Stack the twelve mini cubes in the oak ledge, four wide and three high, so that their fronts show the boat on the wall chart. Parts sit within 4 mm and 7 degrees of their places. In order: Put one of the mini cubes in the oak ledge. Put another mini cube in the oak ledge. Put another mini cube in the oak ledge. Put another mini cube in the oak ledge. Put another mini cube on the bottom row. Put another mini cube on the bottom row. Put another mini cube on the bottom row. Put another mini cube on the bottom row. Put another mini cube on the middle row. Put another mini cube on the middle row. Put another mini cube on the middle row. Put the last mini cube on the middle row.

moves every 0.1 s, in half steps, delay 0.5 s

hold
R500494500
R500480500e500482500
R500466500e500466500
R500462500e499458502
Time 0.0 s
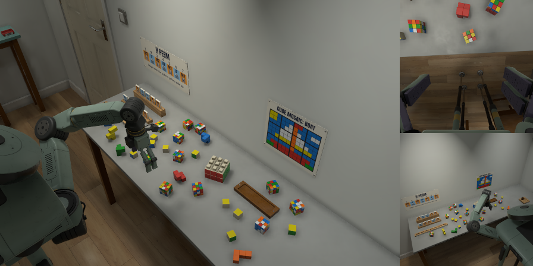C541 R436742487500600501561501420120e353712500

R500472500e499468502
R500486500
hold
R500500500
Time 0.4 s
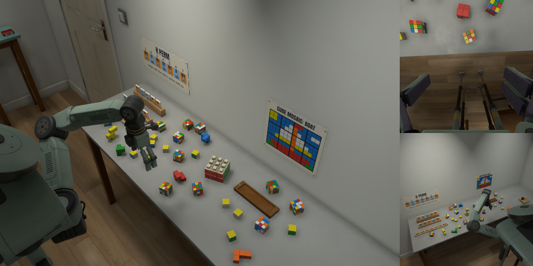C541 R437739487500600501561501420120e353711500

hold
hold
R506506501501496498460
R515514500504490495460
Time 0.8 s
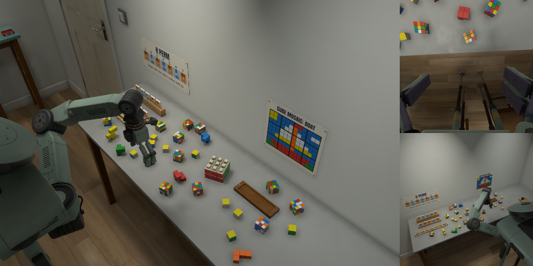C541 R436735487500600501560501420120e353704500

R532530501509478491460
R551544503513468486460
R566560503518458484460e536508514
R580572503523450482460e562522528
R587576501525446483500e587536536
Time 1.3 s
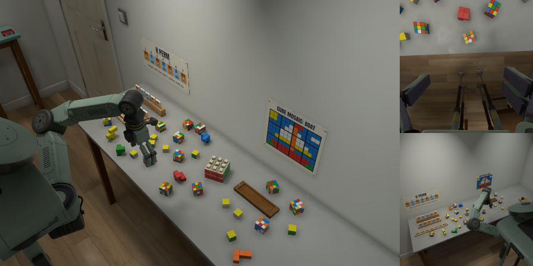C541 R437735487501600502562501422118e353704500

R589576502527444484500e604524526
R590578500528446486500e623524517
R593578502531444490500e641516503
R594580500532444492500e653508485
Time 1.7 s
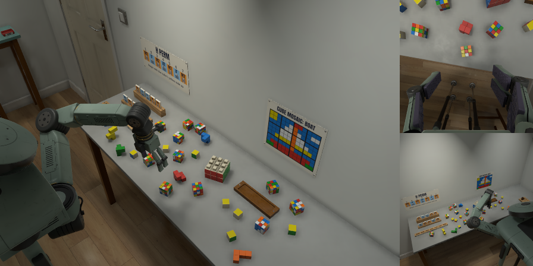C541 R448746487508599514580502440086e356704500

R591576501533446495500e653504470
R580566503529454498500
R567556501524462500500
R546540501515474500500e583514467
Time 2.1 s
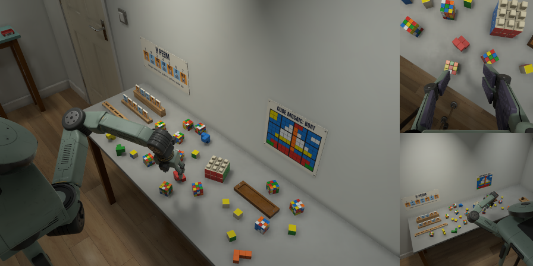C541 R467762488508593536597501475060e377709506

R529524500511484500500e548502475
Re519496487
R503502499501498498500
R500500500
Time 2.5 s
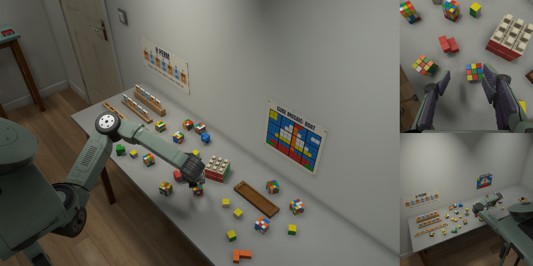C541 R484777488493583555599501512060e409711501

hold
R500500500
R499506502
R498512504
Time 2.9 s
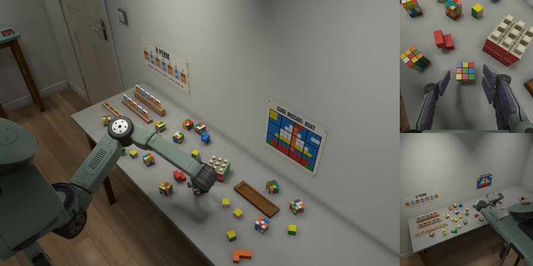C541 R489781488487580559598500522060e421713495

R497526507
R495538511
R494546513
R494544513
R498532510
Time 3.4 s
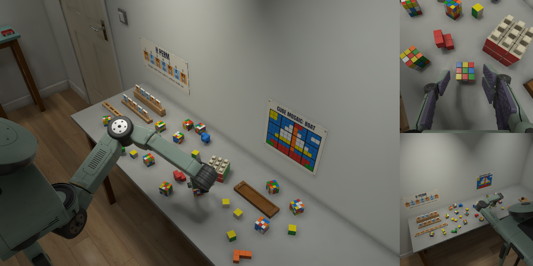C541 R489781488487580559598500522060e420713495

R499520506
hold
hold
hold
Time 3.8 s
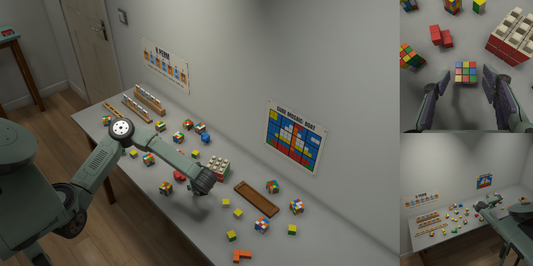C541 R488788490487580559597500522060e420716497

R500500500
R500500500500500500477
hold
hold
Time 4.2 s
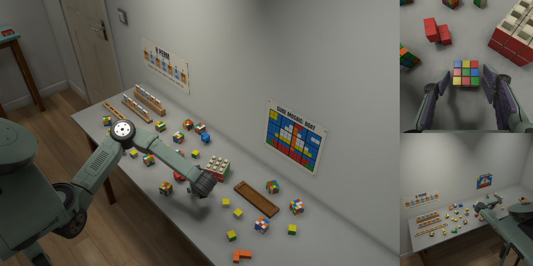C541 R488793492487580559597500522060e420719498

hold
hold
hold
hold
R500500500500500500494
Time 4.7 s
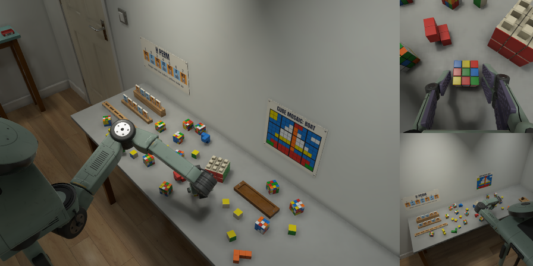C541 R488793492487580559598500522054e420719498

R500498500
R500488500
R500474500
R498450499500494500500
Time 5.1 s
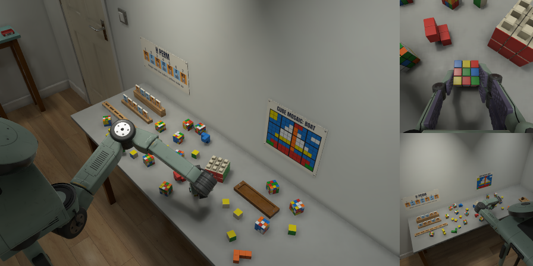C541 R488793492487580559598500522041e420719498

R497430501500486500500
R497424503500472500500
R494434504499460502500
R496446505501454503500
R496460505502454501500
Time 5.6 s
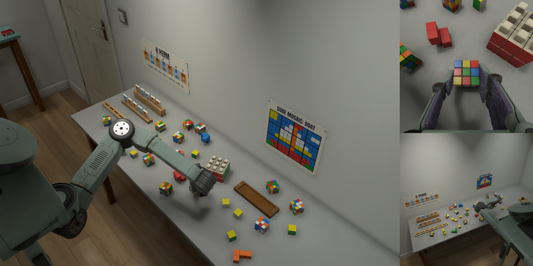C541 R488790492487580559597500522041e420717498

R495484502502462501500
R495504502500472500500
R499516502500486500500
R500516500
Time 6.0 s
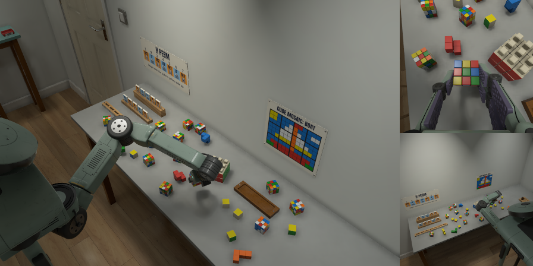C541 R487775492474580554590500543041e420712495

R500510500
R500504500500500500500
hold
hold
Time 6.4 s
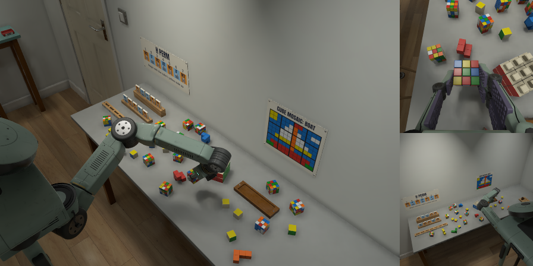C541 R486772493461580546576500565041e424712492

hold
B502497500
B506491500
R500500500 B510484500
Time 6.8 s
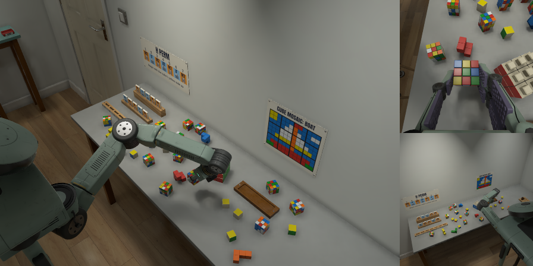C541 R486774493461580546576500565041e425713493

B515478500
B518473500
B522468500
B524464500
B527461500
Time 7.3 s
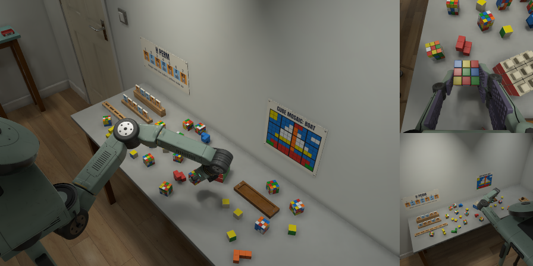C541 R489774492461580546576500565041e427713492

B527459500
B528458500
B529456500
B529457500
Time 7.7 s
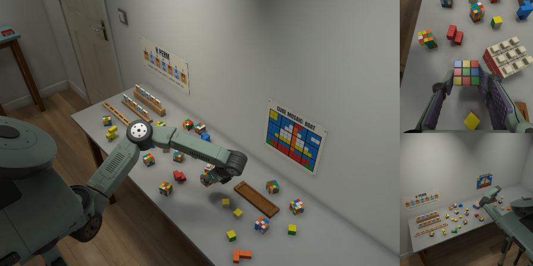C541 R502774489461580546576500565041e439713489

B527459500
B525462500
B523465500
B520470500
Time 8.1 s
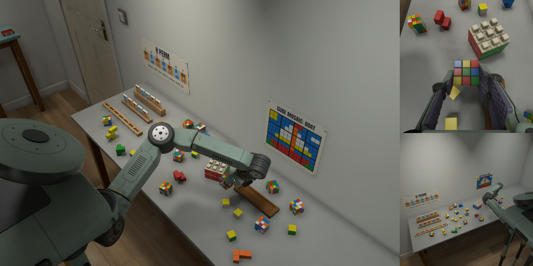C541 R523774484461580546576500565041e459713485

B517475500
B513481500
B509487500
B505493500
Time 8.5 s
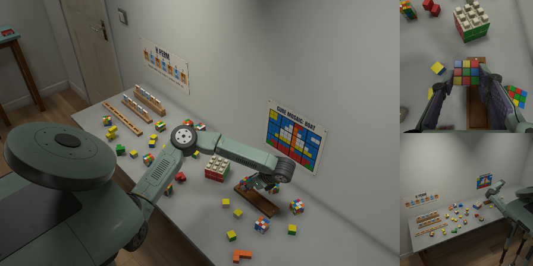C541 R542774480461580546576500565041e479713480

hold
hold
hold
hold
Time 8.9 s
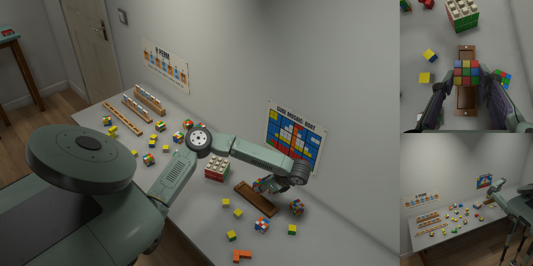C541 R554774477461580546576500565041e492713477

R502500501
R508502506
R520504513
R535508520
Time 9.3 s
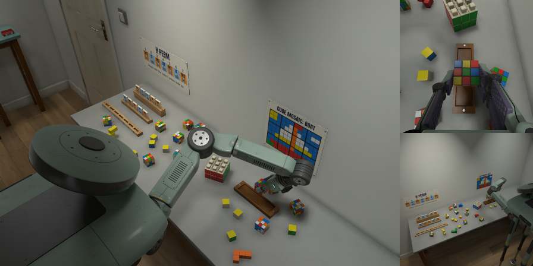C541 R555774477461580546576500565041e494713477

R540512522
R515516505501502498500
R481522483e489490504
R463528470e478476506
R461534470500500500500e482484505
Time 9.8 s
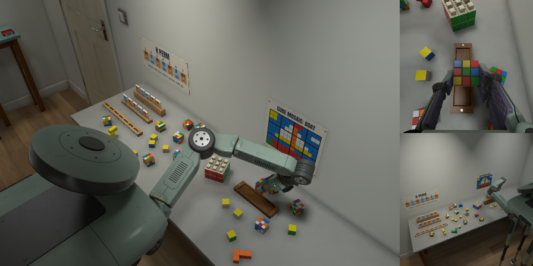C541 R557775478461580545576500565041e495714476

R473532482
R490520493
R498510499
hold
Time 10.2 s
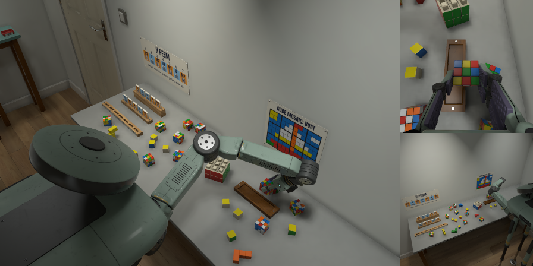C541 R560778479462580546577500564041e498715475

hold
hold
hold
R500502500
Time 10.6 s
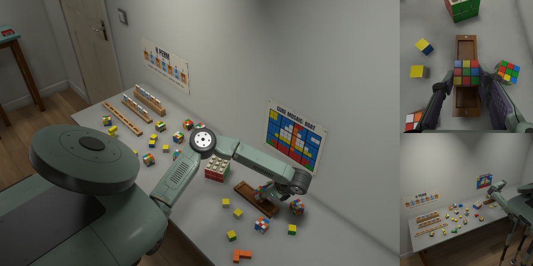C541 R555784475462580546577500564041e495714476

R502510501
R502518501
R500522500
R500524500
R500518500
R500512500
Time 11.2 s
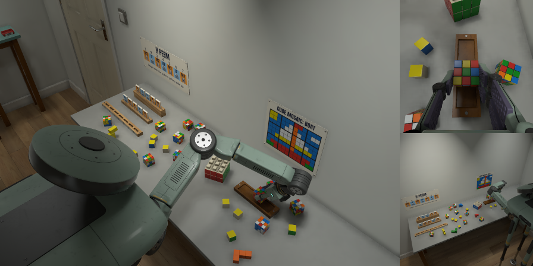C541 R555785475462580546577500564041e495714476

hold
R500502500
hold
hold
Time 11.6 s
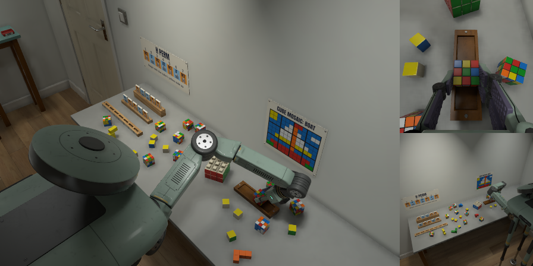C541 R555789475461580546577500564041e496716476

R500502500500500500519
hold
hold
hold
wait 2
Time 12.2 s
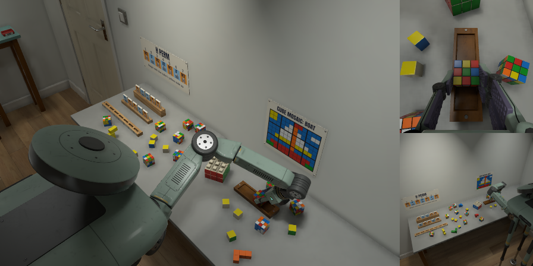C541 R555790475462580546577500564041e496717477

hold
hold
R500488500
R499474502
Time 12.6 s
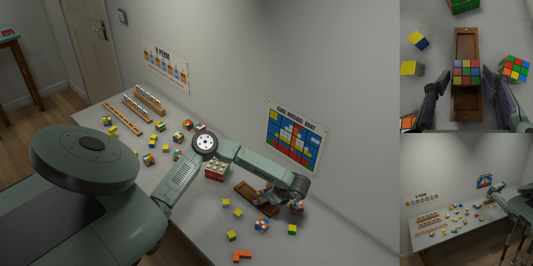C541 R555790475462580546577500564060e496717477

R496452514
R491440531
R481448562
R470464592501498503500
R460480616
R456488625502500501500
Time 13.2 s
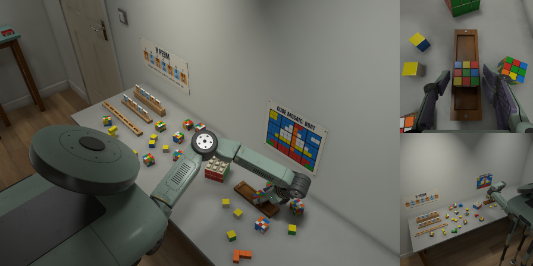C541 R555788475462580546577500564060e496716476

R451492631
R447492625502500501500
R443492619504500502500
R441492614
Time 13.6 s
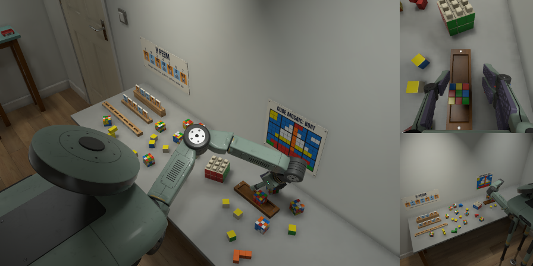C541 R551778487461580546576500565060e489710479

R434492611
R430492603502502501500
R427492597
R424492593503500503500
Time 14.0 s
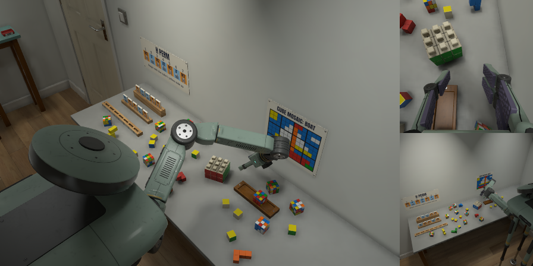C541 R541776514460579546576500565060e477709484

R420492587e442520518
R421492581e439526519
R426494568502500501500e448512510
R438494556
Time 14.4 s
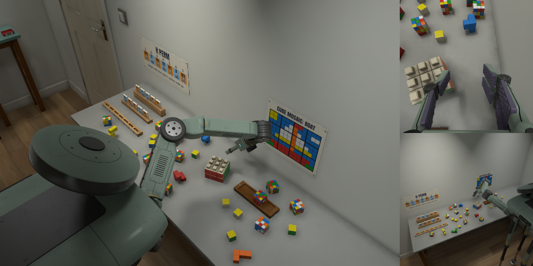C541 R528774536460578547576500565060e466709487

R458496536
R478498521
hold
hold
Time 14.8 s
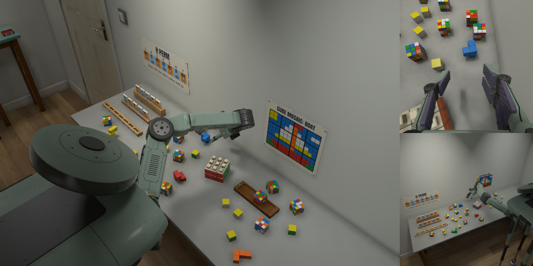C541 R511772555459577548576501565060e454712491

hold
R500500500
R498500499
R493500497500498500500
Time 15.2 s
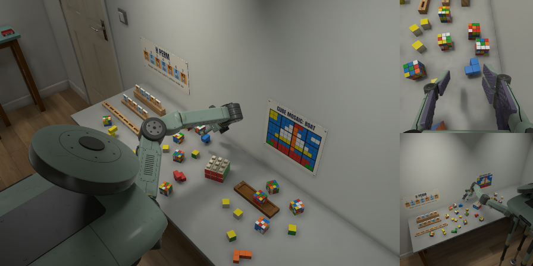C541 R502771564458577549576500565060e449712491

R483502490499494497500
R458504477497486497500
R435506465495478496500
R412508452494470493500
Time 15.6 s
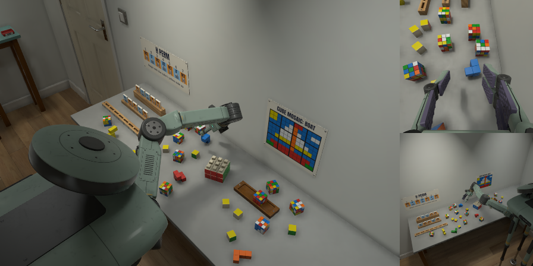C541 R501771564458577549576500565060e448712491

R400512445492466492500
R397514446492464492500
R406518452494466493500
R424526464496474494500
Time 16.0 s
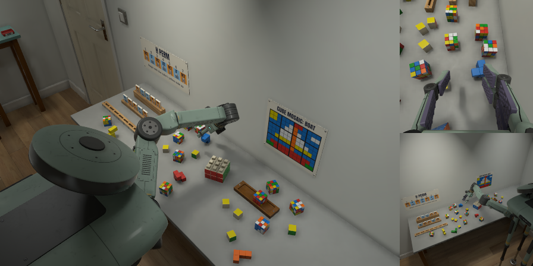C541 R496772561456578545572500570060e445711491

R442532477495482496500
R465532489
R484524497
hold
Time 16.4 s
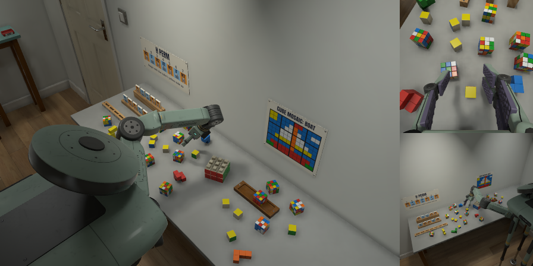C541 R476774550452582531554499584060e429708488

hold
hold
R499506502
R497514503
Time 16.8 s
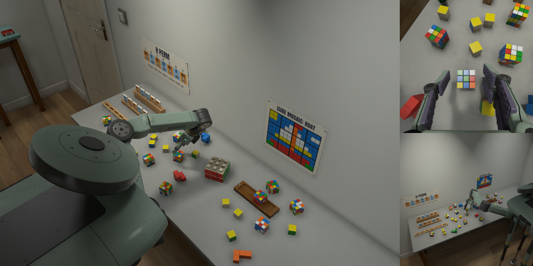C541 R465780546451584524544500590060e420709485

R494526504
R491538505
R489544506
R489542506
R491530505
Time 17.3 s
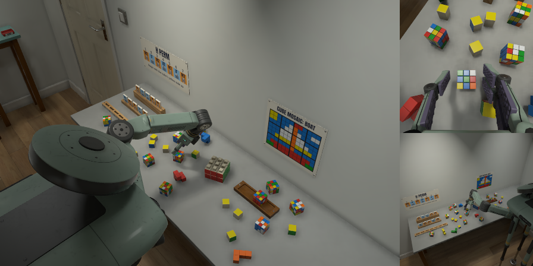C541 R465782546451584524544500590060e419710486

R495518502
R497508501
hold
R500500500
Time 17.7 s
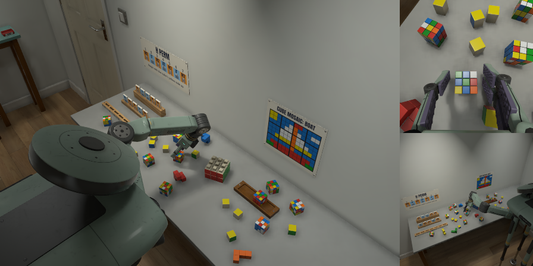C541 R463789547451584524544500590060e419713487

hold
R500500500500500500476
R500500500
hold
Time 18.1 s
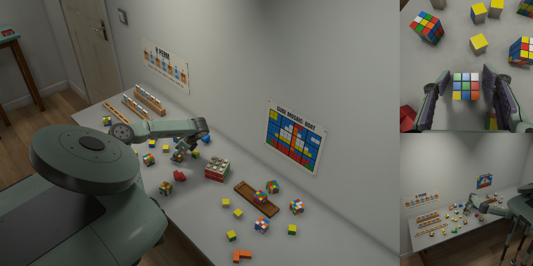C541 R462793548451584524544500590060e418715488

hold
hold
hold
hold
R500500500500500500495
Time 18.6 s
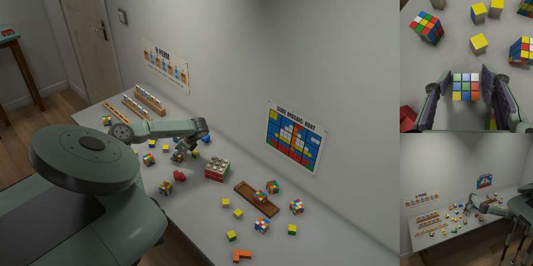C541 R462793548451584524544500590053e418715488

R500498500
R500488500
R500474500
R503448499
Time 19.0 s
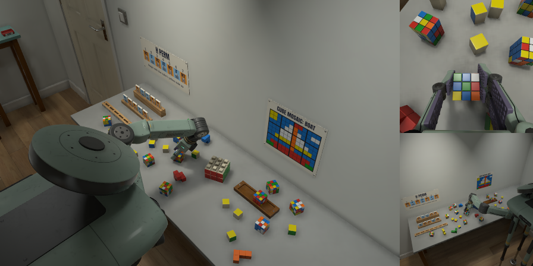C541 R462793548451584524544500590041e418715488

R507426494500504500500e490478487
R515410485500516500500e480482485
R527412473500528500500e478476480
R542420460499542502500e475484482
R558432447499554502500e473486482
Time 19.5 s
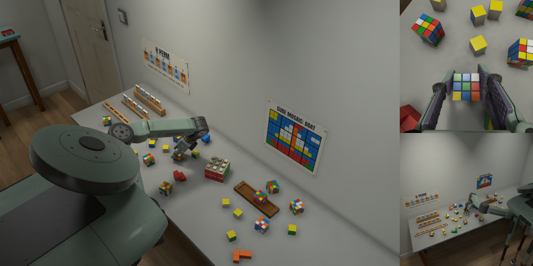C541 R462791548451584524544500590041e418714487

R560462443499560502500e473496486
R563484441500564500500e471520496
R565496441500566500500e471530500
R565500441500564500500e477522498
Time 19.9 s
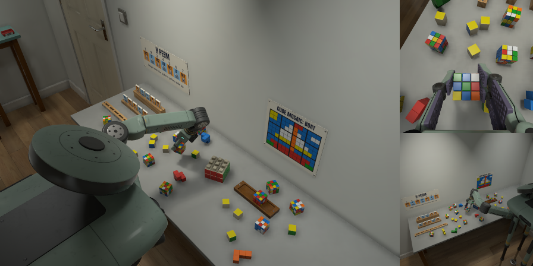C541 R465774545454584529554500584041e415709484

R564502443498562499500
R564502443498564499500
R564500443498566499500
R564500443500566500500
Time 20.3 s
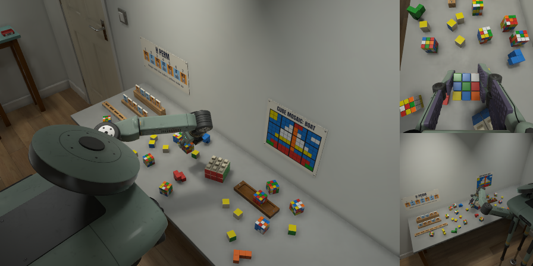C541 R477764533470584546583500555041e409709481

R564502443498564499500
R564502445498564499500
R564500445498564499500
R564500445500566500500
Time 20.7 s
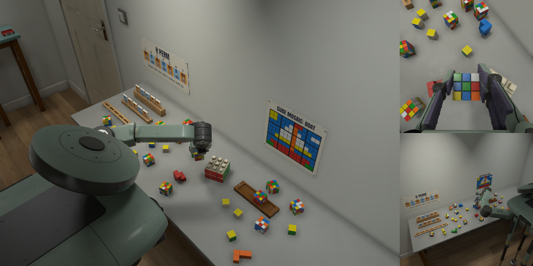C541 R491764521493584554599500512041e405713481

R565500448500566500500
R567500449500566500500
R567500449498564499500
R567500447498564499500
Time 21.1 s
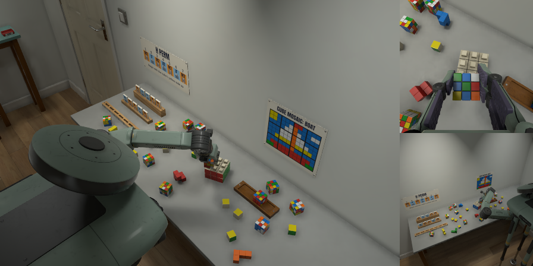C541 R504764509518584552594500466041e403717481

R567500449500564500500
R567500449500564500500
R567500449498566499500
R566500450498564499500
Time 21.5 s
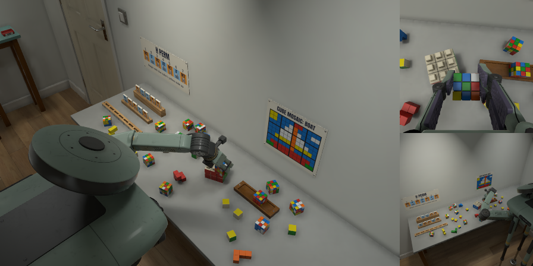C541 R517764498539584538569501427041e404724484

R568500449501564498500
R569502448501564498500
R569504448500566500500
R568508451500564500500
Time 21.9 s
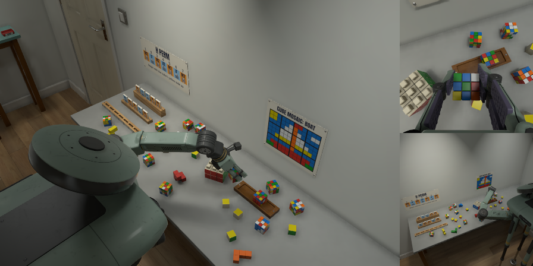C541 R532764487552584516528501404041e412730490

R566520455501562498500
R562538459501562498500
R549554469501554498500
R535564480500544500500
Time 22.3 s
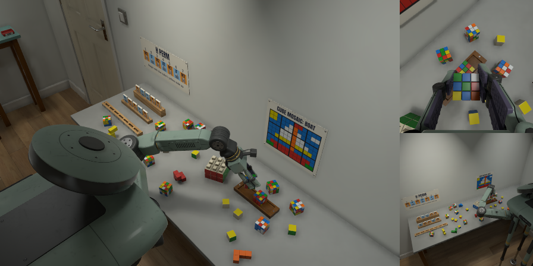C541 R546764476554584490482500402041e427737495

R518562493501526498500
R505556502501514498500
R498540505
R495522507
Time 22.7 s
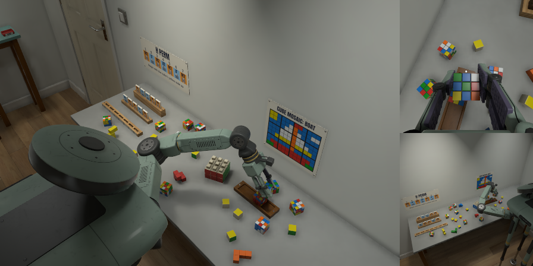C541 R559769467544584468441500419041e446744498

R497510503
hold
hold
hold
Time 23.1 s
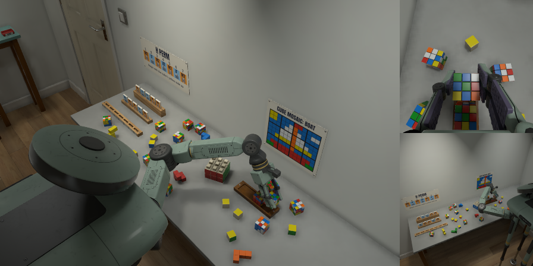C541 R564781464536583459424501435041e454752497

R497500503
R492502508499500502500
R491510509
R491516509
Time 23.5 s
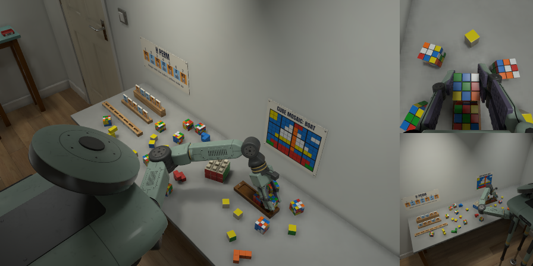C541 R563784465536584459424501435041e453754497

R495522507
R497524503
R500518500
R500512500
hold
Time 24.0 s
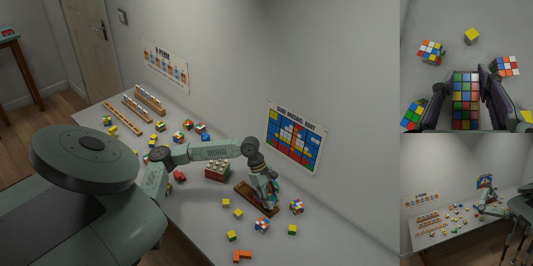C541 R562785466536584458424500435041e452754497

hold
hold
R500500500500500500519
hold
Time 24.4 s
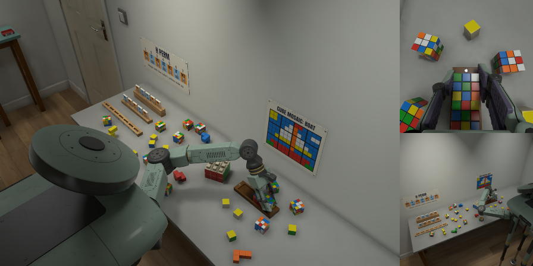C541 R562790467536584458424500435041e451757497

hold
hold
hold
hold
hold
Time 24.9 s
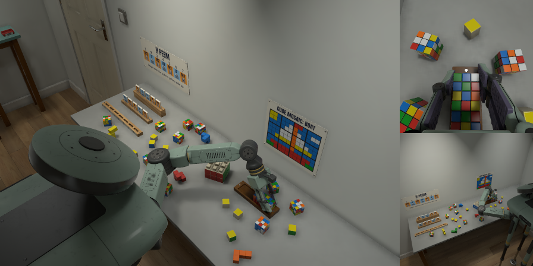C541 R562790467536584458424500435041e451757497

hold
R501490498
R501474498
R503454499
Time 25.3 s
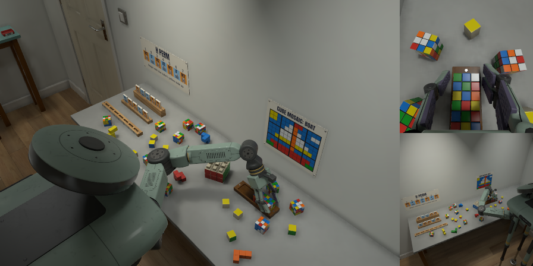C541 R562790467536584458424500435060e451757497

R505442498502496501500
R519448491502486501500
R537462481503474503500
R557478470504460506500
R574484461506448507500e556448492
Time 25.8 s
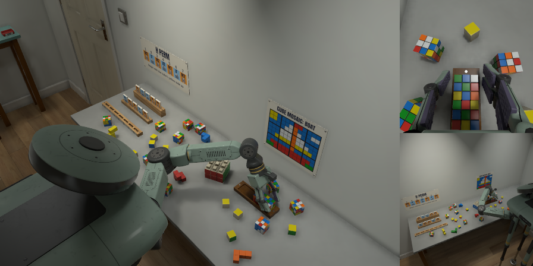C541 R562787467536584458424500435060e451755497

R583486456506442507500
R586486455506438507500
R590486455503436508500
R593486454503436508500
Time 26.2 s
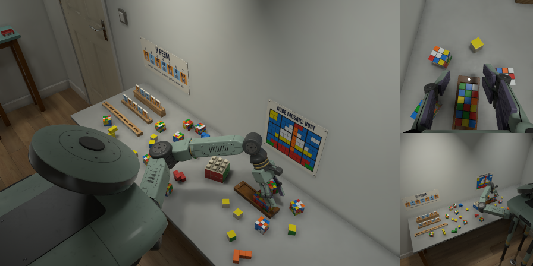C541 R567777464539585465433500426060e455748497

R592486455500436509500
R592484455500436509500
R591486457500436509500
R588486458499438508500
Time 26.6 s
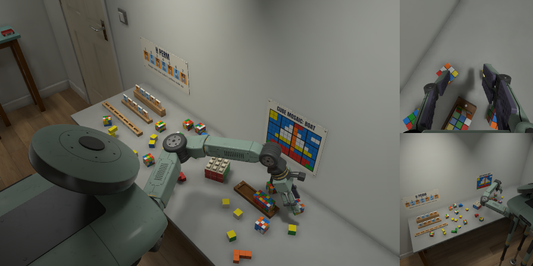C541 R584774455544589486470500405060e470735494

R581488461499444508500
R567490468499454506500
R547494477498468504500
R526498490499480502500
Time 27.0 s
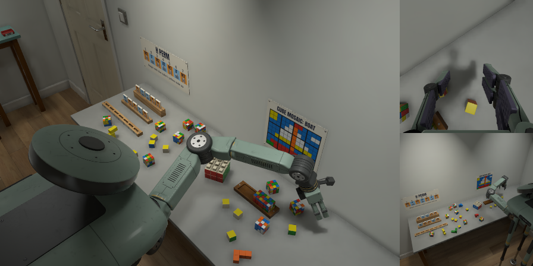C541 R603771446539592506515500401060e494723481

R510500498
hold
hold
R492500508501498498500
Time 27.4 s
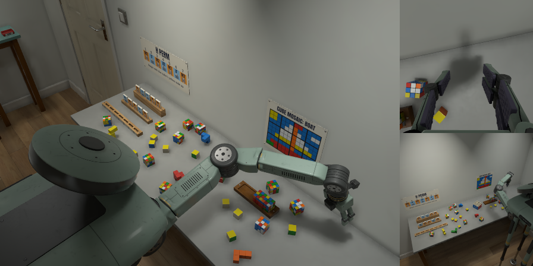C541 R619769438530594517550500413060e515720460

R481502518501494498500
R460502537502488496500
R437502553502480496500
R417502573504474495500
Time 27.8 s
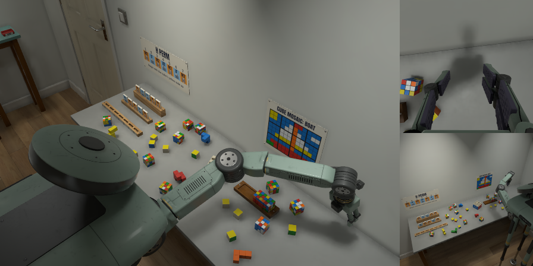C541 R621768437528594519555500416060e519720455

R407504581504470495500
R399504589506468496500e413486569
R399506589505468498500e418510567
R400506592505468498500e416514561
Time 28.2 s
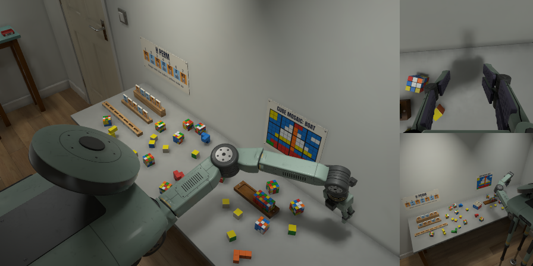C541 R615769442529593522560500420060e515719459

R401506594506468496500e414504552
R403504595506466496500
R406502594507466499500
R405504596507466499500
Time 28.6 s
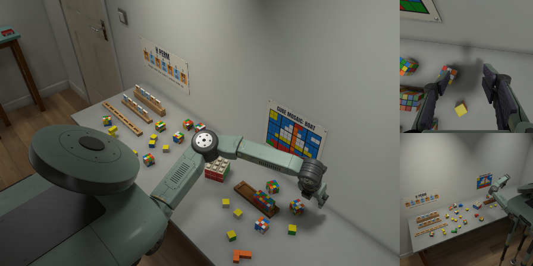C541 R596769459527591531575500434060e498715474

R408506595507468499500
R410506600507468499500e425520526
R412504601507468499500e430530524
R416506601507468499500e435522517
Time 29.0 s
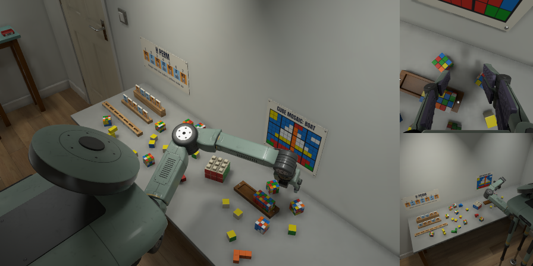C541 R576770478522589540588499453060e480716485

R416504605509466500500
R419504604508468501500
R421504605508468501500
R423504606508468501500
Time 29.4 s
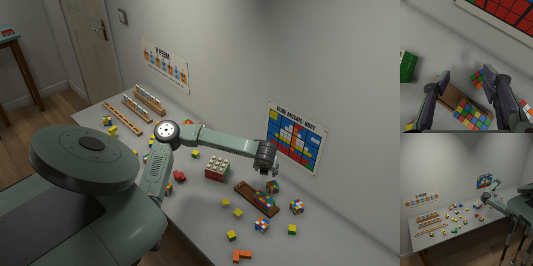C541 R557771498513586549597499474060e463716491

R424504607508468501500
R427504610508470501500
R429504611508470501500
R427504614510468502500
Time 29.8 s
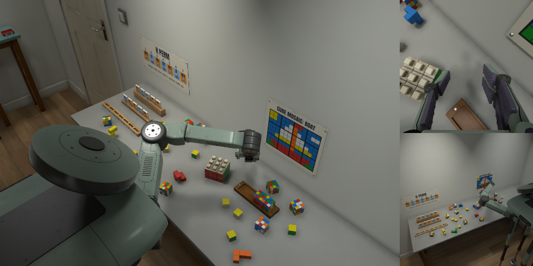C541 R540772520501583555600500498060e450719493

R427504614510468502500
R428504617509468504500
R433504617507468503500
R438506610507470503500
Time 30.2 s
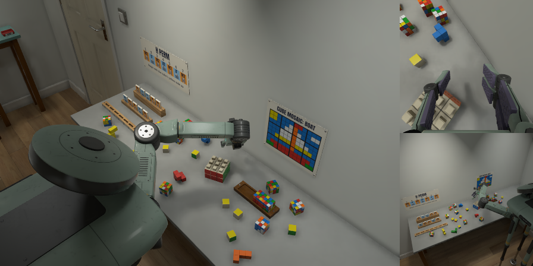C541 R524773543488580558598500520060e443719494

R441510603507474503500
R451520586507480503500
R463530564505486502500
R481528538504494502500
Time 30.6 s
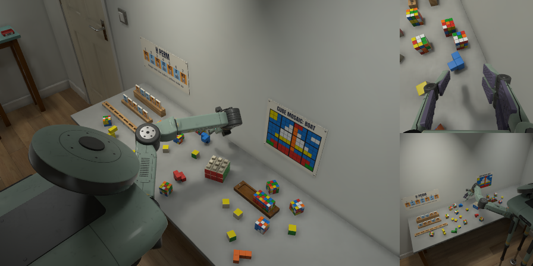C541 R509774567472577558590500543060e443722494

R495522517
R502512505
hold
hold
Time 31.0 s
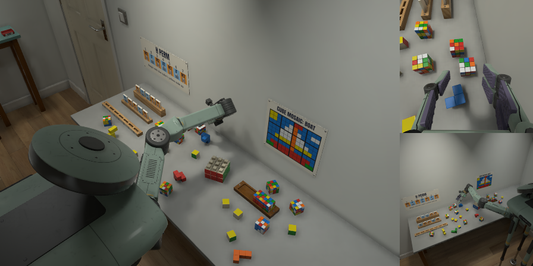C541 R497777587460574555581500558060e451728496

hold
R499506502
R497512503
R494528508
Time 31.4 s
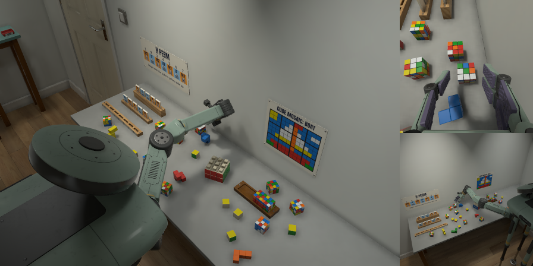C541 R496781591459573555580500560060e454731496

R491538511
R490544513
R491542511
R493532510
R497520507
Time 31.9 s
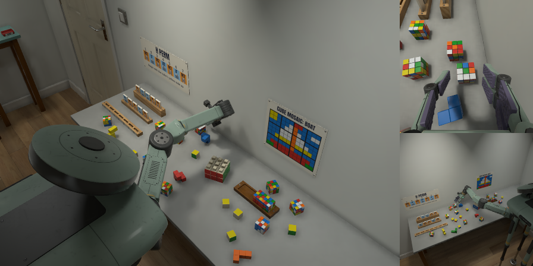C541 R495782591459573555580500559060e454732496

hold
R500502500
hold
hold
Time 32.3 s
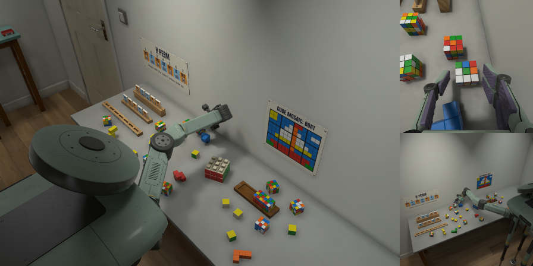C541 R493790593459573555580500560060e454737497

R498500499500500500476
hold
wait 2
R502500501
hold
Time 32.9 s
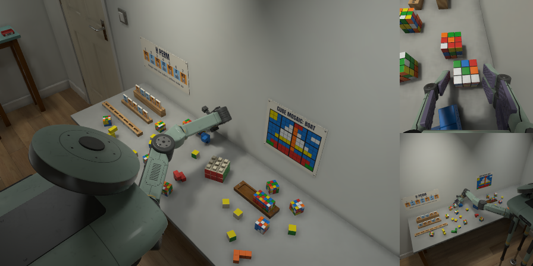C541 R493793594459573555580500559060e455738497

hold
hold
hold
hold
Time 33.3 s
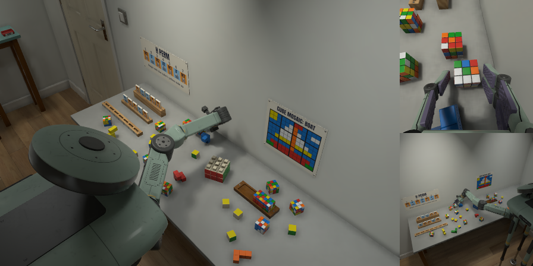C541 R493793594459573555580500559059e454738497

hold
hold
R500494500
R500482500
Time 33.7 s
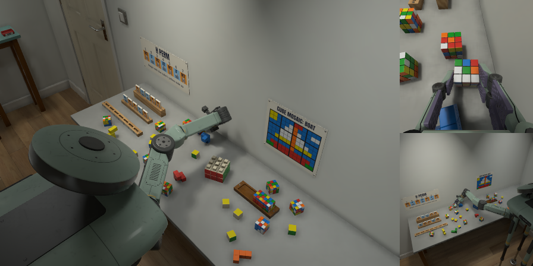C541 R493793594459573555580500559041e455738497

R502462496500502500500
R504440486500510500500
R510432472500522500500
R518440455500536500500
R525454439500548500500
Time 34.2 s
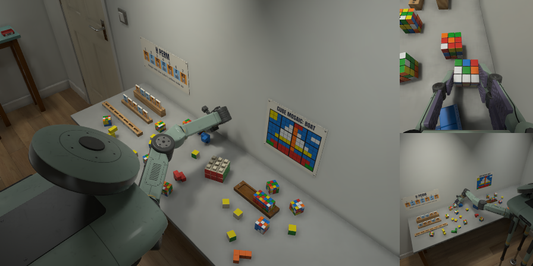C541 R493792594459573555580500559041e454738497

R528462427498558499500
R530468422498562499500
R531472420497564501500
R532476422497564501500
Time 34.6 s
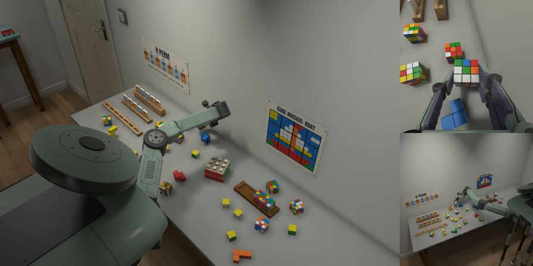C541 R494780590465573559586500551041e448731496

R532476422498566499500
R532478422500566500500
R534480423500566500500
R536484424498566499500
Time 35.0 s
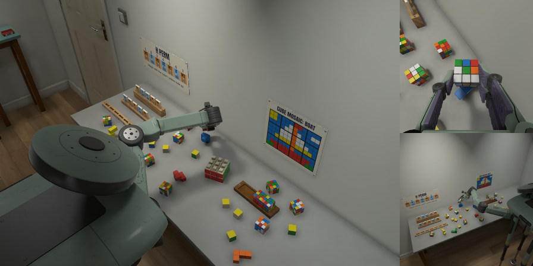C541 R500773575492572568599500512041e427722492

R532488427498566499500
R532490427498566499500
R534494428499566497500
R536498428499566497500
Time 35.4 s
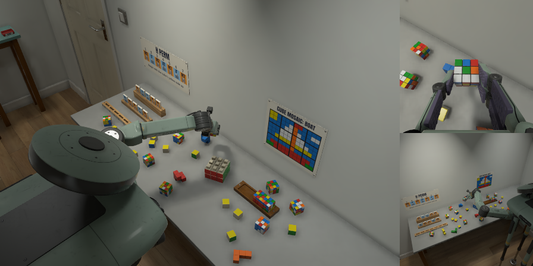C541 R507768559523573565594501466041e411719486

R536502428500566500500
R539506427500566500500
R539510427498566499500
R539514427498566499500
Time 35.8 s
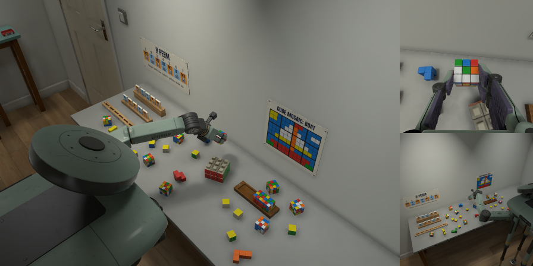C541 R513765543549573547569501427041e400722481

R539516427498566499500
R541518428500566500500
R540522430500564500500
R540524430500564500500
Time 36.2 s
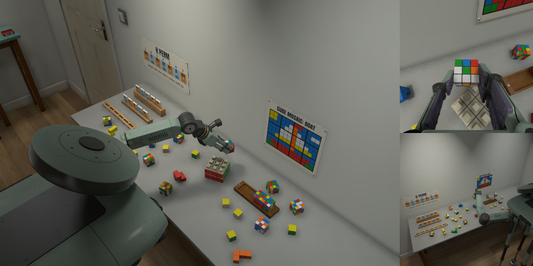C541 R521766528565573521529501404041e397732482

R540524430500564500500
R540526430500562500500
R540530435500558500500
R534534443500548500500
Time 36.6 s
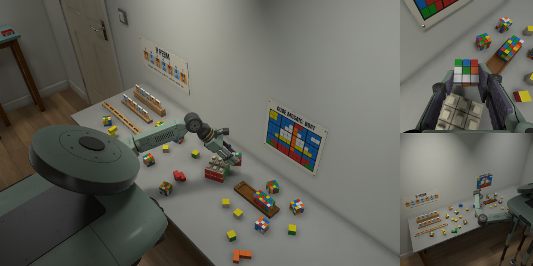C541 R528770513567573488482501402041e404744487

R529540454500536500500
R520540470500520500500
R511528485500508500500
R503516493
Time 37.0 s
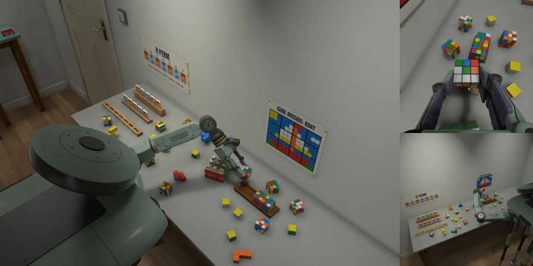C541 R537775499555573460441501419041e418751493

R501506498
hold
hold
R503500499
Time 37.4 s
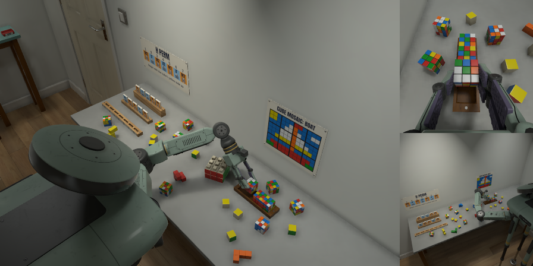C541 R542783490545573448424500435041e429756496

R506502496
R507510494498500499500
R505518493
R504524495
R501524498
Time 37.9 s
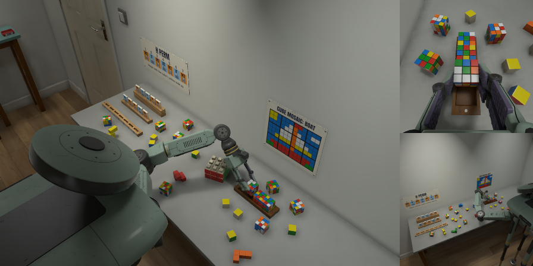C541 R542784490545573448424500435041e430757496

R500520500
R500514500
hold
hold
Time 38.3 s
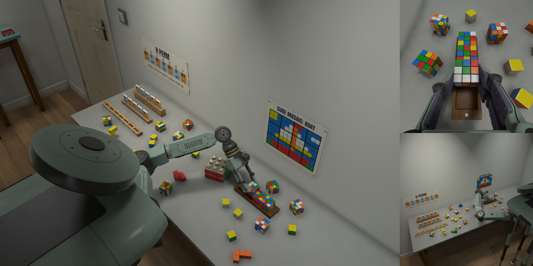C541 R544787488545573448424500435041e431758496

R500500500
hold
hold
hold
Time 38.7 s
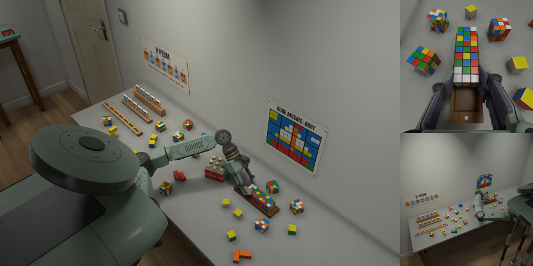C541 R544790488545572448424500435041e430760495

R500500500500500500519
hold
hold
hold
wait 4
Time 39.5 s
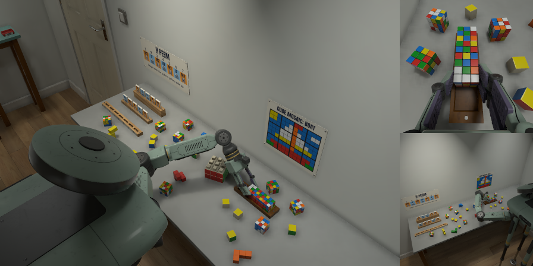C541 R544790488545573448424500435046e430760495

R500490500
R499474502
R494446504500496500500
R484422506500488500500
R465412511502474501500
R445418520502462501500
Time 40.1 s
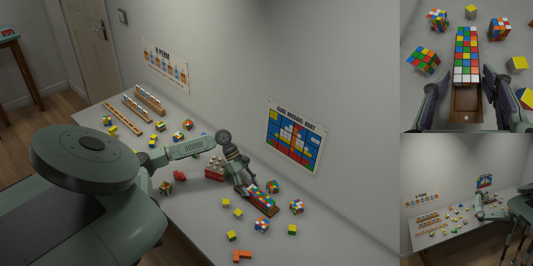C541 R544790488545573448424500435060e430760495

R427438527502448501500
R417460529499440502500
R411474533499434502500
R411480533499434502500
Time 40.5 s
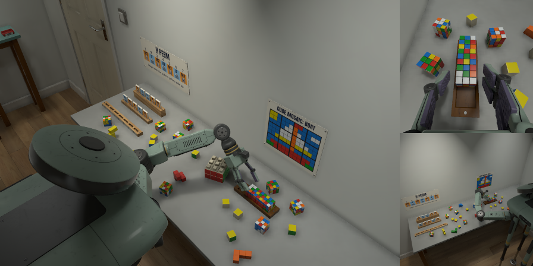C541 R542780489547573450427500432060e429755496

R412484531499434502500
R414486532499436502500
R414488532499434502500
R416492533498434504500
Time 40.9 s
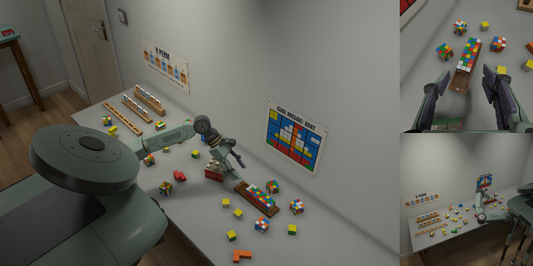C541 R528767494560574470454501411060e408747489

R416496533498434504500
R417500533498434504500
R417504533499434502500
R417506535499434502500
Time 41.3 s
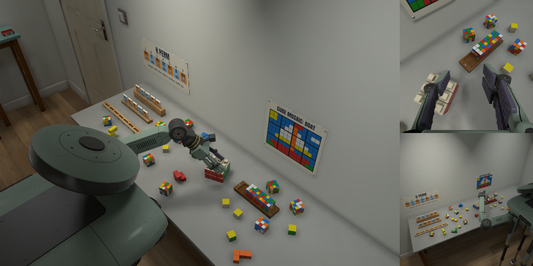C541 R510763501567574500500500400060e385739474

R417512535497434503500
R419516534497434503500
R421520535497434501500e500472480
R420520537497434501500e502496501
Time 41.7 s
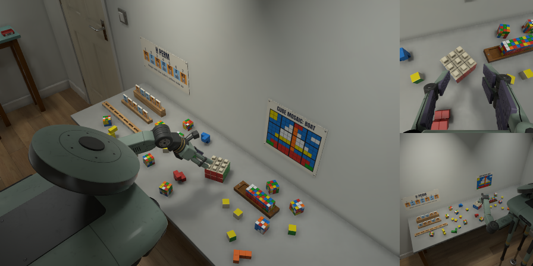C541 R493762507558576530546500411060e373727458

R419526539497432501500e508496512
R422528538497434501500e511506525
R422532538497434501500e511520533
R421534540497434501500e515512535
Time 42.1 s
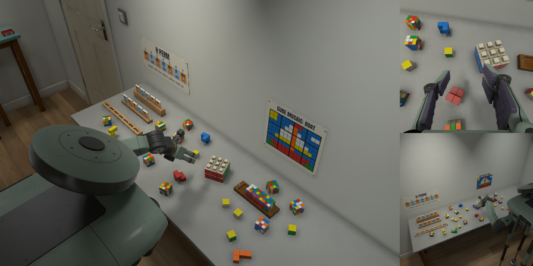C541 R475764515537577552582500442060e370717446

R421538540497434501500e521502536
R421538540497432501500
R430536535497440501500
R441530531498450499500
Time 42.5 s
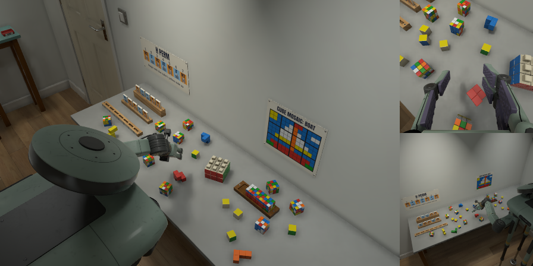C541 R459769523509578562599500486060e371716448

R458522521498466499500
R477512512500480500500
R492506503500492500500
R497502501
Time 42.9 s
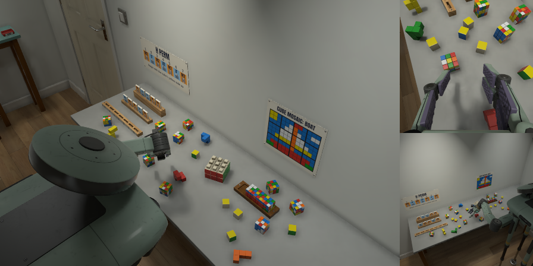C541 R442776531480579558594500533060e374718455

hold
hold
R499506502
R498512504
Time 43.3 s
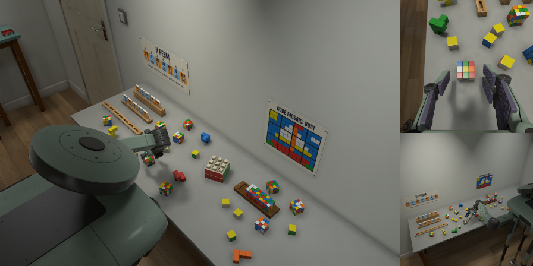C541 R433781536466580550582499557060e377720459

R497526507
R495536511
R494542513
R493542512
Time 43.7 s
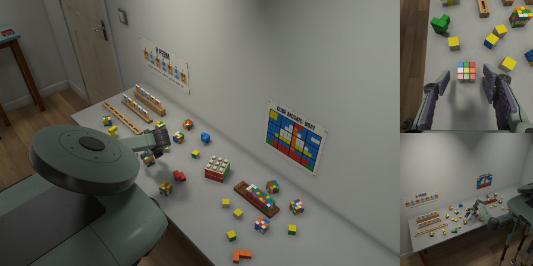C541 R433781536466580550582499558060e377720459

R494530508
R496520505
R499508502
hold
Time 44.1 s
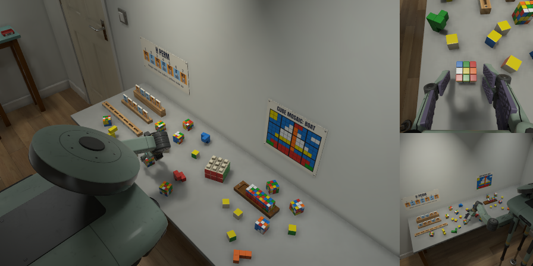C541 R432787538466580549582500558060e377722460

hold
R500500500499500502476
hold
R500500500500500500500
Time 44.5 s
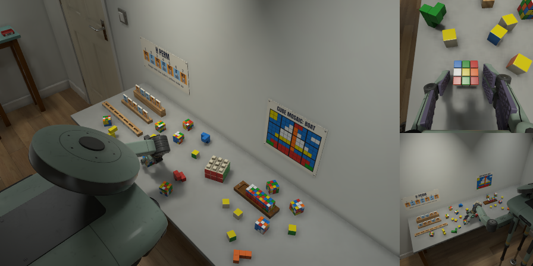C541 R431793539466580549582500558060e377726462

hold
hold
hold
R500498500
R500486500500500500494
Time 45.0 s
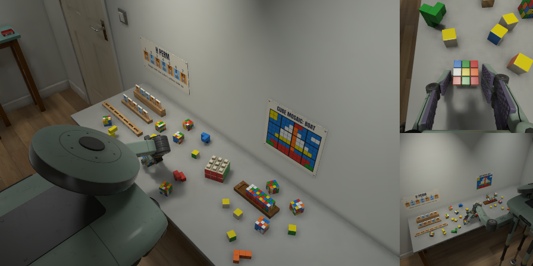C541 R431793539465580549582500558052e377726462

R502472501
R508450497500506500500
R517434490500516500500
R534438482500532500500
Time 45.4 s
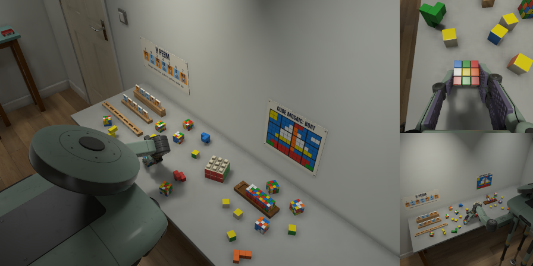C541 R431793539465580549582500558041e377726462

R549454478500546500500
R564466474500558500500
R570472470500562500500
R573474469500566500500
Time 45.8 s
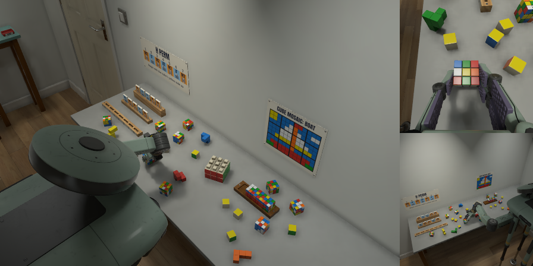C541 R431788539466580550583500556041e377723461

R573476469500566500500
R572478471500566500500
R574478471498568499500
R574480471499568497500
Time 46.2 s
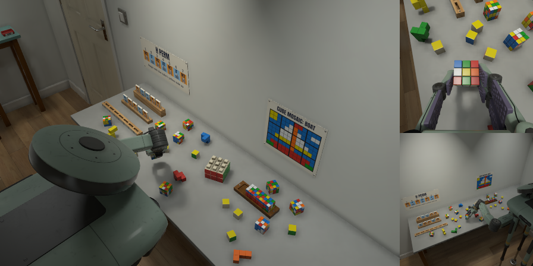C541 R441777535482580558596500529041e374719454

R571482472499564497500
R574484471501566498500
R575484474500568500500
R575486474500566500500
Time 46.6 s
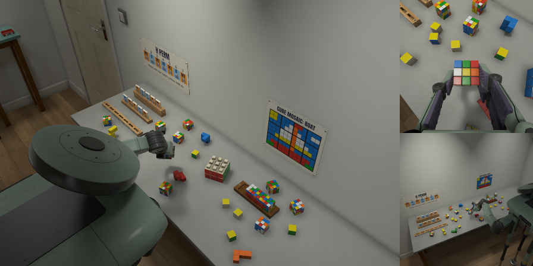C541 R456772528510580560599501483041e370722449

R575488474500566500500
R577490475500566500500
R577492475500566500500
R576494477500566500500
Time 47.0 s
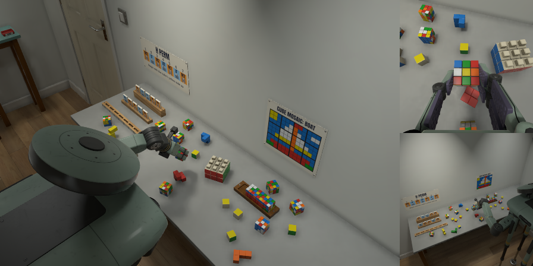C541 R471768522536580548580500440041e369728451

R577496475500566500500
R579496476501566498500
R579498474501566498500
R581500475500566500500
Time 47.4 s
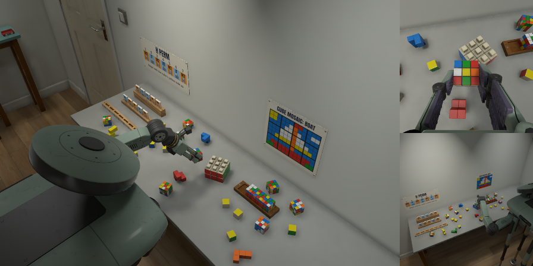C541 R487765516554580526543500410041e374735461

R581506475500566500500
R583522471500564500500
R584538467501562498500
R578554467501554498500
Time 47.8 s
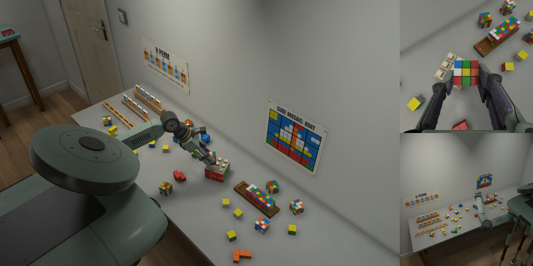C541 R502764511560580498497500400041e387741476

R569566467502544501500
R549566474502528501500
R530558481501514498500
R514540489501506498500
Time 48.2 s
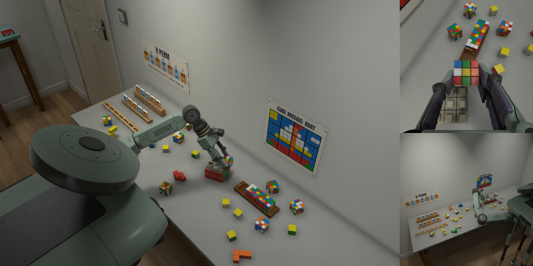C541 R519766506552580470451499413041e409745490

R505524493
R501510498
hold
R500500500
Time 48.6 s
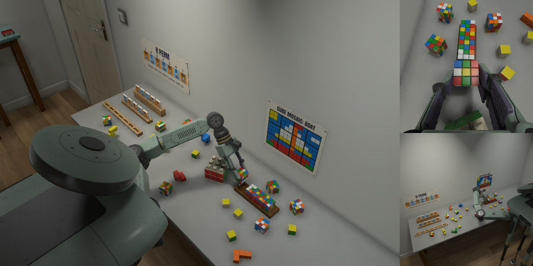C541 R534778499540580455426499433041e427751496

hold
hold
R503500497
R507502494
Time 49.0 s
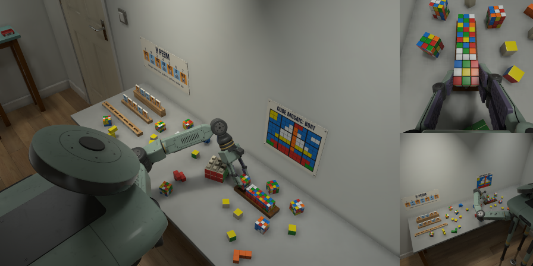C541 R536784497539580454424500435041e428754496

R509510491
R507516490
R504522495
R501524498
R500518500
R500512500
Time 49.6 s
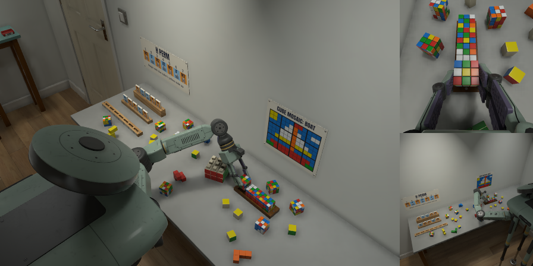C541 R536785497539580454424500435041e429754496

hold
hold
hold
R500500500499500502519
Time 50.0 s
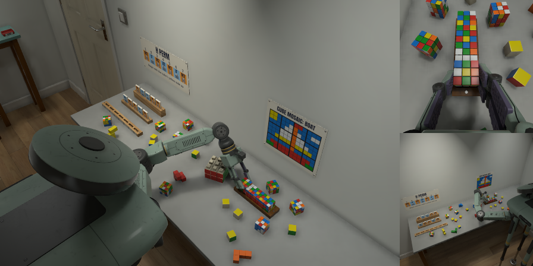C541 R537789495539580454424500435041e429756495

hold
R500500500500500500500
hold
hold
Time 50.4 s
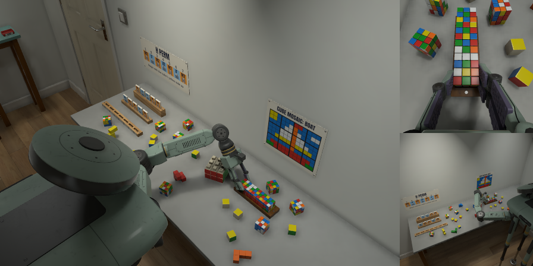C541 R537790495539580454424500435041e429757495

hold
hold
hold
R500488500
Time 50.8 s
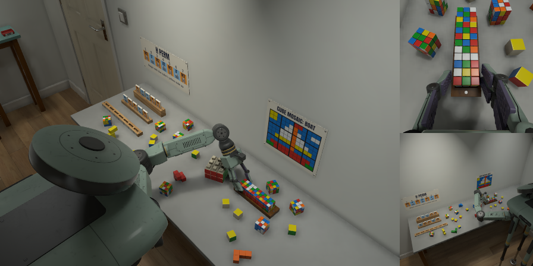C541 R537790495539580454424500435059e429757495

R500474500500498500500
R503454499500494500500
R505440498500486500500
R510446498500472500500
R513458495500458500500
R518474495500448500500
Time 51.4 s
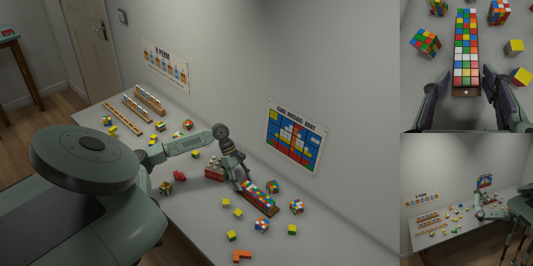C541 R537789495539580454424500435060e429757495

R521484492500440500500
R523488493501436498500
R524490491499438497500
R523492493498438499500
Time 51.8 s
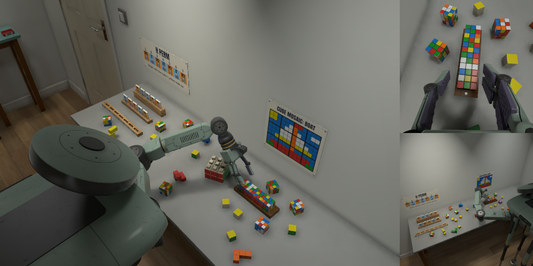C541 R539778495545580460434500425060e427751496

R524492491500436500500
R524494491500436500500
R526496492498436499500
R527500492498436499500
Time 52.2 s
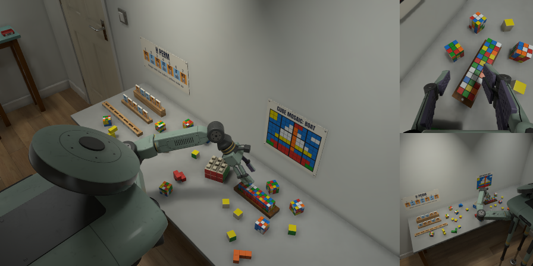C541 R543775494558580483471500404060e420744494

R528500491500436500500
R528502491500436500500e584470507
R527502492500434500500e598494511
R528508495500436500500e603494504
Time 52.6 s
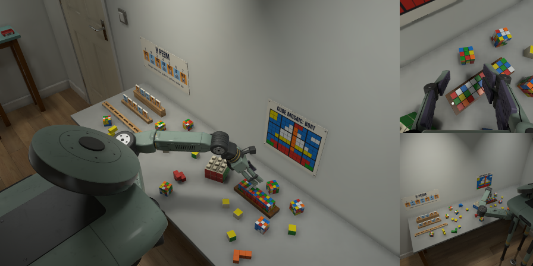C541 R548773492559580510516500401060e421729492

R529510493500436500500
R529510493500436500500
R529510493500436500500
R531514494500436500500
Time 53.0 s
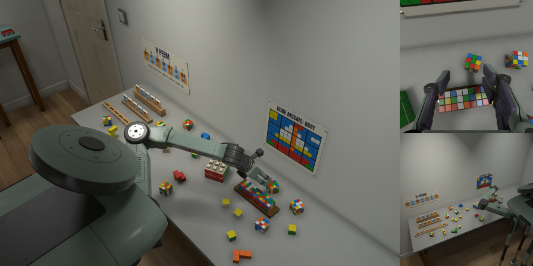C541 R554773490549580535558500419060e435718492

R531516494500436500500
R530516496500436500500
R530516496500438500500e598512462
R528516497502446501500e582510462
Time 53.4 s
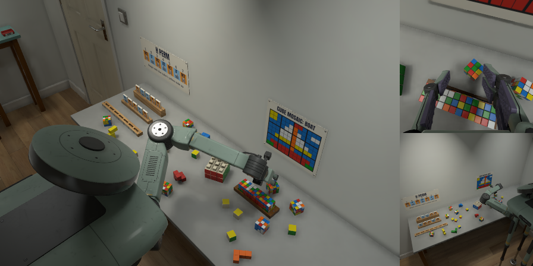C541 R560775489528580553588500453060e457716492

R522512499502456501500
R513508499500470500500
R507506499501482498500
R503502499501492498500
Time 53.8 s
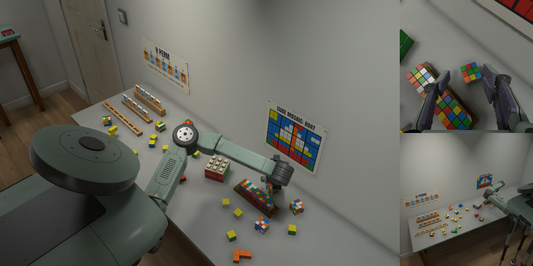C541 R567779488502580560600500497060e480717486

hold
hold
hold
R501506503
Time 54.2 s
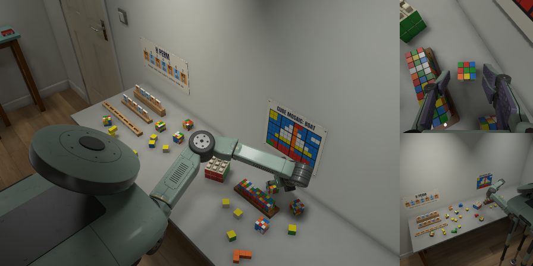C541 R571781487484580558597501526060e494720479

R499514506
R498526510
R496538514
R496544514
R496544514
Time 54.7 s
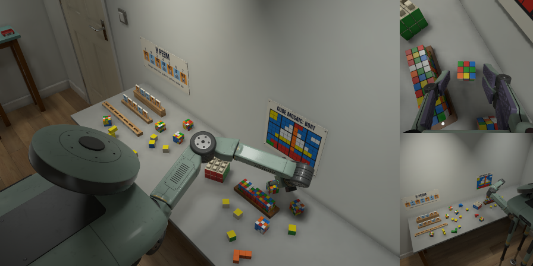C541 R571781487483580558596500528060e495720479

R498530510
R499520506
hold
hold
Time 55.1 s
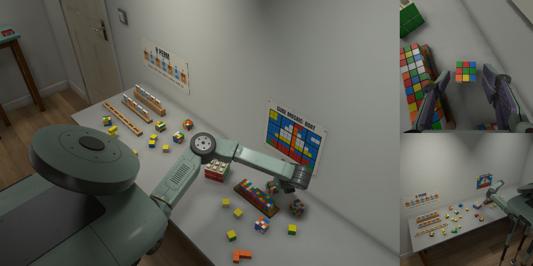C541 R570787490483580558596500528060e495723480

hold
hold
hold
R500500500500502500476
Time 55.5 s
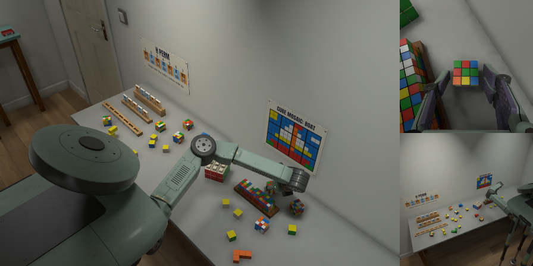C541 R570793491483580558596500528060e495726481

hold
R500500500500500500500
hold
hold
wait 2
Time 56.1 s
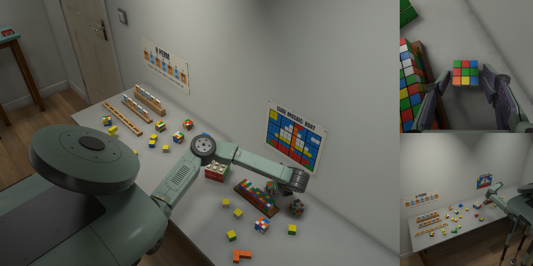C541 R570793491484580558596500527056e495726481

R500500500500500500494
R500494500
R500482500
R498462499500504500500
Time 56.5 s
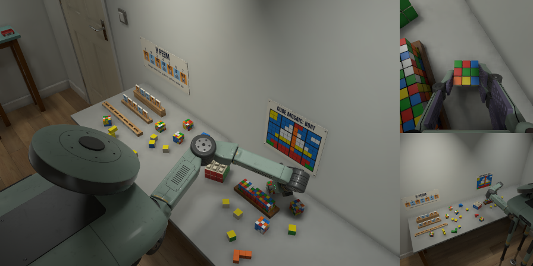C541 R570793491484580558596500527041e495726481

R495442498500510500500
R492440494500522500500
R489454491500538500500
R485472489500552500500
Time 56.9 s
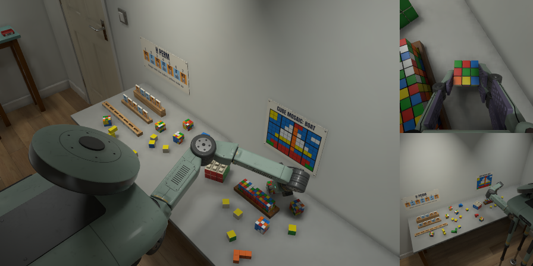C541 R570792491484580558596500527041e495726481

R481484489499560502500
R479490488499564502500e412500535
R482490487500566500500e408522540
R481490489500566500500e401520535
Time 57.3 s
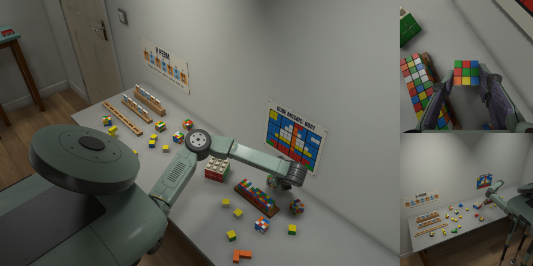C541 R569782490491580559599500516041e491720481

R481488489500566500500e402510524
R481490489500566500500e400514519
R483490490498566499500
R483490490497566501500
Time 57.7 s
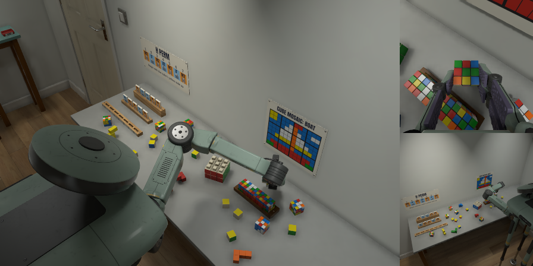C541 R565778488516580558596500472041e476715487

R483490490499566502500
R484490493500566500500
R485490494500566500500
R485490494500566500500
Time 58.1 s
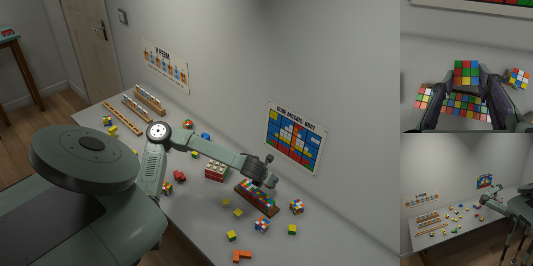C541 R561776486541580544573500431041e455719493

R486490492500566500500
R486492492500568500500
R488490493500568500500
R488490493500566500500
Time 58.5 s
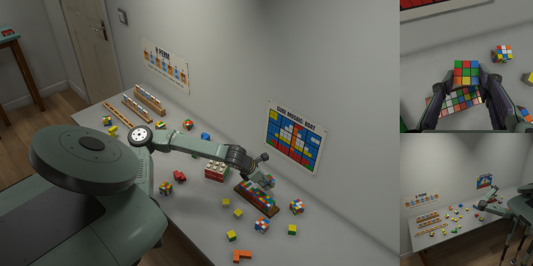C541 R557774484557580520533500405041e437725495

R489490491500566500500
R489492491500566500500
R491494491500564500500
R494504493500552500500
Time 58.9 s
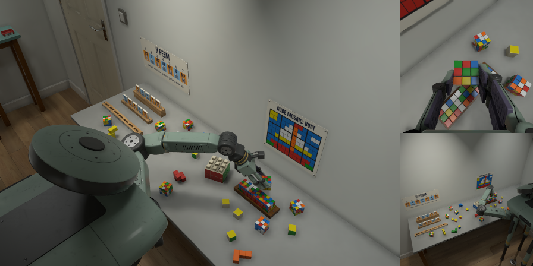C541 R554771482559580492486500401041e429734495

R496518494502538501500
R497526497502524501500
R498526499
R498518499
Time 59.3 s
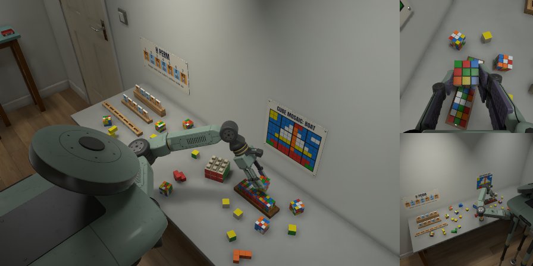C541 R552769480549580465442500418041e433743497

hold
R500500500500500500500
hold
hold
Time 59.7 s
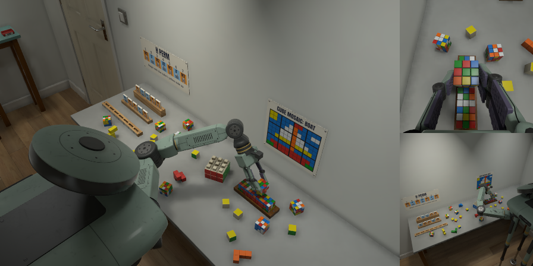C541 R551773479539580454424500435041e440748498

R500502500
R500504500
R500510500
R500514500
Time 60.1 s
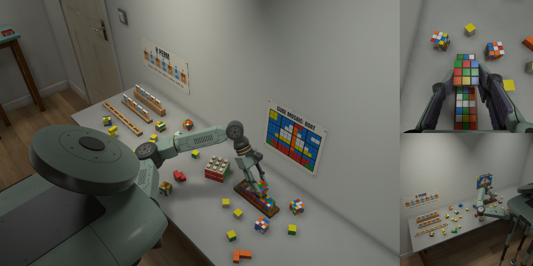C541 R551774479539580454424500435041e440749497

R500520500
R500522500
R500516500
R500510500
hold
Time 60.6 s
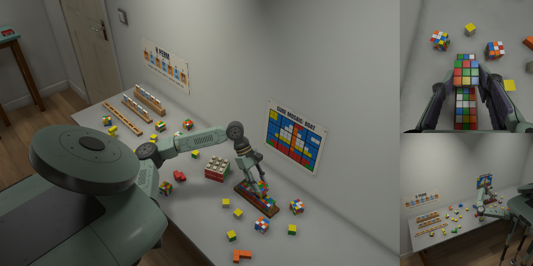C541 R551775479539580454424500435041e440749497

hold
hold
R500504500500500500519
hold
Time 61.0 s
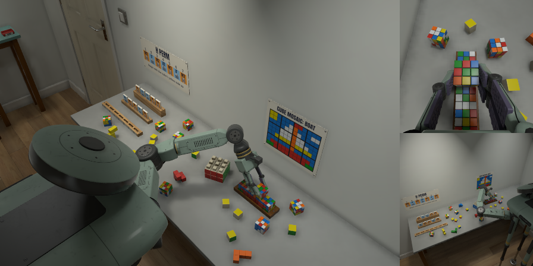C541 R551779479539580454424500435041e440752497

hold
hold
hold
hold
hold
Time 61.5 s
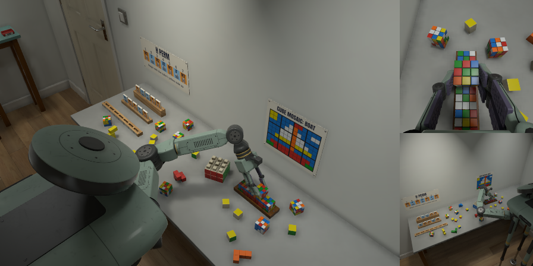C541 R551780479539580454424500435041e440752497

hold
R500488500
R499474502
R496452505500494500500
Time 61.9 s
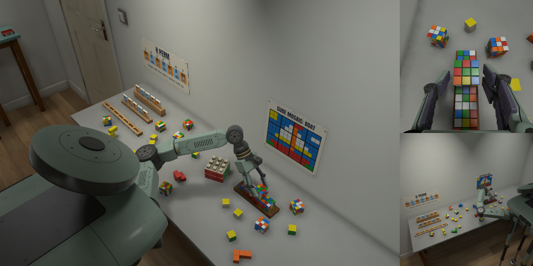C541 R551780479539580454424500435060e440752497

R490442507500486500500
R482450516500472500500
R473470525500458500500
R467488531500446500500
R461496533500438500500
R459500532500436500500
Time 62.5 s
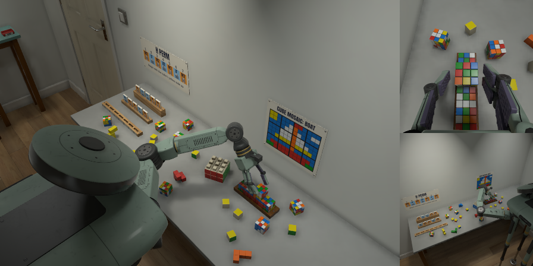C541 R551775480540580455425500434060e440749497

R459500532500436500500
R459500528500438500500
R457502527500438500500
R456502526500436500500e452452470
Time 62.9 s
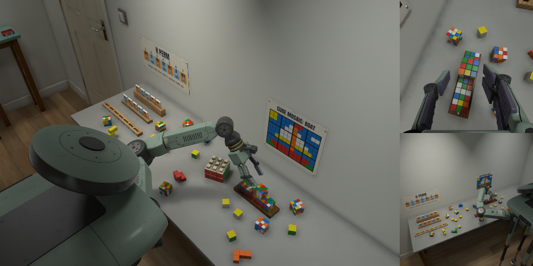C541 R546768484551580468446500416060e428744496

R457500523498436499500e462454472
R454500519498434499500
R453502518500434500500
R451500516500436500500
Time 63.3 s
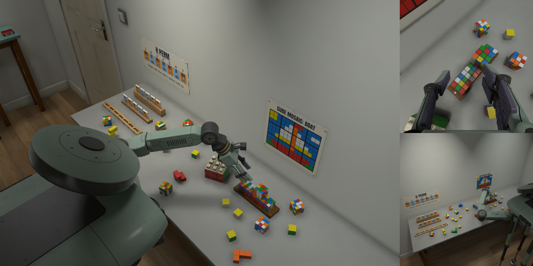C541 R537768491560580494489500401060e412736491

R450500513500436500500
R446500509500434500500e507456488
R446500504499436502500e515486505
R445502502497434501500e521498512
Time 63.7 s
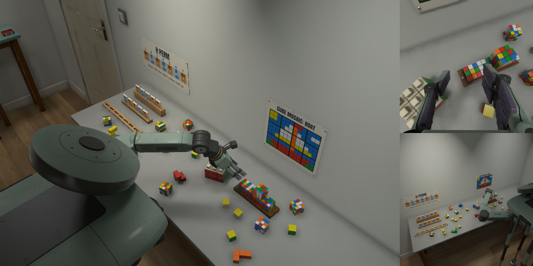C541 R528768496557580521535500406060e403726484

R443502501500434500500e527510518
R440500497500434500500e528498515
R437502494499434502500e531482509
R433502492499434502500e526468501
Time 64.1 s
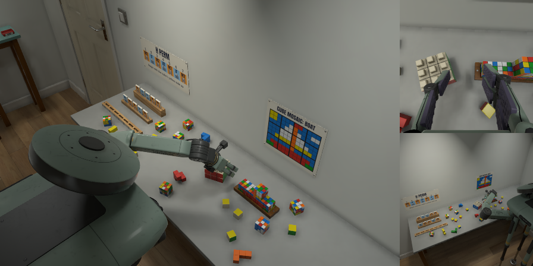C541 R518768498542579544573500431060e402716480

R432502490499436502500
R429500488499434502500
R430502486497434501500
R428502484497436501500
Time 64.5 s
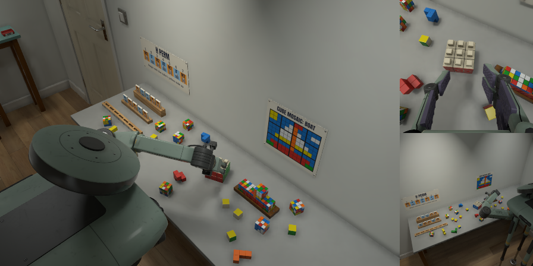C541 R506768499518579558596499471060e406716483

R424502484499436502500
R420504482499434502500
R422510483497436501500e480508496
R425524487497442501500e472524499
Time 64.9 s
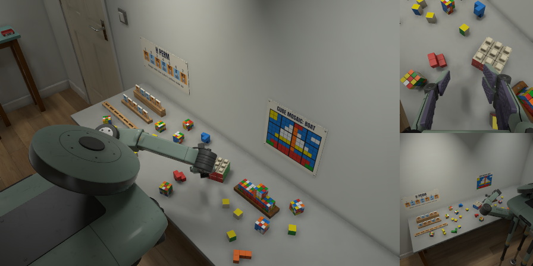C541 R491768497490579560598499517060e410710482

R429538493500450500500e470522493
R444548497500464500500e475504487
R460548502500478500500
R479538504
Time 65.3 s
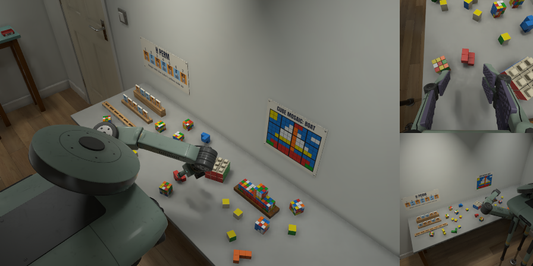C541 R476768494464580549580499559060e410707480

R490524502
R497510501
hold
hold
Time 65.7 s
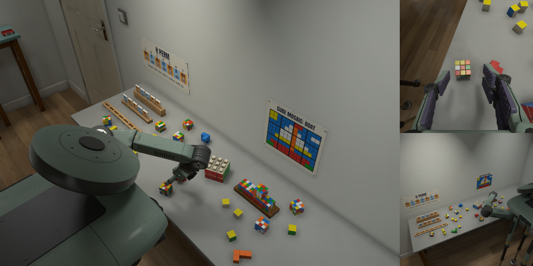C541 R461775492450580533555499584060e404710479

hold
R499504502
R497512503
R493526506
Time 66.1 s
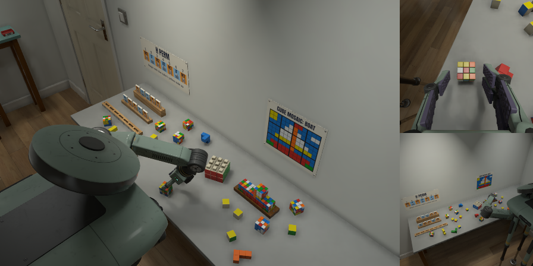C541 R458781492449580531551500586060e402712478

R490538507
R488544508
R489542506
R491532505
R497520503
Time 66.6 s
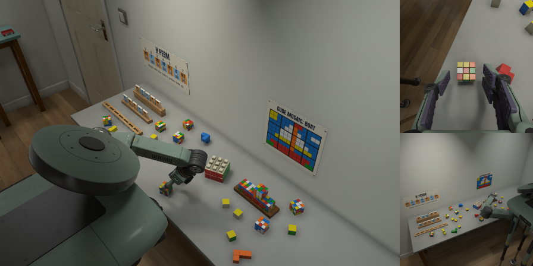C541 R458783493449580531552500586060e402712478

R499508502
hold
hold
R500500500500500500476
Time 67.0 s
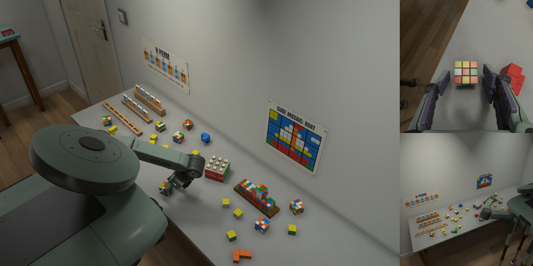C541 R456791494448580531551500586060e401716480

hold
hold
hold
hold
hold
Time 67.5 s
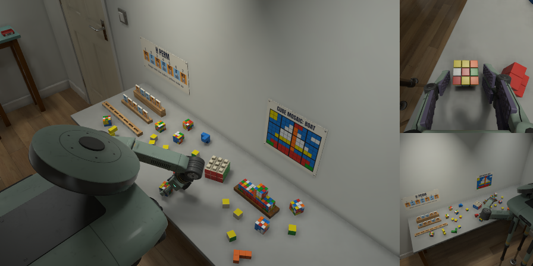C541 R455793495449580531552500586060e401717480

hold
R500500500500500500494
R500494500
R500482500
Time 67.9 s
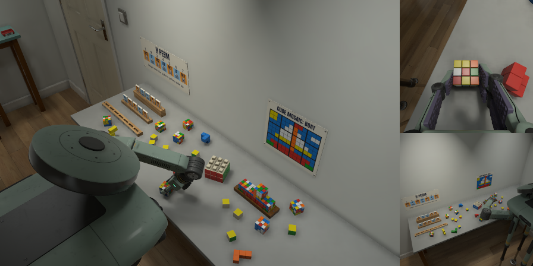C541 R455793495449580531552500586042e401717480

R502464501500504500500
R510442502500510500500
R525434509499520502500
R540440513499534502500
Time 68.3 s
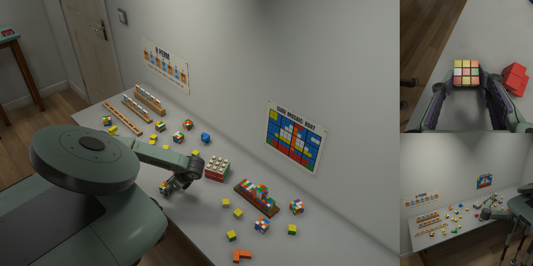C541 R455793495449580531552500586041e401717480

R556450521500546500500
R566460523500556500500
R568466524500560500500
R571468523500564500500
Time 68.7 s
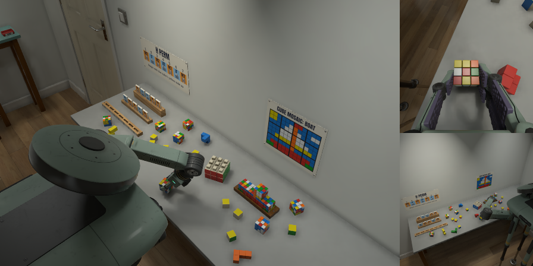C541 R456786495450580533554500584041e400713478

R569470522501564498500
R567472521501564498500
R565474520501562498500
R564474518500564500500
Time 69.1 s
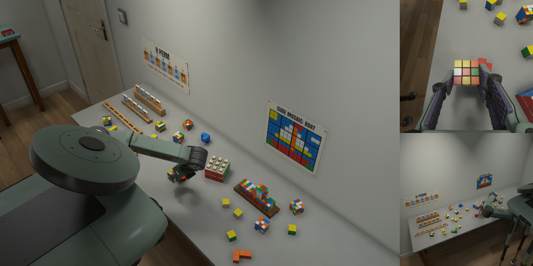C541 R467775499461580546577500564041e402709477

R562476514500564500500
R560480513501564498500
R560482513501564498500
R559484511501564498500
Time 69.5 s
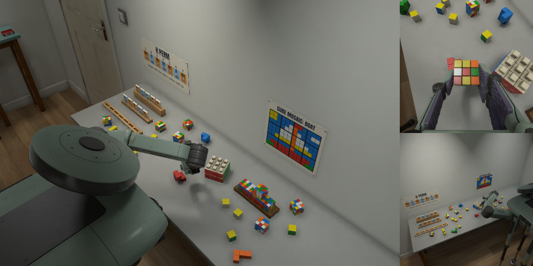C541 R481769503486580558597500523041e401710476

R557486505500564500500
R554490502500564500500
R554492497501564498500
R552494497499564497500
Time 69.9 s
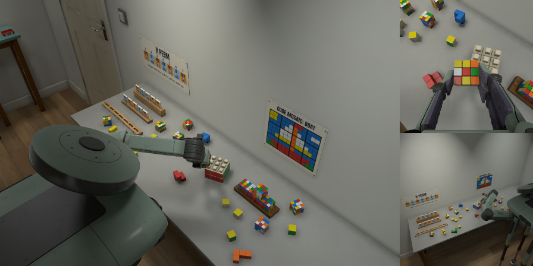C541 R494764506513580558597501478041e396715476

R547498492500562500500
R546502490500562500500
R547504488500564500500
R544506485500564500500
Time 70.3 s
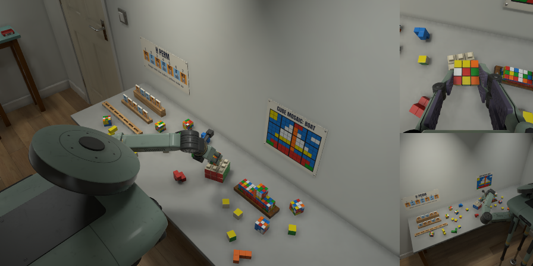C541 R506761507537580547578501437041e394724478

R543508482501562498500
R542510479501562498500
R541512477500564500500
R540514474502562501500
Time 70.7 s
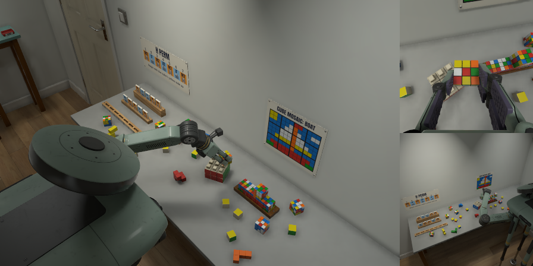C541 R517760506554580525542500409041e396734482

R541516472502562501500
R542518470500564500500
R540518469500562500500
R537520470501556498500
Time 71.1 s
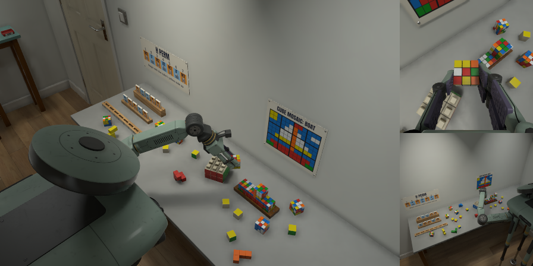C541 R526762502560580498497499400041e405743488

R530526472501546498500
R526534476500532500500
R519534482500520500500
R511528490
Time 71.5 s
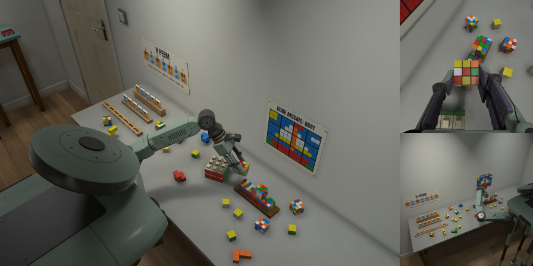C541 R534765497553580472454499411041e420749494

R502516495502502501500
hold
R499500502500500500500
hold
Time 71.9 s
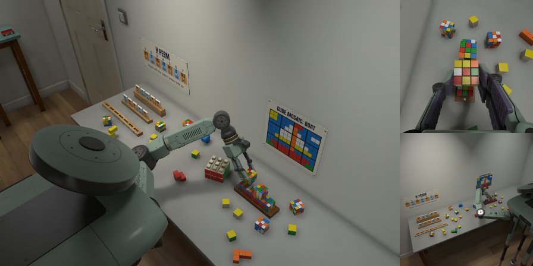C541 R541770491541579455427500432041e433752497

hold
R504500495
R508502492
R509510491
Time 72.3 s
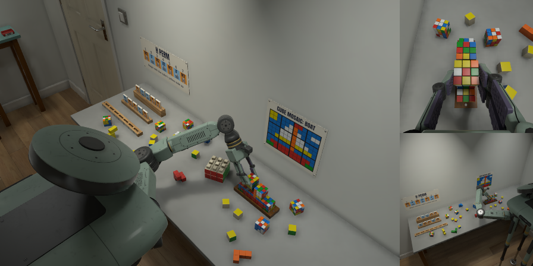C541 R542774489539580454424500435041e435754497

R508516492500502500500
R504520495
R503522499
R500518500
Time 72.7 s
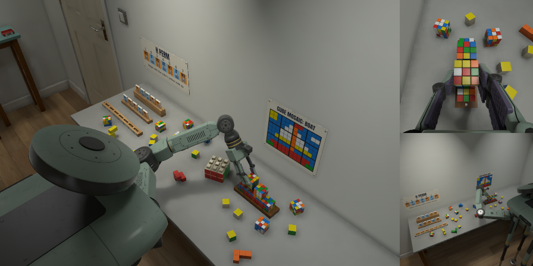C541 R543774489539580454424500435041e435754497

R500510500
R500504500
hold
hold
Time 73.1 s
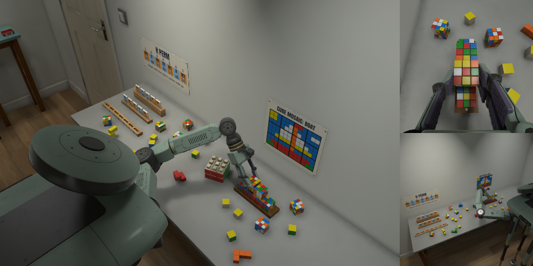C541 R544777488539580454423500436041e437756497

R500502500500500500519
hold
hold
hold
hold
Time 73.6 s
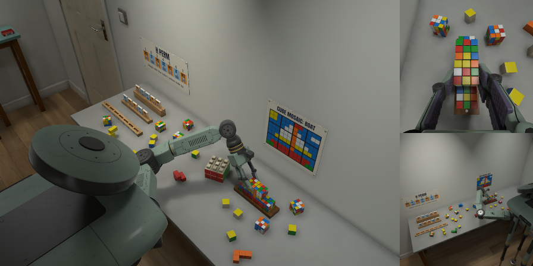C541 R544780488539580454423500436041e436757496

hold
hold
hold
R500488500
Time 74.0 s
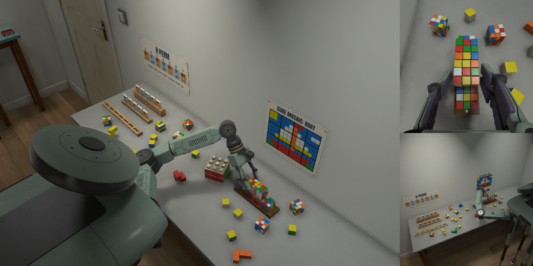C541 R544780488539580454423500436056e436757496

R500474500
R500450500500496500500
R503432497500490500500
R510422493500480500500
R516430489500468500500
R524454486500454500500
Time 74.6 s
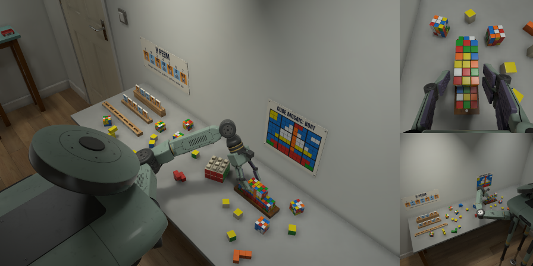C541 R544778488539580454423500436060e436757497

R527478484502442501500
R529494484502438501500
R530500482500438500500
R530504482500438500500e498452495
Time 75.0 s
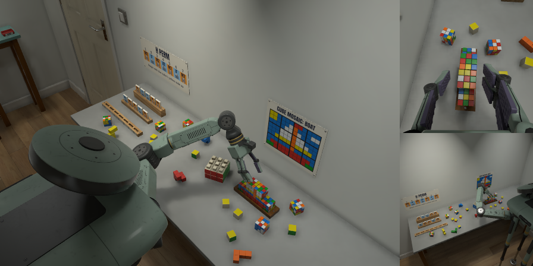C541 R545765487543580458430500428060e436750497

R530506481499438502500
R533508480499436502500
R532508481499436502500
R535510480500436500500
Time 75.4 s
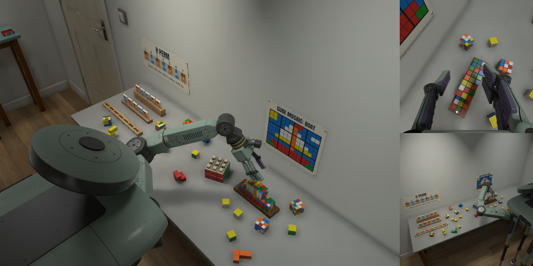C541 R551760484555581479465500406060e432741496

R535510480500436500500
R534514482497438501500e587456486
R536516483497436501500e604490492
R536518483499436502500e612500488
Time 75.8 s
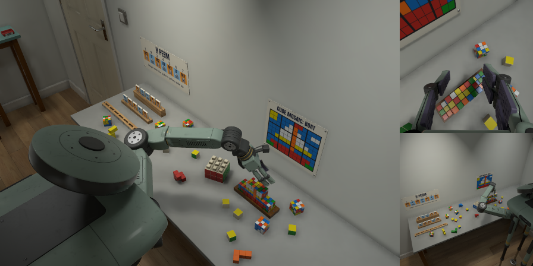C541 R558762480558581505508500400060e434729495

R537518481500436500500e619510483
R536520483500436500500e617518477
R536524483497436501500e615518468
R538526484497436501500e609504456
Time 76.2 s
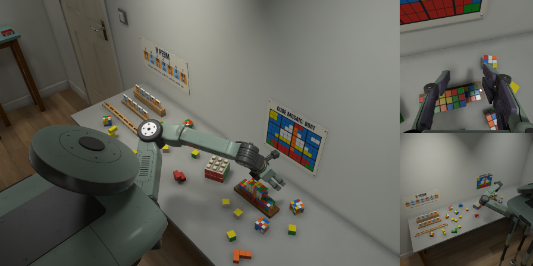C541 R565764476549582529551500414060e449715492

R537526486499438502500e600494448
R538526484500438500500
R537528486500438500500
R537530486498440499500
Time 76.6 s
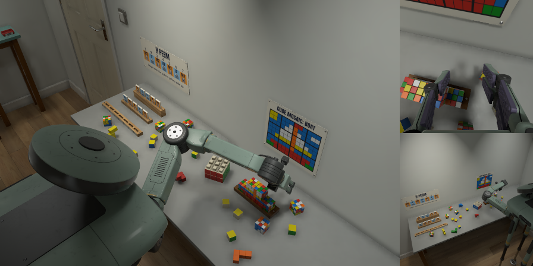C541 R573768472531583547584500446060e472718489

R536530488498440499500e579512434
R531526490498448499500e564506439
R527520492501456498500e553508445
R518516495500470500500e534512463
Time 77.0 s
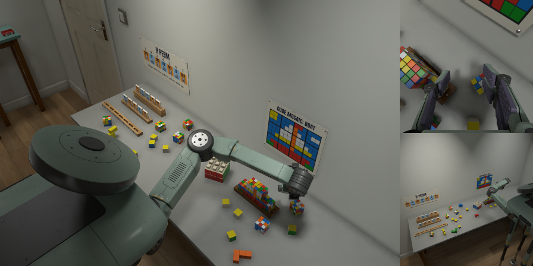C541 R581774469506583555599500488060e494718479

R511508496500484500500
hold
R502500501501498498500
hold
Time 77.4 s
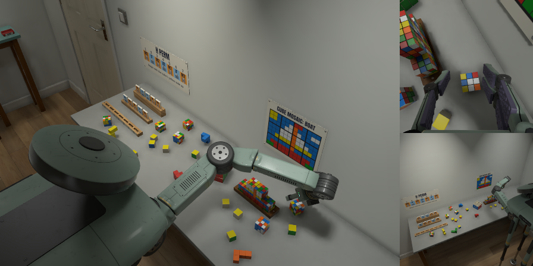C541 R588780467484584552596500529060e511722466

hold
R499506502
R498514504
R496528509
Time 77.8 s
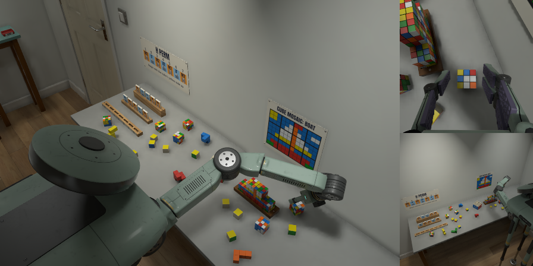C541 R589781466478584550592501539060e516724460

R497538512
R496544514
R495542511
R496532509
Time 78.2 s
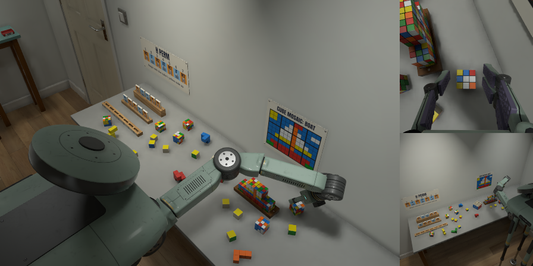C541 R590782466478584550592500540060e516724460

R498518505
R499508502
hold
hold
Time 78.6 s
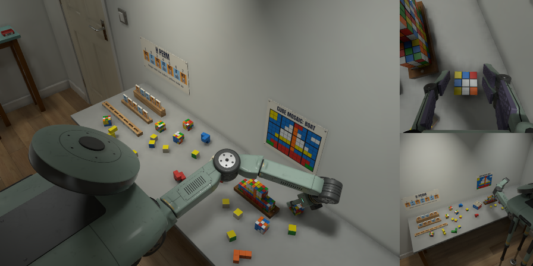C541 R589790469478584550592500540060e516727462

R500500500500500500476
hold
hold
hold
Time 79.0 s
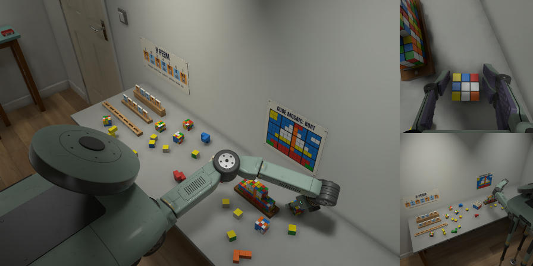C541 R588793470478584550592500540060e515729463

hold
hold
hold
R500500500500500500495
R500498500
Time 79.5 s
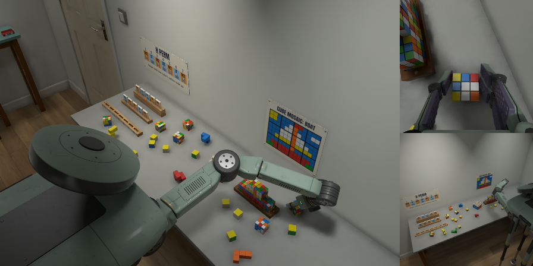C541 R588793470478584550592500540047e515729463

R500488500
R500474500
R496452498500506500500
R495438498500516500500
R489440495500532500500
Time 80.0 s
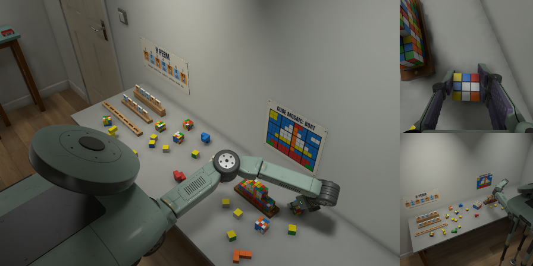C541 R588793470478584550592500540041e515729463

R486458492500544500500
R482474492499556502500
R480484491499560502500
R479486493500562500500
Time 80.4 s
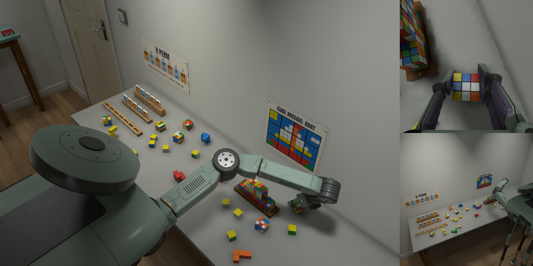C541 R588788469479584550592500538041e514727463

R478486490498566499500e426496555
R479484493497566501500e424516558
R480486496499564502500e425514550
R480486496500564500500
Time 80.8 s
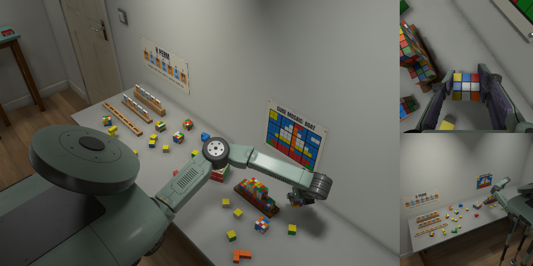C541 R585779468495584554600500509041e505718469

R479484493500564500500
R481486494500566500500
R480486496500566500500
R482486496500564500500
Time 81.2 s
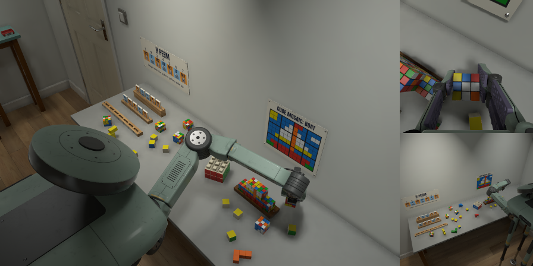C541 R581776466520584550593500463041e491716480

R482484496500566500500
R485486495498566499500
R484486497500566500500
R484486497500564500500
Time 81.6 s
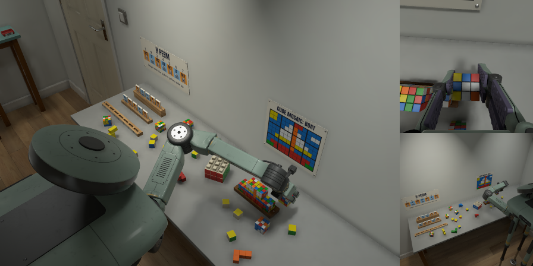C541 R577772465541584536566500425041e474717488

R485484495500566500500
R485486495500566500500
R486488496500566500500
R486488496500566500500
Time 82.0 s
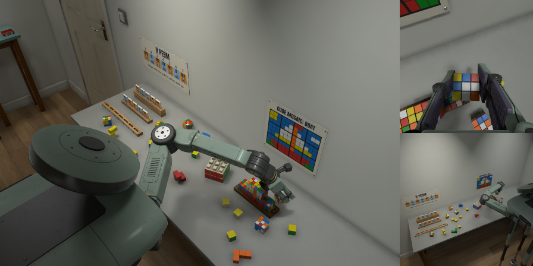C541 R573769464553584513525500403041e458723494

R486492496502564501500
R485508500502558501500
R485526504500550500500
R485540509500536500500
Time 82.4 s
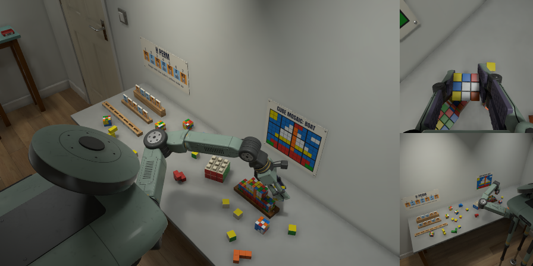C541 R570766463554583488478500402041e452732496

R485546509500524500500
R490538507
R495524507
R498510504502500501500
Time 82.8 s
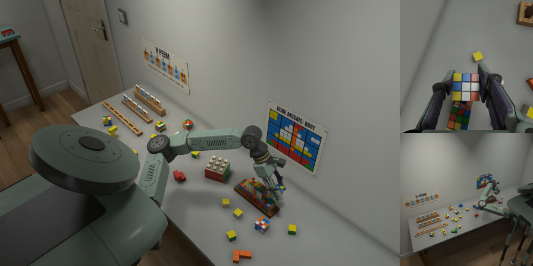C541 R566765463543584466438500422041e455740497

hold
hold
R496500505
R492502508500498500500
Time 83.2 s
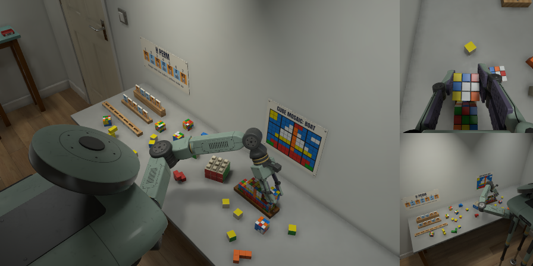C541 R564773464536583458424500435041e455747497

R491508511
R491516509500498500500
R495520507500498500500
R497520501
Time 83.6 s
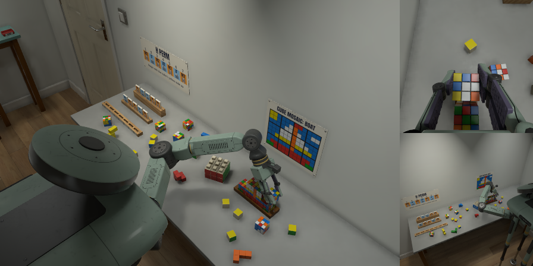C541 R564775465535584458424500435041e455748497

R500516500
R500510500
hold
R500502500
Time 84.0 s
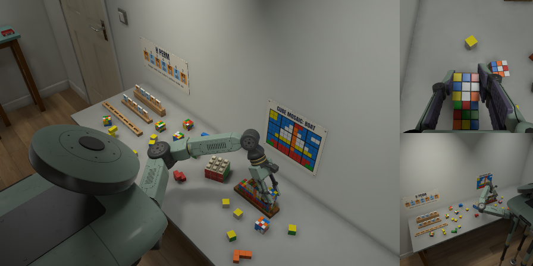C541 R562776467536584459425500434041e453749497

hold
hold
R500500500500500500519
hold
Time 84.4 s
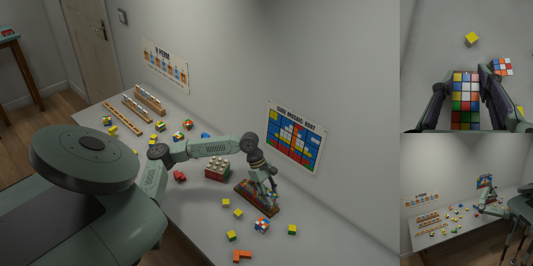C541 R562780467536584459425500434041e452751497

hold
hold
hold
hold
hold
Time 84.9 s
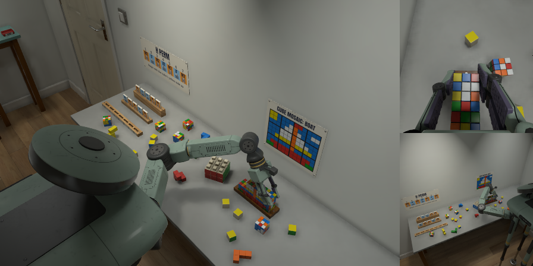C541 R562780467536584459425500434042e452751497

hold
R500490500
R499476502
R498452505
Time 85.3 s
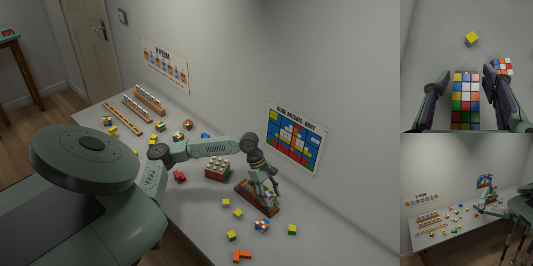C541 R562780467536584459425500434060e452751497

R492434514498498499500
R480428535498496499500
R467436560497494497500
R455462581495494496500
R446486597495492496500
R442504606495490496500
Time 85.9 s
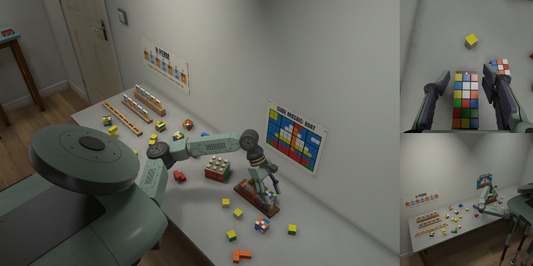C541 R561775467536584459425500434060e452748497

R440512611495490496500
R440514607495490496500
R441514603495490496500
R447512595495492496500
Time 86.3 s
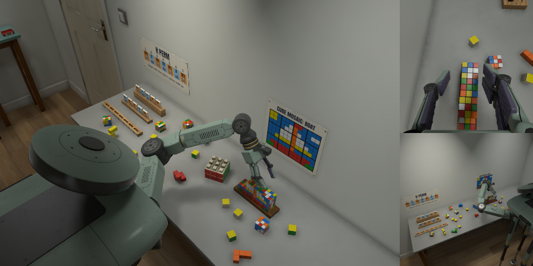C541 R555762478539582459428500431060e446744498

R456510579497494497500
R473508551499496497500
R485504528
R494502513500498500500
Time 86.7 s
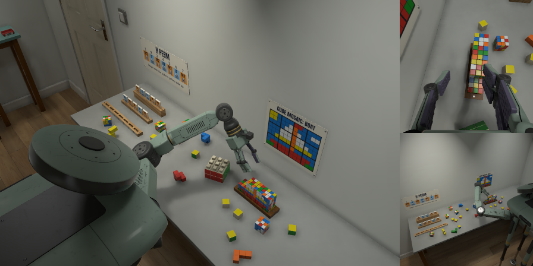C541 R543764501545579459432500426060e436748497

hold
hold
hold
B500501500
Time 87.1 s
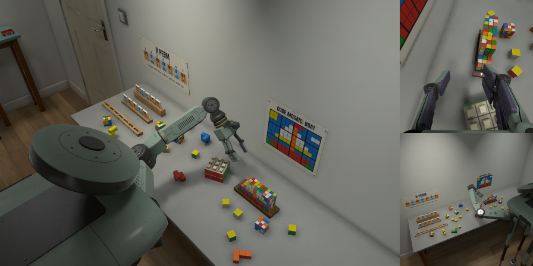C541 R534766517549576458436500423060e432750497

B500504500
B499508500
B499513500
B498517500
B498521501
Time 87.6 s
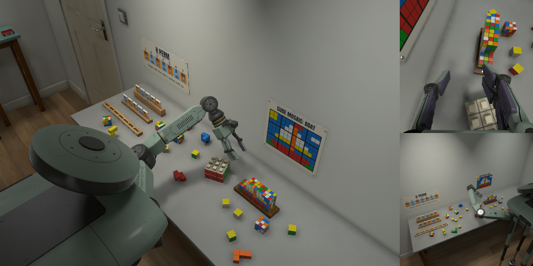C541 R533766519550576459437500423060e432750496

B497524501
B497529500
B497532500
B497535501
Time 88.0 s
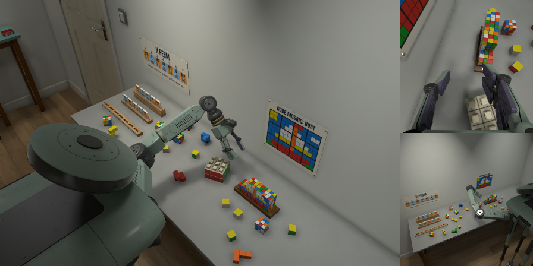C541 R531766521550576459437500423060e430750498

B496537501
B496540500
B496542500
B496544501
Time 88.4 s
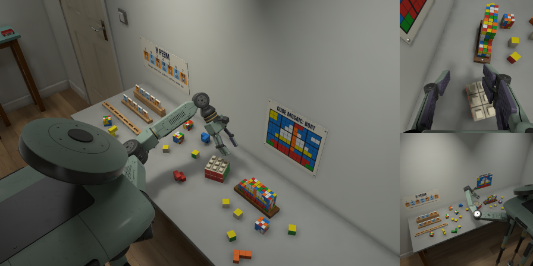C541 R523766527550576459437500423060e422750505

B495545501
B495545501
B495545501
B496545501
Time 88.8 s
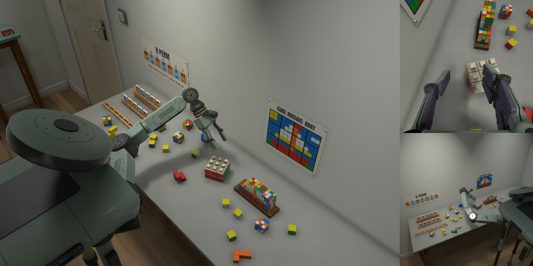C541 R511766538550576459437500422060e410750515

B496546501
B496544501
B495544500
B495542500
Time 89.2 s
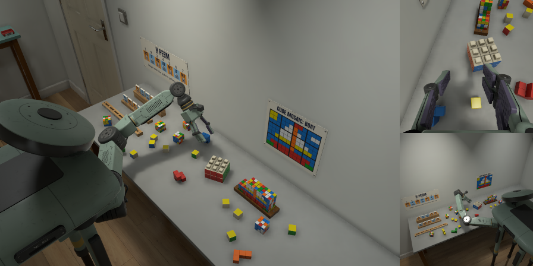C541 R496766550550576459437500422060e396750528

B496539501
B497537501
B497535501
B497531500
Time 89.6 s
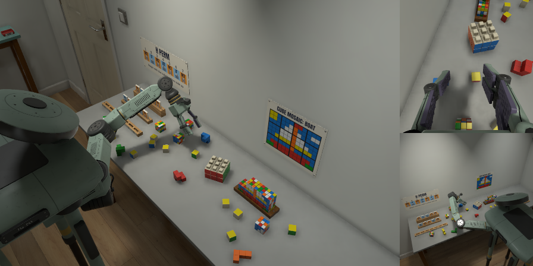C541 R482766563550576459437500422060e381750540

B497528500
B497524500
B498520501
B498515501
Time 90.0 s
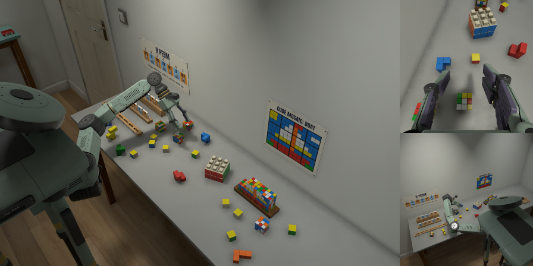C541 R469766574550576459437500422060e368750551

B499512500
B499507500
hold
hold
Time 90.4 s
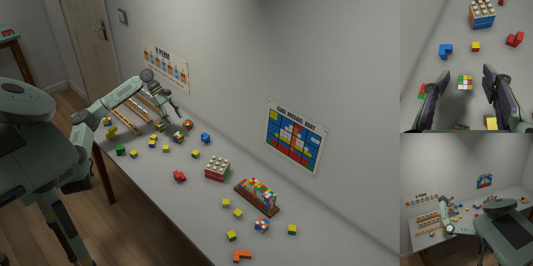C541 R459766582550576459437500422060e359750559

hold
Re492484499
hold
Re480436496
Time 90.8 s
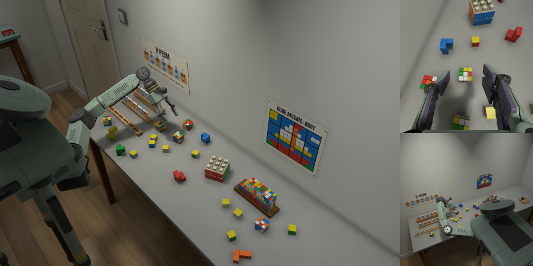C541 R455766586550576459438500422060e355750562

Re477414492
Re484418491
Re493430490
Re497428488
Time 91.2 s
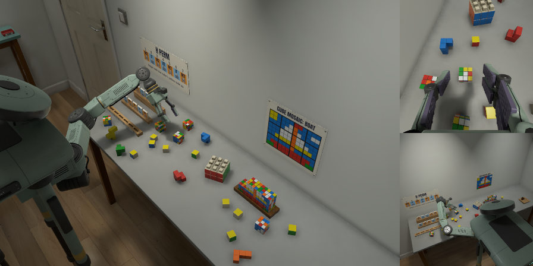C541 R455766586550576459438500422060e354749562

Re504428486
Re505438485
hold
hold
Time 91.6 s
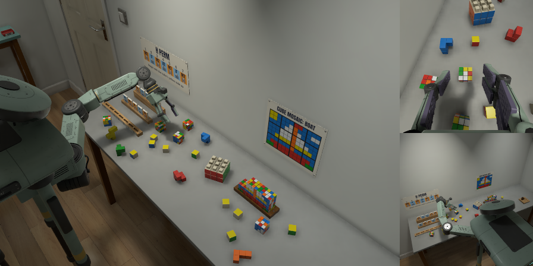C541 R455766586550576459437500422060e351736561

hold
R503506499
R506514496
R510532493
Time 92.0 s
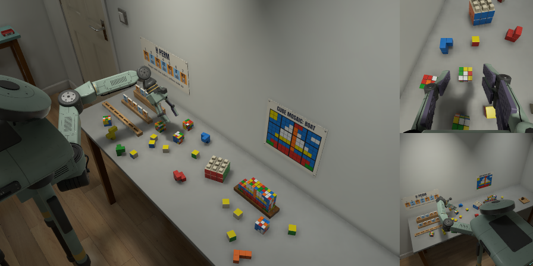C541 R455766586550576459438500422060e351721558

R513546490500502500500
R516556489
R516560489
R510560491502500501500e504520506
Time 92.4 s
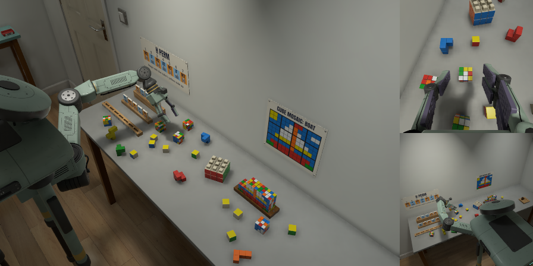C541 R456767586550576459438500422060e351720558

R508558492e505516504
R507558494
R506552496
R503538497
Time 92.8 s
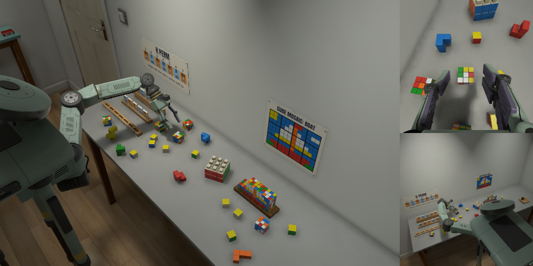C541 R458777584550576459437500422060e352725559

R503522497
hold
hold
R500500500
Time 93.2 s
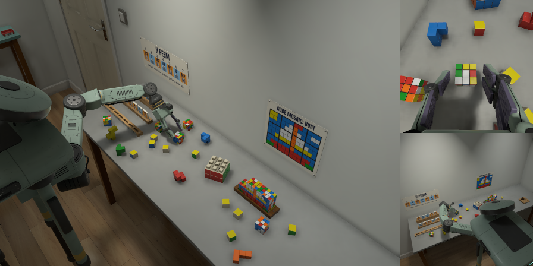C541 R460789582550577459437500423060e353729561

hold
R500500500500500500476
hold
hold
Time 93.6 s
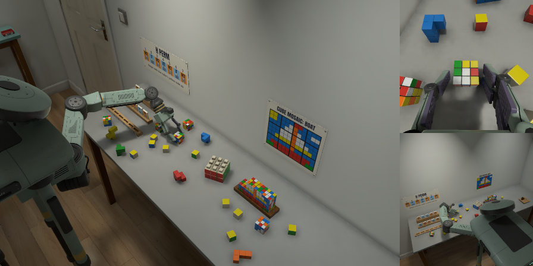C541 R461793582550577459437500422060e353732561

hold
hold
hold
hold
hold
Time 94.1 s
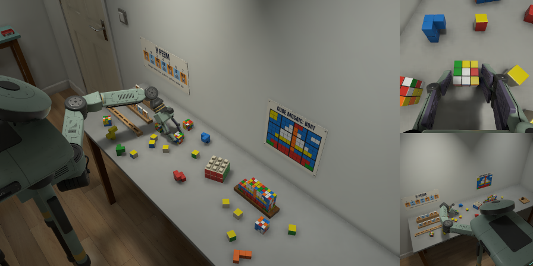C541 R461793582550577459437500422051e353732561

hold
R500488500
R501472498
R509448489
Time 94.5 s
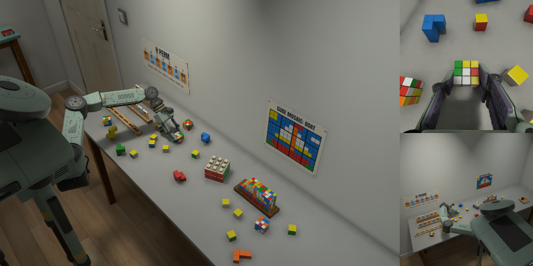C541 R461793582550577459437500422041e353732561

R522434475500502500500
R543434453500504500500
R560448433500506500500e532464497
R577460416500506500500e543466497
R585464406498506499500e555470498
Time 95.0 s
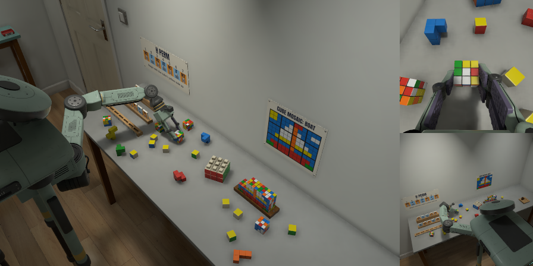C541 R461789582550577460437500422041e353731561

R587468403498506499500e561472496
R586468405500506500500e564474493
R588466399501506498500e572474490
R589466402501506498500
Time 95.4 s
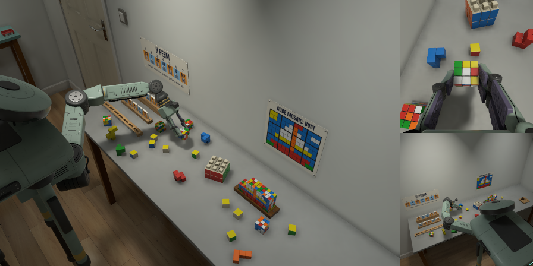C541 R471777571548577458435500424041e357724560

R588468401498506499500e580498492
R587468403498506499500e584500487
R589470402500506500500e590496479
R590474400501506498500e593488469
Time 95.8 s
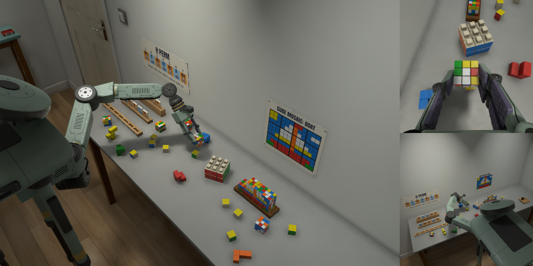C541 R489770551546577456431500427041e370717559

R590486400501506498500e595492463
R588504401501506498500e597500460
R583526407
R572544420498504499500
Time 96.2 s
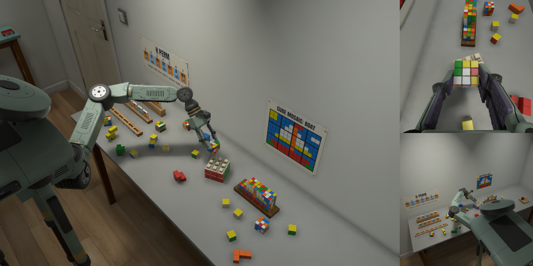C541 R507763530544577453428499431041e387715557

R552552442
R532552466501500498500
R515540485
R507524494
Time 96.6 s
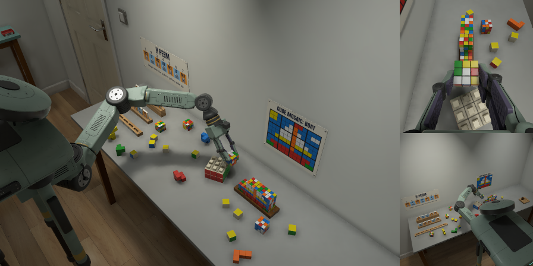C541 R525762509542577452425500434041e407714549

R502512501500500500500
hold
hold
hold
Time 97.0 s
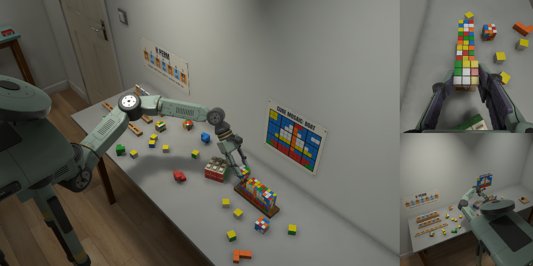C541 R535772498541577451424500435041e420719543

hold
hold
R499498502
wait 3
R502502496
R505504493
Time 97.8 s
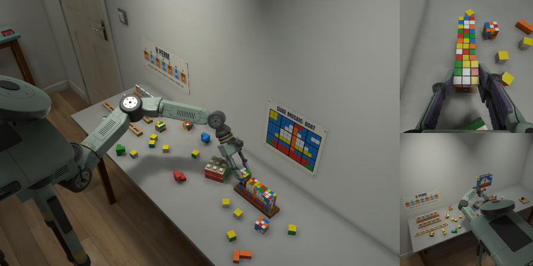C541 R536774497542577451424500435041e421721543

R507510490
R506514492
R504520495
R503522499
R500518500
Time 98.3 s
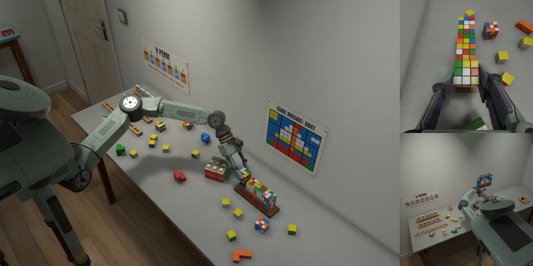C541 R536774497542577451424500435041e421721543

R500512500
hold
hold
hold
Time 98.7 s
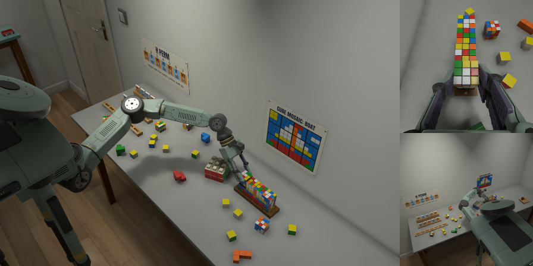C541 R537777496542577451424500435041e423722543

hold
R500502500500500500519
hold
hold
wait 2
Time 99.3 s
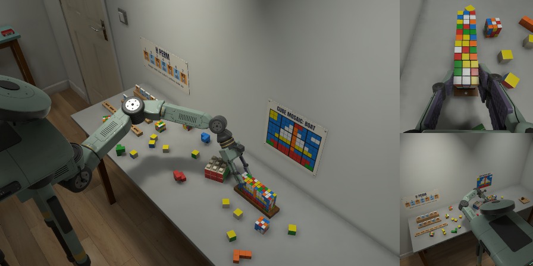C541 R537779496542577451424500435041e423724543

hold
hold
hold
R497486503
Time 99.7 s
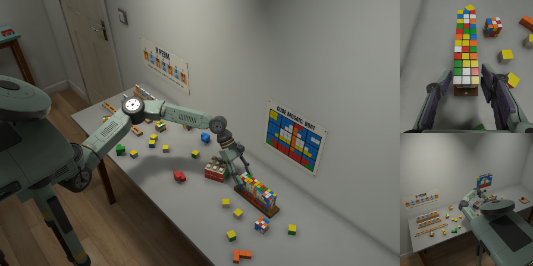C541 R537780496542577451424500435059e423724543

R497470503
R494448493
R494436473498498499500
R501442439498494499500e501450478
R507462405496492498500e515462472
R517492377497492497500e532484466
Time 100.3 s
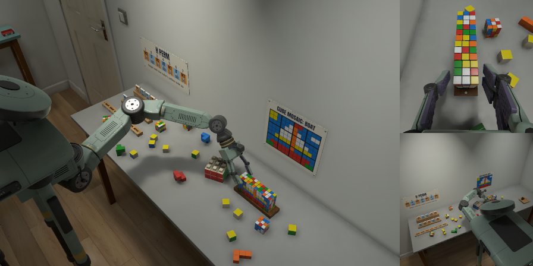C541 R537778496542577451424500435060e423723543

R525514365497492497500e546504461
R529534371497492497500e553508454
R527548389497492497500e552508451
R524556421e542512460
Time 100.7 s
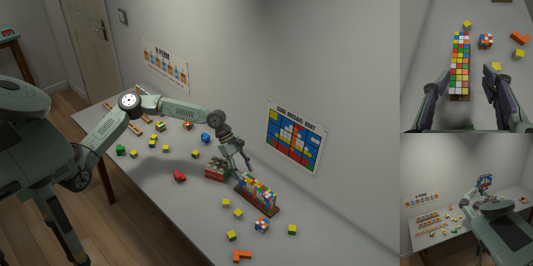C541 R536766488543576451426500433060e422716541

R520556450
R513542480498498499500
R508526492
R503512499
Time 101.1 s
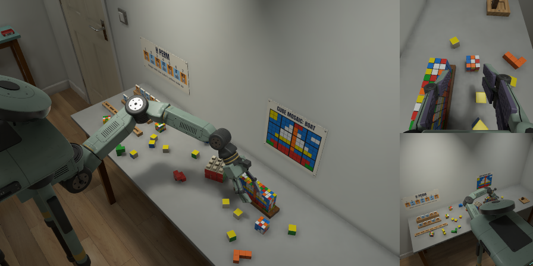C541 R541770461548574453430500429060e431715532

hold
hold
hold
R503504499
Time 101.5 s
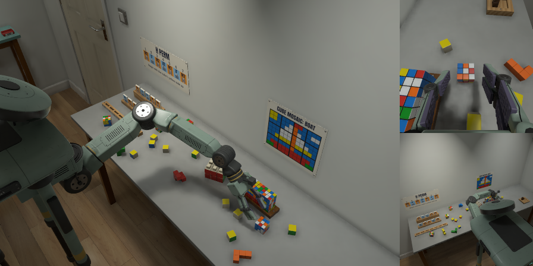C541 R545780451549573453431500428060e438718526

R503512497
R508528492
R510538491
R512544488
R511542490
R509532491
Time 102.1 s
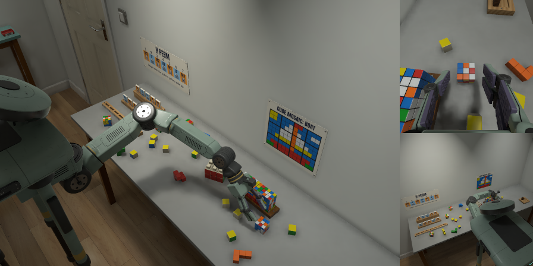C541 R545781451549573453431500428060e438719525

R506520496
R503508497
hold
R500500500
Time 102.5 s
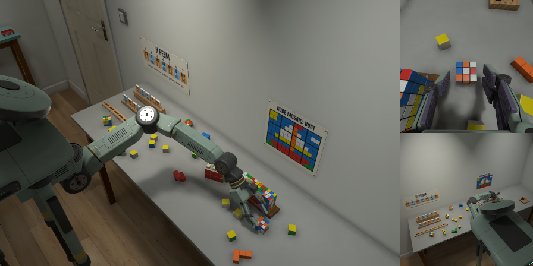C541 R547788449549573453431500428060e441723524

hold
R500498500502500501476
hold
R500500500500500500500
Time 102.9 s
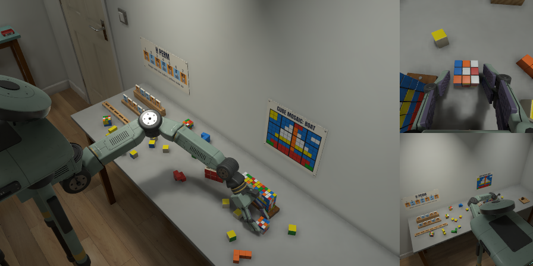C541 R548793448549573453431500428060e443726522

hold
hold
hold
R500498500
R500488500500500500494
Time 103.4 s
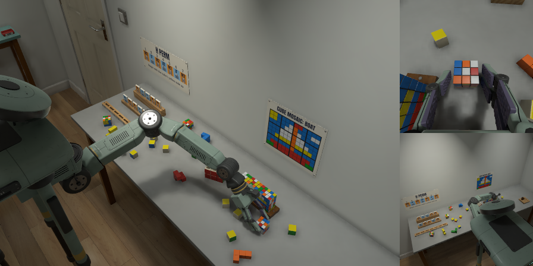C541 R548793448549573453431500428052e443725522

R500472500
R500444504
R499420513
R495402535500502500500
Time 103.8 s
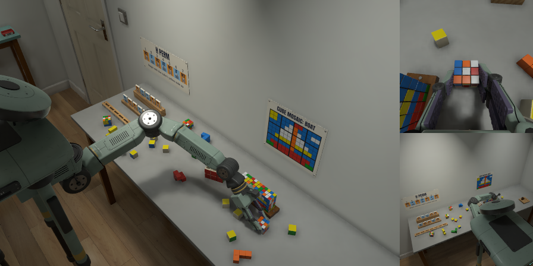C541 R548793448549573453431500428041e443725522

R492398562500506500500
R489406594500508500500
R487420614498510499500
R486446621498510499500
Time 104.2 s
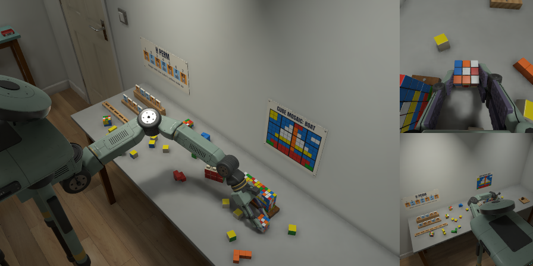C541 R548787448549573453431500428041e442723522

R488472617499510502500
R490500592499508502500
R495520561
R496526533500502500500
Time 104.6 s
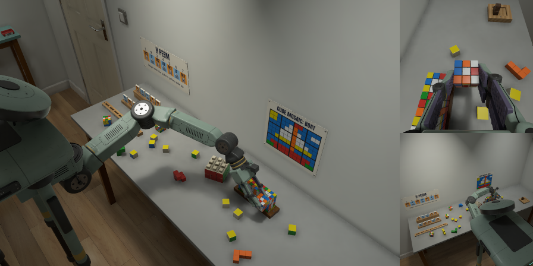C541 R547767460548573452429501430041e436717528

R498522514
hold
R501506498
hold
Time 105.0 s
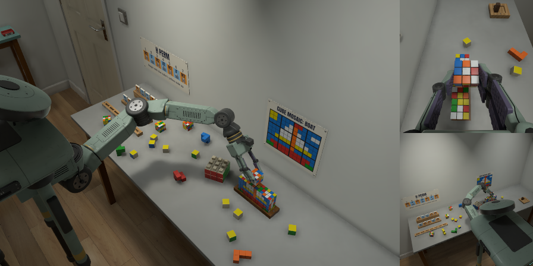C541 R544759483544573448424500435041e429721537

hold
hold
R499502502
R499510502
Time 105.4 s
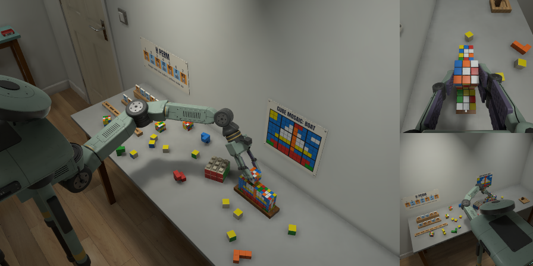C541 R544764488544573448424500435041e429725539

R500516500e497500501
R500522500
R500520500
R500518500
R500510500
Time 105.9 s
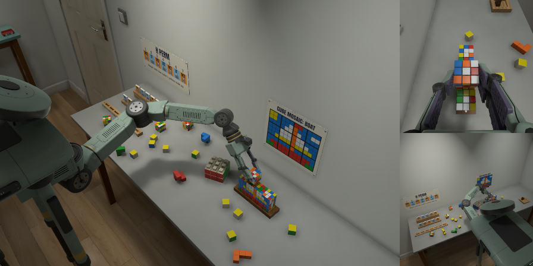C541 R544764488544573448424500435041e429725539

R500504500
hold
hold
R500504500500500500519
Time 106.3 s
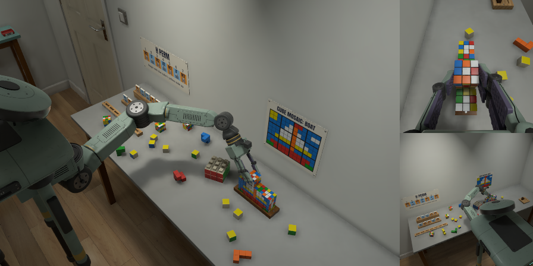C541 R544768488544573448424500435041e428726539

hold
hold
hold
hold
hold
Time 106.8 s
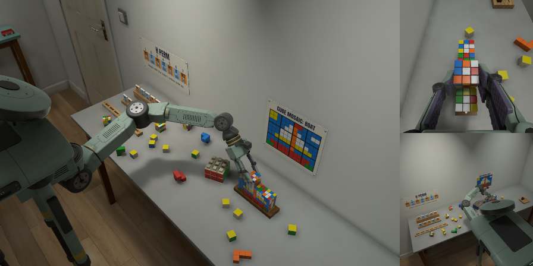C541 R544769488544573448424500435041e429726539

hold
hold
R500488500
R499474502
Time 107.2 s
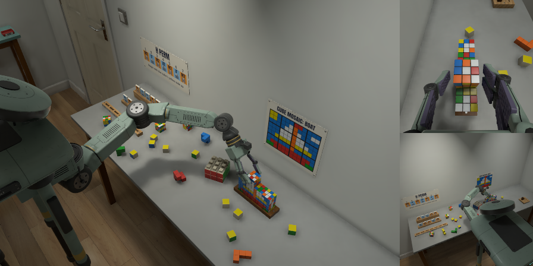C541 R544769488544573448424500435060e428726539

R490454507500498500500
R476446515500496500500
R450456533500492500500
R430474550500490500500
R411494563500486500500
R399504569499484502500
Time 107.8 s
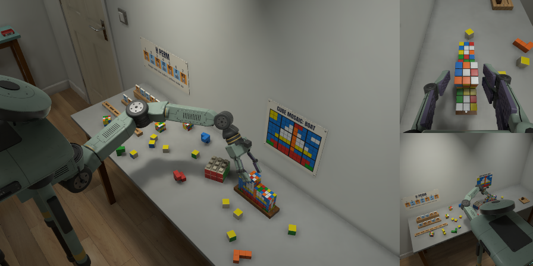C541 R544766488544573448424500435060e428725539

R392510570501484503500e378474544
R391510572501486503500e377492540
R393512573499486502500e379510536
R395510574499484502500e377510526
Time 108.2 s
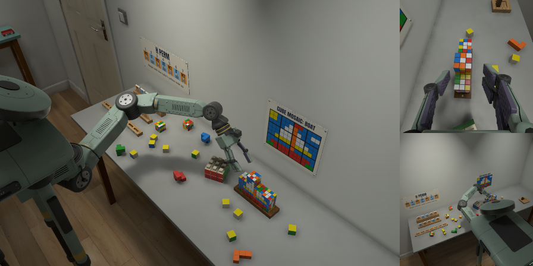C541 R533758496548573451428500430060e418719545

R392510575499484502500
R391510572501484503500
R393512573501484503500
R392512577501484503500
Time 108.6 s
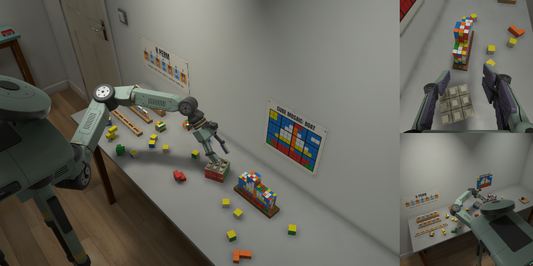C541 R510760510553573457437500423060e393714555

R392510575499484502500
R391510574499484502500
R393512573499484502500
R392512575501484503500
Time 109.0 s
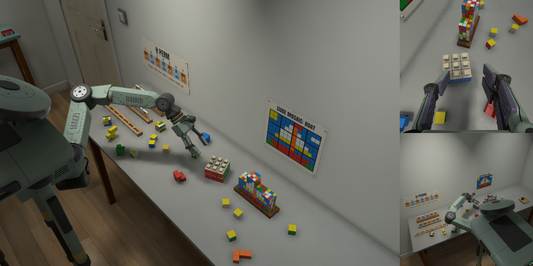C541 R488762526557574464447500415060e367716558

R393510573502484501500e400520454
R395510574501484503500e410518451
R392510575499484502500e418520448
R395510574499484502500
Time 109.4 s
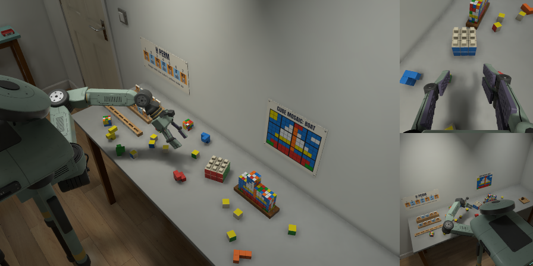C541 R466764541561574471457500410060e342719555

R392512575499482502500
R393510573501484503500
R395510574501484503500
R394510576499484502500
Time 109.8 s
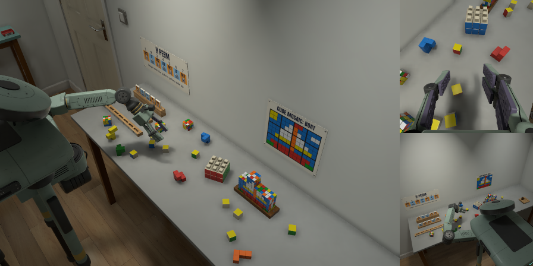C541 R444766556563575479468500405060e320723546

R396510572499484502500e463514460
R396512572501482503500e469510462
R393512573501482503500e476510470
R395510574499484502500e479514473
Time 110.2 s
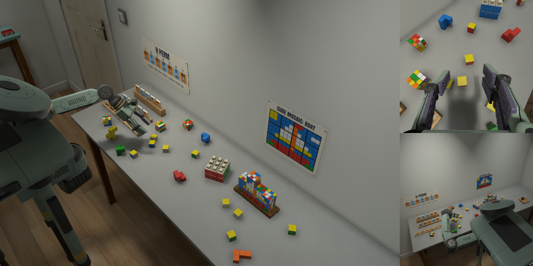C541 R422768572565575487480500402060e306728535

R396510572500484500500e485512480
R392510575501482503500
R393510573501482503500
R398510573501482503500
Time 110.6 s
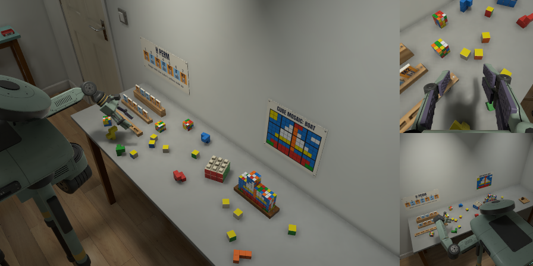C541 R399770587565576495492500400060e298732526

R406514568499484502500
R418516562499486502500
R441526548501490503500
R468532534502492501500
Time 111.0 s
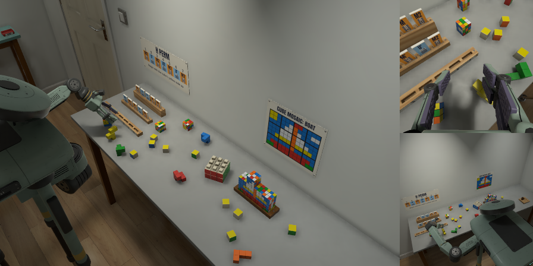C541 R377772602565576503504500400060e294735522

R489530519
R500522509
R504510502
hold
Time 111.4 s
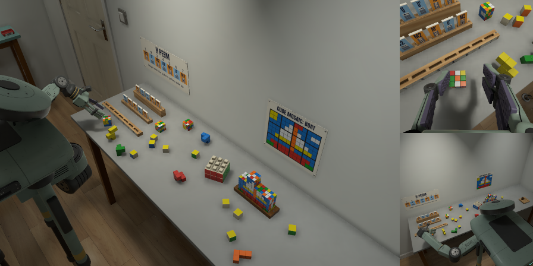C541 R358775616564576509515499401060e295738523

hold
R500500500
hold
R502506501
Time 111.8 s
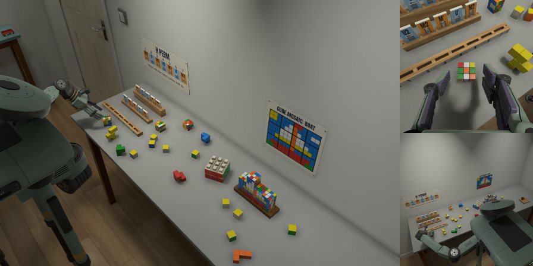C541 R356781619564576511517500401060e295741525

R504512500
R511526500
R514538502
R516546503
R516544503
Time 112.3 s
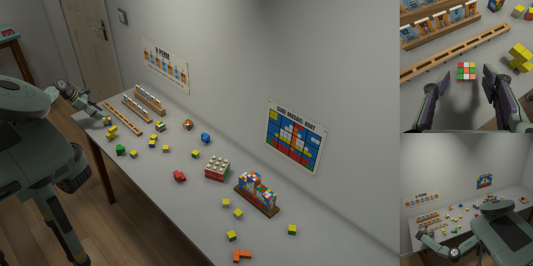C541 R356781619564576511517500401060e295741525

R512532503
R506520501
hold
R500502500
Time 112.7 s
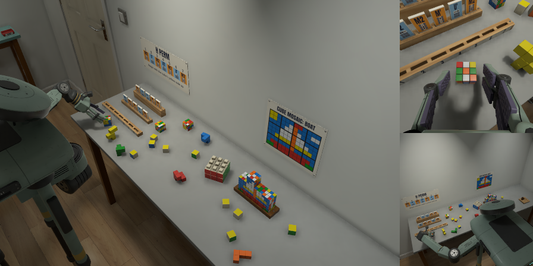C541 R358787619564576511517500401060e296744525

hold
hold
R500500500499500502476
hold
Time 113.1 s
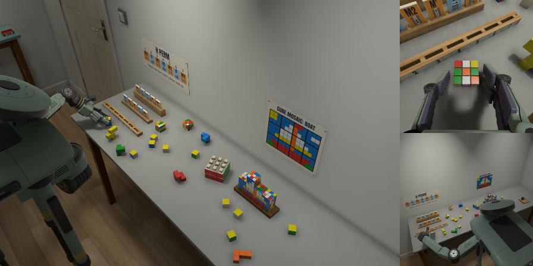C541 R360793620564576511517500401060e296747526

R500500500500500500500
hold
hold
hold
hold
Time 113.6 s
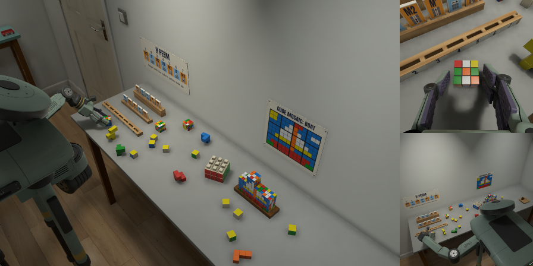C541 R360793620563577511517500401059e296747526

R500500500500500500494
R500494500
R500482500
R503460497
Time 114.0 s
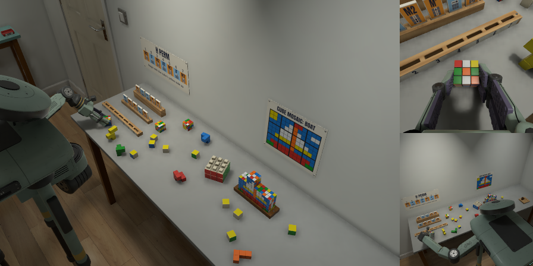C541 R360793620563577511517500401041e296747526

R511434494500502500500e502460501
R528418486500508500500e507448505
R553412475500514500500e511452509
R580426463500520500500e517462516
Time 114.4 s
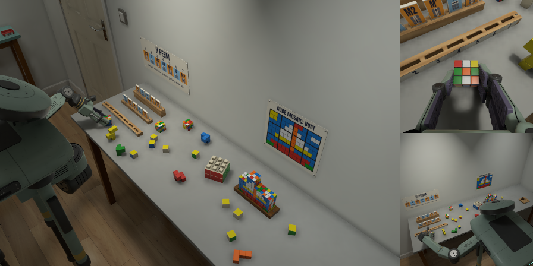C541 R360792620563577511517500401041e296747526

R602446451500524500500
R611466446500528500500
R614474445499528497500
R616476444499530497500
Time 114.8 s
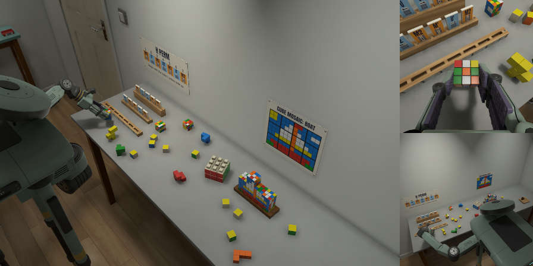C541 R364778618563577509514500401041e297740526

R614476445500528500500
R616474444500528500500e550482546
R616476444498528499500e554482546
R616476444499528497500e560482546
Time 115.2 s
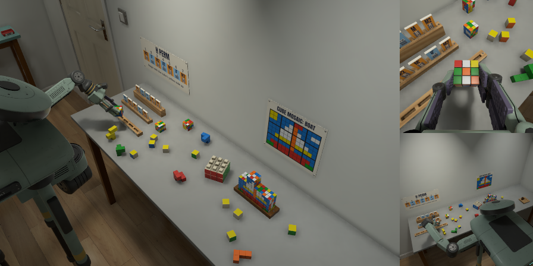C541 R385768607564577498496500400041e301733530

R619476443501530498500
R616474446501528498500
R614476445500528500500
R619476443500528500500
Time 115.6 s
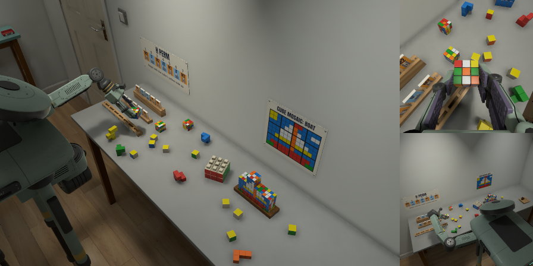C541 R409763596562577485476500403041e309731539

R616476444500528500500
R616476444499528497500
R619476443499528497500e614484529
R611478446501526498500
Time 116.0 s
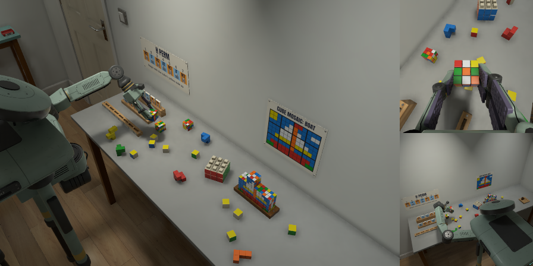C541 R434758584558577472456500410041e323727549

R607480447501526498500
R593492454500522500500
R571512464500514500500
R543522477501508498500
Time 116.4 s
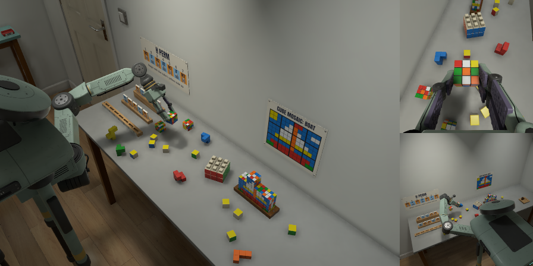C541 R458753572550576460438499421041e345725558

R521522487
R507516494
hold
hold
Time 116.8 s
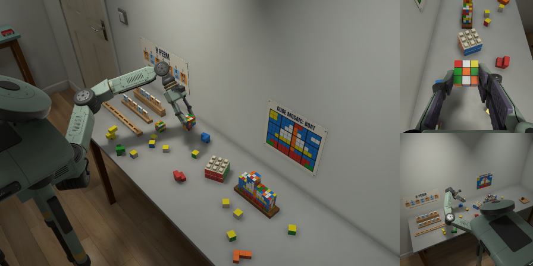C541 R479750562542577452425499433041e369723561

hold
hold
B500496500
B499491500
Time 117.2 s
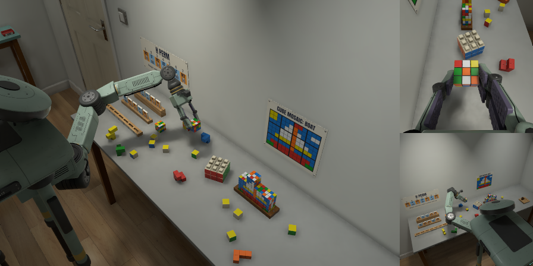C541 R484754559542576451424500435041e374725561

B499485500
B499480500
B499475500
B498471500
B498467500
B498464500
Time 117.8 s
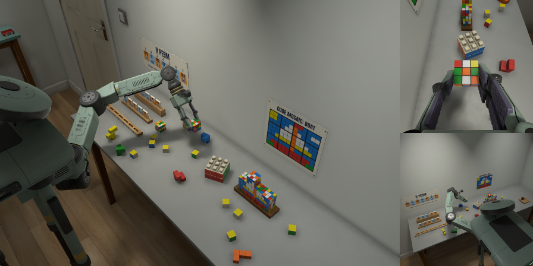C541 R484754558542576451424500435041e374725560

B498462500
B497459500
B497457500
B497456500
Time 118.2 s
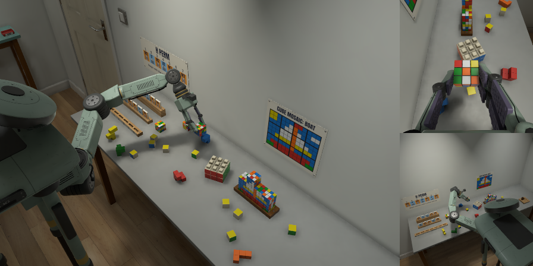C541 R491754551542576451424500435041e381725553

B498455500
B498454500
B497455500
B497457500
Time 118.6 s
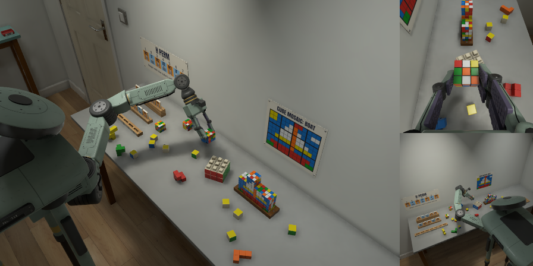C541 R501754538542576451424500435041e391725540

B497459500
B498461501
B498463501
B498466500
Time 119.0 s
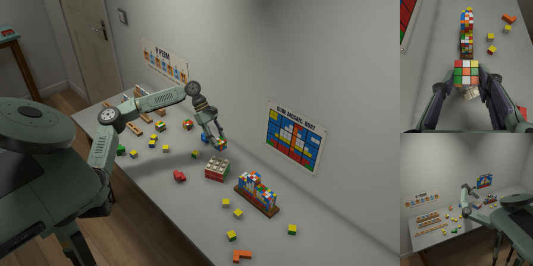C541 R513754524542576451424500435041e403725526

B498470499
B499475500
B499480500
B499485500
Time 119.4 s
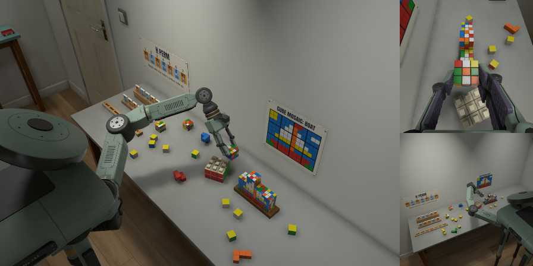C541 R524754511542576451424500435041e414725513

B499490500
B500495500
hold
hold
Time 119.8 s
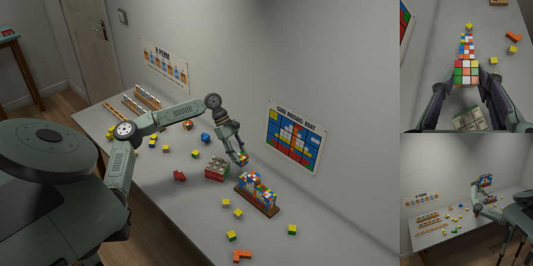C541 R533754501542576451424500435041e423725503

hold
hold
R500502500
R499508502
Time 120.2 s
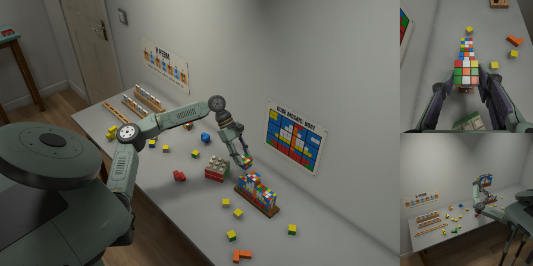C541 R536754498542576451424500435041e426725500

R497518501
R496534500
R496546498
R499540497
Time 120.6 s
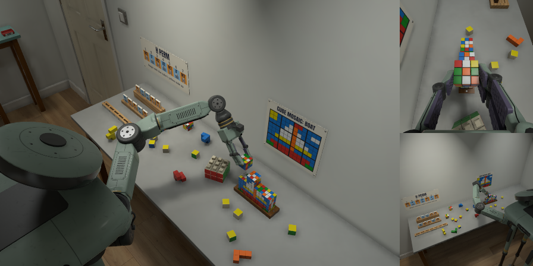C541 R536754498542576451424500435041e426725500

R501524498
R501510498
hold
hold
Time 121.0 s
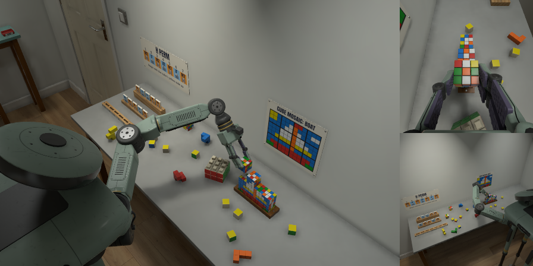C541 R535759498542576451424500435041e425727500

hold
R503500497
R507502494
R510508493
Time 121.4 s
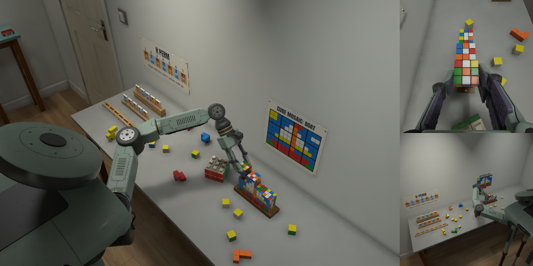C541 R535764497542576451424500435041e424730501

R507514494
R504520495
R501522498
R500516500
R499510502
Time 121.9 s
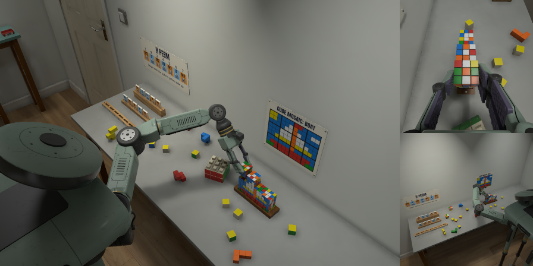C541 R536764497542576451424500435041e424731501

R500504500
hold
hold
hold
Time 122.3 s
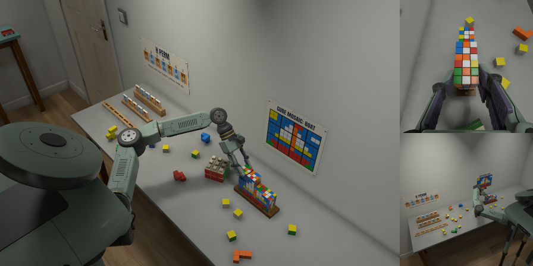C541 R537768496542576451424500435041e425732501

R500502500500500500519
hold
hold
hold
hold
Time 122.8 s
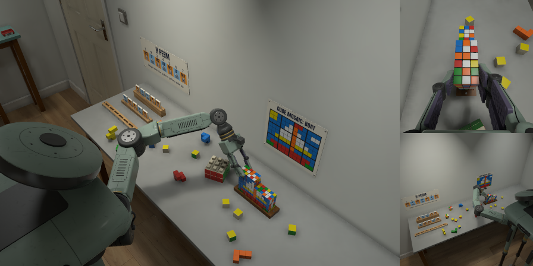C541 R537769496542576451424500435041e425733501

hold
hold
hold
R500488500
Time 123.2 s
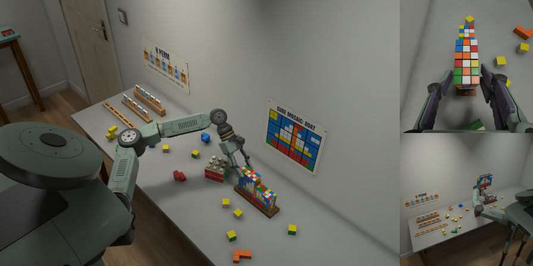C541 R537769496542576451424500435056e425733501

R499474502
R493454510500496500500
R486444522500490500500
R469452545500480500500
R456472566498472499500e448476494
R442490586498464499500e429486493
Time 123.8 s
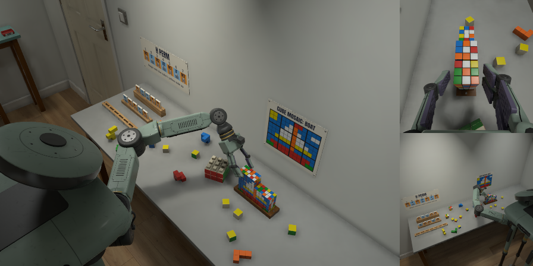C541 R537768496542576451424500435060e425733501

R435502598498458499500
R431508601500456500500
R430510604500454500500
R433512602501456498500
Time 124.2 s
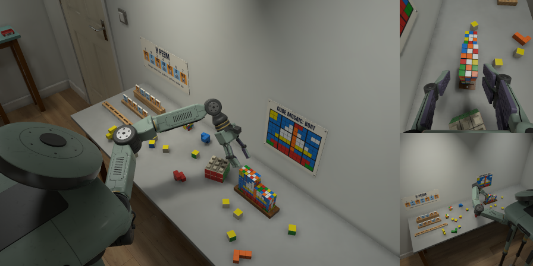C541 R533758502547576455431500428060e422728500

R432516603501454498500
R433518602501456498500e450498484
R434518600501456498500e457492483
R432524603500454500500
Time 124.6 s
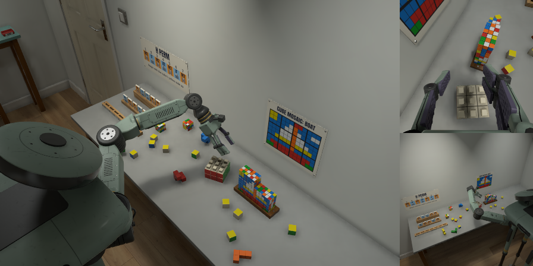C541 R519758522558576470455500411060e406726499

R432526603500454500500
R433530602501454498500
R434532600501456498500
R435536602501454498500
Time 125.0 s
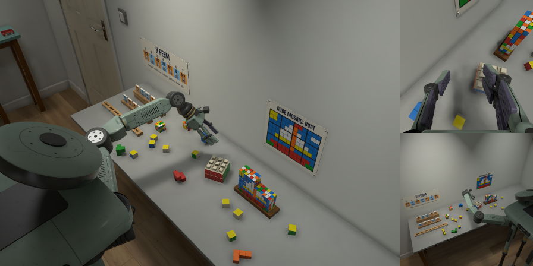C541 R505761544566575490486500401060e395727496

R438538601502454501500
R435540602502454501500
R439536598503456499500
R446536588503462499500
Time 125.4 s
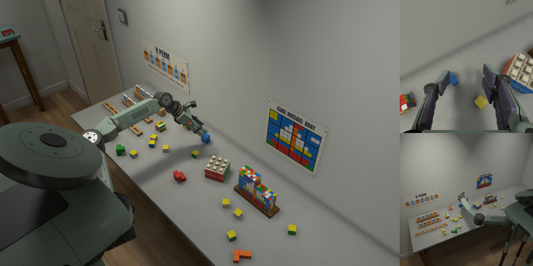C541 R491767565566574512518500402060e388726493

R457530573503468499500
R469520550500478500500
R484510526500486500500
R495504511
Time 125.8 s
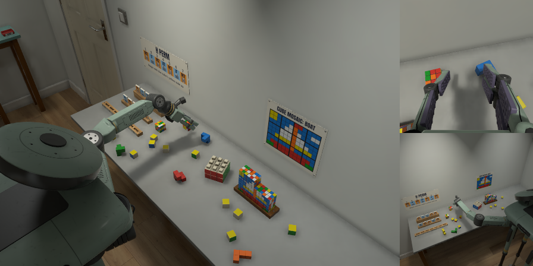C541 R478775587559574533549500413060e388728494

R501502503502498501500
hold
hold
hold
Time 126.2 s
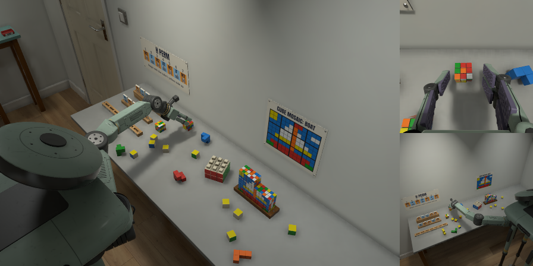C541 R469780600552573544565499424060e391730495

hold
R499506502
R501512503
R506528507
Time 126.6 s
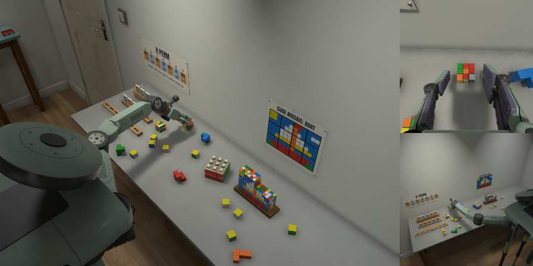C541 R469781601551573545567500425060e392730495

R511538509
R513546510
R513542510
R509532509
R506520507
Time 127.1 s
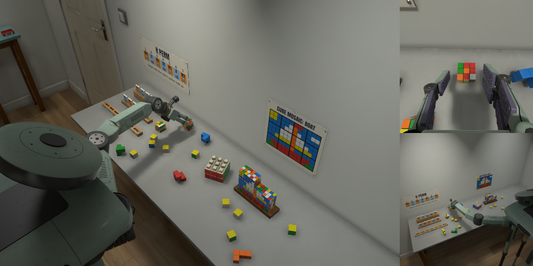C541 R469782601551573545567500425060e392731496

hold
hold
hold
R500500500500500500476
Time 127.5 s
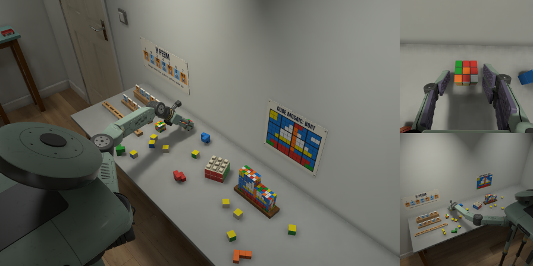C541 R472791603551573545566500425060e395736498

hold
hold
hold
hold
hold
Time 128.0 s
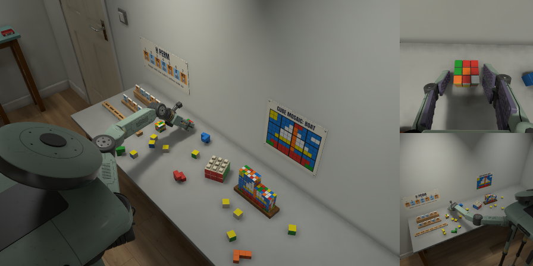C541 R472793604551573545566500425060e396738498

hold
R500500500500500500494
R500494500
R500482500
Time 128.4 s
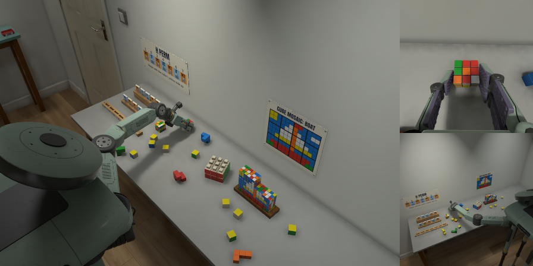C541 R472793604551573545566500425042e396738498

R503460493500498500500
R511440481500494500500
R526432461500488500500e491414481
R544440436499480502500e498388471
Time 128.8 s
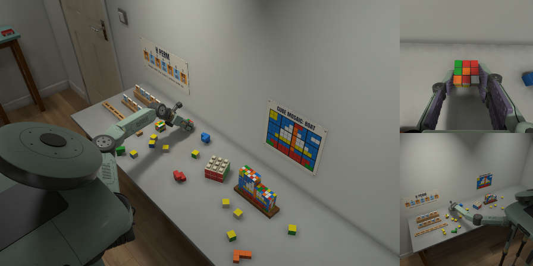C541 R472793604551573545566500425041e396738498

R557454411499472502500e506382466
R564468399498468499500e521390463
R567472394498466499500e529412469
R572472387498464499500e528448482
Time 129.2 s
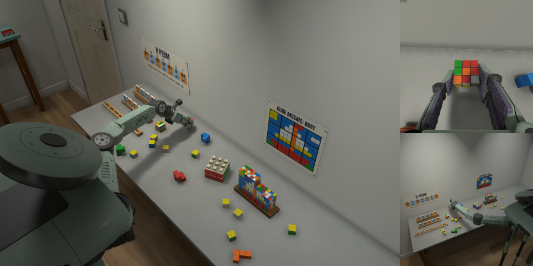C541 R473786602550573546568500427041e395733497

R574470386498462499500e524488500
R575470389498462499500e529520517
R575470389500462500500e543540532
R575470391500462500500e564552539
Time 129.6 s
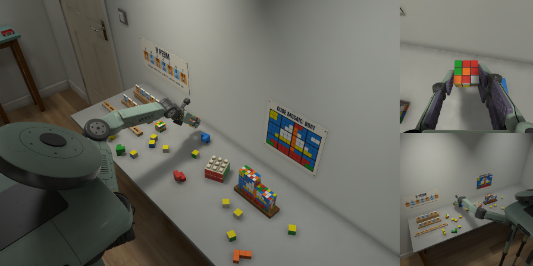C541 R484776586541573555580501440041e396709490

R574470393498462499500e584562542
R573470390498462499500e605560534
R574470386498462499500e625528514
R573472390499462502500e635496492
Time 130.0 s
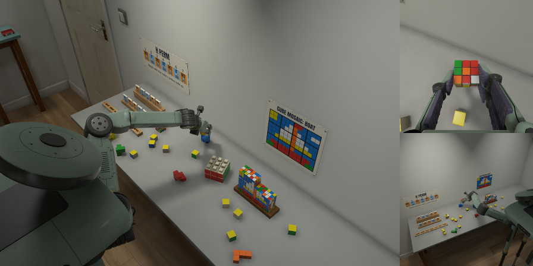C541 R498770562525573563593501462041e402704489

R576470387499462502500e643478474
R574472388499462502500e640472459
R574472388498462499500
R572470392498464499500
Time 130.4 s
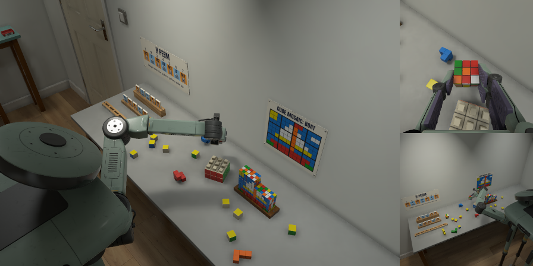C541 R514763539509573568599500487041e418715497

R574472388500464500500e631484422
R571476394499464502500e619462400
R568482395500464500500e609456382
R567496398501466498500e601468376
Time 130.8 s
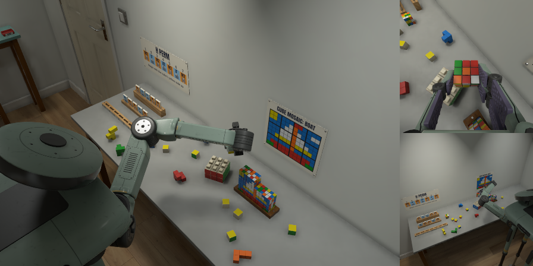C541 R529757517490573568599501514041e446711492

R559516410501470498500e587492388
R548534427501472498500e573514410
R530548452501480498500e549528448
R512554479500488500500
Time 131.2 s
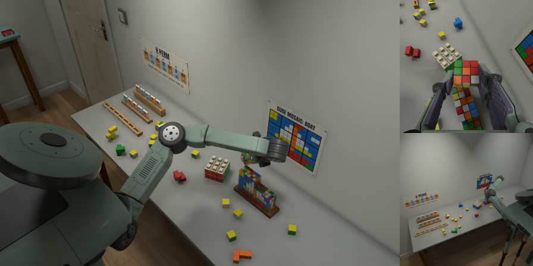C541 R544751494472573562592501540041e473707476

R499546497
R497532503498498499500
R497518501
hold
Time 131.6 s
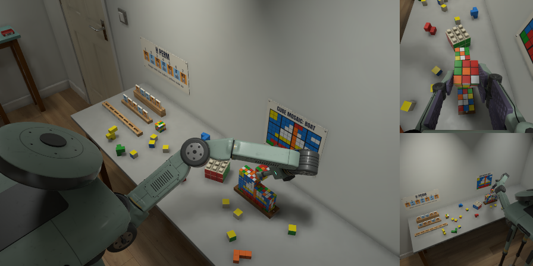C541 R556754475458573554580500560041e491705453

R500502500
hold
hold
R496500505
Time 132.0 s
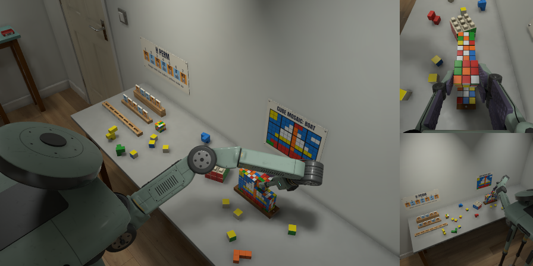C541 R557763473455573552576500565041e495709451

R494502508
R491508511
R491516509
R495520507
R499520502
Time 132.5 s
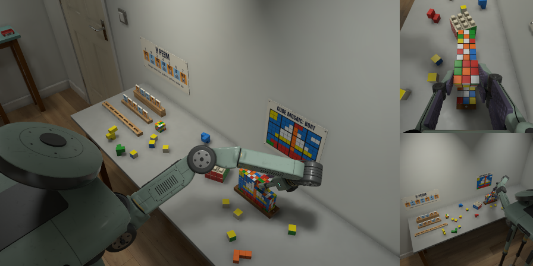C541 R557764473456573552576500565041e495710452

R500516500
R500510500
R500504500
R500502500
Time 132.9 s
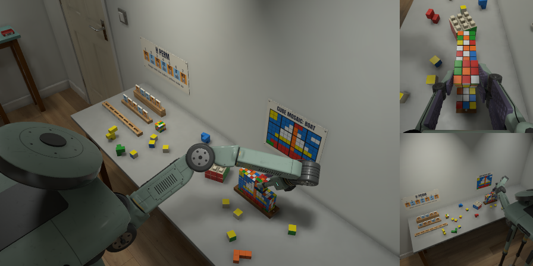C541 R555765475456573552576500565041e493709454

hold
hold
R500500500500500500519
hold
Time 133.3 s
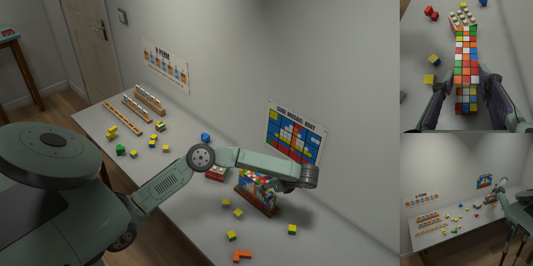C541 R555769475456573552576500565041e493711455

hold
R500500500
hold
hold
hold
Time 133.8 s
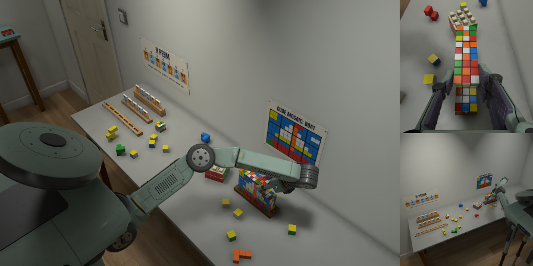C541 R555769475456573552576500565044e493711455

hold
R500490500
R500476500
R496450505500502500500
R488432512500506500500
R469428530500512500500
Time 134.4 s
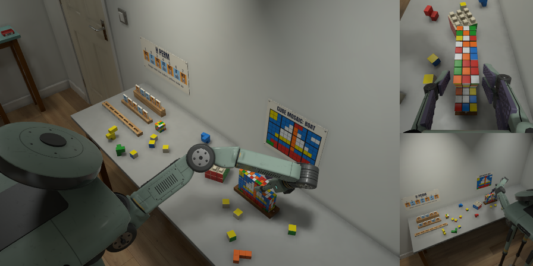C541 R555769475456573552576500565060e493711455

R448442549498518499500e429448552
R428468569498524499500e405468585
R418494582498528499500e387486601
R410510589498530499500e376492596
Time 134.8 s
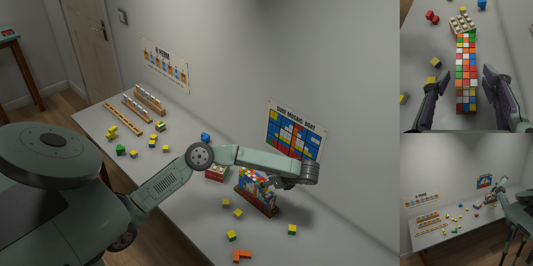C541 R555762476456573552577500564060e493708454

R408516588497532501500e371498585
R406520589497532501500e365524587
R405520591497532501500e359542582
R404520593498532499500e353546566
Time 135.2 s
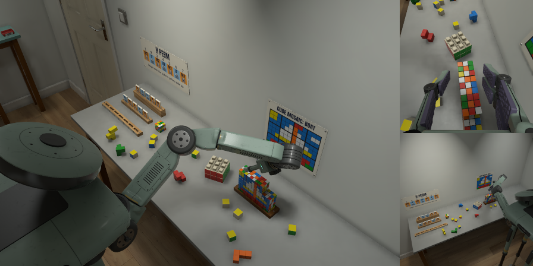C541 R543752487465574558586500552060e479699464

R407520592498532499500e352548548
R408518590497532501500e354540529
R408520590497532501500e354550518
R408520590497532501500e359562508
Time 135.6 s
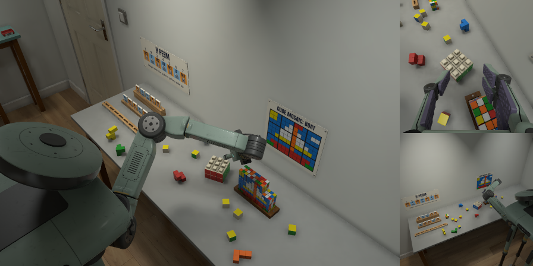C541 R524755505480575563595500530060e452699483

R406522594497532501500e358564494
R406520594497534501500e367552478
R407518592498534499500e379546468
R407518592500534500500
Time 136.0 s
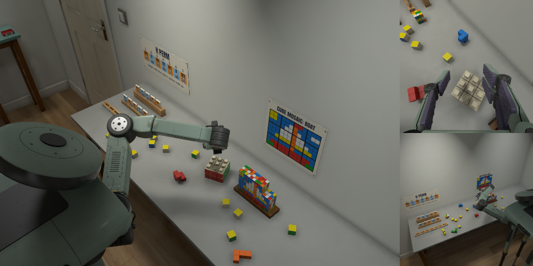C541 R504759524495576565600500507060e421709494

R407520592499532502500
R407520592497532501500
R409518591497534501500
R407518592499534502500
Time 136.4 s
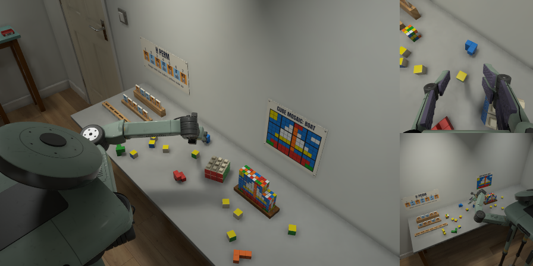C541 R485763544511577562598500483060e392721493

R406518594499534502500
R409520591499534502500
R409520591499534502500
R415522587500532500500
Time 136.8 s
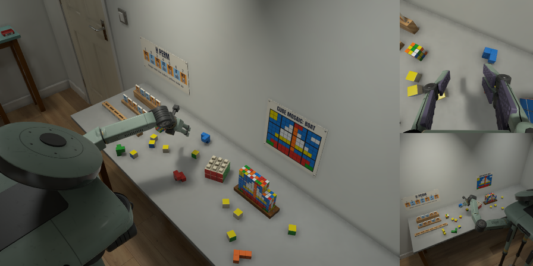C541 R466767563525579557592500460060e373730486

R425522581502528501500
R448532564501522503500
R470536544501514503500
R489532526
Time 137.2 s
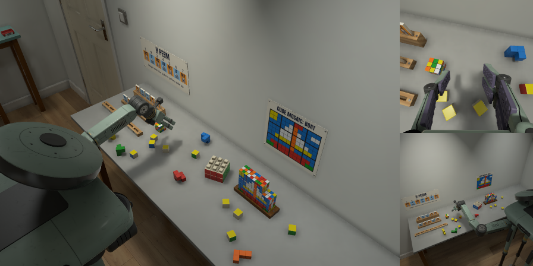C541 R447771582537580548579500439060e368739484

R497522512501502503500
R503510503
hold
hold
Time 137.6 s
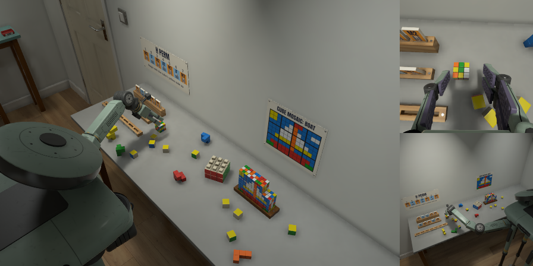C541 R433777597545580540567499426060e374745489

R500500500
hold
R502506501
R505514502
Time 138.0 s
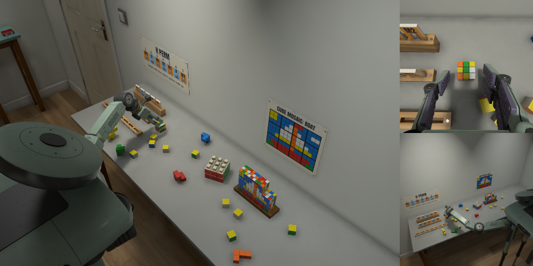C541 R433781600545580539565500424060e378747491

R508528506
R509538509
R511544509
R511542509
R510532507
R505518504
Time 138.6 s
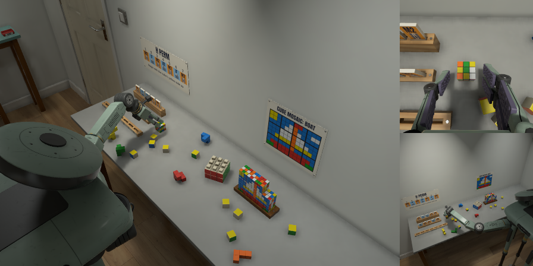C541 R433782600545580539565500424060e378748491

R502508501
hold
hold
R500500500500500500476
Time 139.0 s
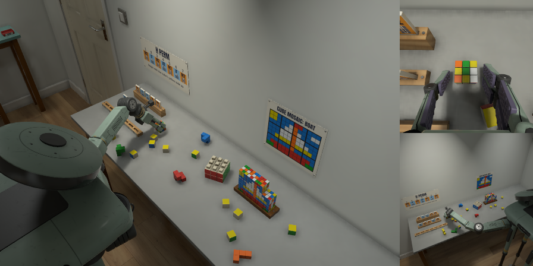C541 R435791602545580539565500424060e381752492

hold
hold
hold
hold
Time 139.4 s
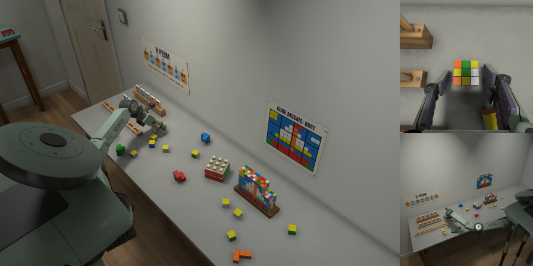C541 R436793602545580539565500424060e381753492

hold
hold
R500500500500500500494
R500498500
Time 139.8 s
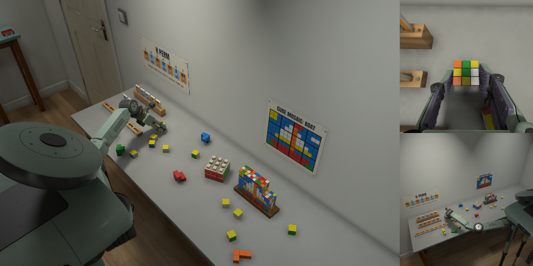C541 R436793602545580539565500424042e381753492

R500488500
R500474500
R505446493500498500500
R514422484500496500500
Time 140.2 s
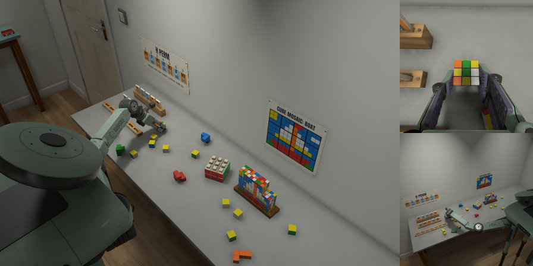C541 R436793602545580539565500424041e381753492

R533408464500490500500
R551414444500482500500
R571434424500476500500
R584452408500472500500
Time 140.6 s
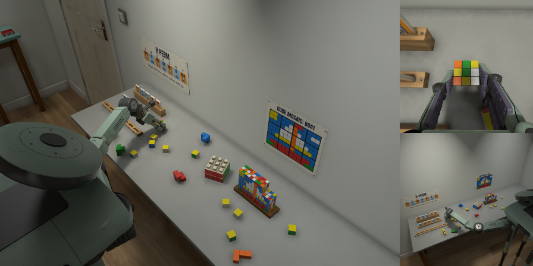C541 R436790602545580539566500425041e381752492

R592468401498470499500e483460484
R593472399498468499500
R592474401498468499500
R592474401498470499500
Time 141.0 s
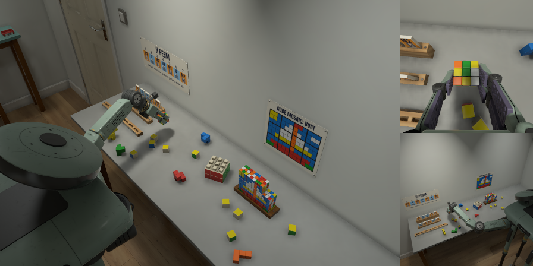C541 R444772594541580544573501431041e377743490

R594476402498468499500
R590478404498468499500
R595478400498468499500
R590480404500470500500e590458524
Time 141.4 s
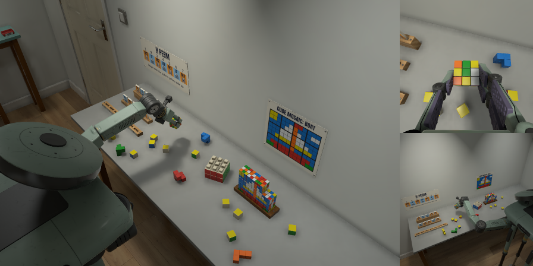C541 R462765573530580552586501449041e373733487

R591482403500468500500e605486534
R590484404498468499500e616488529
R594484402498468499500e628476517
R590484404500468500500
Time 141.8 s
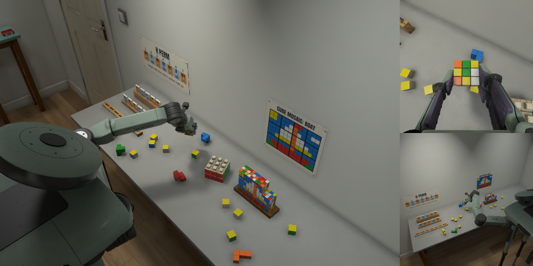C541 R481760553518580557595501470041e383721489

R590488404500468500500
R590490404500470500500
R591492403500470500500e640476470
R594492402500470500500e640482459
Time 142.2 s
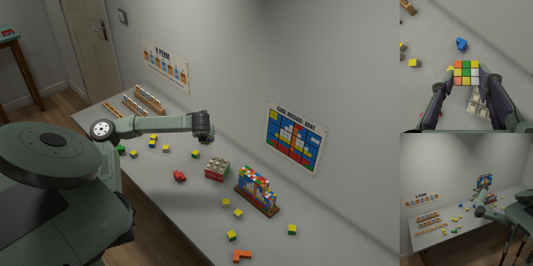C541 R500756532505580560600500492041e404715495

R594490402501468498500
R590494404499470497500
R591496403499470497500e629498426
R591498403500470500500e623486406
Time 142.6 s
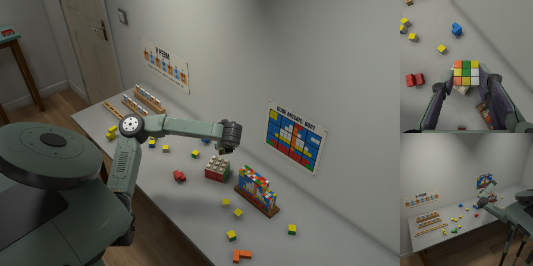C541 R519754512491580559599501514041e432709494

R590500404500470500500e616480387
R590504406501470498500e614490376
R579518419501474498500e594510386
R564534434501478498500e577526405
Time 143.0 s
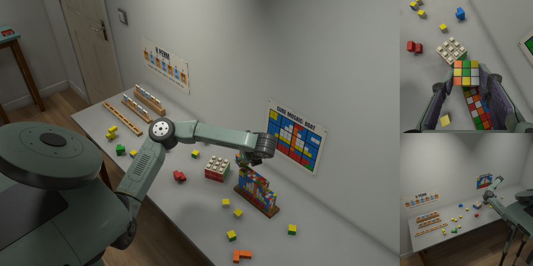C541 R538752492478580555593500536041e461708484

R540548459501484498500e550530441
R519550482501492498500
R505540498
R499524502
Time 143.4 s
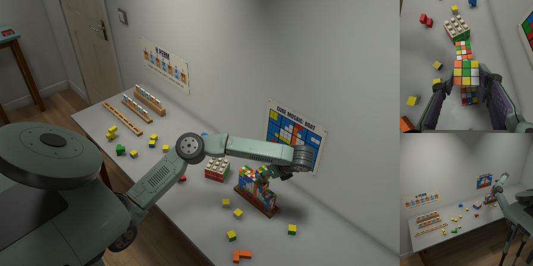C541 R556753472466580549583501556041e486705461

R499510502498500499500
hold
hold
hold
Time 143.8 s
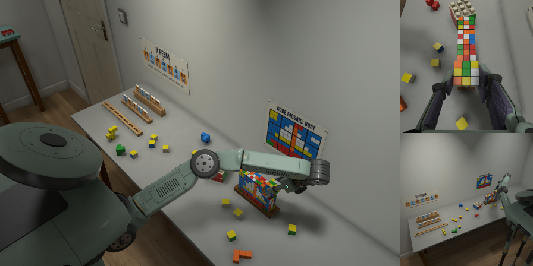C541 R563762465461580546576500564041e497711448

R496500505
R492502508
R491508511500498500500
R491516509
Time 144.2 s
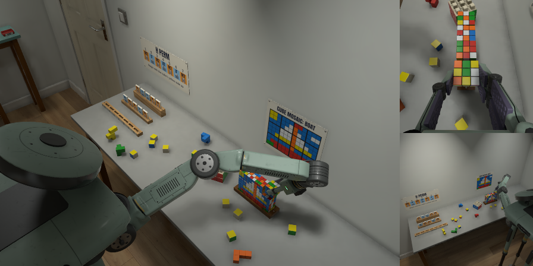C541 R563764465462580545576500565041e497712449

R495520507
R497522501
R501516498
R500510500
R500504500
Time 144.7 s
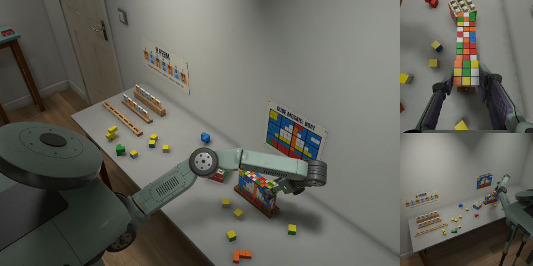C541 R562765466461580545576500565041e496712450

hold
hold
R500502500500500500519
hold
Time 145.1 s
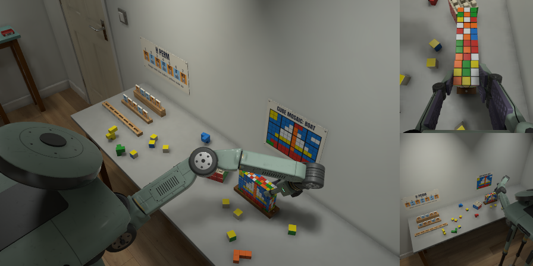C541 R561769467461580545576500565041e496713452

hold
hold
hold
hold
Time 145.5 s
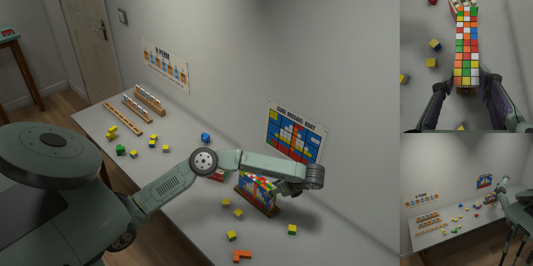C541 R561769467461580545576500565041e496713452

hold
hold
R500488500500500500510
R500474500
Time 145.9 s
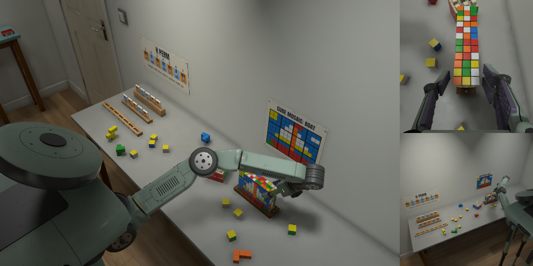C541 R561769467461580545576500565060e496713452

R499454497500502500500
R495442496500504500500
R483444484499514502500
R466454472502524501500
R448466455502538501500e438438536
R435472445501546503500e433456553
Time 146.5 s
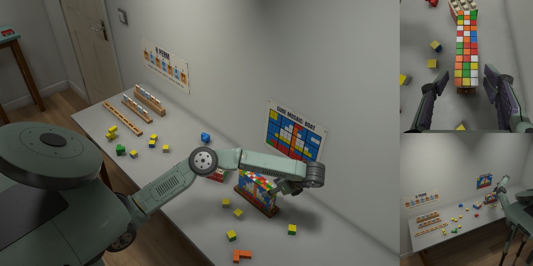C541 R561766467461580545576500565068e496712452

R433476444501546503500e440478557
R439476451502540501500e450490550
R456484465500528500500e466496533
R476492481499516502500e484500517
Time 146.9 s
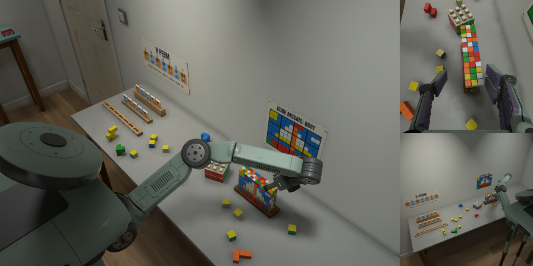C541 R557755463467580551584500555070e491704452

R491498491499508502500
hold
hold
hold
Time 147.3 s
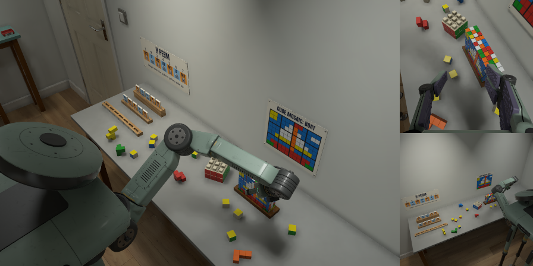C541 R543750452485579560597499526070e478697463

hold
hold
R501502498
hold
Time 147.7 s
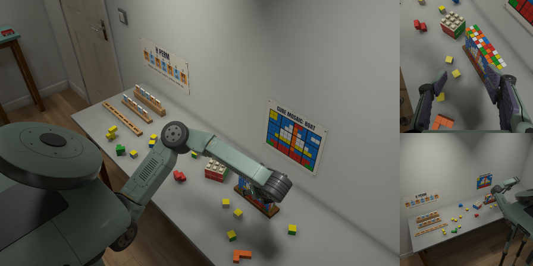C541 R541749450488579561598500520070e475696465

hold
hold
hold
hold
hold
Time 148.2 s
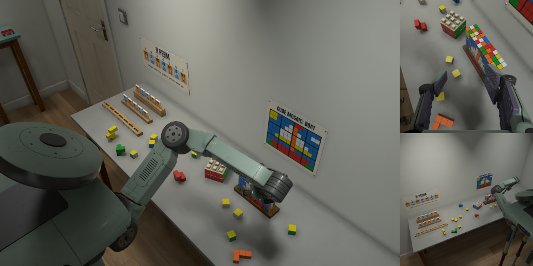C541 R541749450488579560598500520070e475697465

hold
hold
hold
hold
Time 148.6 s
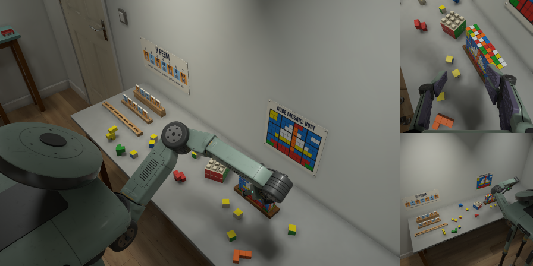C541 R542750450488579560598500520070e476697465

hold
hold
hold
hold
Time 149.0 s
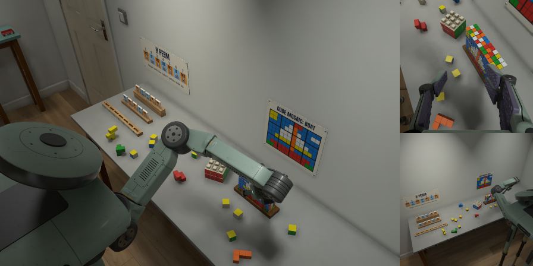C541 R542750450488579560598500520070e476697465

done
